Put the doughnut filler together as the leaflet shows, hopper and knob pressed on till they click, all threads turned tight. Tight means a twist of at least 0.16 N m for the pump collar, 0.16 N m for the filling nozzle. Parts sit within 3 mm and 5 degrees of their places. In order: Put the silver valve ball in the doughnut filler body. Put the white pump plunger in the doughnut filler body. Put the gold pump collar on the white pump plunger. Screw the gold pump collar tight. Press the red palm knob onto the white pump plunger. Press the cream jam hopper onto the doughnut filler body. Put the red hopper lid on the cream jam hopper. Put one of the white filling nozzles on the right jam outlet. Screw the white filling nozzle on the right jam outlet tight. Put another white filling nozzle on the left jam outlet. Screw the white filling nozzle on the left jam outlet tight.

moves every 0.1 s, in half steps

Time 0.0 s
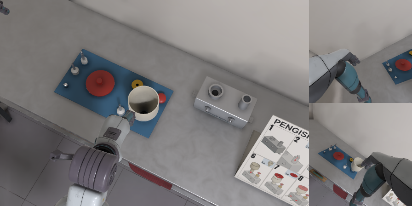C569 R476744316501600501536499593119t521486652i530630654m506630655e437752202 L383728396499600500464500407119t521513652i530370654m506370654e281740376

hold
B501498500
B502494500
B504488500
B506482500
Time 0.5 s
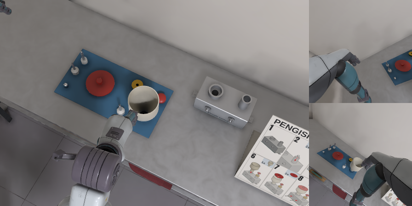C569 R479743316501600501536499593119t521486652i530630654m506630655e439752202 L385727396499600500464500407119t521513652i530370654m506370654e284740376

B508476500
B509471500
B511468500
B512466500
B512464500
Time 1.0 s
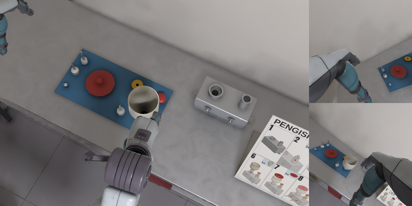C569 R496744315501600501536499593119t521486652i530630654m506630655e455752201 L403728395499600500464500407119t521513652i530370654m506370654e300740376

B512463500
B512463500
B512465500
B511467500
B510471500
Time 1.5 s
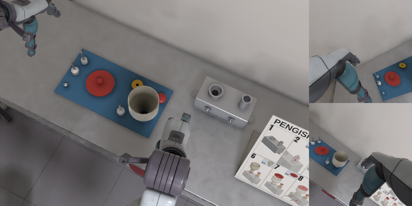C569 R516744314501600501536499593119t521486652i530630654m506630655e474752200 L423728394499600500464500407119t521513652i530370654m506370654e319740375

B508476500
B506481500
B504487500
B503493500
hold
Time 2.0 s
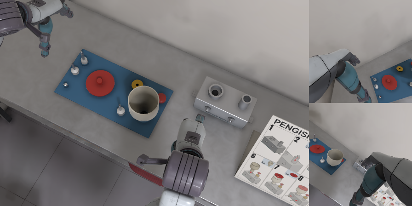C569 R524744313500600501536499593119t521486652i530630654m506630655e484752200 L431728394499600500464500407119t521513652i530370654m506370654e329740374

hold
hold
hold
hold
hold
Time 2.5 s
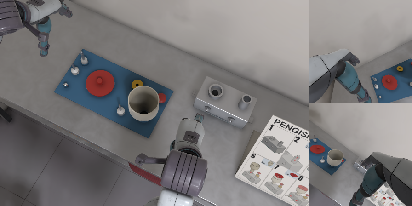C569 R523744314501600501536499593119t521486652i530630654m506630655e484752200 L430728394499600500464500407119t521513652i530370654m506370654e328740374

hold
hold
hold
hold
Ri502500500m501500500
Ri503500500m502500500
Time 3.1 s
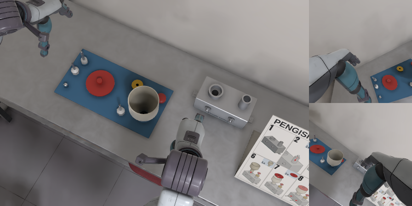C569 R524744314501600501536499593119t521486652i531629654m506630655e484752200 L430728394499600500464500407119t521513652i530370654m506370654e329740374

Ri503500500m503500500
hold
hold
hold
hold
R479500516500496500500t500501500i500496501m500498500
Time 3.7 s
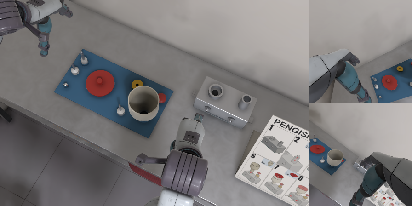C569 R523744314501600501536499593119t521486652i533629654m509630655e484752200 L430728394499600500464500407119t521513652i530370654m506370654e329740374

R454504533500490500500t500505501i500492501m500495500
R429514552500482500500t500508501i500490501m500492500
R416524563500478500500t500510501i500490500m500490500
R412534567500474500500t500510501i501490500m500489500
R412538567500470500500t500510500i501490500m500489500
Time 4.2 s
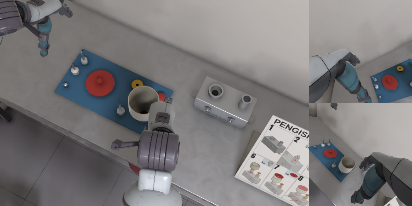C569 R504749329501600500518500598095t522499654i534613655m509616654e486752205 L430728394499600500464500407119t521513652i530370654m506370654e329740375

R411542564501468503500t500511500i500490500m500489500e501516539
R411542564502468501500t500511500i500489500m500489500e498520545
R411544564502468501500t500510500i500489500m500489500e496522548
R413544565502466501500t500510500i500489500m500489500e496520553
R413546565501464503500t500509500i500490500m500490500e493522558
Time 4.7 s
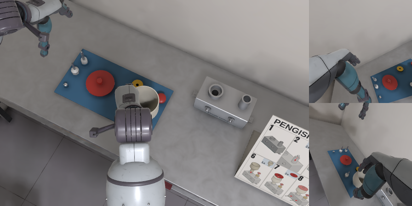C569 R481760345502600500489500599061t522516653i534596655m509599655e487756217 L430728394499600500464500407119t521513652i530370654m506370654e329740375

R413546565501464503500t500510500i500490500m500489500e490526563
R413548565502464501500t500509500i500494500m500489500e486528566
R415550565502464501500t500510500i500494500m500489500e482530568
R415550565502464501500t500510500i500495500m500495500e476530571
R414550564501466503500t500504500m500497500e472530574
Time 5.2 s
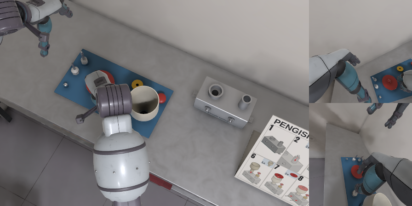C569 R459773362501600500458500591034t522530654i534585655m509585655e483762235 L430728394499600500464500407119t521513652i530370654m506370654e329740375

R414550564502466501500t500504500e469528575
R416552563502466501500t500504499i500497499m500496499e467528575
R416552563502468501500t500501500i500499500m500499500
R416552563502470501500t500501500
R417552561500472500500i500501500
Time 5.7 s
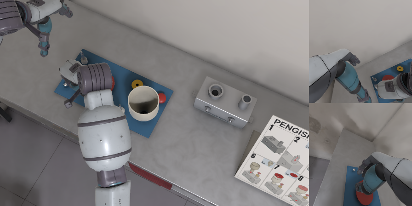C569 R437787379501600501434500575030t522533653i534583655m509583654e474769255 L430728394499600500464500407119t521513652i530370654m506370654e329740375

R419552558500474500500
R430550550502478501500
R442544541502484501500
R464536528502490501500
R479526516502494501500
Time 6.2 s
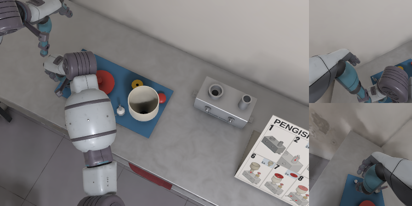C569 R422798390501600500423500563030t522533653i534583655m509583655e466772269 L430728394499600500464500407119t521513652i530370654m506370654e329740375

R492516507
hold
R500502500
hold
hold
hold
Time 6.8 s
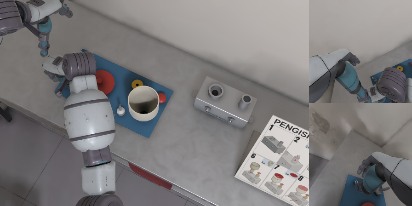C569 R421800390500600501422500563030t522533653i534583655m509583655e464773270 L430728394499600500464500407119t521513652i530370654m506370654e329740375

R502518501t500502500i500499500m500498500
R502538501498500499500t500505500i500495500m500495500
R502546501
R502538501t500505499i500498500m500498499
R500524500t501513497i499495499m500494498
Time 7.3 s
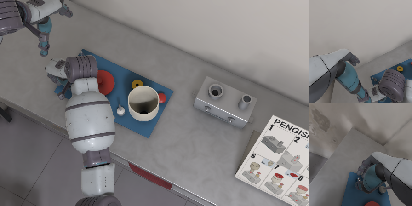C569 R422807391501600500422501563020t522538653i534579655m509578654e463774269 L430728394499600500464500407119t521513652i530370654m506370654e329740375

R498514499t499500500i500499500m501500500
Rt499497501m500501501
R498502499t499494501
hold
Rt500499500
Rt500502500i500499500m500498500
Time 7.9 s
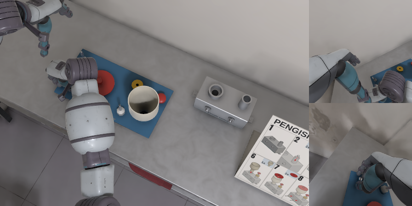C569 R421809390501600500422501563020t521538653i534578654m509578655e463775268 L430728394499600500464500407119t521513652i530370654m506370654e329740375

Rt500505500i500495500m500495500
hold
Rt500504500i500495500m500495500
Rt500504500i500495500m500495500
Rt500499500i500495500m500495500
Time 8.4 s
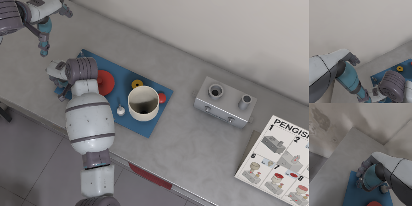C569 R421809390501600500422501563008t521542654i534570655m509572655e463775268 L430728394499600500464500407119t521513652i530370654m506370654e329740375

Ri500495500m500500499
Ri500495500m500501499
Rt500506499i499500500m500497499
Rt501508498i499500499
Ri499499499m500496499
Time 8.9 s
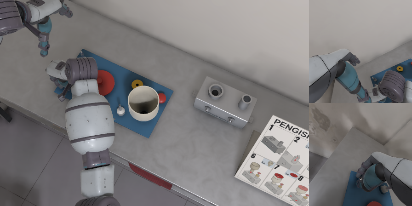C569 R421809390501600500422501563006t522543653i533569655m509571655e463775268 L430728394499600500464500407119t521513652i530370654m506370654e329740375

Rt500505499i500497499
Rm500496498
hold
Ri499498499
hold
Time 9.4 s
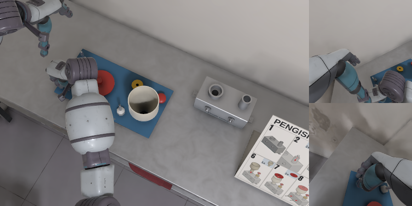C569 R421809390501600500422501563006t522543653i534568655m509571655e463775268 L430728394499600500464500407119t521513652i530370654m506370654e329740375

hold
hold
R500494500
R500486500e496500503
R503470499
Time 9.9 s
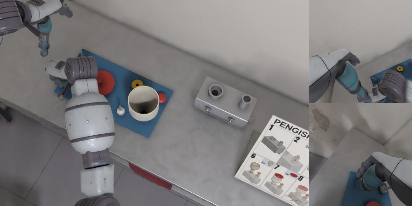C569 R421807390501600500422500563006t522543653i533568655m509571655e463775269 L430728394499600500464500407119t521513652i530370654m506370654e329740375

R510456499
R534434496
R559420492
R582418489
R591428485t499507498m500495498
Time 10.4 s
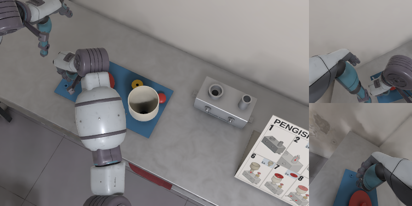C569 R435789388501600501422500563006t522543653i533568655m509571655e470768269 L430728394499600500464500407119t521513652i530370654m506370654e329740374

R598438484
R603444485t499508498
R604448483500504500500
R606450484500508500500t499505498i500499499m499496498e537468484
R607454485498514499500
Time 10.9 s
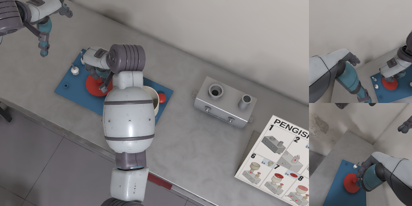C569 R461775384500600501425500566006t521543653i534568654m509571655e482759265 L430728394499600500464500407119t521513652i530370654m506370654e328740374

R607458485498518499500
R608460483498522499500t499505499
R609462481500524500500
R611464482500526500500
R611466482501528498500
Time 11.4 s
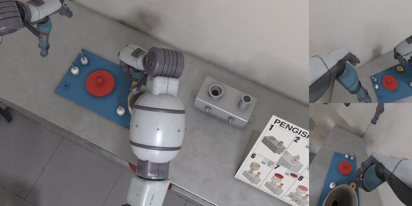C569 R490765379500600500440500580006t521543653i534568654m509570654e491751258 L430728394499600500464500407119t521513652i530370654m506370654e329740374

R610468484501530498500
R611470482499530497500
R611472482498530499500t499507498m500495498
R613474483500530500500
R613476483501530498500t499508498
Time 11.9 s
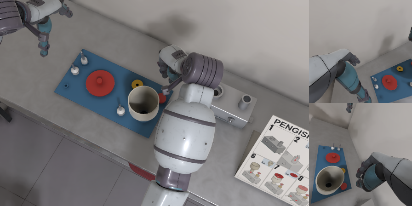C569 R519758375500600500464500593006t521543653i534568654m509570654e497743254 L430728394499600500464500407119t521513652i530370654m506370654e329740374

R614480482501530498500
R614482482501530498500
R614484482499528497500
R616486483499528497500
R616492483501528498500
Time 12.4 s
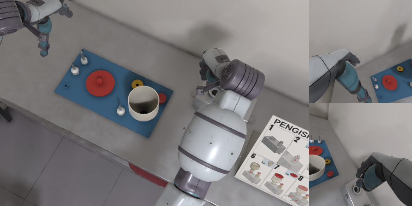C569 R549753370500600500489500599006t521543653i534568654m509571655e501735253 L430728394499600500464500407119t521513652i530370654m506370654e329740374

R616500483501528498500
R616506483499526497500
R611518482499524497500
R601532484499522497500
R578552489499518497500
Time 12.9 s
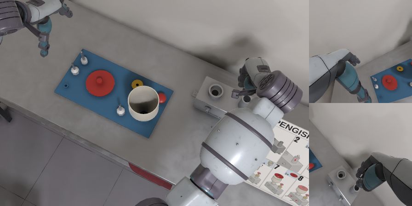C569 R577758365499600500511500599006t521543653i534568654m509571655e504729258 L430728394499600500464500407119t521513652i530370654m506370654e329740374

R551564495500514496500
R524568498
R505560498
R497548501
R497534501t499505498m500495498
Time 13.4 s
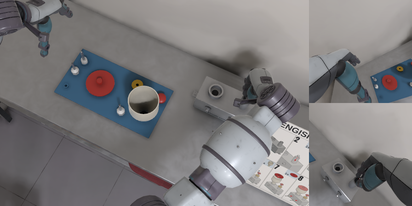C569 R582772364500600500515500599006t521543653i534568654m509571655e502732260 L430728394499600500464500407119t521513652i530370654m506370654e329740374

R499516502
R500508500
hold
R500502500
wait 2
Rt500503499m500498499
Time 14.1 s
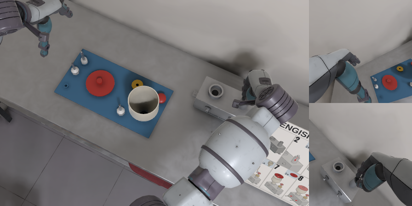C569 R582774365501600500515500599006t521543653i534568654m509571655e502732260 L430728394499600500464500407119t521513652i530370654m506370654e329740374

Rt500500501i500499500m500499500
Rt500499500i500501500m500501500
hold
Rt500499499i500502500m500501500
Ri500502500m500502500
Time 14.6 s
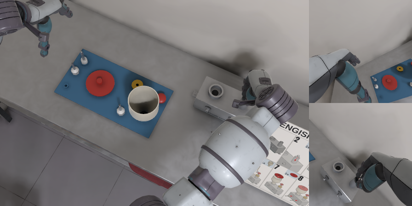C569 R582774365501600500515500599010t521541653i534570654m509572655e502732260 L430728394499600500464500407119t521513652i530370654m506370654e329740374

Rt500495500i500506500m500506500
Rt500493500i500510500m500510499
Ri500509501m500507500
Rt500498500i500506501
hold
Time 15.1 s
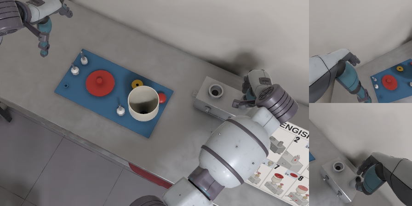C569 R582774365501600500515500599026t521534653i534580655m509581655e502732260 L430728394499600500464500407119t521513652i530370654m506370654e329740374

hold
R495488502
R488468505500498500500
R464456512502494501500
R429462524502490501500
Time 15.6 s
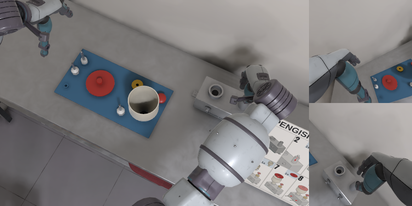C569 R577768366501600501513499599026t521535653i534581655m509581655e502732259 L430728394499600500464500407119t521513652i530370654m506370654e329740374

R401476534502488501500
R391484539501486503500
R391492539501484503500
R391498539501482503500
R391502539502482501500
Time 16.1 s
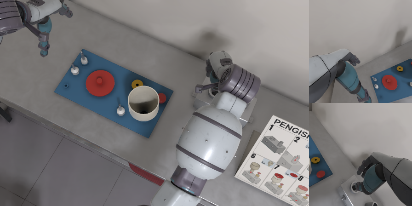C569 R549765376501600501499499600026t521535653i534581655m509581655e499740255 L430728394499600500464500407119t521513652i530370654m506370654e329740374

R391502539503480502500
R389504538503480504500
R392506538503480504500
R391510539503480504500
R393510539502480501500
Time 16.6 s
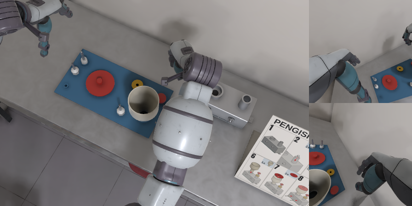C569 R521766386499600504482496598026t521535653i534581655m509581655e494747258 L430728394499600500464500407119t521513652i530370654m506370654e329740374

R391510539502478501500
R392510538503478502500
R392512538503480504500
R393514539501480503500
R392514540502480501500
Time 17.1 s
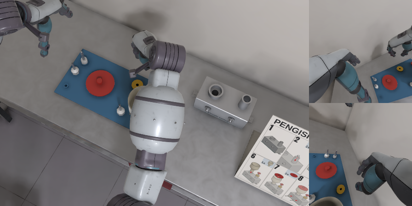C569 R492769396498600505464495593026t521535653i534581655m509581655e487752265 L430728394499600500464500407119t521513652i530370654m506370654e329740374

R393516539503480502500
R392518538503480502500
R392518538503480502500e460526542
R394520537502482501500
R394524537502482501500
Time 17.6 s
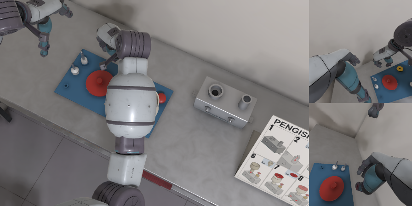C569 R464774406497600506448493585026t521535653i534581655m509581655e478758276 L430728394499600500464500407119t521513652i530370654m506370654e329740374

R396526538502484501500
R397530536502486501500
R406532532502486501500
R422534527502488501500
R445534520502492501500
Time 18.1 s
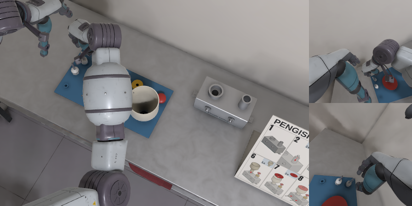C569 R440782415495600507438492578026t521535653i534581655m509581655e468763285 L430728394499600500464500407119t521513652i530370654m506370654e329740374

R467534509
R487524502502498501500
R496514500
R499504502
hold
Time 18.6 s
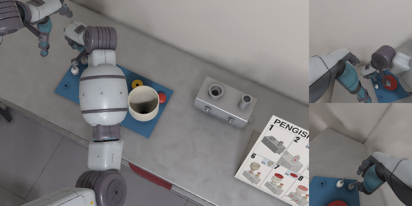C569 R438787416495600508437491577026t521535653i534581655m509581655e465765286 L430728394499600500464500407119t521513652i530370654m506370654e329740374

hold
R500500500
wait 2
Re512492500
Re537472496
Re557454493
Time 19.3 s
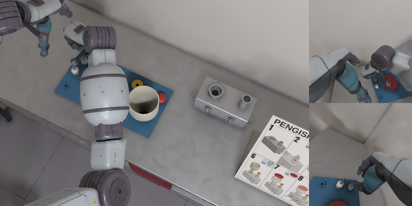C569 R437787416495600508437491577026t521535653i534581655m509581655e468763285 L430728394499600500464500407119t521513652i530370654m506370654e329740374

Re561446493
Re558444496
Re555442496
Re551440499
R501500498499500502500e547440501
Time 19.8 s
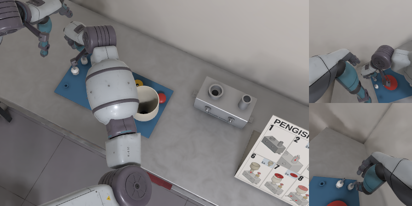C569 R437787416495600508437491577026t521535653i534581655m509581655e483748285 L430728394499600500464500407119t521513652i530370654m506370654e329740374

Re544440504
Re541438505
Re536438506
R502500501e532438509
Re526444508
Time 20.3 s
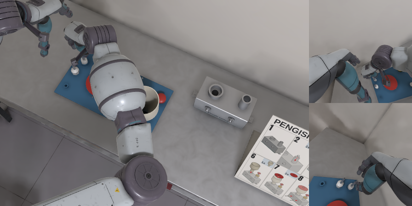C569 R437787416495600507437491577026t521535653i534581655m509581655e493732286 L430728394499600500464500407119t521513652i530370654m506370654e329740375

hold
hold
hold
hold
hold
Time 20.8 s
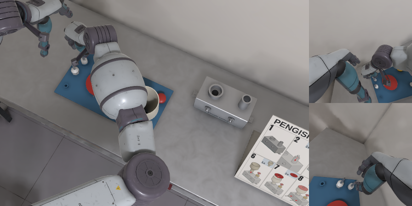C569 R437787416495600508437491577026t521535653i534581655m509581655e495728287 L430728394499600500464500407119t521513652i530370654m506370654e329740374

R498520499t500503500i500496500m500496500
R498540499t500505500i500494500m500494500e496512500
R498552499i500494500m500494500e494516499
R500544500t500504500i500494499m500494499
R500526500t500504501i500494500m500494500
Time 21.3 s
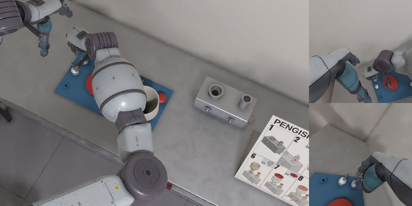C569 R437796416494600507437491577013t521540653i534573654m509573654e493731287 L430728394499600500464500407119t521513652i530370654m506370654e329740375

Rt500504500i500495500m500495500
Rt500505500i500495500m500495500
R498500499t500506500i500494500m500494500
Rt500505500
Rt500503500m500499500
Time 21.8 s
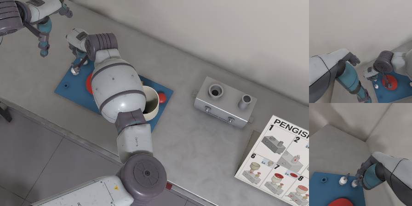C569 R437797416495600508437491577000t522546654i534566655m509566655e493732287 L430728394499600500464500407119t521513652i530370654m506370654e329740375

Rt500503499i499498499m499498499
Rt500505498m499498498
Rt500504498
Rt500505499i499497499m500496499
R502496501
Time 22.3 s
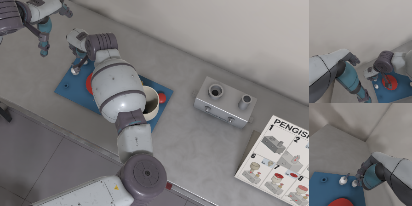C569 R437797416495600507437491577000t521547653i533565655m509566655e493732287 L430728394499600500464500407119t521513652i530370654m506370654e329740375

R505474498500502500500
R515452494
R543438485500506500500
R575440473499508502500
R595444466499510502500e539460446
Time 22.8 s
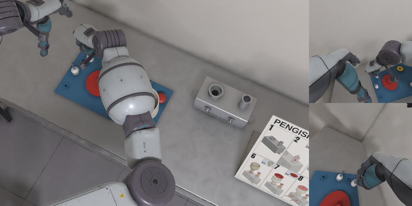C569 R448784412495600508441491580000t522547654i533565655m509565655e498727282 L430728394499600500464500407119t521513652i530370654m506370654e329740375

R600452465499510502500t500505498e539460444
R602458466500512500500t500506498i500497499e534466443
R601466463500512500500m500497498e530472443
R603464464500514500500e527470444
R605464465499514502500i499497499e523468447
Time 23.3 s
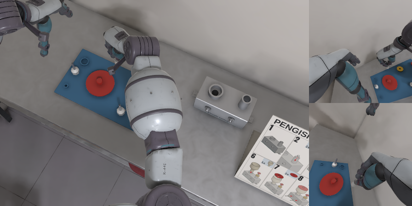C569 R475773403495600509450490586000t522547653i534564654m509565655e507718266 L430727394499600500464500407119t521513652i530370654m506370654e329740375

R604470462499514502500t500506498
R604470462500514500500
R606470463500514500500
R606472463500514500500
R606472463500516500500e514472459
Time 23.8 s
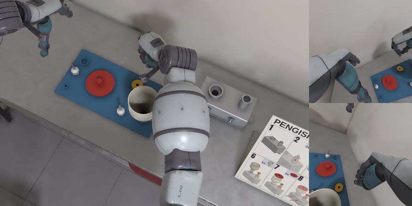C569 R502766393495599509461490592000t522548653i534564654m509565655e511711254 L430728394499600500464500407119t521513652i530370654m506370654e329740374

R607474461498516499500e512470463
R607474461498516499500e510474466
R606476463500514500500e508480470
R606478463500514500500e508482474
R607478461500514500500e506484478
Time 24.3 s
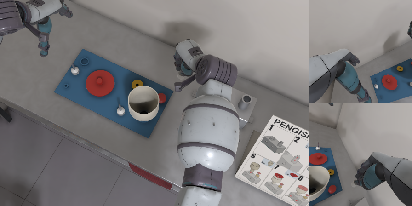C569 R530760383496599509474490596000t522548653i534564654m509565655e514705245 L430728394499600500464500407119t521513652i530370654m506370654e329740375

R607478461500514500500e504484484
R607480461500514500500
R607484461498514499500
R606486463498514499500
R605488465500512500500
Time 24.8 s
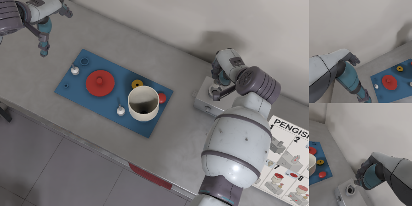C569 R558755373497599510486490599000t522548653i534564654m509565655e514703243 L430728394499600500464500407119t521513652i530370654m506370654e329740374

R603492464500512500500
R593496465498510499500e499492518
R583500471499508497500e500492521
R566508477499506497500
R548522484498506499500
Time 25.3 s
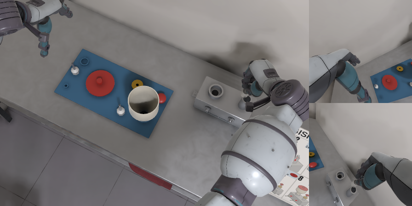C569 R579756365497599510493490599000t522548653i534564654m509565655e514702248 L430728394499600500464500407119t521513652i530370654m506370654e329740374

R530522492
R514522496
R501516498
R500508500
R500500500501500498500
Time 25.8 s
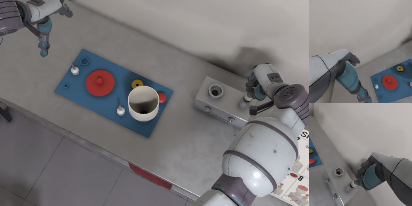C569 R582760364497600509495490599000t522548653i534564654m509565655e514704250 L430728394499600500464500407119t521513652i530370654m506370654e329740375

hold
hold
R500500500
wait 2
R500504500
R500510500
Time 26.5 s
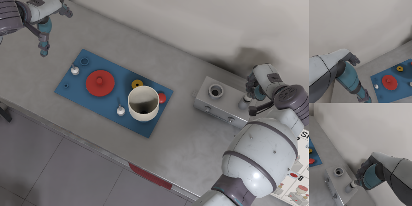C569 R582760364498600510495490599000t522548653i534564654m509565655e514704250 L430728394499600500464500407119t521513652i530370654m506370654e329740375

R500514500
R500516500
R500524500
R500534500
R500542500
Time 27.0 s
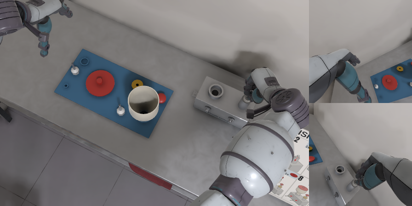C569 R582767364498600510495490599000t522548653i534564654m509565655e513706251 L430728394499600500464500407119t521513652i530370654m506370654e329740375

R500540500
R498530499
R500514500
R500502500
hold
hold
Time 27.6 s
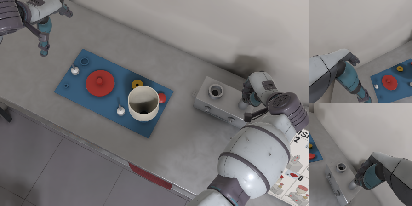C569 R582772364498599510495490599000t522548653i534564654m509565655e512709252 L430728394499600500464500407119t521513652i530370654m506370654e329740375

hold
R500502500t500503499i500501500m500500499
Rt500489501i501514502m500514501
R500502500t499474501i501526502m501529502
Rt500471500i501527500m501531500
R500502500i499519498m499520499
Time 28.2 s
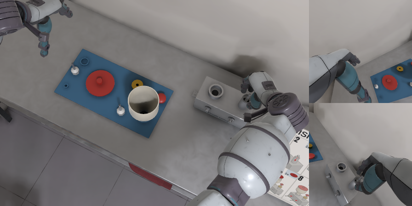C569 R582772364498599510495490599043t521526654i535587656m510591656e512709252 L430728394499600500464500407119t521513652i530370654m506370654e329740375

Ri499512498
hold
R500494500
R500474500t500499500
R495454502e508476486
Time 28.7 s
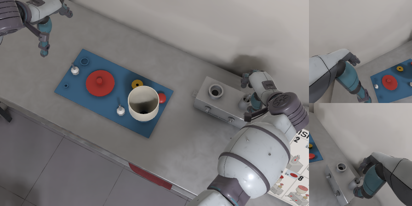C569 R582771364498600510494490599062t522517653i534599654m509599655e512709252 L430728394499600500464500407119t521513652i530370654m506370654e329740375

R467446509500490500500e506474481
R433456517500480500500e506484478
R407480526500472500500e503496483
R398504530498468499500
R394520532498464499500
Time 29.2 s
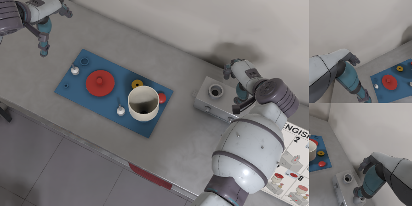C569 R565763369498600509477491597062t522517653i534599654m509599655e513705247 L430728394499600500464500407119t521513652i530370654m506370654e329740374

R397526532498462499500
R401528529500460500500
R404530528500460500500e493518528
R405532527497460501500
R406532528497460501500
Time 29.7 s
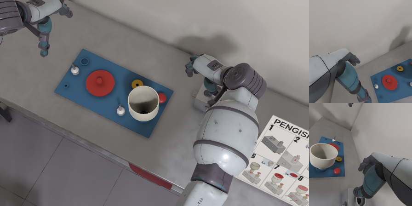C569 R539770376497600507445492583062t522517653i534599654m509599655e512710252 L430728394499600500464500407119t521513652i530370654m506370654e329740375

R408536529498462499500
R411538528498462499500
R410538525498462499500e485522547
R409540527498460499500e483520550
R406544528498462499500e479524553
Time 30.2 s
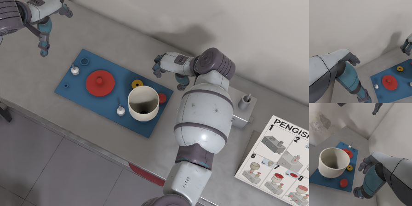C569 R515779383497600504420495559062t522517653i534599654m509599655e508716263 L430727394499600500464500407119t521513652i530370654m506370654e329740375

R406550528497462501500e474528554
R409552527498464499500
R415556525498468499500
R426556520498474499500
R446550515498480499500
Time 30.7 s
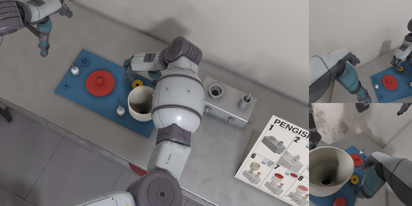C569 R493793390497600502406496533062t522517653i534599654m509599655e501724277 L430728394499600500464500407119t521513652i530370654m506370654e329740374

R468544507498486499500
R485534503500492500500
R495518502
R499508502
R500502500
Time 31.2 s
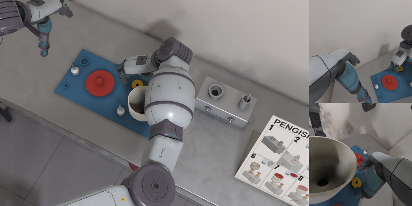C569 R488801391497600501403497526062t522517653i534599654m509599655e498728280 L430728394499600500464500407119t521513652i530370654m506370654e329740375

hold
hold
hold
R502518501t500504500i500497500m500496500
R503534499500498500500t500505500i500495500m500495500
R501544498t500505500m500495500e491510508
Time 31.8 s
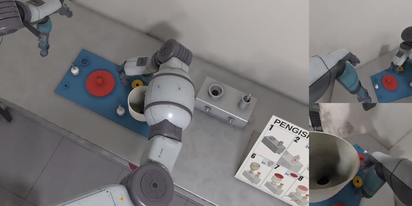C569 R488804391497600501403497526057t522519653i534596654m509596655e497730281 L430728394499600500464500407119t521513652i530370654m506370654e329740374

R500536500t500504500i500495500m500495500
R500522500t500504500i500496500m500495500
Ri500496500m500495500
Rt500504500i500496500m500495500
Rt500504500i500496500m500495500
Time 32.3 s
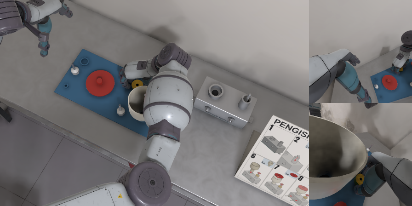C569 R488809391497600501403497525044t522525653i534590654m509588655e496731282 L430728394499600500464500407119t521513652i530370654m506370654e329740374

Rt500504500i500496500m501495500
Rt499504500i500496500m501495500
Rt499500500i500496501m500500499
Ri500496500
Ri500495500
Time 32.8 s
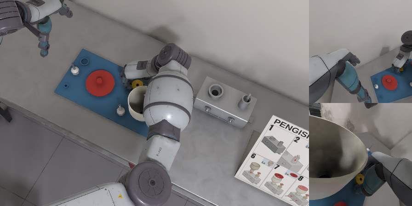C569 R488809391497600501403497525039t521526653i534584655m509586654e496731282 L430728394499600500464500407119t521513652i530370654m506370654e329740374

Rt500504500i500498500m500498500
R502496501t501511498i499496499m500496499
R507478499500504500500t501513498i499496499m500495499
R516454495500510500500t501513497i499494498
R541434489500520500500i499493498m500494498
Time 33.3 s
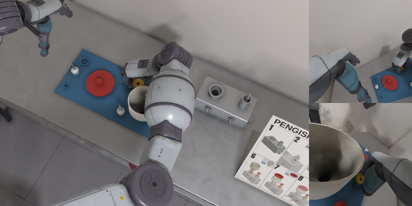C569 R490805390497600501404497528035t522529653i534583655m509585654e497729280 L430728394499600500464500407119t521513652i530370654m506370654e329740374

R565426482500530500500t501513497
R583428475502538501500t501514497i499492498m500493498e539460439
R588432474502540501500t501516497i499491498m500492498e537460438
R591438473500542500500t501517496e532462440
R592442476500544500500m499492497e528466442
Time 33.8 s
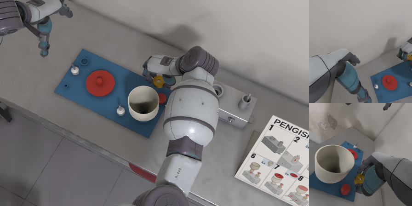C569 R510787384498600502418497557034t522529653i534583655m509585654e506720266 L430728394499600500464500407119t521513652i530370654m506370654e329740374

R594444475500548500500e524466440
R595446473500550500500e521466443
R596446472502550501500e520464445
R596448472500548500500
R596454472500548500500
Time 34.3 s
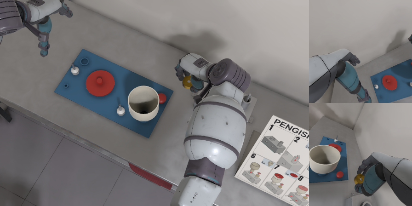C569 R535773377498600503451497587034t522529653i534582655m508584654e512711252 L430728394499600500464500407119t521513652i530370654m506370654e329740374

R599454475501548498500
R601456472501548498500
R601460472501546498500
R599464471501542498500e508472482
R595468473499538497500e506474490
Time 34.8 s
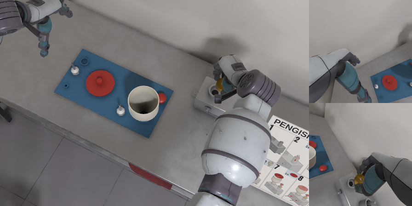C569 R561762370499600504490496599034t522529653i534582655m508585654e514704244 L430728394499600500464500407119t521513652i530370654m506370654e329740374

R590476475499534497500e504482497
R579488478499528497500e503492504
R564502484501522498500e502498505
R549516486500516500500
R527522492498508499500
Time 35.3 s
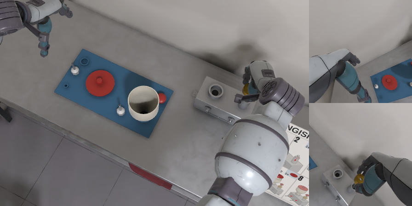C569 R580760365500600504514496599034t522529653i534582655m508584654e514702245 L430728394499600500464500407119t521513652i530370654m506370654e329740374

R511520497499504497500
R500516500
R498508499
hold
hold
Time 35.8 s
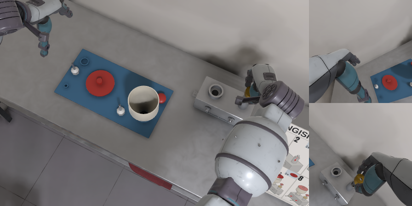C569 R581763365501600504516496599034t522529653i534582655m508585654e514703246 L430728394499600500464500407119t521513652i530370654m506370654e329740375

hold
R500506500504500500500
R498512499506500501500
R498518499
R500518500
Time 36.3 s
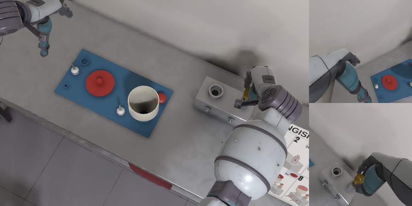C569 R581766365500600506516494599034t522529653i534582655m508585654e514704245 L430728394499600500464500407119t521513652i530370654m506370654e329740375

R500520500
R499520502
R499520502
R500522500
R501524498
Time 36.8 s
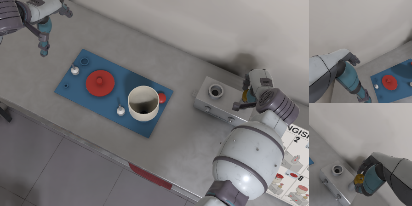C569 R581770365500600507516493599034t522529653i534582655m508584654e513706245 L430727394499600500464500407119t521513652i530370654m506370654e329740375

R499528497
R498536499500500500500t500516497
R500542500500504500500
R502534501499522502500
R502510501500542500500
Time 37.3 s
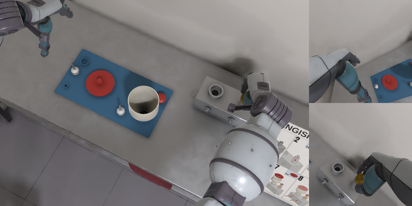C569 R581777365500600506526494596034t521529653i534582655m508584654e513708245 L430728394499600500464500407119t521513652i530370654m506370654e329740374

R501496498501554498500e508470465
R499498497501556498500t502518496
R501498498500556500500e500500484
R500498500498556499500e495522493
R500498500499560497500e492536502
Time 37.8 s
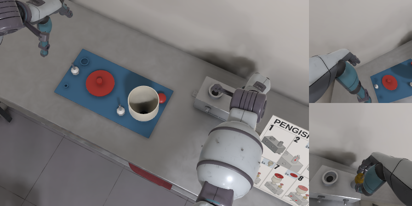C569 R581777365503600506569494572034t521530653i534583655m508585654e514707240 L430728394499600500464500407119t521513652i530370654m506370654e329740375

R501498498499568497500
R501496498499574497500
R501496498499554497500
R501496498498528499500
R502496497498510499500
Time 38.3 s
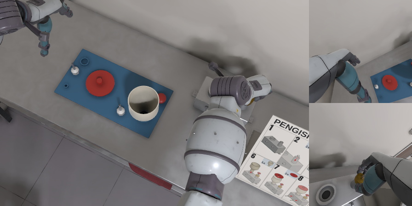C569 R581777365505600504593494536034t522530653i535583655m508585654e512712244 L430728394499600500464500407119t521513652i530370654m506370654e329740375

R500496496498504499500t500516496
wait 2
Rt500508499i499495499m500496499
R500498496t501500500i500501500m500499500
Rt500499500m500501500
Ri500501500
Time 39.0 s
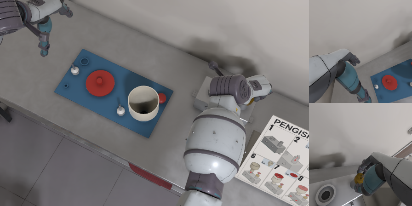C569 R581776365506600504593493536037t523528653i535585655m508586655e512712245 L430728394499600500464500407119t521513652i530370654m506370654e329740375

Rt499500500m500501500
Rt499499500i500501500m500501500
R500500500t500495500i499504500m500505500
Rt499492500i499511499m500508500
R500500500t499492500i499512499m501508500
Rt499496500i499506500
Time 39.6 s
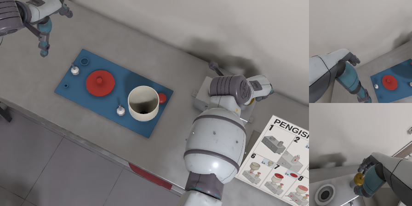C569 R582776365506600504593493536054t522521653i534596655m508594655e512712245 L430728394499600500464500407119t521513652i530370654m506370654e329740375

hold
Ri500499500
R504502489
R512502466
R533500461
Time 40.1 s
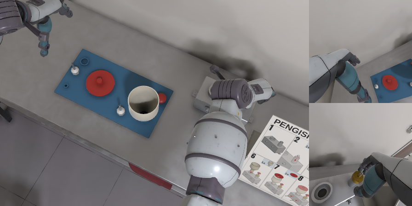C569 R583777360506600504593493536057t521519653i534597655m509596655e512712243 L430728394499600500464500407119t521513652i530370654m506370654e329740375

R556496481
R552498506
R519500520
R484500525
R460500530
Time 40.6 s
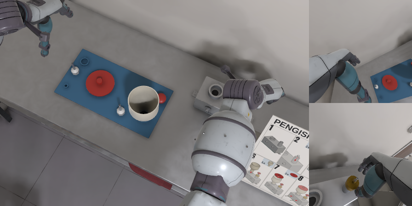C569 R589777362506600503593494536057t516519653i534597655m509596655e512712246 L430728394499600500464500407119t521513652i530370654m506370654e329740375

R462500543t504500500
R483500559t507502501
R502502561t508505500
R508502551t507510500
R477504521t504510500
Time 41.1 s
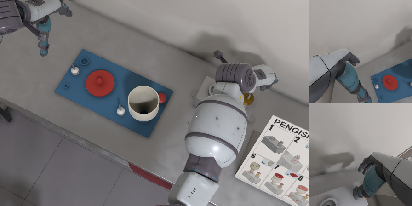C569 R585777375505600503593494536056t524520653i534597655m509596655e509716257 L430728395499600500464500407119t521513652i530370654m506370654e329740375

R413504492t500504500
R402504474t498499500
R451500472t497498500
R508500470
R538504453t499499500
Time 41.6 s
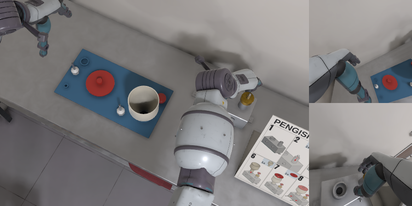C569 R573777370506600505593493537058t522520653i534597655m512602655e511716247 L430728394499600500464500407119t521513652i530370654m506370654e329740375

R543502428m497495499e511470444
R530500411m497491498e512464431
R510498421m498489498
R498500442i498491500m500497500
R520498488i499491500m500501501
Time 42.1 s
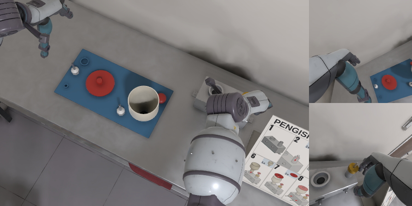C569 R579777352506600504593493536055t522520653i534597655m509594654e513709232 L430727393499600500464500407119t521513652i530370654m506370654e329740374

R576496540i499497500
R586498560
R543502545i500502500
R493500528
R462496527
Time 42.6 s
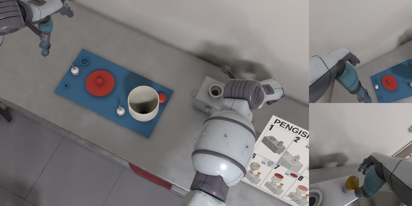C569 R589777362505600503593494536058t517518653i533596655m509596655e511713246 L431728394499600500464500407119t521513652i530370654m506370654e329740375

R460498542t505502500
R482498561t506503500e491508552
R502500565t507505500
R509498549t506509500
R475506516t503510500
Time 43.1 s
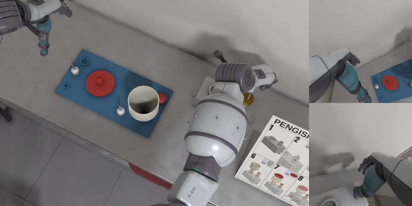C569 R585777375505600503593494536055t524520653i533596655m509596655e509716257 L430728395499600500464499407119t521513652i530370654m506370654e328740374

R414504490t500503500
R405502474t498499500
R452500475
R508500470t498498500
R536504452
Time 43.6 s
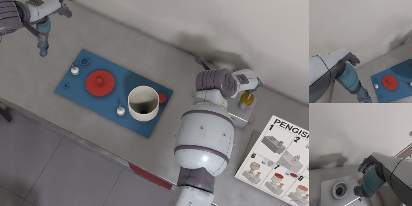C569 R574777370506600504593492537058t522520653i533596655m511602656e510716247 L430728395499600500464500407119t521513652i530370654m506370654e328740374

R540504429m499495499
R529502413m498491498e513466432
R510500421m499490498
R498498442i499490499
R520496488i499492499m500501500
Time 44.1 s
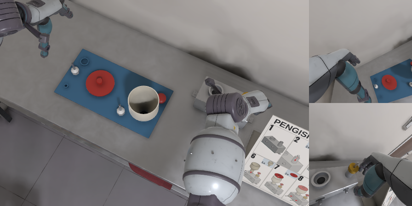C569 R579778352506600504593493536055t522520653i534596654m509594654e513709232 L430727393499600500464500407119t521513652i530370654m506370654e329740375

R577496539i500497500
R586500560i500501500
R542502547
R493500528
R462494527
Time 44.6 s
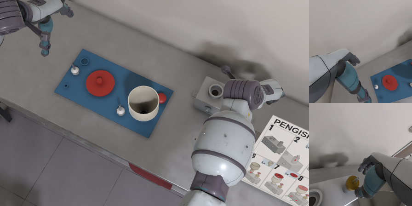C569 R589778362505600503593494536058t516518653i534596654m509596654e511714246 L431728394499600500464500407119t521513652i530370654m506370654e329740375

R460496542t505502500
R485498560t507503500
R503500564t507505500e490506563
R509500549t506510500
R476502518t502509500
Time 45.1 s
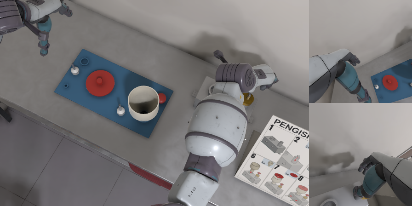C569 R586777375505600503593494536055t524520653i534596654m509596654e509716257 L430728395499600500464500407119t521513652i530370654m506370654e328740375

R412508489t499502500
R403504473t498499500
R453498473t497498500
R508500470t498498500
R536504452
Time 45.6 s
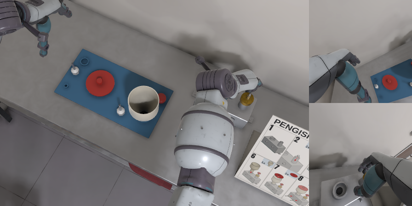C569 R573778370506600504593493537058t522520653i534596654m511602655e510716247 L430728395499600500464500407119t521513652i530370654m506370654e328740374

R540502429
R529502413m497491499
R510500421m498490499
R498500442i498491500m499496500e508470449
R520498488i499491500m501500500
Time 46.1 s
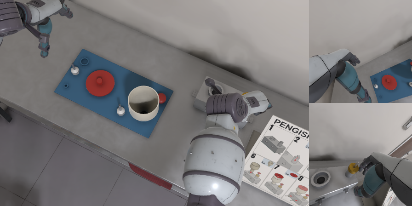C569 R579778352506600504593493536055t521520653i533596654m508594654e513709233 L430727393499600500464500407119t521513652i530370654m506370654e329740374

R575496538i500497500m501502500
R586496560i500501500
R543502545
R493500528
R462496527
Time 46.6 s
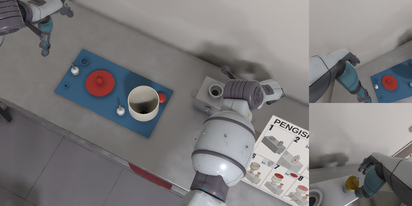C569 R589778362505600503593494536058t516518653i533596654m509596654e512714246 L431728394499600500464500407119t521513652i530370654m506370654e329740375

R460498542t505502500
R483498559t507503500
R501500563t508505500
R508500546t507510500
R508502523t503510500
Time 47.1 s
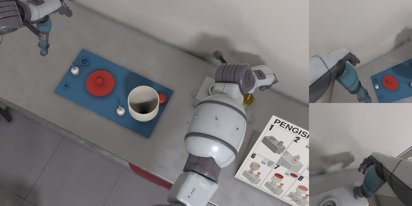C569 R586778375505600503593494536055t524520653i533596654m509596654e509717257 L430728395499600500464500407119t521513652i530370654m506370654e329740375

R503500506t499502500
Rt497499500
hold
Rt498498500
Rt498498500
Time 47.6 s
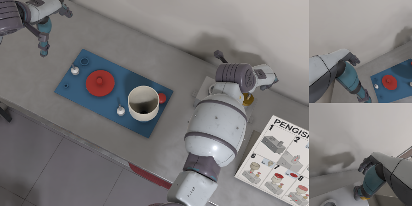C569 R586778375506600504593493536055t522521653i533596654m509596654e509717258 L430728394499600500464500407119t521513652i530370654m506370654e329740375

Rt498498500
R469500494t499499500e506492478
R410504484e508492445
R402506474
R452504475
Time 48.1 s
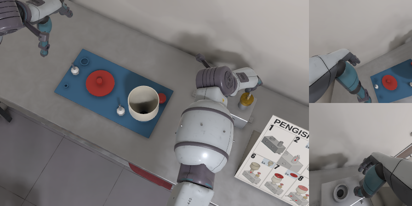C569 R572778371507600504593492536057t521519653i533596654m509597654e510716250 L430727394499600500464500407119t521513652i530370654m506370654e329740374

R509502468
R536504452m499498500
R543502428m498497500
R533502409
R516498415m496489499
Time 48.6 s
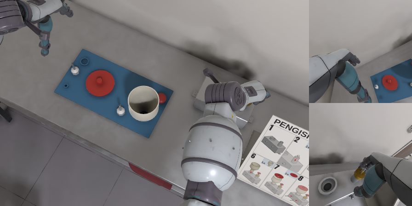C569 R579779358506600504593493537063t521519653i536607655m509598655e512712239 L430728395499600500464499407119t521513652i530370654m506370654e328740374

R502498435i498491500m498492499
R503498474499486502500i498489500m500499500
R524500511499460502500i500497500m501502500
R541502530499442502500e505488512
R542500531500442500500i501502500e505488524
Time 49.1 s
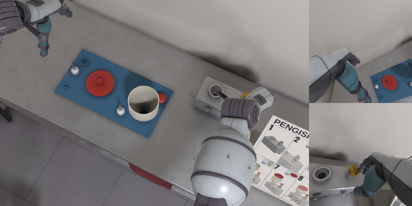C569 R584779356504600504579494562056t521519653i533595655m509596654e513708233 L430728394499600500464500407119t521513652i530370654m506370654e329740374

R537496528503446499500i501502500
R520492525503446499500
R496494523502442501500
R478500522502438501500
R473500524502438501500
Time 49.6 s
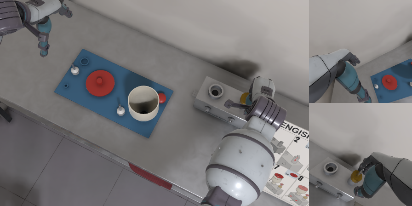C569 R584778362502600507538493592057t521519653i534596655m509596654e513710241 L430728394499600500464500407119t521513652i530370654m506370654e329740374

R478500519501446498500
R483500513500464500500
R492500507500480500500
hold
hold
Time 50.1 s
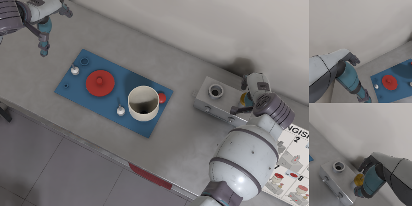C569 R581778365501600507515493599057t521519653i534596655m509596654e511713247 L430728394499600500464500407119t521513652i530370654m506370654e329740375

hold
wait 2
Rt500502500i500498500m500498500
Rt500505500i500495500m500495500
hold
Rt500504500i500495500m500495500
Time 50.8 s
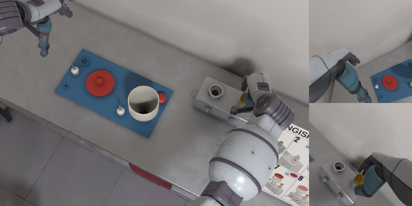C569 R582778365501600507516493599048t521523653i534592655m509592654e511713247 L430728394499600500464500407119t521513652i530370654m506370654e329740375

Rt500504500i500495500m500495500
Ri500495500m500495500
Rt500504500i500495500m500495500
Rt500499500i500495500m500495500
Ri500495500m500495500
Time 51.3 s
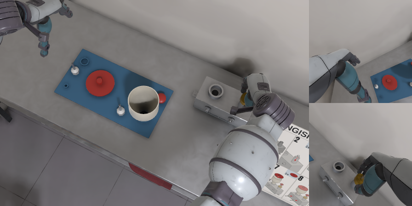C569 R582778365501600507516493599039t521525653i534585655m509585655e511713247 L430728394499600500464500407119t521513652i530370654m506370654e329740375

Rt500502500i500499500m500499500
Rt501514498i499496499m500496498
Rt502525494i499491497m500491496
R500500500500504500500t503531492i498487496m500487495
R500500500500522500500t503529492
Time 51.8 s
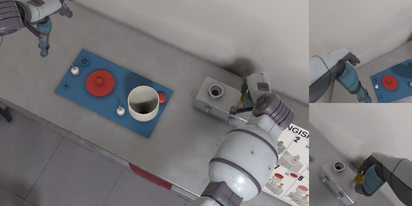C569 R581778365501600507518493598035t521528653i534583654m509584654e511713247 L430728394499600500464500407119t521514652i530370654m506370654e329740374

R500500500500544500500t503529492i498486496m499486495
R501500498500554500500
R501500498500558500500m499485495e502492471
R502500497500558500500e496512482
R502502497500560500500t509529492m499483494e491534492
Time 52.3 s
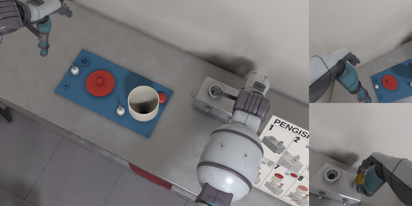C569 R581778366503600506561493579033t516530652i534580654m510586655e512712240 L430728394499600500464500407119t521513652i530370654m506370654e328740374

R503502495498568499500e487540507
R506502494498570499500i498491497
R507500492499550497500t513527493m498480493
R507500492499528497500
Rt517528493i497489497
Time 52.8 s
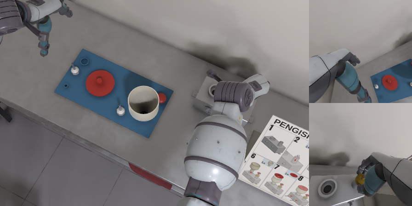C569 R581778366505600505586493550033t517530652i535580654m510587655e510718242 L430728394499600500464500407119t521513652i530370654m506370654e329740374

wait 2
Rt505519495i498493498m498486495
Rt501505499i499498500m499496499
Rt499500500i500501500m501500500
Rt500499500m501501500
hold
Rt499500500i499499500m500501500
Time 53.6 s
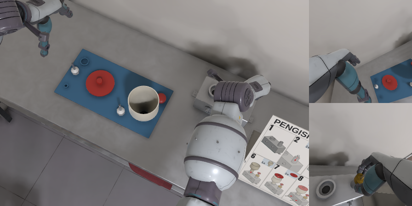C569 R582778365506600505587493549038t523528653i536584654m510588655e510718242 L430728394499600500464500407119t521513652i530370654m506370654e329740374

Rt499498499i499501499m500503499
Rt498494499i499507499m499506499
Rt498490500i499512500m499508500
Rt499493500i498512500m499505500
Rt500497501i499506501
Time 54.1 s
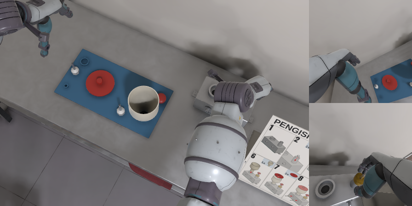C569 R582778364506600505587493548056t521519653i534595654m509596655e510718242 L430728394499600500464500407119t521513652i530370654m506370654e329740374

Ri500501500
R499500502500494500500
R499500502499470502500i500499500
R500500500499444502500e509474480
R502500497502434501500
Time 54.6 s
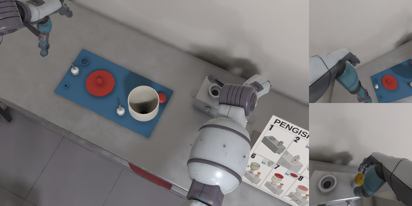C569 R581778365505600504576494565057t521519653i534596654m509596655e511716241 L430728394499600500464500407119t521513652i530370654m506370654e329740374

R504498497502436501500
R502498501502440501500
R501498503502440501500
R502500501502440501500
R501500503501450503500
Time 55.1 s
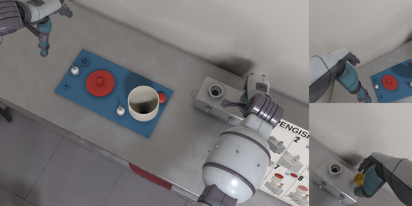C569 R582778365502600506530493595057t521519653i534596654m509596655e511716243 L430728394499600500464500407119t521513652i530370654m506370654e329740374

R501498503501468503500
R499500502502484501500
hold
hold
hold
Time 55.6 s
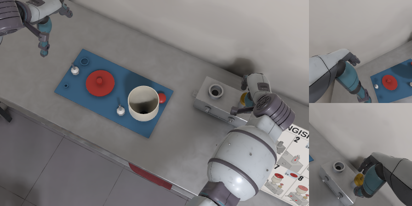C569 R582778365500600508515492599057t521519653i534596654m509596655e510717248 L430728394499600500464500407119t521514652i530370654m506370654e329740374

R500500500
Rt500504500i500497500m500496500
Rt500505500i500495500m500495500
Rt500505500i500495500m500495500
Rt500505500i500495500m500495500
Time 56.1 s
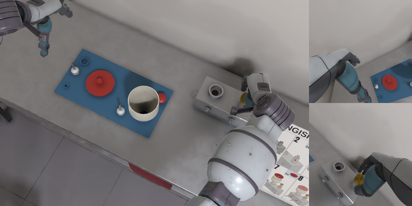C569 R581778365500600507516493599047t521524654i534591654m509591655e510717248 L430728394499600500464500407119t521513652i530370654m506370654e329740374

Rt500505500i500495500m500495500
Rt500505500i500495500m500495500
Rt500500499i500495500m500494500
Rt500499500i500495500m500494500
Ri500495500m500500499
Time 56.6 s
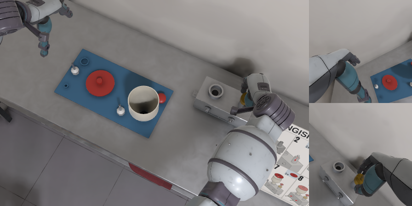C569 R582778365500600508516493599038t521525653i534584655m509584655e510717248 L430728394499600500464500407119t521513652i530370654m506370654e329740374

Ri500495500m500501499
Rt500506499i500499500m500496499
Rt501516497i499495498m500491498
Rt502520495i499493497m499489497
Rt502521495i498491497m499489496
R500500500498512499500
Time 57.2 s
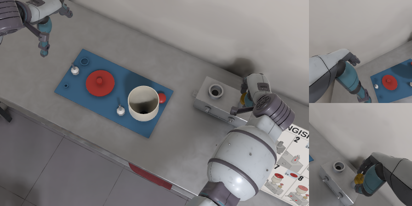C569 R581778365500600507515493599034t522528653i534582654m509584654e510717248 L430728394499600500464500407119t521513652i530370654m506370654e329740374

R500498500498534499500t502521495i499490498m500488496
R501498498500552500500t503524494i499489497m500487496
R501500498502560501500t505527493i498488497m499485495e502498464
R502500497500564500500t509529493m499484494e494522478
R504500498500566500500t513528493m498482493e485542494
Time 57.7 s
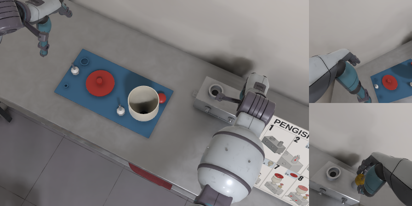C569 R580778366502600507553493584033t513529652i535579654m510586655e510718240 L430727394499600500464500407119t521514652i530370654m506370654e328740374

R506502494498570499500t515528493
R509500492498572499500
R510500490498556499500i498493498m498478492
R511500485498534499500t504523493
R511500485t501524493i498494498m499481494
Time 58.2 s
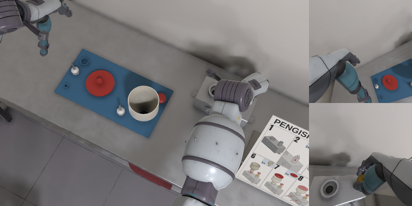C569 R580778367504600506586493551026t525535652i533574653m510588656e508724244 L430728395499600500464499407119t521513652i530370654m506370654e328740374

R510500483497508498500
hold
hold
R513502482t500517495i499496499m498484495
Rt500507498i500498499m499494498
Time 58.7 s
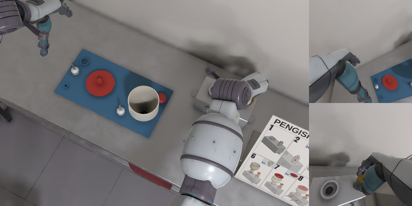C569 R580778367505600505587493549026t524535652i534575653m510588656e508724244 L430728395499600500464500407119t521513652i530370654m506370654e328740374

Rt500499500i500501500m501500500
Rm500501500
Rt499499500i499501500
R512496484t499499500m499500500
R513474485t499497500i499502500m500502500
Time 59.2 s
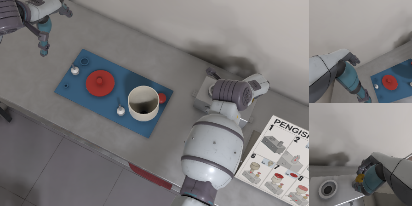C569 R581777366506600505587493549035t526531653i535581654m510591656e508724244 L430728394499600500464500407119t521514652i530370654m506370654e329740374

R509446489500500500500t497494500i499506500m500504499
R499416493500492500500t496490500i499513499m500506498
R484406500499482502500t497489501i499515501m499505499
R456420510497470501500t498494501
R425448515497458501500m499500500
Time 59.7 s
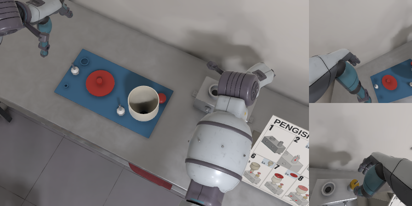C569 R575758366505600505579493562057t522520653i534596655m509597655e510717240 L430727394499600500464500407119t521514652i530370654m506370654e329740374

R406486516497448501500
R401512517499444502500
R399532516499440502500
R401542517501438503500
R403548517500436504500
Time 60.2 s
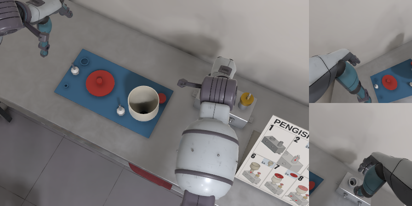C569 R550762370504600506538493592056t521520654i533596655m509597655e511716232 L430728394499600500464500407119t521513652i530370654m506370654e329740374

R406554516498434503500
R409558515499434502500
R411564516499434502500
R413568515498436503500
R415568516498440503500e485540540
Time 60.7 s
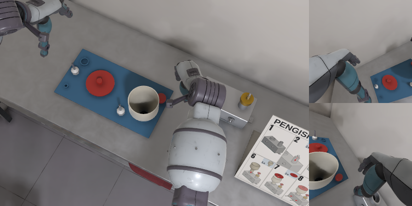C569 R527778374501600505481495598056t521520654i533596655m509597655e508723236 L430728394499600500464500407119t521514652i530370654m506370654e329740374

R420572515498444503500
R428574514499448502500
R441570510499458502500
R457562508499468502500
R475548504499480502500
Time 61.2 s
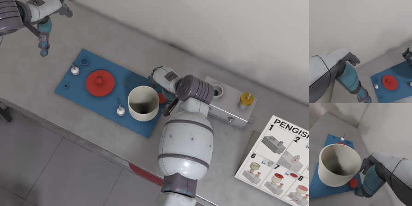C569 R511795377498600504446496584056t521520654i533596655m509596655e503734246 L430728394499600500464500407119t521514652i530370654m506370654e329740374

R488536500500490500500
R496518500500496500500
R501508498
R502502501
hold
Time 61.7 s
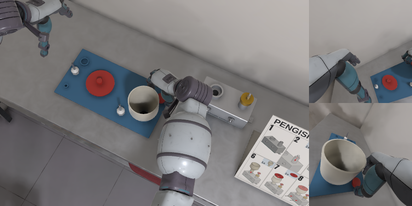C569 R511799377498600504443496582056t521520654i533596655m509596655e502736248 L430728394499600500464500407119t521514652i530370654m506370654e329740374

hold
hold
R500516500500498500500t500503500i500498500m500498500
R500534500t500506500i500495500m500494500
R498544499
R499538502t500505500i500495500m500494500
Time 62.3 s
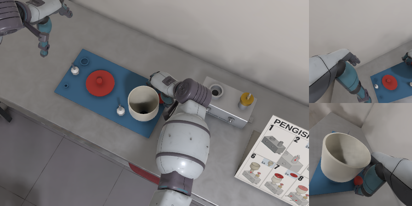C569 R510804377498600503442496582047t522525654i533592655m509592655e500739249 L430728394499600500464500407119t521513652i530370654m506370654e328740374

R501522503t500505500i500495500m500494500
Ri500495500m500494500
Rt500505500i500495500m500494500
Rt500505500i500495500m500494500
Rt500505500i500495500m500494500
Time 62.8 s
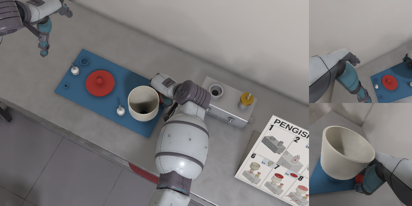C569 R511807377498600504442496582033t522530654i533584655m509583655e499740250 L430728394499600500464500407119t521513652i530370654m506370654e329740374

Rt500500499i500495500m500499499
Rt500505499i500498500m500497499
Rt500513497i500497499m500494498
R501496498t501519496i499495498m500492497
R505476498498502499500t501515497m500493498
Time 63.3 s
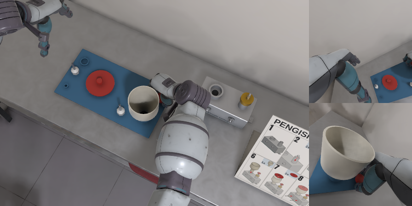C569 R511807377498600504442496582030t522532653i534582655m509582655e499740250 L430728394499600500464500407119t521513652i530370654m506370654e329740374

R515452497498504499500m500492497e517472491
R538426494500508500500
R559416490502510501500
R577416486500514500500
R584422485499516502500
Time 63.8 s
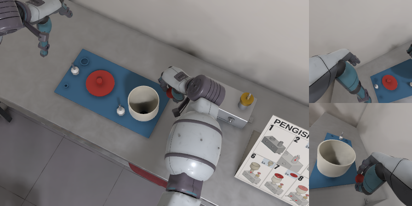C569 R522789375499600504449496586030t522532653i534582654m509582655e504731247 L430728394499600500464500407119t521514652i530370654m506370654e329740374

R588428486499516502500
R590430487500516500500
R591432485500518500500
R595432482501518498500e516462504
R597438483500518500500e513462510
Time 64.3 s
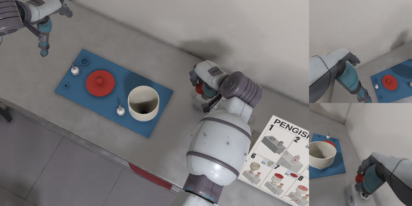C569 R545771371498600504463496593030t522532653i534582654m509582655e508722247 L430728394499600500464500407119t521514652i530370654m506370654e329740374

R598442484500518500500t501515497i499494499
R598446484500516500500t501516496
R597450483501516498500t502518496i499493498m499491497
R589460484499514497500t502519495i499492498m499490497
R581474486499512497500
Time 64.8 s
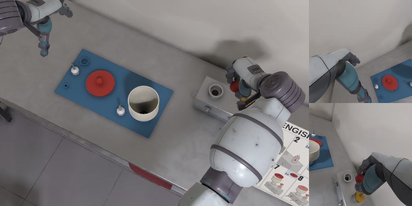C569 R571757366498600505477495597029t522532653i534582654m509582655e510714254 L430728394499600500464500407119t521513652i530370654m506370654e329740375

R566492489499508497500
R552510493501506498500m500490496
R529522498
R512524500498502499500
R502516501t501516496i499493498m500491497
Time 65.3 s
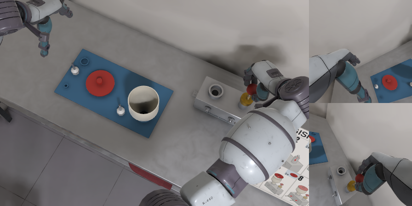C569 R582759365498600505481495598029t522532653i534582655m509582655e510712262 L430728394499600500464500407119t521513652i530370654m506370654e329740374

R500506500t501513497i499494498m500493497
hold
R500502500
Ri499494499m500493498
hold
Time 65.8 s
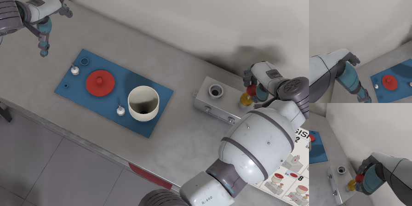C569 R582760365498600505482495598030t522532653i534582654m509582655e509712262 L430728394499600500464500407119t521514652i530370654m506370654e329740374

hold
hold
R500502500
R501508498
R501512498503500499500
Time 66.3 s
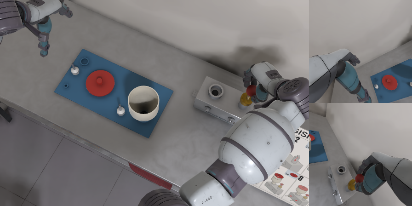C569 R582761365499600505482495598030t522532653i534582655m509582655e509712262 L430728394499600500464500407119t521513652i530370654m506370654e329740374

R500514500
R500516500500500500500
R500516500
R500512500
R500508500
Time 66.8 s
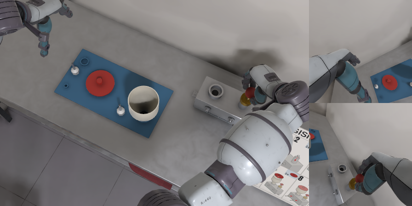C569 R582765365499600505482495598030t522532653i534582655m509582655e509714262 L430728394499600500464500407119t521513652i530370654m506370654e329740374

hold
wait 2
R500504500t501521494i499490497m499489496
R500508500t502532490i498485496m499484494
R500516500t503535488i498483495m499482493
R500524500t503538486i497482494m499481492
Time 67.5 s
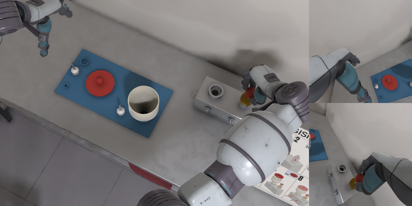C569 R582765364499600506482494598028t522533653i534581654m509581654e509714263 L430727394499600500464500407119t521513652i530370654m506370654e329740374

R500534500t504542483i497480493m499479491
R500544500t505544482i497479493m499478491
R502548501
R502552501
Rm500478491
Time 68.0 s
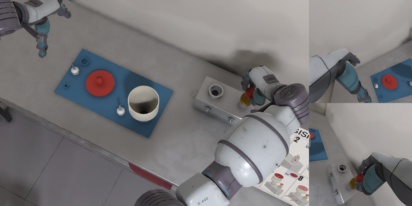C569 R582766364500600507482493598027t521534653i534581654m508581654e508715263 L429728393499600500464500407119t521513652i530370654m506370654e328740374

R501548503
R503534504e501504498
R503518502e503498495
R503504502e503494495
R501490503
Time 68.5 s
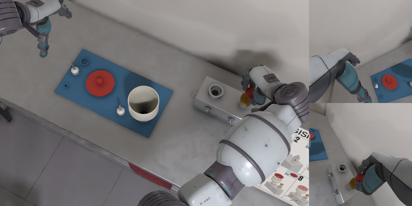C569 R582766364499600505482495598027t522534653i534581654m509581654e509714262 L430728394499600500464500407119t521513652i530370654m506370654e329741375

R499478502
R500468500t504541484i497481494m499479491
R498472499t504542483i497480493
R498488499t504541484
R500494500t503535488i497484495m499482493
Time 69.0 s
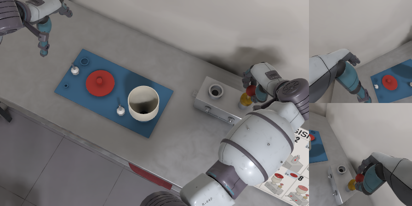C569 R582762365499600505482495598027t522534653i535581654m509582655e510713261 L430727394499600500464500407119t521513652i530370654m506370654e329740375

Rt504538486i496483495m499480492
Rt504542483i496481493m499478490
Rt505544482i496479493m498477490
R498496499t503534488i497484495m499482493
R498508499t501512497i499495499m500494498
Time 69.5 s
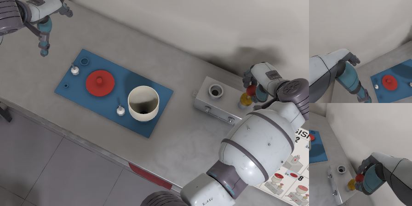C569 R582762365499600505481495598027t522534653i534581655m508581655e510712261 L430727394499600500464500407119t521513652i530370654m506370654e329740375

R498520499t500499500i500501500m501500500
R498526499m500501500
R500524500t500499500i500501500m500501500
Ri500501500m500501500
Rt500498500i500503500m500503500
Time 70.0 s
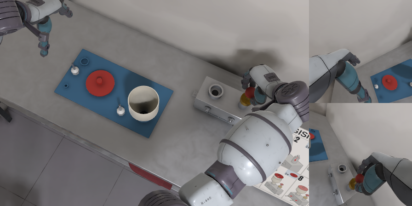C569 R582765365499600505482495598033t522531653i535583655m509584655e509714262 L430728394499600500464500407119t521513652i530370654m506370654e329740375

Rt500495499i499507499m500507499
R498498499t499492500i499510500m500509499
R498478499t499491500i499510500m500509499
R493454501500498500500t500491500i500510500m500509500
R462442499500492500500t500490500i500510500m500510500
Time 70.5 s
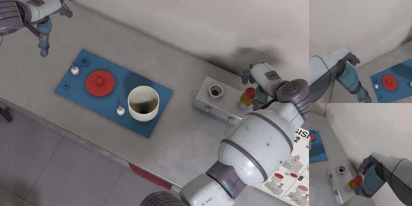C569 R581761365499600505481494598055t521521653i534596655m509596654e510713261 L430728394499600500464500407119t521513652i530370654m506370654e329740375

R424448496498486499500t500489500i500510500m500510500
R397466495498480499500t500489500i500510500m500511500
R389480497499478502500t500489500i500510500m500511500e506502437
R386494498499478502500t500489500i500511500m500511500
R386500498497476501500t500489500i500511500m500511500
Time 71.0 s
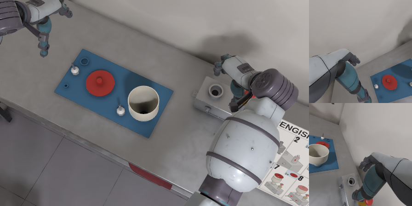C569 R557752364500600504466496594089t521504653i534613655m509613654e512713245 L430728394499600500464500407119t521513652i530370654m506370654e329740375

R385506497497474501500t500489500i500511500m500511500
R385508497498474503500t500489499i499509500m500511500
R385512497498474503500t500490499m500510500
R385516497499474502500i500505499
R386520498497474501500
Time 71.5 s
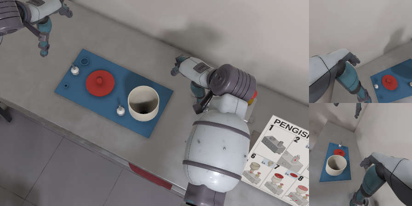C569 R528754363501600502445498584119t521487652i533627654m509629655e511715237 L430728394499600500464500407119t521513652i530370654m506370654e329740375

R387524496497476501500e498508492
R391530498499478502500e496510495
R396536497499480502500e494516499
R411542498499482502500e494522503
R433546497499486502500
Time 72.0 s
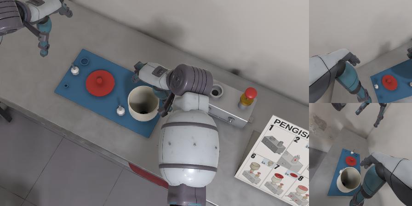C569 R501762362501600501430500572119t521487652i534629654m509630655e510718236 L430728394499600500464500407119t521513652i530370654m506370654e329740374

R462540499499492502500
R482528499499496502500
R494520499499498502500
R497510501
R499502502
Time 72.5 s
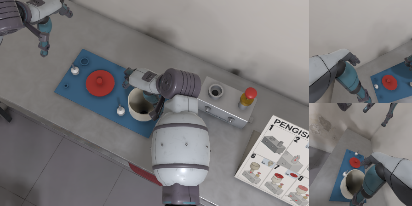C569 R495769362500600500427500569119t521486652i534629654m509630655e509722236 L430728394499600500464500407119t521513652i530370654m506370654e329740375

hold
hold
hold
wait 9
R501518498
R499536497
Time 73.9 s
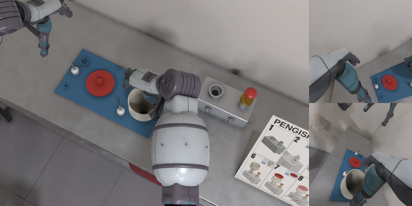C569 R495771362500600500428500569119t521486652i534629654m509630654e509722236 L430728394499600500464500407119t521513652i530370654m506370654e329740375

R499546497500498500500
R500540500
R500524500
hold
R500500500
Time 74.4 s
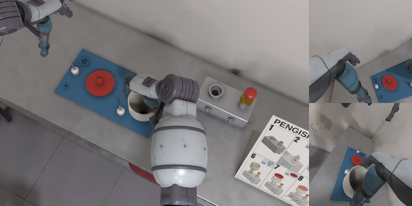C569 R495778362500600500427500568119t521486652i534629654m509630654e508725236 L430728394499600500464500407119t521513652i530370654m506370654e329740375

hold
hold
Rt500503501i500499501
Rt500509502i500494501m500496500
Rt500509501i500493501m500495500
Ri500497500m500495500
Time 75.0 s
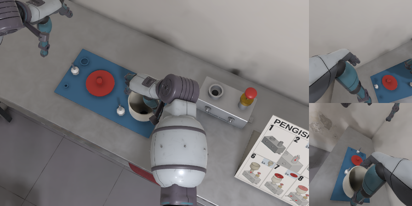C569 R495778362500600500427500568110t521494653i534621656m509627654e508725236 L430728394499600500464500407119t521514652i530370654m506370654e329740375

Rt500499500i500506498m500495500
Ri500507498m500495500
Rm500495500
Rm500495500
Rm500495500
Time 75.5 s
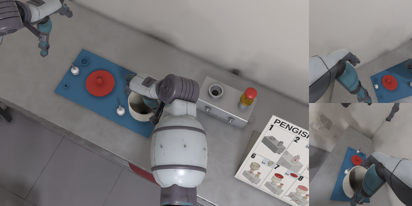C569 R495778362500600500427500568109t521493653i533625655m509619654e508725236 L430728394499600500464500407119t521513652i530370654m506370654e329740375

Rm500495500
Rm500495500
Rm500495500
Rt500505501i500501500m500498500
Rt500515502i500496501m500495500
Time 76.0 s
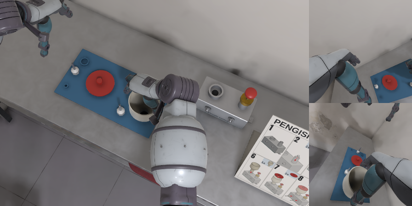C569 R495778362500600500427500568106t521494654i534626655m509614654e508725236 L430728394499600500464500407119t521513652i530370654m506370654e329740375

Rt501524503i500491502m500490499
Rt501523502i500490502m500487499
Ri500492502m500484499
Rt499520501i499495501m500483499
Rt499519501
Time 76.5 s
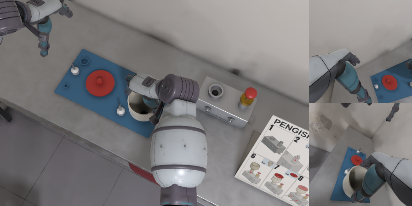C569 R495778362500600500427500568099t522498654i534621656m509614655e508725236 L430728394499600500464500407119t521513652i530370654m506370654e329740375

Ri499493501
Rt500522502m500487499
hold
R501484498
R503458499
R519430504501504498500
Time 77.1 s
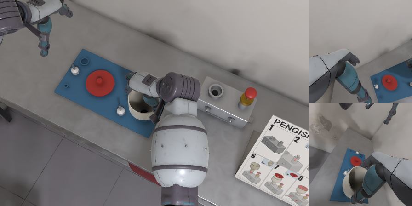C569 R495773362500600501427499568099t521497654i533620657m509613655e508724236 L430728394499600500464500407119t521513652i530370654m506370654e329740375

R544414511499510497500
R569416516498516499500
R587428521500518500500
R597442523500520500500e508476527
R603448526500520500500e506478533
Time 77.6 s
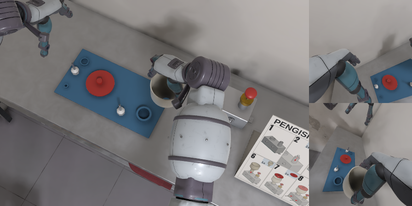C569 R515754367500600500438499579099t521496654i533619657m508613655e510717240 L430728394499600500464500407119t521513652i530370654m506370654e329740375

R605452525498522499500
R605460525498522499500
R607464526501520498500
R607472526501520498500
R601484525499518497500
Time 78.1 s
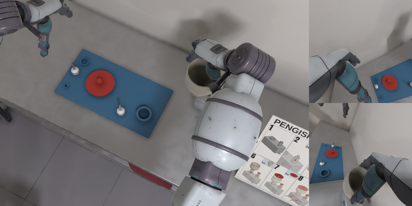C569 R543745373498600500454499589099t521496654i533619657m508613655e511714253 L430728394499600500464500407119t521514652i530370654m506370654e329740375

R591494522499516497500
R574508519499512497500
R557522514499508497500
R535530508500506496500
R514530503
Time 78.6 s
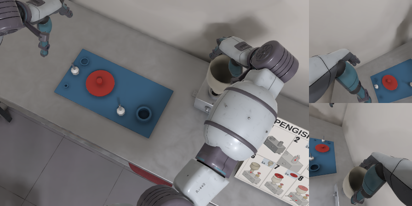C569 R558749377499600500461500592099t521496654i533619657m508613655e509712265 L430728394499600500464500407119t521513652i530370654m506370654e329740375

R502522501
R500512500
hold
hold
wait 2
R500500500
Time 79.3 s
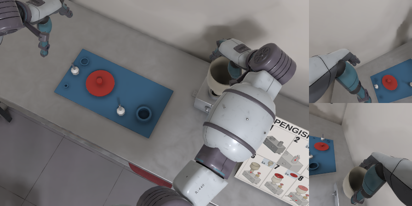C569 R559751377500600500461500592099t521496654i533619657m508613655e509713264 L430728394499600500464500407119t521513652i530370654m506370654e329740375

R497504501500500504500
R496508503501500507500
R498512503
R499514502501500503500
R500516500
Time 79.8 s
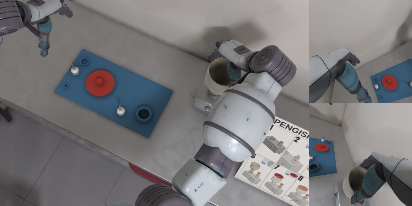C569 R558754377496600500461498592099t521496654i533619657m508613655e508714266 L430728394499600500464500407119t521513652i530370654m506370654e329740375

R500518500e499500497
R500520500t501524502i499496501
R500518500
R500514500
R500506500
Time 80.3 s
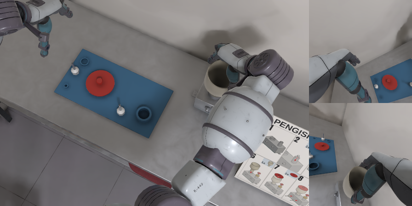C569 R558758377496600500461498592099t521497654i533619657m508614655e508715266 L430728394499600500464500407119t521513652i530370654m506370654e329740374

hold
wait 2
R500506500t501536501i499489502m501480498
R500510500t502546499i499484502m500476496
R499518502t502547498i499484502m500475496
R499526502
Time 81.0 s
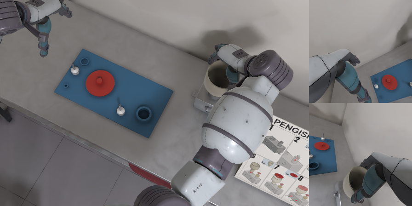C569 R558758377497600500462498592096t521499654i533616657m508614655e508715266 L430727394499600500464500407119t521514652i530370654m506370654e329740374

R499536502m500474496
R499546502t503547498i499485502m500476497
R501552503
R501554503
R501556503
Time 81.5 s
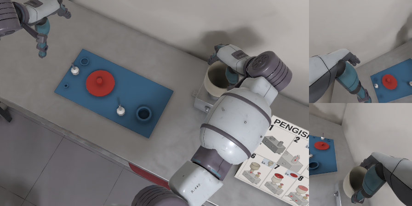C569 R558759377497600501462498592096t520499654i533617657m508614654e507715266 L429728393499600500464500407119t521513652i530370654m506370654e328740374

R501552503
R501538503
R501522503
R501510503
R501500503
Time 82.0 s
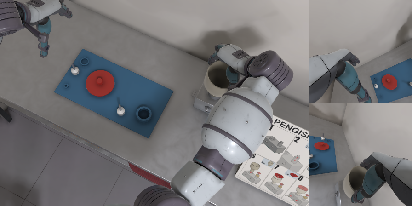C569 R558759377496600500462498592096t521499654i533617657m508614655e508716266 L430728394499600500464500407119t521513652i530370654m506370654e329741374

R498496503
R498496503
hold
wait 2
R497496501
hold
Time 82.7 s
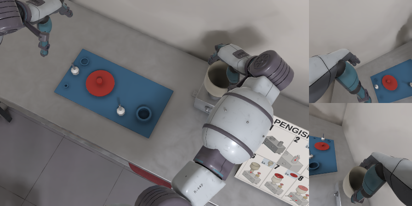C569 R558758377496600501461498592096t521499654i533617657m508614655e508716265 L430727394499600500464500407119t521513652i530370654m506370654e329740375

Rt501535500i499488501m500482498
Rt500512502i500496501m500494500
R498498503t500499500i500501500m500500501
Rm500501500
Rt500501500i500499500
Rt500501501i499500500m500501500
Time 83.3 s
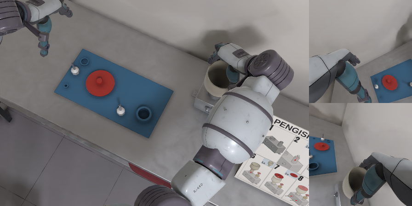C569 R558758377496600501461498592102t521494653i533617657m508615655e508715266 L430727394499600500464500407119t521513652i530370654m506370654e329740375

R498496499t500500501i500501500m500503500
R498484499t501496500i500506499m500509500
R500472500t501494498i501509497m500513499
R500464500t501493498i500509497m501512499
R500466500t500496498i500507498
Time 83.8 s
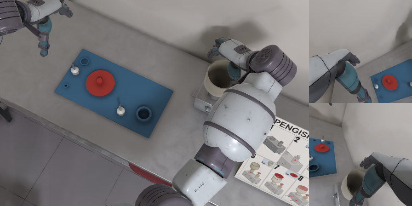C569 R558752377496600501461498592119t522486652i534627654m509629654e508714266 L430727394499600500464500407119t521513652i530370654m506370654e329740375

R500480500t500499500
hold
hold
R500500500
Ri500501500
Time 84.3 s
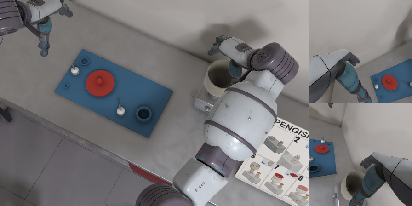C569 R558750377496600500461498592119t521487652i534629654m509630654e509713266 L430728394499600500464500407119t521513652i530370654m506370654e329740375

hold
hold
hold
Ri498501500m499492500
Ri494501499m498460493
Ri491501499m498433467
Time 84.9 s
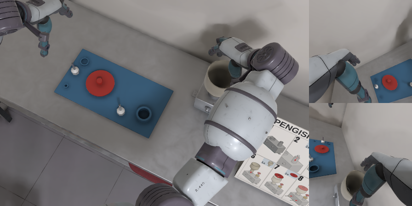C569 R558750377496600500461498592109t521486652i529629654m508602651e509713266 L430728394499600500464500407119t521513652i530370654m506370654e329740375

Ri492501499m500439446
Ri494500499m500468454
Rm500491473
Rm501498489
hold
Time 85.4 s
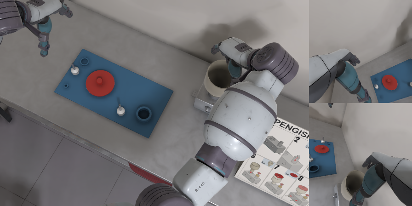C569 R558750377496600500461498592085t522486652i522629652m508554594e509713266 L430728394499600500464500407119t521513652i530370654m506370654e329740375

hold
R477494503t500505501i500491502
R449486508t500509501i500488502e505502471
R418482511500494500500t500511501i500486502
R399482512500488500500t500511500i500489500
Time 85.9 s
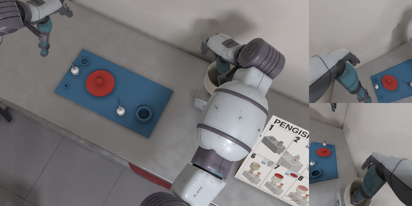C569 R546747379497600500459498591067t522497653i522615655m508554593e509713261 L430727394499600500464500407119t521513652i530370654m506370654e329740374

R388496515500482500500t500511500i500489500
R389508518500478500500t500511500i500490500
R390520520500476500500t500511500i500490500
R391528519502476501500t500511500i500489500
R392534517501474503500t500511500i500489500e492524507
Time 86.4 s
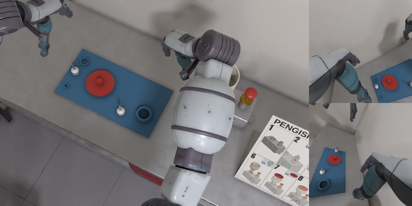C569 R517751383498600500442499581042t522514653i522598655m508554593e508719259 L430728394499600500464500407119t521513652i530370654m506370654e329740374

R393538515499474502500t500511500i500494500e488524514
R394544516500472500500t500510500i500495500e485528519
R396546517500472500500t500501500i500496500m500500499
R400556515500472500500t501514498i502481497m500500497
R402556516500472500500t499500500i500498500m500501500
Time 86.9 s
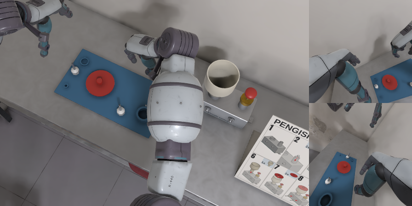C569 R490763387499600500424500565020t522528653i523583653m509554591e504727264 L430728394499600500464500407119t521513652i530370654m506370654e329740374

R404556515500472500500t500501500i500499500m500500501
R404560515500474500500i499508502
R407566514500474500500t500499500
R410570513500476500500i500503500
R415572512500478500500e470534529
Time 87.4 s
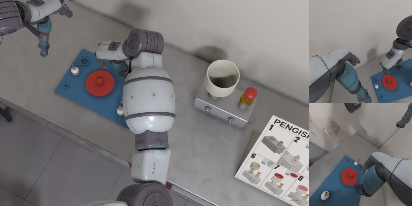C569 R466780391500600500411500545026t522526653i522590655m509554593e496737272 L430728394499600500464500407119t521513652i530370654m506370654e329740375

R422574511500480500500e471532527
R437570510502482501500
R451566505502486501500
R473548503500492500500
R487534502500496500500
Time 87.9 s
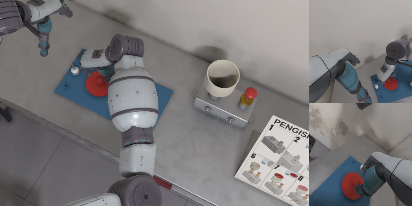C569 R453796393500600500406500534026t522526653i522590655m509554593e489744277 L430728394499600500464500407119t521513652i530370654m506370654e329740375

R497520501
hold
R500502500
hold
R500502500500498500500
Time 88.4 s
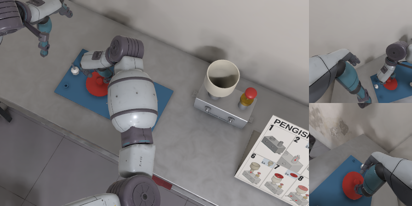C569 R453798393500600500406500534026t522526653i522590655m509554593e489745278 L430728394499600500464500407119t521513652i530370654m506370654e329740375

hold
hold
hold
R500514500t500503500i500497500
R500530500501500498500t500505500i500496500
R500540500i500496500
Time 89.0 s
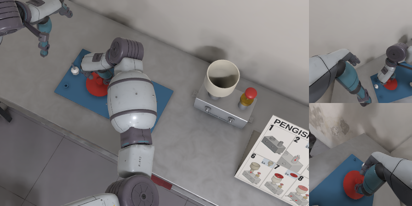C569 R453802393501600500405501533021t522529653i523587655m509554593e488746278 L430728394499600500464500407119t521513652i530370654m506370654e329740375

R500536500t500504500i500496500
R500522500t499503500i500496500
Rt499503500i500496500
Rt500503500i501496500
Rt500503500i500496500
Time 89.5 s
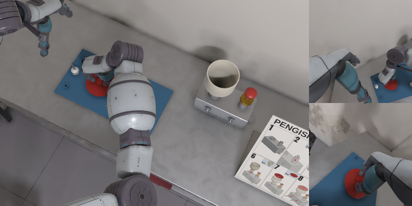C569 R453806393501600500406501533014t521534653i523582655m509554593e487748278 L430728394499600500464500407119t521513652i530370654m506370654e329740375

Rt500503500i500496500
Rt500504500i500496500
Rt500504500i500495500
Rt500504500i500495500
Rt500502499i500497499
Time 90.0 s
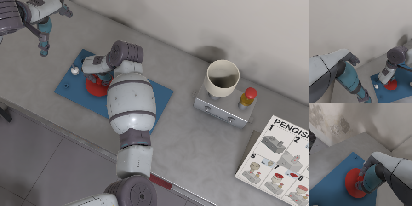C569 R453806393501600500406501533008t521537653i523577655m509554593e487748278 L430728394499600500464500407119t521513652i530370654m506370654e329740375

Rt501507498i501493498m500500497
Rt501513496i502488496m500499496
Rt501514496i502487496
Rt501515496i502486495m500500496
Rm500500496
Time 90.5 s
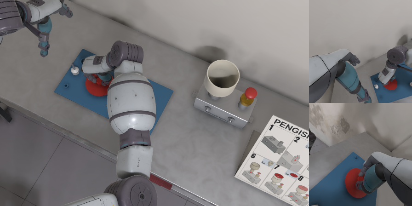C569 R453806393501600500406501533006t521538653i524576654m509554588e487748278 L430728394499600500464500407119t521513652i530370654m506370654e329740375

Rt502515496i502486495m500500496
R502496501i502485496m500500496
R504476500500502500500m500500496
R514452499500506500500m500500496
R535432495500510500500m500500497
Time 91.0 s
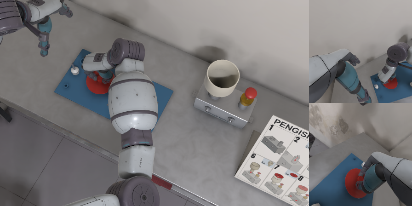C569 R455799393501600501406501535006t521538653i524576655m509554581e488746277 L430728394499600500464500407119t521513652i530370654m506370654e329740375

R556422490500512500500e535460478
R573420488500516500500m500501498
R580422488499518502500
R583428487499520502500
R583430487500520500500
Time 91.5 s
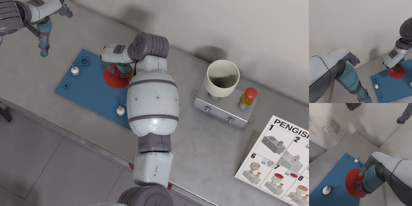C569 R475779390501600501413500549006t521538653i524576655m509555579e497737270 L430728394499600500464500407119t521513652i530370654m506370654e329740374

R586432486500522500500
R588434487500522500500
R590434487500522500500
R590436487500522500500
R591438485500524500500e523460476
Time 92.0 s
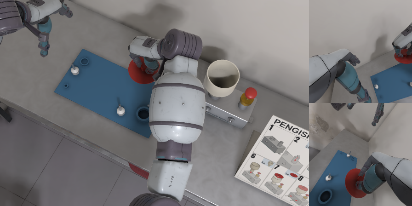C569 R497762386500600501425500566006t521538653i524576655m509555579e503728264 L430728394499600500464500407119t521513652i530370654m506370654e329740374

R591440485500524500500e522460478
R593440486501524498500e520462481
R591446485500522500500e517466487
R596444485500522500500
R597446486500522500500
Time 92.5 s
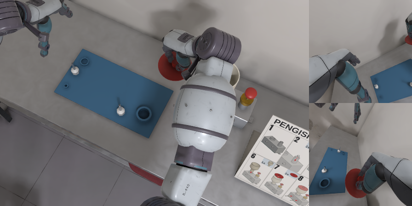C569 R522747382500600501440499580006t521538653i524576655m509555579e508718260 L430728394499600500464500407119t521513652i530370654m506370654e329740375

R597452486501522498500
R598456484501522498500
R601462484501520498500
R598472484498518499500
R588490486498514499500
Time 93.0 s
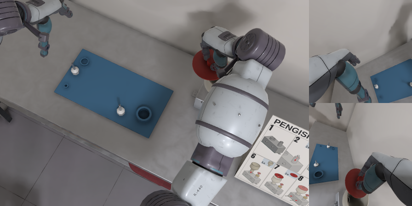C569 R548738378499600501455499589006t521538653i524576655m509555579e510711262 L430728394499600500464500407119t521514652i530370654m506370654e329740375

R577506490499512497500
R554526494499510497500
R531536494501508498500
R513538498e500508491
R505530498
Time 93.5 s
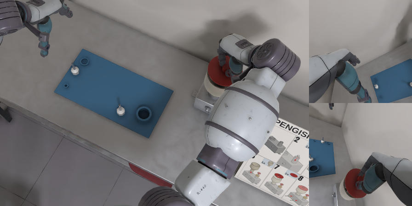C569 R558745376500600501461499592006t521538653i524576655m509555579e510710264 L430728394499600500464500407119t521514652i530370654m506370654e329740375

R500516500
hold
R499502502
hold
hold
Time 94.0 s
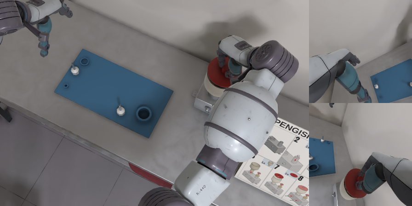C569 R558746377500600501461499592006t521538653i524576655m509555579e510711263 L430728394499600500464500407119t521513652i530370654m506370654e329740375

hold
R499502497
R499506497502502501500
R500512500t503515496m500501499
R500514500
R500514500
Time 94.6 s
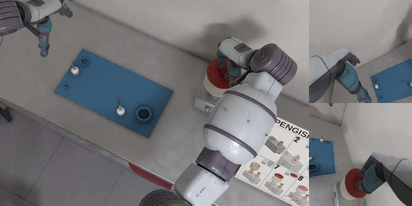C569 R558749376500600502462498592007t522538653i524576655m509556578e510712262 L430728394499600500464500407119t521513652i530370654m506370654e329740375

R500512500
R500508500
R500504500
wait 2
Rt501508498i501492497
Rt499500500i500499500
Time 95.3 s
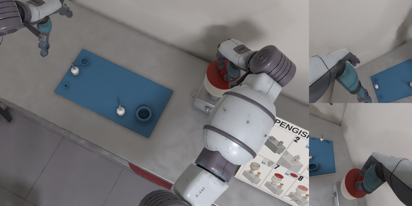C569 R558750376500600502462498592007t522538653i524576655m509556578e509713262 L430728394499600500464500407119t521514652i530370654m506370654e329740375

Rt500499500i500501500
hold
Rt501499500i500501500
hold
R500500500t500495500i499505500m500500501
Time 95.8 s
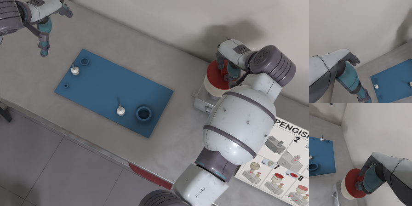C569 R558750376500600502462498592011t522536653i523578655m509556578e509713262 L430728394499600500464500407119t521513652i530370654m506370654e329740375

Rt500492500i499510499m500500502
Rt500489500i499511499m500498509
Rt500489500i499511500m500500507
Rt500491500i499508500m500500508
Rt499496500i499505500m500500507
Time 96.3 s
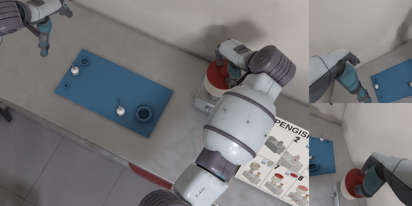C569 R558750376500600502462498592031t522522653i522593655m509555587e509713262 L430728394499600500464500407119t521513652i530370654m506370654e329740375

Rt500499500
hold
R497488498m500500501
R493468496499500502500
R474456485499502506500
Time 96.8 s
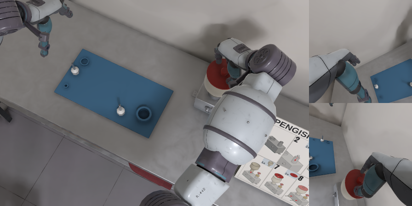C569 R557748376499600502462498592033t521521653i521595654m509554592e510712262 L430728394499600500464500407119t521513652i530370654m506370654e329740375

R442462469498506512500
R417484456495508520500
R405506456494508527500
R404526462493510528500e503512430
R406544472492512530500e499514437
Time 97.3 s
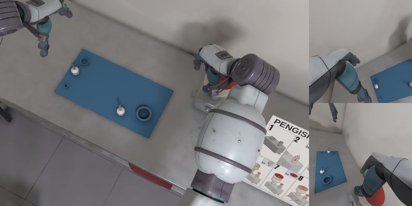C569 R537745367483599499469496595033t521521653i521595654m509554592e511714245 L430728394499600500464500407119t521514652i530370654m506370654e329740375

R410554477491512532500e495518447
R412564480492512535500
R416572482492512535500
R420578487492512535500
R426580493493512533500
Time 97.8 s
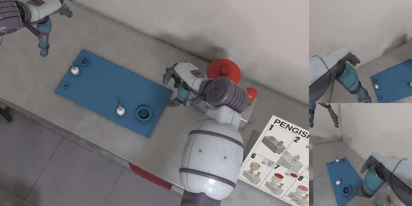C569 R513761362456590495481496598033t521521653i521595654m509554592e509720234 L430728394499600500464500407119t521513652i530370654m506370654e329740375

R428586498492512530500
R434590504493512528500
R441594508493510528500e477550503
R453588515493508524500
R466578520495508518500
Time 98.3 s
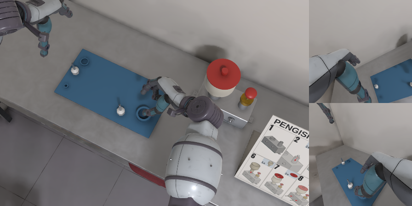C569 R496783363435575495490499600033t521521653i521595654m509554592e504733233 L430728394499600500464500407119t521513652i530370654m506370654e329740375

R476562518498506512500
R484544512499504506500
R491524508499502502500
R497512505
R499504502500500500500
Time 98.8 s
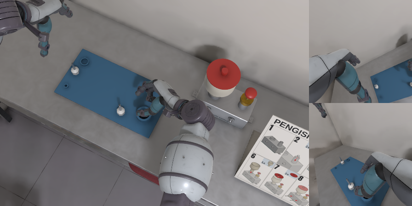C569 R492793366430571495494500600033t521521653i521595654m509554592e500740237 L430727394499600500464500407119t521514652i530370654m506370654e329740375

hold
hold
R500500500
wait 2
R489512499t500503500i500497500
R478524499t500505500i501495500
R462540499
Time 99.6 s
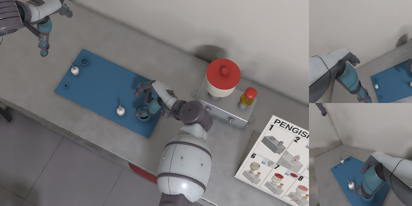C569 R490796366430571495493500600030t522523653i522592655m509554592e499741237 L430728394499600500464500407119t521513652i530370654m506370654e329740375

R453546499502498501500t500504500i501495500
R447554496t500503500i500496500
R450550495t500503500i500496500
R458540497t500503500i500496500
R470528497t500504500i501496500e493508496
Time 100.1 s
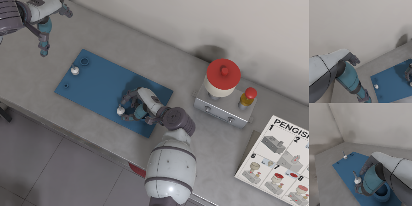C569 R478808366429571495492499600021t522528653i522586655m509554592e495748235 L430728394499600500464500407119t521513652i530370654m506370654e329740375

R485516498i500496500
Rt499504500i500496500
Rt499504500i500496500
Rt500504500i501496500
Rt500504500i501496500
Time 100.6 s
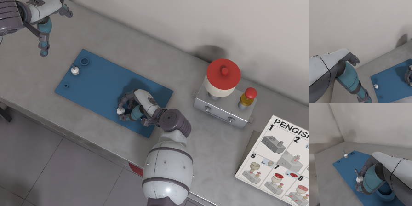C569 R476810365430571495493499600013t521534653i523580655m509554592e495748235 L430728394499600500464500407119t521513652i530370654m506370654e329740374

Rt501500500i500499500
Rt501508498i501492498m500500499
Rt501517495i502484495m500499496
R500496500t502523493i504478492
R503474499500498496500m500500496
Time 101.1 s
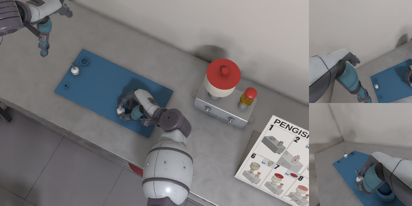C569 R476810365430571495493499600009t521536653i524578654m509554589e495748235 L430728394499600500464500407119t521514652i530370654m506370654e329740374

R508446498504492489500i503478493m500500496
R531426490509482475500t503522494m500500496
R554424478512472463500m500500496
R579436469514466455500
R594458464516462452500t503522493m500500496e532440488
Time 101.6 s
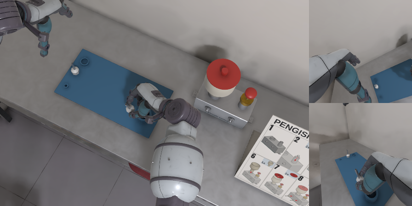C569 R487794361451587491474495597009t521536653i523578655m509554583e502736232 L430727394499600500464500407119t521513652i530370654m506370654e329740374

R600478462518460448500e527446485
R601488460518458444500
R598496461519456442500m500501498
R596504460520454440500
R595512462520454440500
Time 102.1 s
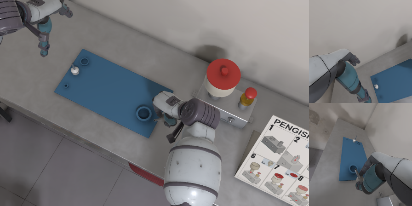C569 R515792351502600499439502579010t521536653i523578655m509555579e507724226 L430728394499600500464500407119t521513652i530370654m506370654e329740374

R599514464520456440500
R601518463519456442500
R602522466519458442500e507458458
R603524468518460444500
R600526474518462448500
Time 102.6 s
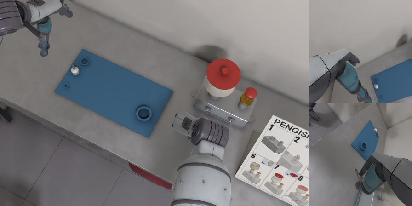C569 R543796344547584525421529554010t521536653i523578655m509555579e509714215 L430728394499600500464500407119t521514652i530370654m506370654e329740374

R593524481516468456500
R584524490512474463500
R570520503510480471500
R554516514507484479500
R536508522505492487500
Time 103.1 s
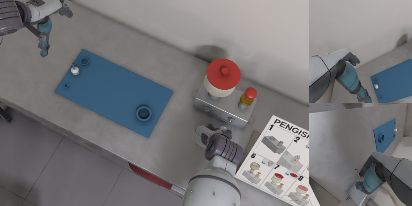C569 R564801343562564546422548539010t521536653i523578655m509555579e508717214 L430728394499600500464500407119t521513652i530370654m506370654e329740375

R519502522501496494500
R507500516
hold
R499502502
hold
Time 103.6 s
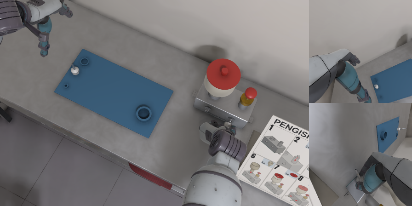C569 R567801346563562547422550538010t521536653i523578655m509555579e507720217 L430728394499600500464500407119t521513652i530370654m506370654e329740375

hold
R500500500501500498500
hold
hold
R501498503502500501500
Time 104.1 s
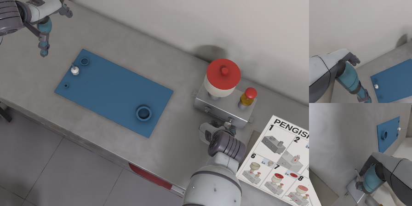C569 R567801346563561547423551538010t521536653i523578655m509555579e507720217 L430728394499600500464500407119t521513652i530370654m506370654e329740375

R503500504
R505500507503500499500t504522493m500501499
R505500512
R506500515
R508500514501500503500
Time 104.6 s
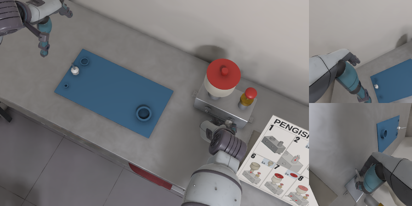C569 R568801349563560548423550539010t522536653i523578655m509556578e507722219 L430728394499600500464500407119t521513652i530370654m506370654e329740375

R508498509509500521500
R508496502519500540500
R508496498525500549500
R507496499525500546500
R504496500517500530500
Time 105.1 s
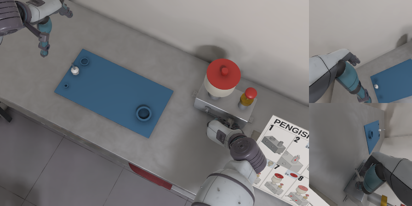C569 R569801349543569558412518544010t522536653i523578655m509556578e504731224 L430728394499600500464500407119t521514652i530370654m506370654e329740375

R502498501508500514500
hold
hold
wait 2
Rt501511497i502489497
Rt500499500i500499500
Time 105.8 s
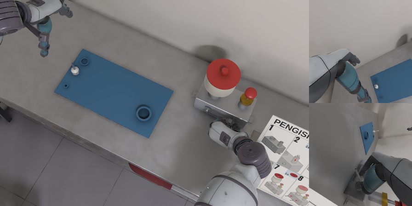C569 R569801349538570560411511544011t522536653i523578655m509556578e503733225 L430728394499600500464500407119t521513652i530370654m506370654e329740374

Ri500501500
hold
Rt500501500i500501500
Rt499500500i500501500
Rt499496500i499505500m500500501
Rt499492500i499509500m500499506
Ri499507500m500499507
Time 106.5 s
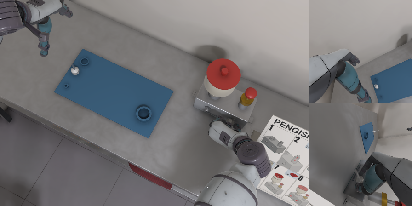C569 R569800350539570560411511544020t522530653i523584655m509555580e503733225 L430728394499600500464500407119t521513652i530370654m506370654e329740374

Rt499498500m500500507
Rt500501500m500500507
Rm500500507
R500490500m500500503
R497472501m499500502e509480489
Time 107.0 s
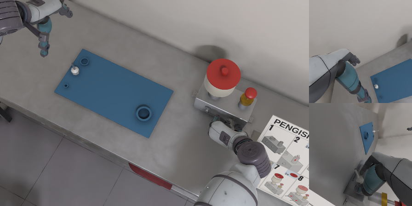C569 R569800350539570560411511544023t521528653i522588655m509555591e503733225 L430728394499600500464500407119t521513652i530370654m506370654e329740374

R485466506m499500502e509476484
R466478515e504484484
R461498517m500500501
R481514510
R504522500
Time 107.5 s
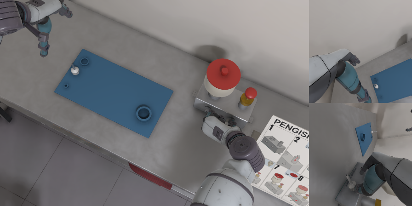C569 R563796352539570560411511544024t521527653i522588655m508555593e504730222 L430728394499600500464500407119t521513652i530370654m506370654e328740374

R517532494
R515542494
R501548503t504501500
R490544510t505505500
R488536509t506509500
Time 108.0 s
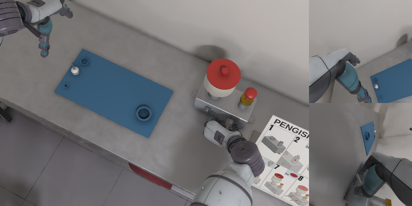C569 R566805351539570560411511545031t520520654i522588655m508555593e502734225 L430728394499600500464500407119t521513652i530370654m506370654e329740374

R508514498t504512499
R542492478t501511499
R556476474t500508499e510484515
R538478482t498500500e510482506
R515476494t498496500
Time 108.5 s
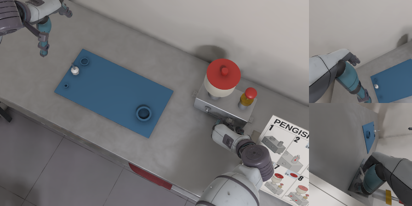C569 R573803348538570561411511544019t524532653i522589655m508555593e503734228 L430728394499600500464500407119t521513652i530370654m506370654e328740374

R503470499
R504462498t499497500
R513466493i500494499
R521472491i500492499
R518478492
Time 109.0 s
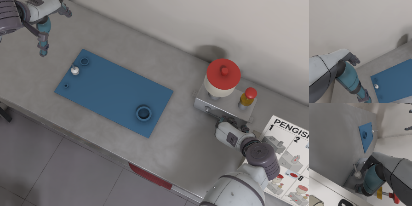C569 R574796347539570561411511544026t522528653i522593655m508555593e505730226 L430727394499600500464500407119t521513652i530370654m506370654e329740375

R486488508i501490498
R432502535e498496476
R416514540i500498499e497502477
R451518523i499503501
R495526502
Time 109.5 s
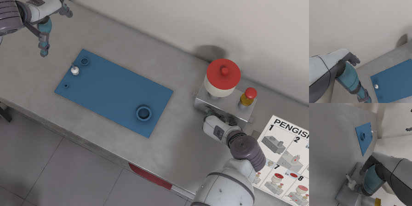C569 R564796352539570560411511545023t521527653i523586654m508555593e504730222 L430728394499600500464500407119t521513652i530370654m506370654e329740374

R517530494
R517540494i500501500
R502548501
R490548510t506504501
R488538509t507509500
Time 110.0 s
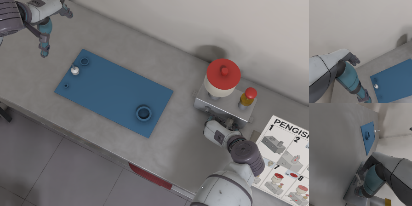C569 R566805351539570560411511545031t520519654i522588654m508555593e502734225 L430728394499600500464500407119t521513652i530370654m506370654e329740374

R508516498t505512500
R544490479t502511499
R557476472t500507499e510482515
R539476480t498500499
R515476494t497496500
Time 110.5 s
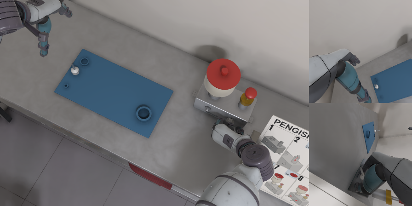C569 R573803348538570561411511544020t524532653i522589655m508555593e503734228 L430727394499600500464500407119t521514652i530370654m506370654e328740374

R502470501
R503462499
R513464493t499499500i499494499
R520472488
R519478490i500492499
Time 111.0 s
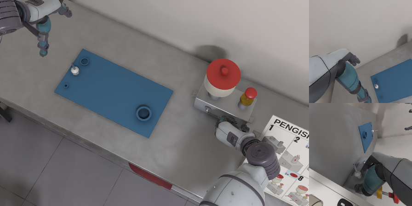C569 R575795347539570561411511544025t522528653i521593655m508555593e505730227 L430727394499600500464500407119t521514652i530370654m506370654e328740374

R486488508i501491499
R431502537i501492499e499498477
R416516542i500498500e497504477
R451518523i500502501
R495522502i500503501
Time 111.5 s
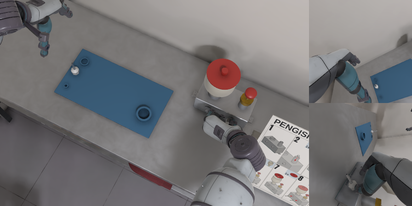C569 R564796353539570560411511545023t521527653i523586654m508555593e504730223 L430728394499600500464500407119t521513652i530370654m506370654e329740375

R516530493
R516540493
R502548501t504500501
R491548508t507503501
R488540509t507509500i499501500
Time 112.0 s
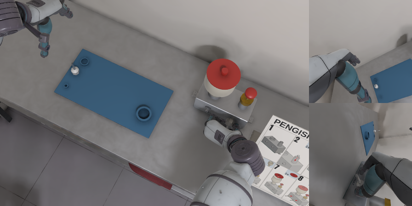C569 R566804352539570560411511545032t519519654i523588655m508555593e503734225 L430728394499600500464500407119t521514652i530370654m506370654e329740375

R508518498t505512500
R544492479t502511499
R557476472t501508499
R538476482t498500500e509482508
R513478493t497497500e509480496
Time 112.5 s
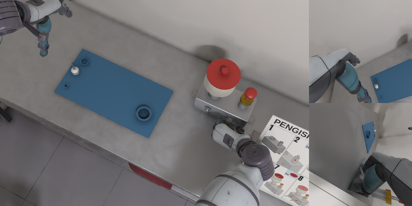C569 R573803348538570561411511544020t524532653i522590655m508555593e503734229 L430728394499600500464500407119t521514652i530370654m506370654e329740375

R502470501t497496500
R503464499i500496499
R513466493i500494499
R521472491i501492499
R518476492i501491499
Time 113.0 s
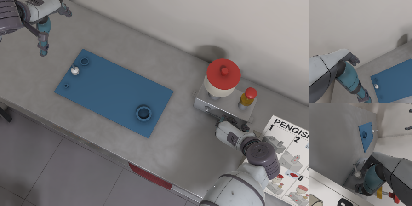C569 R575796348539570561411511544026t521528653i521594655m508555593e505730227 L430727394499600500464500407119t521513652i530370654m506370654e328740374

R486488508i501490499
R432502535i501491499
R415514541i500498500e495506476
R451518523i500503500e497506489
R497522501e497510505
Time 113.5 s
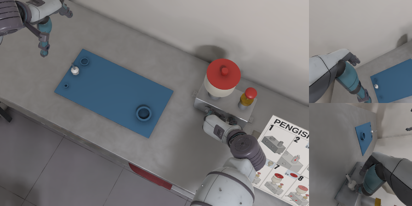C569 R564796353539570560411511545022t521527653i523585654m508555593e504730223 L430727394499600500464500407119t521513652i530370654m506370654e329740375

R517532491i499503500e494516515
R516540493t503500500e491520516
R501548503e490526517
R491550508t507502500e489526515
R488538509t508509500
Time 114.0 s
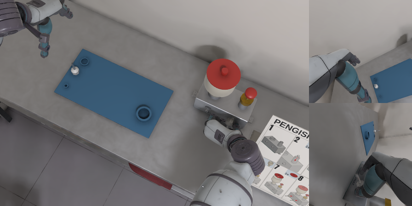C569 R566805352539570560411511544032t520519654i522588654m508555593e503734226 L430728394499600500464500407119t521513652i530370654m506370654e329741374

R493520505t505512499
R495508502t502511499
Rt500509499
Rt499508499
Rt497507499
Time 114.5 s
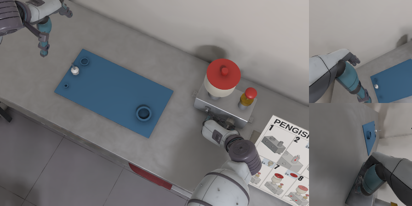C569 R565807353539570560411511544022t526529653i522588654m508555593e502736227 L430727394499600500464500407119t521514652i530370654m506370654e329740375

hold
Rt496504500
R497498501500500500500t496503500
R516492493t495503499
R548482476t495503499
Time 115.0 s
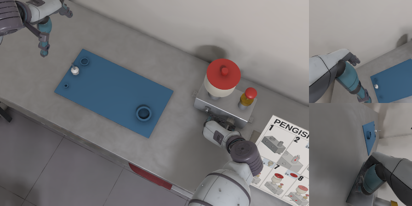C569 R567807352538570561411510544019t523532653i522588654m508555593e502736227 L430728394499600500464500407119t521513652i530370654m506370654e329740375

R557474472t495501499
R538474482t497498500
R513476493t501496500
R503468499t502496501
R505462498
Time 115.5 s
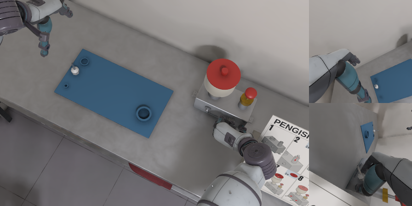C569 R573800349538570560411511544025t521529653i522593655m508555593e503733228 L430728394499600500464500407119t521513652i530370654m506370654e329740375

R516466493i500495500e510478494
R519472490i501492499
R518476492i501491499
R484488507i501490499
R430504534i501493499
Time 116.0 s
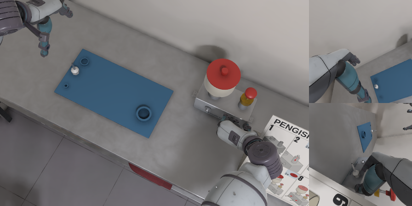C569 R573794349538570560411511544022t521528653i522586654m508555593e505729226 L430728394499600500464500407119t521513652i530370654m506370654e329740375

R415516541i500499500
R452518524i499503501
R496522503e497508505
R517530491i500502500e497510514
R516540493e493518517
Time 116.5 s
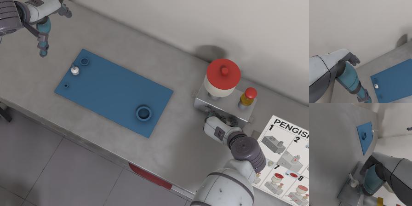C569 R566798352540569560411512545024t517527653i522588655m508555593e504731224 L430727394499600500464500407119t521513652i530370654m506370654e329740374

R502548501t505500500e490524517
R491552508t507503500
R490540510t508509500
R508516498t506512499
R544490479t502511499
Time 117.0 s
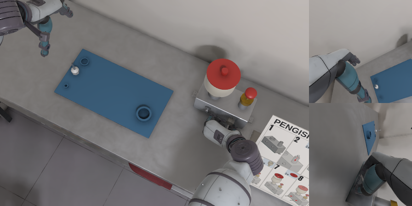C569 R567807352538570561411511544023t525528653i523588655m508555593e502736227 L430728394499600500464500407119t521513652i530370654m506370654e329740375

R555476471
R539476480t498500500
R514478492t497497500
R502468501
R504460500t498498500
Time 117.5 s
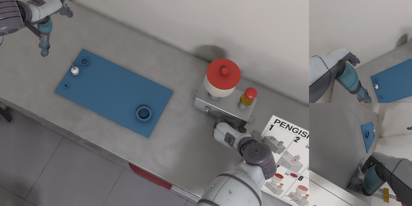C569 R573800349538570560411511544025t522529653i523593655m508555593e503733228 L430728394499600500464500407119t521513652i530370654m506370654e329740375

R515460494i499494499e510478494
R519472490i499492499e510480499
R519476490i500490499
R484488507i501490499
R430504534i501492499
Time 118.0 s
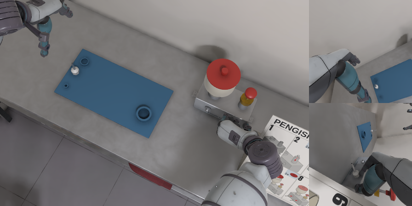C569 R573794349538570560411511544022t522528653i522586654m508555593e505729226 L430728394499600500464500407119t521513652i530370654m506370654e329740375

R415516541i500498500
R451518523i500503500
R496522500
R517532491
R516540493
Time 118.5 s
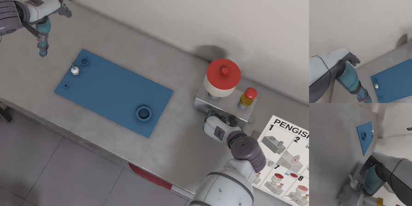C569 R565798352539569561411511545019t515532651i523588654m508555593e504732224 L430727394499600500464500407119t521513652i530370654m506370654e329740375

R503550502t506496502e493520517
R496558507t510494503e492522518
R498562508t516494503
R517556503490498490500t520497503
R542546491473498462500t524500503
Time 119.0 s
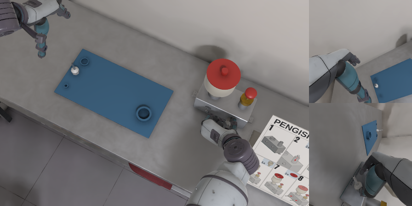C569 R565801351547566558414523545025t504526650i523588654m508555593e503732223 L429728393500600500464500407119t521514652i530370654m506370654e328740374

R547534490464502445500t527502504
R529520498470504451500t529500504e524446502
R501484514481506457500t505502500e520450502
R486472508485506462500t493501499
R482482504490504474500t490500499
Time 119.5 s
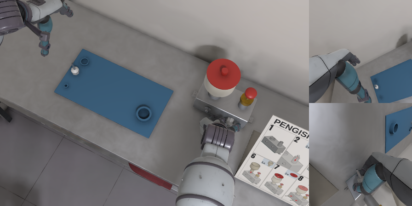C569 R570802351575551542434565539023t526528654i523588654m508555593e508721222 L430727394499600500464500407119t521514652i530370654m506370654e329740375

R493492501493502484500
hold
Rt499500500
hold
hold
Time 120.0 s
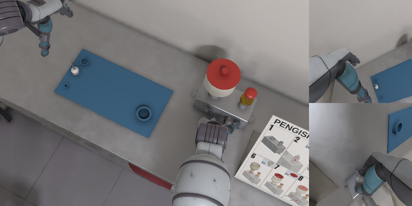C569 R570801351577549541437568538023t522527653i523588654m508555593e508720222 L430728394499600500464500407119t521513652i530370654m506370654e329740375

hold
hold
R500504500
hold
hold
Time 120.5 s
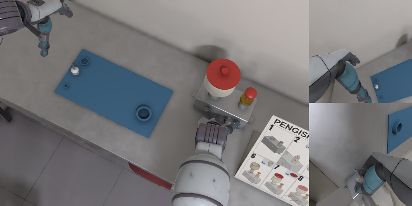C569 R569801351577549541437568538023t522527653i523588654m508555593e508720222 L430728394499600500464500407119t521513652i530370654m506370654e329740375

hold
R499498497509500517500t500502500
R502498497516500532500t500505500i500497501
R509494496520500541500t500505500
R505498498520500539500t500505500i500496500
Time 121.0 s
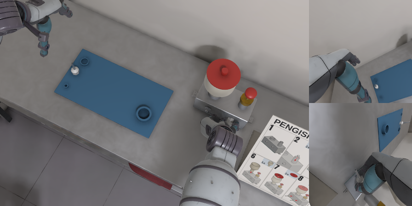C569 R569801351565560547424548544018t522532653i523585655m508555593e508720221 L430727394499600500464500407119t521513652i530370654m506370654e329740374

R504498500513500526500t499504500i500494500
Rt499504500i500494500
Rt500499500i501494500
Ri501493500
Rt500507498i501493498
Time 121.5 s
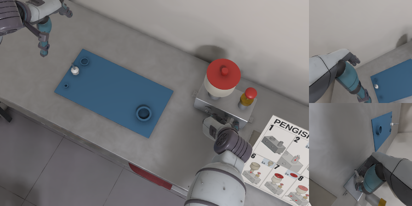C569 R569801351561563549421541546013t522533653i524578656m508555593e508722221 L430728394499600500464500407119t521514652i530370654m506370654e329740375

Rt502521494i503483494m500500497
Rt503532490i505473489m500499496
R501500498503500504500t503533488i505470487
R502498497512500523500m500500496
R505496496522498542500t504532489m500500496
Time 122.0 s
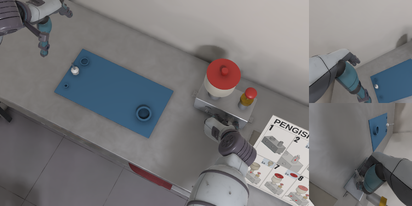C569 R570801351554566552417530548009t519537652i523578655m508554587e507723221 L430728394499600500464500407119t521513652i530370654m506370654e329740374

R506496497526498551500m500500496
R505496498525498549500t508530489i506469487m500500496
R503496499518500533500
R501496503511500518500t512528491m500500496
R498494503504498509500
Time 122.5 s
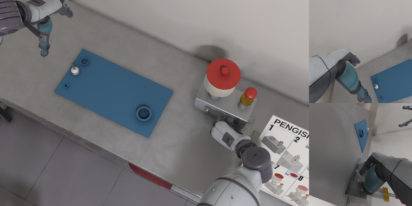C569 R571801350535570562414498550007t514539651i525580656m508554581e503733226 L430727394499600500464500407119t521514652i530370654m506370654e329740375

Rt514527491m500501497
hold
Rt515528491i504467486m500501498
Rt512521494i503474491m500501499
Rt504507499i501491498m500500501
Rt500500499i501500500
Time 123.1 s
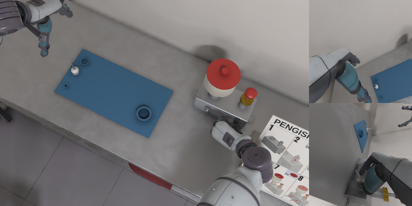C569 R571801350534570562413498550009t515539651i526581656m508556579e503733227 L430727394499600500464500407119t521514652i530370654m506370654e329740375

Rt499499500i499500500m500499501
Ri499501500
Rt499501500
Rt500499499i500503499
Rt502494500i499507499m500499504
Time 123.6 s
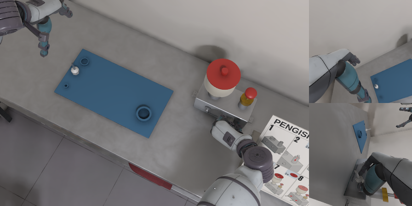C569 R570800350533570563413496549013t514535651i525582656m508555580e503733228 L430728394499600500464500407119t521513652i530370654m506370654e329740374

Rt505491501i498507499m500500507
Rt507490502m500499509
R502500501498500495500t505496502i498501500m500500508
R496502502486500472500t502500501e513466473
R491504504472500448500m500501503
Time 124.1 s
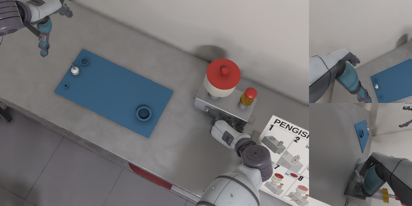C569 R570801351538570561413505549025t521526653i523589655m508554591e504731226 L430728394499600500464500407119t521513652i530370654m506370654e329740374

R489500503468500438500t500502500
R487502502471500442500
R492502502480500459500m500500501
R496500503491500479500
R503500499497500494500
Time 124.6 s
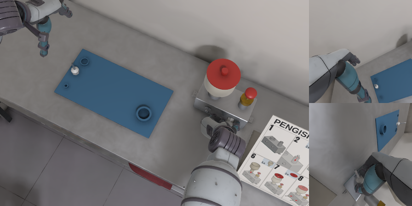C569 R569801351566559547425549544024t521528653i522589655m509554593e508719221 L430728394499600500464500407119t521513652i530370654m506370654e328740374

R501500498
hold
R497500501500500500500
R500500500
hold
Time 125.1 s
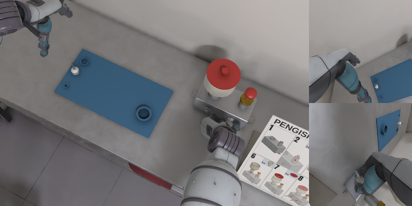C569 R569801351566559547425550544024t521528653i522589655m509554593e508719221 L430728394499600500464500407119t521513652i530370654m506370654e329740374

hold
hold
R502500501
hold
hold
hold
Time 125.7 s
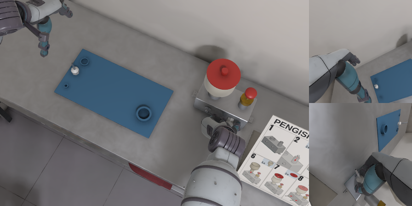C569 R570801351566559547425550544024t521528653i522589655m509554593e508720221 L430728394499600500464500407119t521513652i530370654m506370654e329740374

R501498498504500509500t500503500i500496500
R503496499507500516500t500505500i500494500
R503498499507500513500t500505500i500494500
Rt500504500i501494500
Rt500504500i501494500
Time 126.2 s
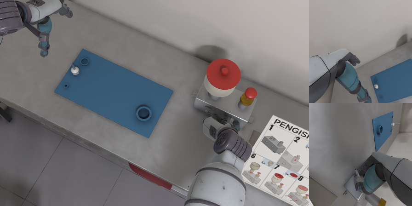C569 R570801351561562549421542545014t521533653i523581655m509554593e508721221 L430728394499600500464500407119t521513652i530370654m506370654e328740374

Rt500504500i501494500
Rt500504500i500499500
Rt501510497i502488496m500500498
Rt502522493i504476492m500499496
Rt503531488i505467486
Ri505469487m500500496
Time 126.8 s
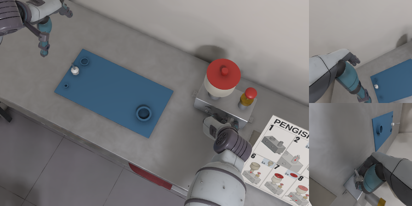C569 R570800352561562549421542546008t523537653i534577655m509553589e508721221 L430728394499600500464500407119t521513652i530370654m506370654e329740374

R500502496502500504500t502531489i501468486m500500496
R502500497511500522500i491474489m500500496
R503492502522500542500m500500496
R505486507528500552500
R503494504525498549500t509528490i494479490m500500496e484548537
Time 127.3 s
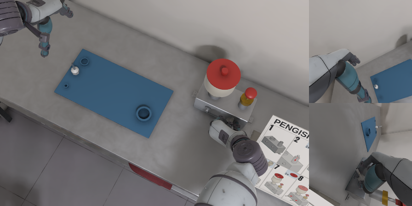C569 R571801349542570558414511550000t515543651i537566652m509554583e505727223 L431727394499600500464500407119t521513652i530370654m506370654e329740374

R499496506518498533500
R496492511512498516500i495478489m500501497
R497482517508500507500
hold
Ri502477489m500501499
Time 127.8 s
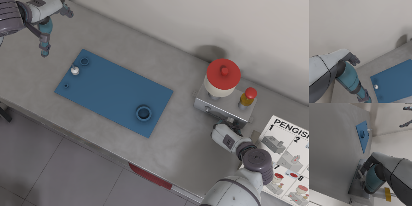C569 R571803348534571561413499549000t506544649i528566653m509555580e504732226 L431727394499600500464500407119t521513652i530370654m506370654e329740375

hold
Rt514520495i501482492
Rt506508499i501494498
Rt501501500i501501500m500499501
Rt501500500i500502500
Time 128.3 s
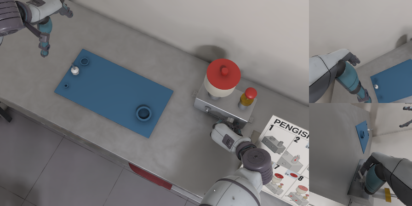C569 R570803348534571562413499549000t505540650i529565652m509555579e504732226 L430727394499600500464500407119t521513652i530370654m506370654e329740375

hold
Rt501501500i499504501
Rt501500499i499507501
Rt506495501i499515502m500500504
Rt513490503i496523503m500500507
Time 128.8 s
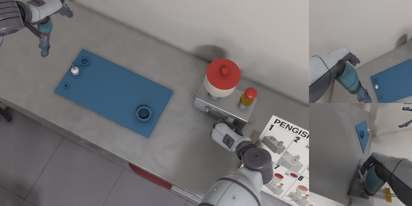C569 R570803349533571562413498549005t508536650i529568651m509555582e504732227 L431727394499600500464500407119t521513652i530370654m506370654e329740375

Rt516487503i491530503m500500507
Rt510492502i489531503m500500507
R502494513t504498501i490525501m500500506
R501508503498500499500i499500500
R501514498497494494500i501490500
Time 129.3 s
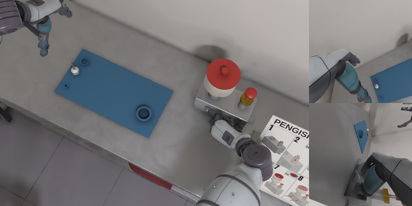C569 R570801351534571562412499548028t521527653i521598655m509554592e504732228 L430728395499600500465499407119t521513652i530370654m506370654e328740374

R503520495495490488500i501487500m500500501
R509520492493492484500i501493500
R518508489493498484500
R518490492
R512478495
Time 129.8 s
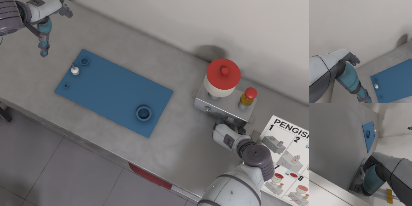C569 R573804348538570561411510544024t521528653i522589655m509554592e504731228 L430728394499600500464500407119t521513652i530370654m506370654e329740374

R505470498
R502462501
R509460496
R518462492i499493499e509476496
R520468488i500490499
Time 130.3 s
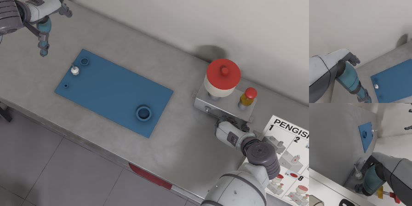C569 R575796348538570561411510544027t521528653i521597655m509554593e506727227 L430728394499600500464500407119t521513652i530370654m506370654e329740374

R509476496500500500500i500487499
R461494520i501489499
R416510542i500493499
R429516536i500500499
R474516513i499504500
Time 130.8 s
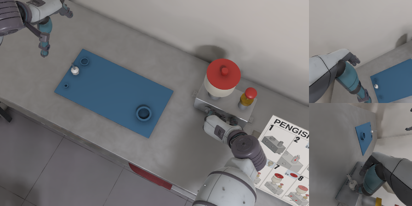C569 R564796353539570560411511545022t521527653i523584654m509554593e506726223 L430728394499600500464500407119t521513652i530370654m506370654e329740374

R509524496
R517536491
R508544498t505500500i500502500e494518515
R497552505t508497501
R497556510t513496502
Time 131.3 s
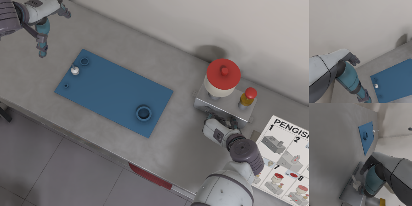C569 R565800351541568561412512545023t507528650i522588654m509554593e505728224 L429727393499600500464500407119t521513652i530370654m506370654e328740374

R506558506t518497503
R536544493t522501504
R564530481t526503504
R563520483t528500504
R537488500t511500501
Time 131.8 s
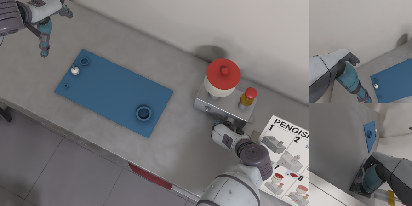C569 R574805349539570561411511544023t530528654i522589654m509554593e504732228 L431729395499600500464499407119t521513652i530370654m506370654e328741374

R509460500t496500500
R495456497t492500499
R504454493t492500499i499496500
R519466490i499492500e507478495
R521482491i500492500e507482499
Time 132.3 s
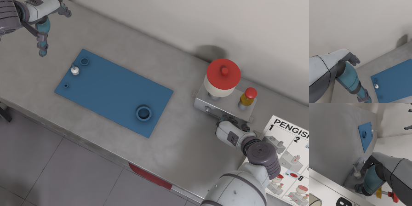C569 R575795348538570561411510544025t522528653i521592655m509554593e506727227 L430727394499600500464500407119t521514652i530370654m506370654e328740374

R508486498i500491499
R459498520i501492499
R414510539
R427518532i500501500
R475522511i500503500
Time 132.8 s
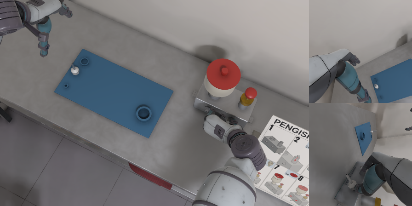C569 R564796353539570560411511545022t521528653i523586655m509554593e506727223 L430727394499600500464500407119t521513652i530370654m506370654e329740374

R510530494
R518538489e495514513
R509548496t504497501e493520517
R498552503t508496502i499501500e491524516
R495560509t511494503e489530519
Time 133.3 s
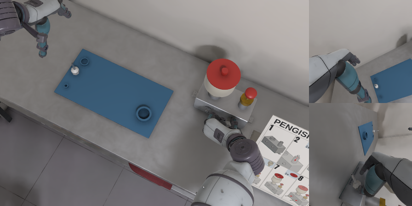C569 R565800352540568561412512545022t508528651i522588655m509554593e505728224 L429727393499600500464500407119t521514652i530370654m506370654e328740374

R505560507t517496503
R536546493t522499503
R566532480t525501503
R563520483t527498504
R535488499t510501501
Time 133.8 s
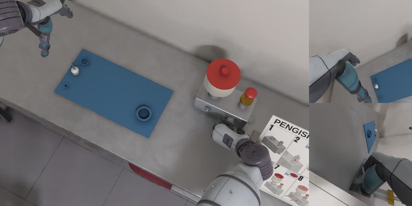C569 R574805349539570561411511544024t529526654i522588655m509554593e504731228 L431728395499600500464499407119t521513652i530370654m506370654e329741375

R507460499t496501500
R496458495t492501499i500499500
R504456493i500495499
R519468490i500492499
R522482489i501492499
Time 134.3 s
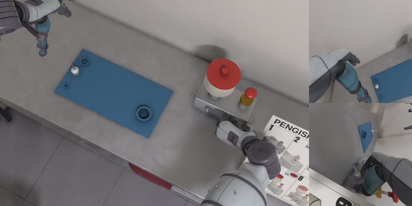C569 R575795348538570561411510544025t522528653i522592655m509554593e506728227 L430727394499600500464500407119t521514652i530370654m506370654e329740375

R509486496t499500500i501492499
R460496519i501492499e503486479
R413510540i500494499e499492474
R426520534i500501500
R474524510i500503500
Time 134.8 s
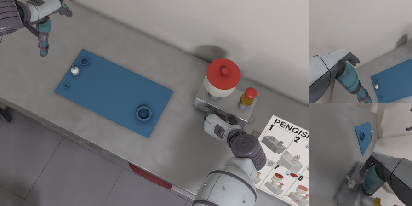C569 R564796354539570560411511545022t521528653i523585654m509554593e506726224 L430727394499600500464500407119t521513652i530370654m506370654e329740374

R510530494
R519538490
R511548497t504498501i499501501
R500558504t507494502
R493558508t512495502
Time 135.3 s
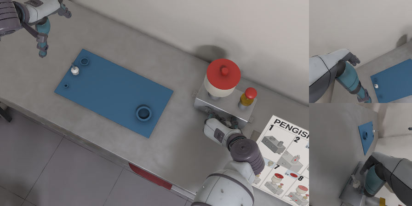C569 R565800352540568561412512545023t508528651i522589655m509554593e505729224 L429727393499600500464500407119t521513652i530370654m506370654e328740374

R502560505496498500500t517496503
R524550498481498476500t521499504
R544542488467500452500t525502504
R539528492468502447500t528502504e524446502
R520514505475504458500t527501502e520452509
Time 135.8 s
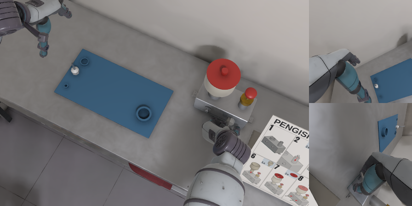C569 R571806350563560548423549540024t530527654i522589655m509554593e507722222 L430729394499600500465499407119t521513652i530370654m506370654e328741374

R498478512483506461500t500501500
R484478505486506464500t490500499
R486484504490504476500t488500499
R495496502495502488500
hold
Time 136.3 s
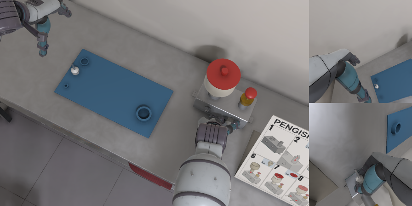C569 R569801351577548541437568538023t522528653i522589655m509554593e510716223 L430727394499600500464500407119t521514652i530370654m506370654e329740374

R503508499498500499500
hold
hold
hold
hold
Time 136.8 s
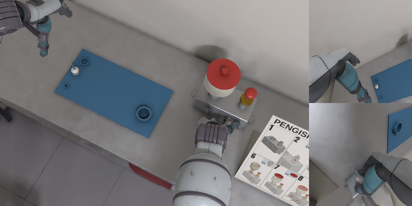C569 R569801351577548541437568538024t522528653i522589655m509554593e510716223 L430727394499600500464500407119t521514652i530370654m506370654e329740375

R498504499
hold
hold
hold
R500500500507500516500t500503500i501495500
R503498499516500532500t500506500i501493500
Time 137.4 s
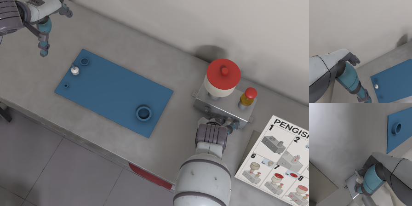C569 R569801351575551542435565539023t522528653i522588655m509554593e510716222 L430727394499600500464500407119t521514652i530370654m506370654e329740374

R506496497520500539500i501493500
R506496497518500538500t500505500i501493500
R504496500513500526500t500504500i501493500
Rt500499500i501493500
Rt500510497i501488496m500500499
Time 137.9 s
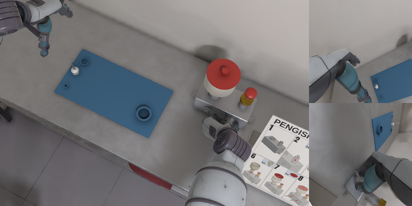C569 R569801351561562549421542546013t522534654i524579656m509554593e509717221 L430728394499600500464500407119t521513652i530370654m506370654e329740374

Rt502523493i504478492m500499496
Rt503533488i505469486
Ri505470487m500500496
Rt502532489i501468486m500500496
R499502497501498503500t502531489i491475489m500500496
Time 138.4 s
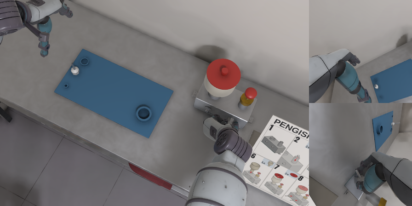C569 R570801350562562548422542546001t518539652i535567652m509554587e509717221 L430728394499600500464500407119t521513652i530370654m506370654e329740374

R498496503511498522500t506528490m500500496
R503486511525500541500i502478490m500500496
R505482512531500552500
R506484510528500548500t513528491m500500496
R504486514520500534500
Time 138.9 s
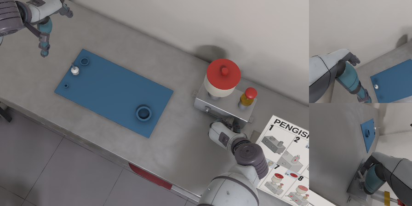C569 R570802348540571559413508549000t510541650i528567652m509554581e506727224 L431727394499600500464500407119t521513652i530370654m506370654e329740375

R500486516513500519500
Rm500502499
hold
hold
Rt515522494i500481491m500500501
Rt514508499i499495497m500499506
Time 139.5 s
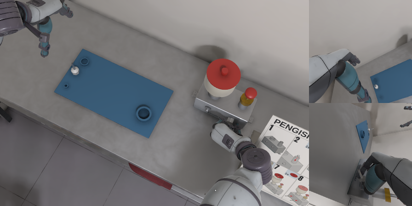C569 R571803348535571561413500550000t509541650i529567652m509556579e505729226 L431727394499600500464500407119t521514652i530370654m506370654e329740375

Rt511493502i497513501m500498510
Rt510487503i496521503m500500508
Rt507487502i495526504m500500508
Rt504491502i495529505
Rt502498501i494530504
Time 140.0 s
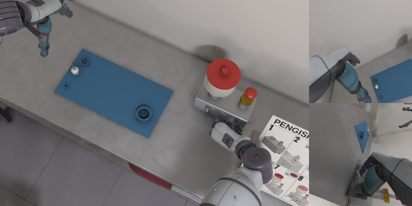C569 R570800350534570563413499549023t522527653i525587655m509554592e505729227 L430727394499600500464500407119t521514652i530370654m506370654e329740374

Rt500501500i495509500
Ri498495499
Ri500491499
Ri501490500
Ri500495500
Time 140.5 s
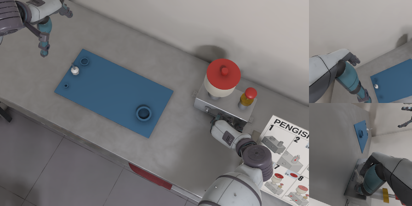C569 R570801351534570563413498549024t522528653i522590655m509554593e505730228 L430728394499600500464500407119t521514652i530370654m506370654e328740374

Ri500498500
R500498500
R499506497499498497500i500501500
R498518495496492491500
R505522491493490487500e503494506
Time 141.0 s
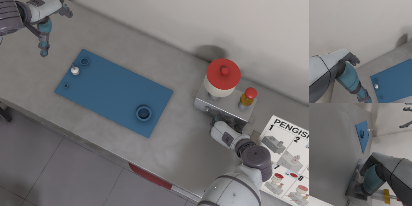C569 R570803350534570563412501547023t522528653i522588655m509554593e505730228 L430728394499600500464500407119t521514652i530370654m506370654e328740374

R515514490493494484500
R521498491493498487500
R513486493
R508474498
R502468501
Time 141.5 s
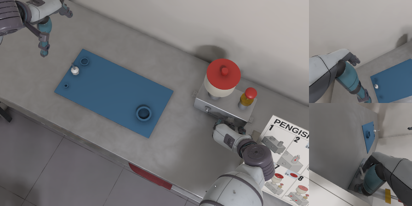C569 R573803348538570561411511544024t522528653i522591655m509554593e506727228 L430728394499600500464500407119t521514652i530370654m506370654e329740374

R505464498i500497500
R516464493
R520468488i500492499
R518476489i500490499
R487484507i501487498
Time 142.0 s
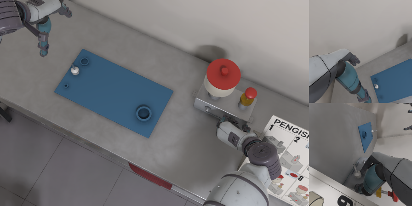C569 R575795347538570561411511544025t522528653i521592655m509554593e507724226 L430728394499600500464500407119t521513652i530370654m506370654e328740374

R432502535i501490498e501488478
R416516542i500497499
R452518524i499503501
R496522503i499504501
R516532493i500503501
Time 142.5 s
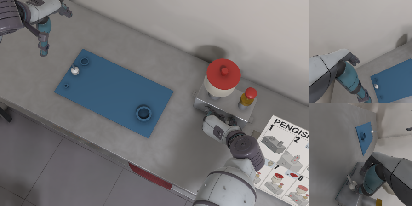C569 R564797353539569560411511545023t519527653i522586655m509554593e507723223 L430728394499600500464500407119t521513652i530370654m506370654e329740374

R516542493i500502500
R502550501t506499501
R496556507t510496502
R499560511t516496503
R520554502t520499503
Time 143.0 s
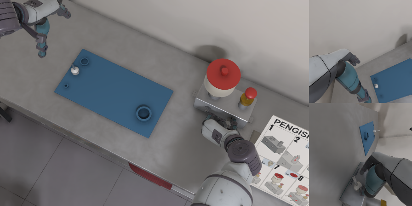C569 R564801351541568561412513545027t504524651i522588655m509554593e506726223 L429727393500600500464500407119t521514652i530370654m506370654e328740374

R554536487t525504503
R566524480t528504503e501512539
R550512489t528501502
R522470501t501501500
R498456499t492500500
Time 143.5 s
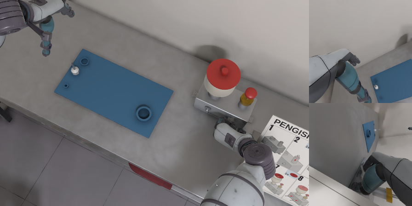C569 R574804349538570561411511544024t533528654i523591655m509554593e506727228 L431728395499600500464500407119t521513652i530370654m506370654e329740375

R498458496t489500500
R512464491i500495499
R520476488i500493499
R519484490
R487490507i500492499
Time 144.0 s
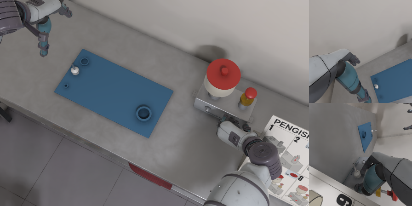C569 R576795348538570561411510544025t522528654i522592655m509554593e507724226 L430728394499600500464500407119t521514652i530370654m506370654e329740375

R433502533i500492499e501490478
R415514541i500497500
R449522522i499502500
R495526502
R517534491t500501499
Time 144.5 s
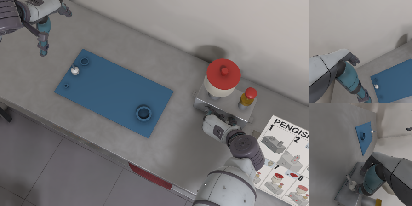C569 R564797353539569561411511545023t519527654i522587654m509554593e507724223 L430727394499600500464500407119t521514652i530370654m506370654e329740375

R516542493i500501500
R503552499t505498500
R494558506t510495502
R498562508t515496503
R521554500t520499504
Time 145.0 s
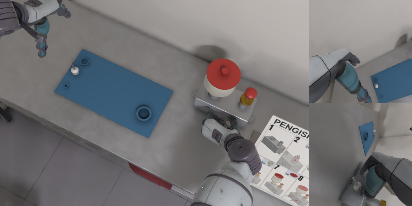C569 R564801352541568561412513545025t505526650i522588654m509554593e506727223 L429727393500600500464500407119t521514652i530370654m506370654e329740374

R554538485t524502504e496518535
R566526480t526501504e499510538
R552518486t528495504
R522478501t504499500
R499460497t494500499
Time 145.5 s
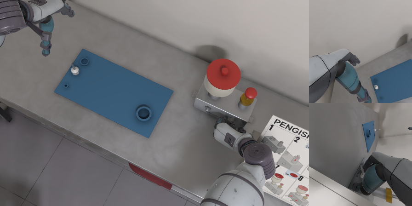C569 R574804349538570561411511544024t531528654i523590655m509554593e506727228 L431728395499600500464500407119t521514652i530370654m506370654e329740375

R498456495t491500499
R512462491
R520478488i500494500
R519486490i500494499
R486492508i500494499
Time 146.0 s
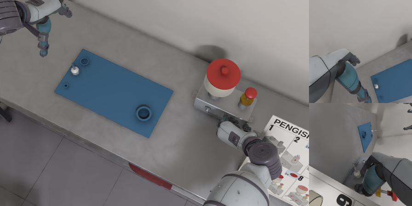C569 R576795348538570561411510544025t522528653i522592655m509554593e507724226 L430728394499600500464500407119t521514652i530370654m506370654e329740374

R433502533i501492499e501490478
R414516539i500498500
R450520520i500502500
R495526502
R517534491
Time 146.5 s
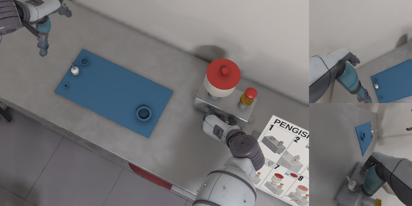C569 R564796353539569561411511545023t519527653i523587654m509554593e507724223 L430727394499600500464500407119t521514652i530370654m506370654e329740375

R516544493
R504554500t506497502
R496556507t510496503
R496562507t515497503
R518554501t520499503
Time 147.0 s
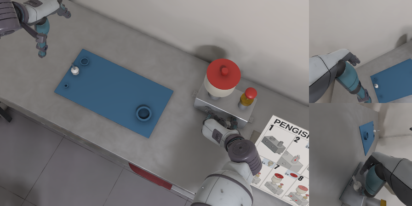C569 R564800352541568561412513546026t505525651i523588654m509554593e506726223 L429727393500600500464500407119t521514652i530370654m506370654e329740374

R554540485t524502503e497518537
R566526480t527503504
R554516487t528498504
R521476503t502500500
R499460497t493500499
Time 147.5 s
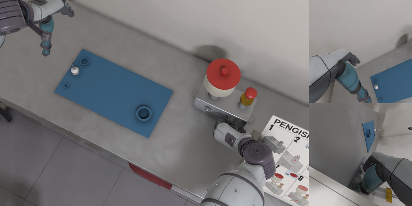C569 R574804349538570561411511544024t531528654i523590655m509554593e506727228 L431728395499600500464500407119t521514652i530370654m506370654e329740375

R497458494t491500499i499498500
R512464491i499495500
R520478488i500494500
R519486490i501493500
R513490493t499499500i500493499
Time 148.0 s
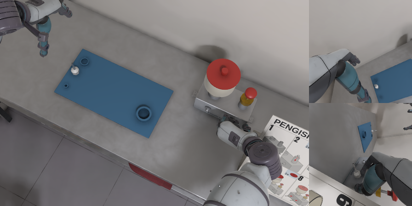C569 R576795348538570561411510544025t522528653i522592655m509554593e507724226 L430728394499600500464500407119t521514652i530370654m506370654e329740375

R506492497i501492499
Ri500494499
R499502497i500496499
Ri500501500
Ri500503500
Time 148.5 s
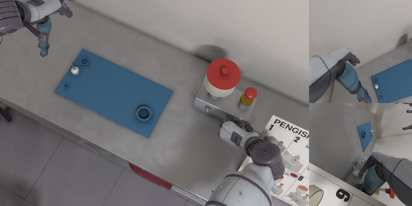C569 R577793347538570561411510544022t521527653i523585654m509554593e508723226 L430727394499600500464500407119t521514652i530370654m506370654e329740375

hold
R473506512i499503501
R424512537i499503501e498494478
R414520543
R453520522
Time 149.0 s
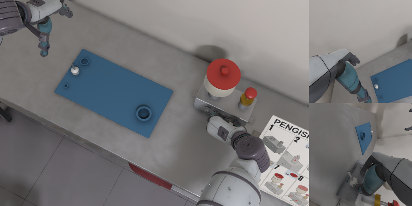C569 R565795353539570560411511544024t521527653i522589655m509554593e507723224 L430727394499600500464500407119t521514652i530370654m506370654e329740374

R496524500i500500499
R517532491t501502500
R516542493t503501500
R502550501t507498501
R496558507t511495502
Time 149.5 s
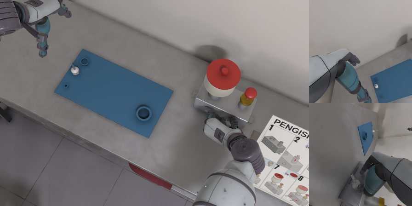C569 R565799352540568561411512545021t510530651i522589654m509554593e506725224 L429727393499600500464500407119t521514652i530370654m506370654e328740374

R498562508t516496503
R521554500t521499503
R554538485t524502504
R568524481t527502504e501512539
R554516487t528496504
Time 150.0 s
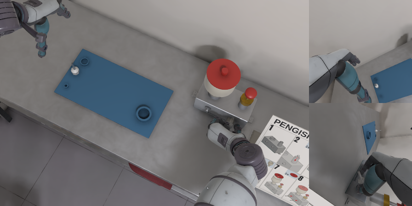C569 R571805348540569560411513544023t524528654i522589654m509554593e505728226 L429728394499600500464500407119t521514652i530370654m506370654e328741374

R522476501t504500500
R499458497t494500499
R498458495t491500499i500497500
R512462491
R520476488i500493500
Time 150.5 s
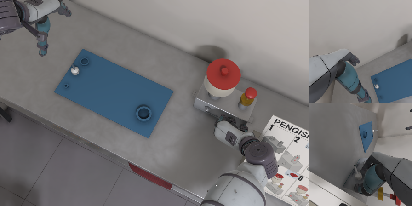C569 R574796348539569561411511544025t522528653i522593655m509554593e507725227 L429727394499600500464500407119t521514652i530370654m506370654e329740375

R518486492i500492499
R499494502493500489500
R470504513482502467500i501492499
R443518523475502451500i501493499
R447530521476502450500i500496500e514448483
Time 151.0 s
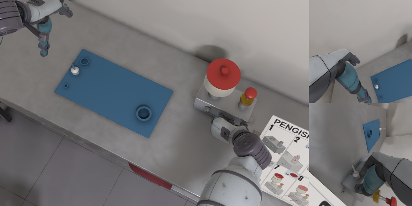C569 R571795350552567553416532543021t522528653i523585654m509554593e509718222 L430727394499600500464500407119t521514652i530370654m506370654e329740375

R474530513480502454500i500501500e513460498
R499526502482504458500i500503500
R501532498483506461500i500504500
R500520500489504471500
R500508500494502483500
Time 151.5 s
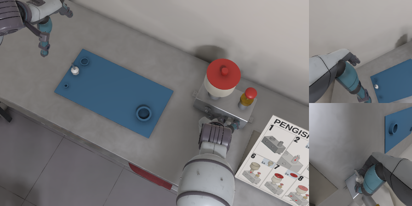C569 R569801351575550542435565538023t522528653i523588654m509554593e511714223 L430727394499600500464500407119t521514652i530370654m506370654e329740375

R501506498
hold
hold
hold
R477486487t500497500i499503500
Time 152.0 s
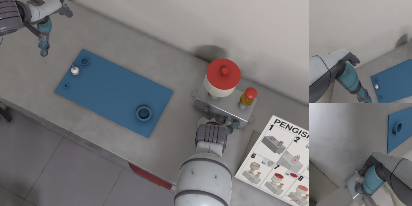C569 R569801351577549541437568538023t522528653i523588654m509554593e510714223 L430728394499600500464500407119t521514652i530370654m506370654e329740375

R453472478499502502500t500494500i499506500
R426458481493506508500t500493500i499506500
R407456494487510518500
R397460515485514526500
R394470534483518530500
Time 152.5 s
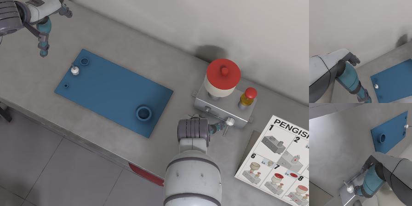C569 R550792348574559533432563538033t521521653i522594654m509554593e512708219 L430727394499600500464500407119t521514652i530370654m506370654e329740375

R395478548481520533500
R397482557480520535500
R400484563478520536500
R401486566477520537500
R403488569478522538500e481544611
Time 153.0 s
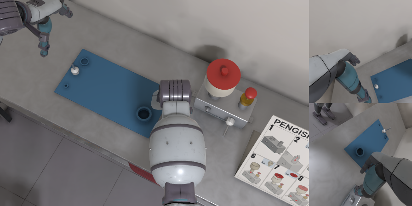C569 R523789361556583509422548541033t522521653i522595654m509554593e509720239 L430728394499600500464500407119t521514652i530370654m506370654e329740375

R405492570477524540500
R409494572476524539500
R409498572476522539500
R410498573477522540500
R410500573477522540500
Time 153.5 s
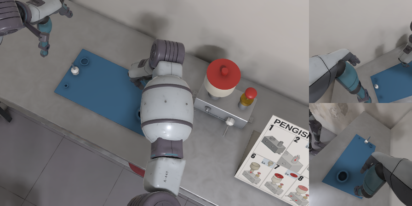C569 R497788378522596482418528549033t522521653i522595654m509554593e501730268 L430728394499600500464500407119t521514652i530370654m506370654e329740374

R412502574477524540500
R413504573478522538500
R415506574479522537500e444514595
R413508573479522534500
R413508573479520534500
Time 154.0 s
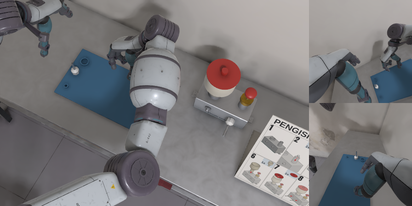C569 R473789397483591462422512562033t522521653i522595654m509554593e486735295 L430728394499600500464500407119t521514652i530370654m506370654e329740374

R413510573481520533500
R414512571483518530500
R418514568484516528500
R424512561487514523500
R434514548490512517500
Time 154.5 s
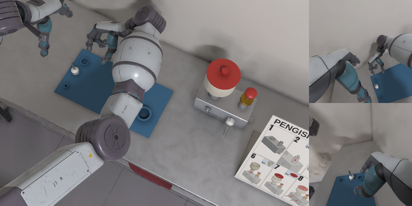C569 R450791414454575453431502572033t522521653i522595654m509554593e467736317 L430728394499600500464500407119t521514652i530370654m506370654e329740374

R454514529496508511500
R470514513499504506500
R487510502499502502500
R493506501
hold
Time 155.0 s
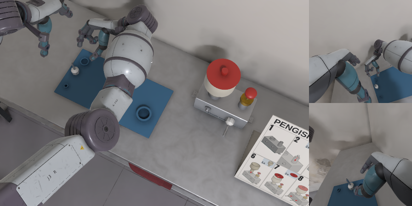C569 R442793418448571453433500575033t522521653i522595654m509554593e461737321 L430728394499600500464500407119t521514652i530370654m506370654e329740374

hold
hold
hold
hold
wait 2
R502498501
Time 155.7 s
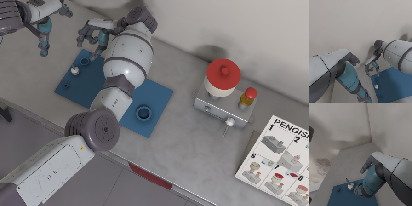C569 R442794418448571453433500575033t522521653i522595654m509554593e461737321 L430728394499600500464500407119t521514652i530370654m506370654e329740374

hold
hold
hold
R492512491t500503500i500499500
R482524483t500506500i500496500
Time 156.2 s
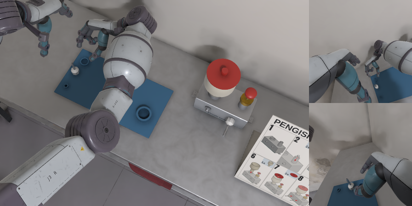C569 R441795417448571453433500574032t522522653i522594654m509554593e461738321 L430728394499600500464500407119t521514652i530370654m506370654e329740374

R474540474499502502500e513540461
R467546470t500504500i501496500e511544456
R462552465t500503500i501496500e505546455
R461550467t499503500
R467540472t500503500i500496500
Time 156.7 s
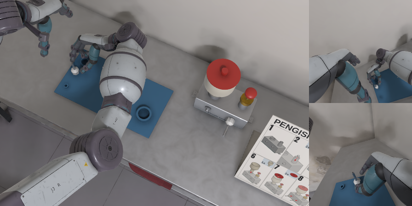C569 R432807409447571453434500575022t521528653i523588654m509554593e463749310 L430727394499600500464500407119t521514652i530370654m506370654e329740375

R477532480t500503500
R490516490t500503500i500497500
Rt500503500i500497500
Rt500504500i500497500
Rt500504500i500497500
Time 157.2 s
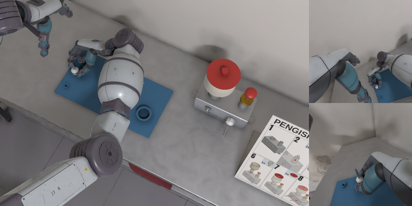C569 R430810407447571453434500575016t522533653i523584654m509554593e462752307 L430728394499600500464500407119t521514652i530370654m506370654e329740374

Rt500504500i500497500
Rt500504500i501496500
hold
Rt500503499
Rt501512497i501489497m500500497
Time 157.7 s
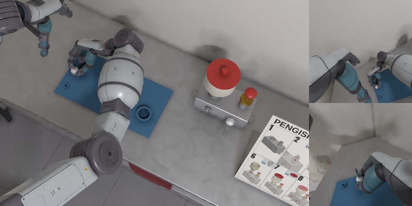C569 R430810407447571453434500575011t522536653i524581655m509554593e462752307 L430728394499600500464500407119t521514652i530370654m506370654e329740374

Rt502520494i503480494m500499496
Rt502521493i503479493m500500496
Rt502522493i503478493m500500496
Rm500500496
Rm500500496
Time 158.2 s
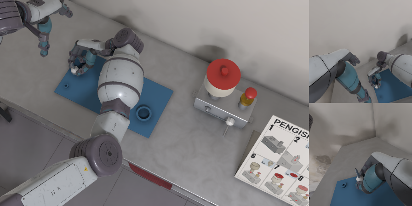C569 R430810407447571453434500575009t521538653i523580654m509554586e462752307 L430728394499600500464500407119t521514652i530370654m506370654e329740374

R500496500m500500496
R504478497504498497500
R514458492506496494500m500500496
R545452477511494488500
R572458462515492481500
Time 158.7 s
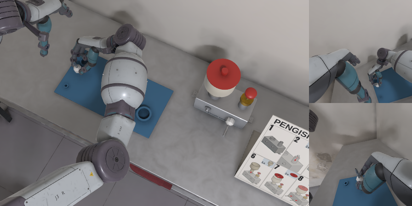C569 R436802405453577456432500573009t521538653i523580654m509554580e467751303 L430728394499600500464500407119t521514652i530370654m506370654e329740374

R589470452520488477500t503521493m500501498e571478439
R593478449521486475500
R596486448522486473500
R591490448526484471500
R591490448527482469500
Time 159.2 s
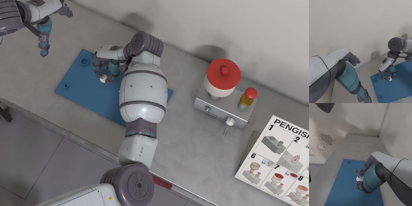C569 R461798392480593470423504564009t521538652i523580654m509555579e485746285 L430728394499600500464500407119t521514652i530370654m506370654e329740374

R593492449527482469500
R594496447528484467500e552472419
R592498446528484467500e550470411
R592498446529482466500e547470409
R591500448529482466500e539472407
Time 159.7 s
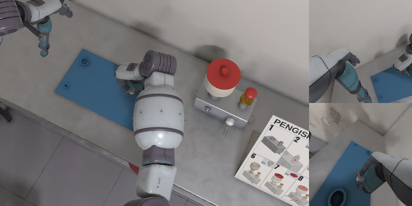C569 R487798379512599495417513553009t521538652i523580654m509555579e498739263 L430728394499600500464500407119t521514652i530370654m506370654e329740374

R592504446529482466500e535470405
R594502447528482467500
R594506447528482467500
R594506447528484467500
R594508447528484467500
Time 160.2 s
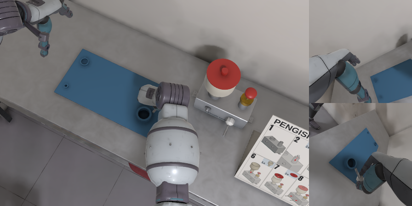C569 R513798367540589523415527545009t521538652i523580654m509555579e505730239 L430728394499600500464500407119t521514652i530370654m506370654e329740375

R596508448527484469500
R594510452525486473500
R592508455521488475500
R583510462519488479500
R575508469515490481500
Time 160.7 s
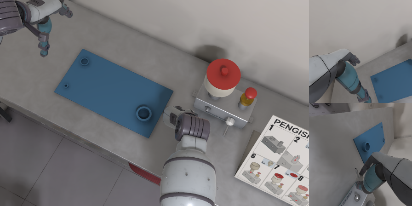C569 R537800357554572544417537541009t521538652i523580654m509555579e508721220 L430728394499600500464500407119t521514652i530370654m506370654e329740375

R562508475513494485500
R553504484510496487500e503484486
R536504497506496494500
R522500510502498497500
R508502511
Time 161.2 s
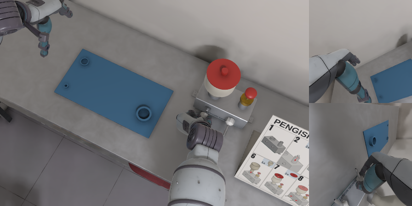C569 R547800356557565550418541541009t521538652i523580654m509555579e508719218 L430728394499600500464500407119t521514652i530370654m506370654e329740375

R503502506
hold
R500498500t504521494
hold
hold
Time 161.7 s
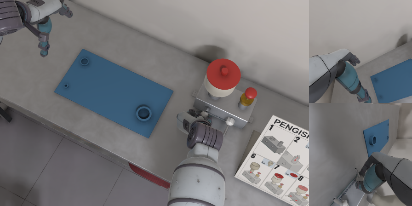C569 R547800356558565550419541541009t522538653i523580654m509555579e508720218 L430728394499600500464500407119t521514652i530370654m506370654e329740375

hold
R501500503
R503500506
R506500510
R505500512
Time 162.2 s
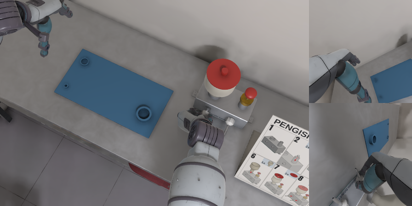C569 R548800357558565550419541541009t522538653i523580654m509555579e508721219 L430728394499600500464500407119t521514652i530370654m506370654e329740375

R506500515
R508500514503500504500
R509500508512500520500
R506498501520500539500
R508498498525500546500
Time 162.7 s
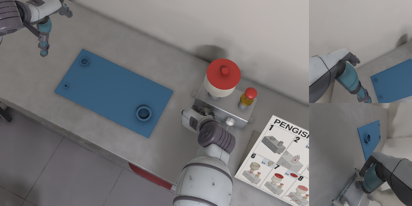C569 R549800359546569556413522544010t523538653i523579654m509555579e506725221 L430728394499600500464500407119t521514652i530370654m506370654e329740375

R508498498526498544500
R505498498517500530500
R502498501509500517500
hold
hold
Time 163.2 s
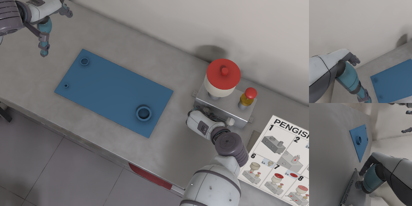C569 R550800359532570564410500544010t523537653i523579654m509555579e503733223 L430727394499600500464500407119t521514652i530370654m506370654e329740375

hold
Rt501511497i502489497
Rt499500500i500499500
Rt500499500i500501500
hold
Rt500500499i500501500
Ri500501500
Rt499496500i499505500m500500501
R500500500t499492500i499507500m500499507
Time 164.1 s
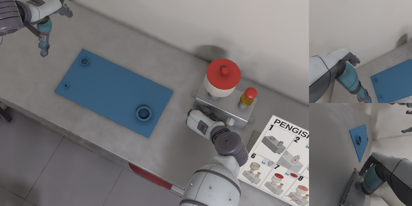C569 R550800360532570564410500544017t523532653i523584655m509555579e503733223 L430728394499600500464500407119t521514652i530370654m506370654e329740375

Rt498492500
Rt499496500m500500507
Rt499500500m500500507
Rm500500507
R497492501497500494500m500499504
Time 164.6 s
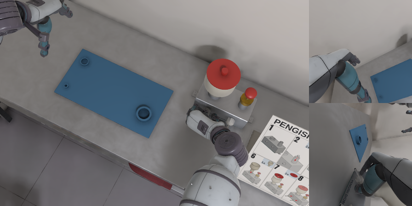C569 R550800359532570563410501544023t522527653i522588655m509554592e503733223 L430728394499600500464500407119t521514652i530370654m506370654e329740375

R492476502493500484500m500500502
R479470509489500478500
R457484519487500474500e520452493
R456502521488500480500
R480514512494500490500
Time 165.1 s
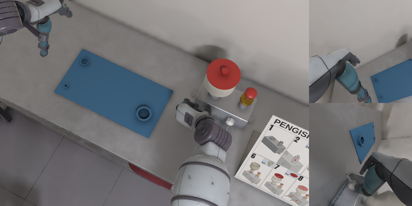C569 R543796363545569557413521544023t521528653i522588655m509554592e506724221 L430728394499600500464500407119t521514652i530370654m506370654e329740374

R505524498
R519530490
R518538492
R505548498t506501501
R494550506
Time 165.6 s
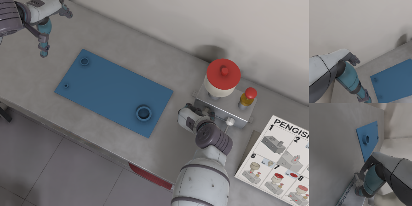C569 R546804361546569557413522544032t519519654i522588655m509554592e505727222 L430728394499600500464500407119t521514652i530370654m506370654e329740374

R492540507t507509500
R515516494t504511499
R551490474t502510499
R564476467t500505499e506484497
R539476480t498499500
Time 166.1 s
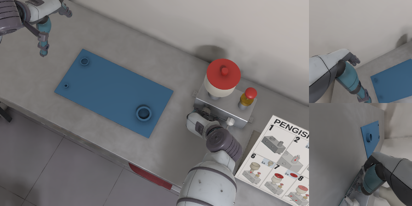C569 R554804357545569557412521543020t525531653i522589655m509554592e504729222 L430727394499600500464500407119t521514652i530370654m506370654e329740375

R505474498t497497500
R489470507t497497500
R492458507
R506456497i499495499
R517462491i499492499
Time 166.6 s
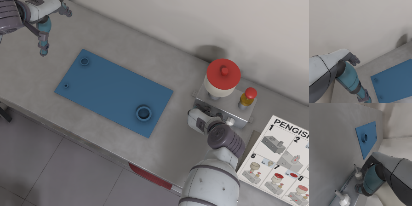C569 R553796358545569557412521543026t521528653i521595655m509554593e506725221 L430727394499600500464500407119t521514652i530370654m506370654e329740375

R517474491i500490499
R484492507i501490499
R432512535i500492499e501502503
R417526541i500498500e498510508
R455524523i499503500
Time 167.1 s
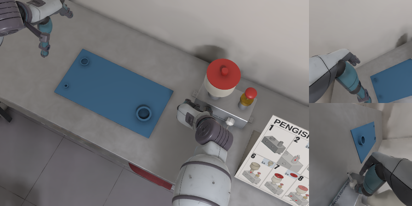C569 R543797363545569557413521544022t521527653i523585654m509554593e507724221 L430728394499600500464500407119t521514652i530370654m506370654e329740375

R499520502
R518530489
R518540489t503500501
R505550498
R494550506t508503501
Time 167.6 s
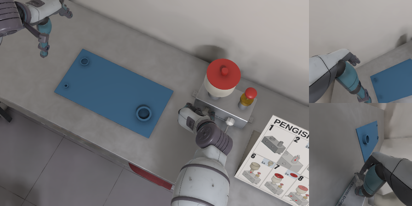C569 R546804361545569557413522544031t519519654i522588654m509554593e505728222 L430728394499600500464500407119t521514652i530370654m506370654e329740374

R492540507t507509500
R515516494t505511499
R552492472t502510499
R564476467t500505499
R539476480t497499500e507480495
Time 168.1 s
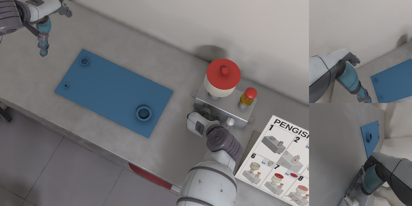C569 R554804358545569557412521543020t525531653i522588654m509554593e504730223 L430727394499600500464500407119t521514652i530370654m506370654e329740375

R505476498t497497500
R489468507i500499500
R492460507t499498500i500497500
R506454497i500495500
R517462491i500493499
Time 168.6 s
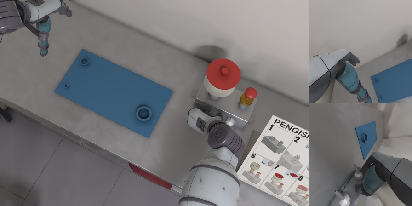C569 R554796358545569557412521543026t522528653i521595656m509554593e506725221 L430727394499600500464500407119t521514652i530370654m506370654e329740375

R517472491i501490499
R483492509i501489499
R432512535i501491499
R417526541i500498500e496512507
R455524523i500503500e497508505
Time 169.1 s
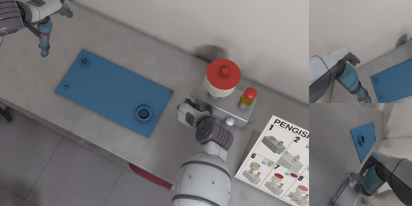C569 R544797363545569557413521544022t521527653i523585655m509554593e506725221 L430728394499600500464500407119t521514652i530370654m506370654e329740374

R500522500i499504500
R518530489
R518540492t502502500
R506548501t505502500
R494548506t506505500
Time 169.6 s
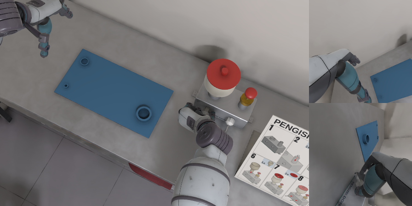C569 R546804362546569557413522544031t519520654i522588654m509554593e505728222 L430728394499600500464500407119t521514652i530370654m506370654e329740374

R492538507t506510500
R513516493t504512499
R552492472t502511499
R564476467t500506499
R539474480t498498500
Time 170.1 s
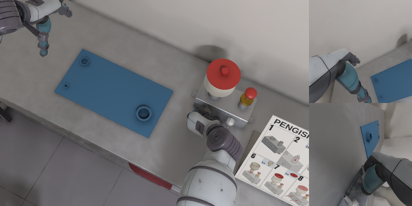C569 R554804358545569557412521543019t524532653i522588655m509554593e504730223 L430727394499600500464500407119t521514652i530370654m506370654e329740375

R505476498t497496500
R489468507e509474492
R493458505i500497500
R506456497i500495500
R515466490i501492499
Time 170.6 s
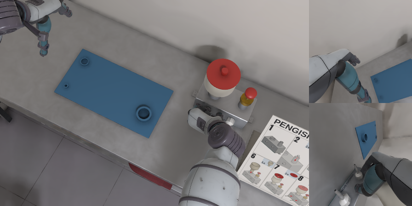C569 R554796358545569557412521543026t522528653i521595656m509554593e506725222 L430727394499600500464500407119t521514652i530370654m506370654e329740374

R516474493i501489499
R486490508i501489499
R433510533i501491499
R417524541i501496499
R452524524i500503500
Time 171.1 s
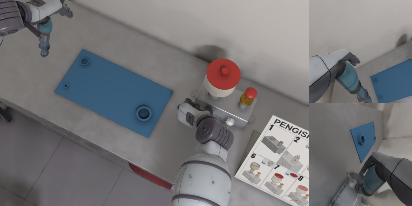C569 R544797363545569557413521544021t521528653i523583654m509554593e506725222 L430728394499600500464500407119t521514652i530370654m506370654e329740374

R499522502
R518530489i499504500e496510503
R519540490t502500501e494514506
R507550499t505500501
R494550506t507503501
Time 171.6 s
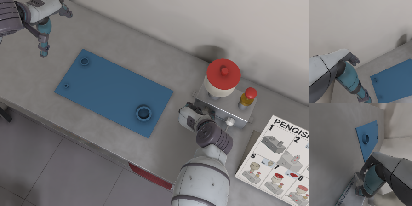C569 R546804362546568557413522544031t519519654i522588654m509554593e505728223 L430728394499600500464500407119t521514652i530370654m506370654e329740374

R492540507t507509500
R494520503t505511500
R496506500t502510499
R498502499t500508499
Rt498507499
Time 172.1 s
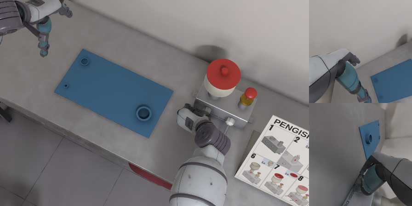C569 R545808363545569557412521544022t525528654i522588654m509554593e504731224 L430727394499600500464500407119t521514652i530370654m506370654e329740374

Rt497506499
Rt497504499
R497500501t496503499
hold
R517494491t496502499
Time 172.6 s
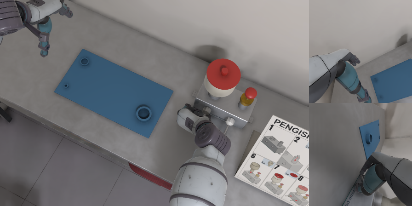C569 R546808362545569557412521544021t524530653i522588654m509554593e504731224 L430728394499600500464500407119t521514652i530370654m506370654e329740374

R554482473t496502499
R564474467t496500499
R537474479t499498500
R505476496t501497501
R490468506t501497501i500498500
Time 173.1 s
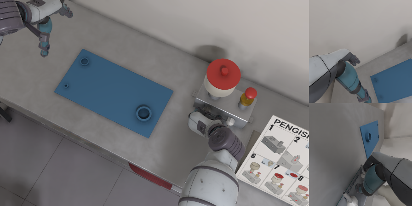C569 R554803358545569557412521543024t521529653i522593655m509554593e505729223 L430728394499600500464500407119t521514652i530370654m506370654e328740374

R493458505i500496500e512472491
R506456497i500494500
R517464491i500492499
R517472494i501489499
R486490508i501489499
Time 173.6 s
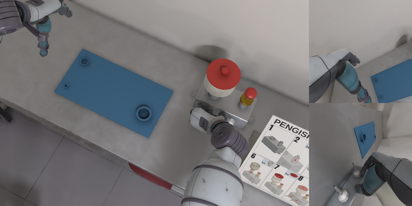C569 R555793358545569557412521543024t521528653i522590655m509554593e507723221 L430727394499600500464500407119t521514652i530370654m506370654e329740375

R433512533i501491499
R417526541i500497499
R452524524i500503500
R499522502i499505501
R518530489t501501500e495510504
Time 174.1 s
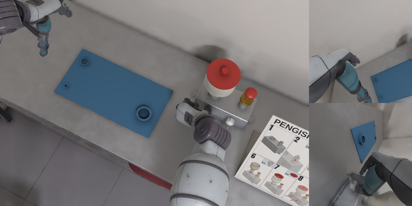C569 R544798363546568557413522544022t518528653i522587655m509554593e506726222 L430727394499600500464500407119t521514652i530370654m506370654e329740375

R518540492
R507548499t506500501
R494550506t508503500
R492540507t508509500
R513518493t506512499
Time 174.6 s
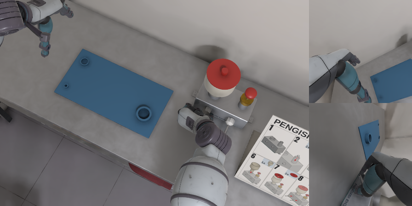C569 R546808363545569557412521543027t524524654i522588655m509554593e504730224 L430728394499600500464500407119t521514652i530370654m506370654e329740374

R552492472t502511499
R564476467t499505499
R539476480t497499500
R505478498t497497500
R489468507e511474493
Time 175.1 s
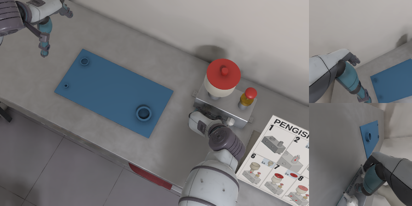C569 R554803358545569557412521543023t523529653i522591656m509554593e505729223 L430728394499600500464500407119t521514652i530370654m506370654e329740374

R492458507i500497499
R506456497t499499500i500495498
R517458491i500492498
R515472490i500489498
R496490500495500493500i501489499
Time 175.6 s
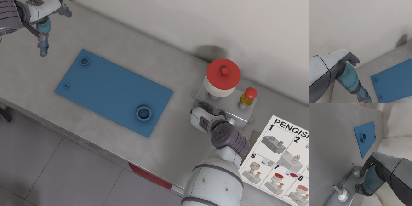C569 R555793358545569557413522543024t522528653i522590654m509554593e507723221 L430727394499600500464500407119t521514652i530370654m506370654e329740374

R466512515487500474500
R447528525480502461500e512470511
R460538519481504457500
R489536508483508456500i499500500
R503530499487508465500i500503501
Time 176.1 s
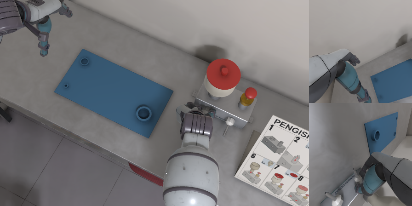C569 R549800361569557545427555541021t522528653i523584654m509554593e509720224 L430728394499600500464500407119t521514652i530370654m506370654e328740374

R504516497493504480500i499504501
R503504499498502492500
Ri500502500
Ri500501500
hold
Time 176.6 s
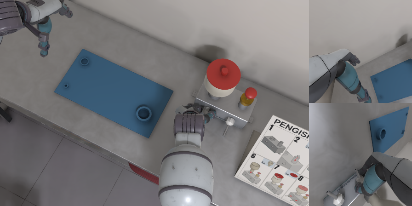C569 R549801361573553543432560541023t522528653i522588655m509554593e508721225 L430728394499600500464500407119t521514652i530370654m506370654e328740374

Rt500501500i500499500
Rt500504500i500496500
R500500500t500505500i501495500
Ri501495500
Rt500504500i501495500
Ri500495500
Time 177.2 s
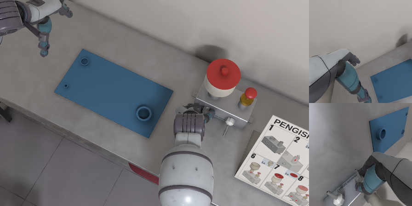C569 R549801361573554543431560541015t522533653i523582655m509554593e508721225 L430728394499600500464500407119t521514652i530370654m506370654e328740374

Rt500503500i500495500
Rt500501500i500498500
Rt501513497i502487496m500500498
Rt502525492i504476491m500499496
Rt503531489i505470488
R501498498507500516500m500500496e498506492
R504496497516500537500t503531489i505470488m500500496e490522481
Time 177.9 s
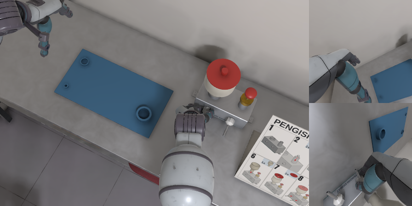C569 R549801361571556544429557542009t521537653i523578654m509554588e508722224 L430728394499600500464500407119t521514652i530370654m506370654e329740374

R505494498526498551500m500500496e478548478
R506494497529498558500t505530489m500500496e467568486
R508494498531498559500
R508494498531500559500m500500496
R505494498526500547500
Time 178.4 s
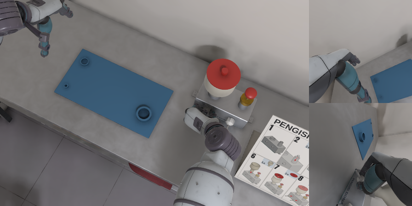C569 R550801360539571559413506549008t518538652i523579655m509554582e501736222 L430728394499600500464500407119t521514652i530370654m506370654e329740374

R502494501518498529500
R500494504508498514500t511528491i506467487m500501498
hold
hold
hold
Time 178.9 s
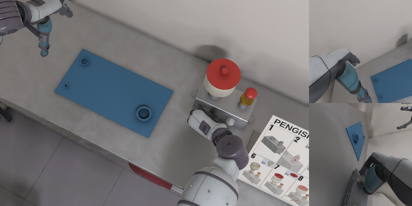C569 R551801360530571564413492549008t516539651i525580656m509555579e498741224 L430727394499600500464500407119t521514652i530370654m506370654e329740374

Rt506515496i501481494
R497496505t501501500i500498500
Rt500499500i500501500
hold
Rt499500500i500500499
R497498501i500501500
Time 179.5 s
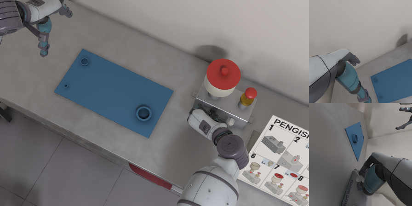C569 R550800361529570565413491549013t517535652i525582656m509555579e498741225 L430728394499600500464500407119t521514652i530370654m506370654e328740374

R493484487t499498500i499505500
R486466472t502492500i498508499m500499506
R477444450t504487501i497509499m500498509
R473432439t505487501i498509499m500499509
R471432438t503489501i499509500m499501507e517422413
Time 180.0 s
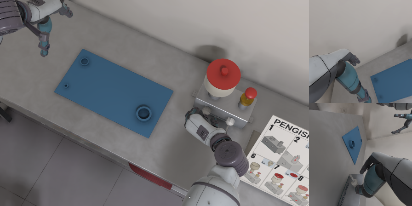C569 R546790352529570565413491549029t519523653i522592655m509553588e500733211 L430728394499600500464500407119t521514652i530370654m506370654e328740374

R474438444m499501505e515420424
R476446452t501497500e504442436
R481454460e495462447
R487466470e496474463
R493482484e498486483
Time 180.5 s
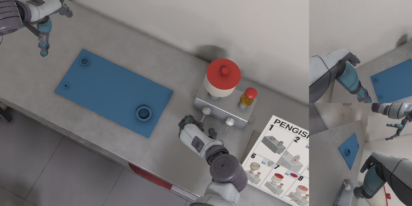C569 R541777340529570565413491549038t521518653i522598655m508554592e502719196 L430728394499600500464500407119t521514652i530370654m506370654e329740375

Re498498495
hold
hold
hold
hold
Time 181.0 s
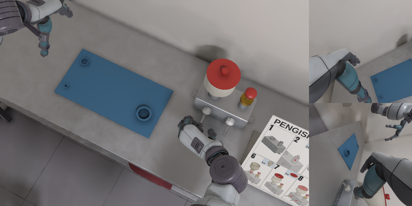C569 R540776339529570565413491549038t521518653i522598655m508554592e502718195 L430728394499600500464500407119t521514652i530370654m506370654e329740375

hold
R500498500
hold
hold
hold
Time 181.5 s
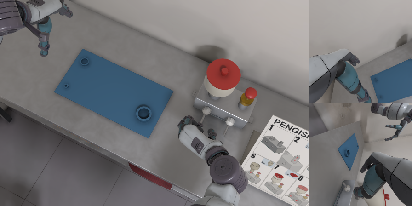C569 R540776339529570565413491548038t521518653i522598655m508554592e502718195 L430728394499600500464500407119t521514652i530370654m506370654e329740375

hold
hold
hold
hold
hold
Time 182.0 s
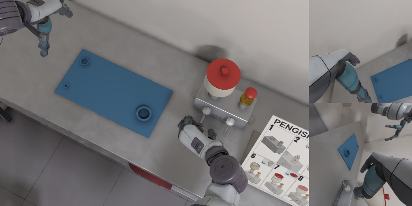C569 R540776339529570565413491548038t521518653i522598655m508554592e502718195 L430728394499600500464500407119t521514652i530370654m506370654e329740375

done
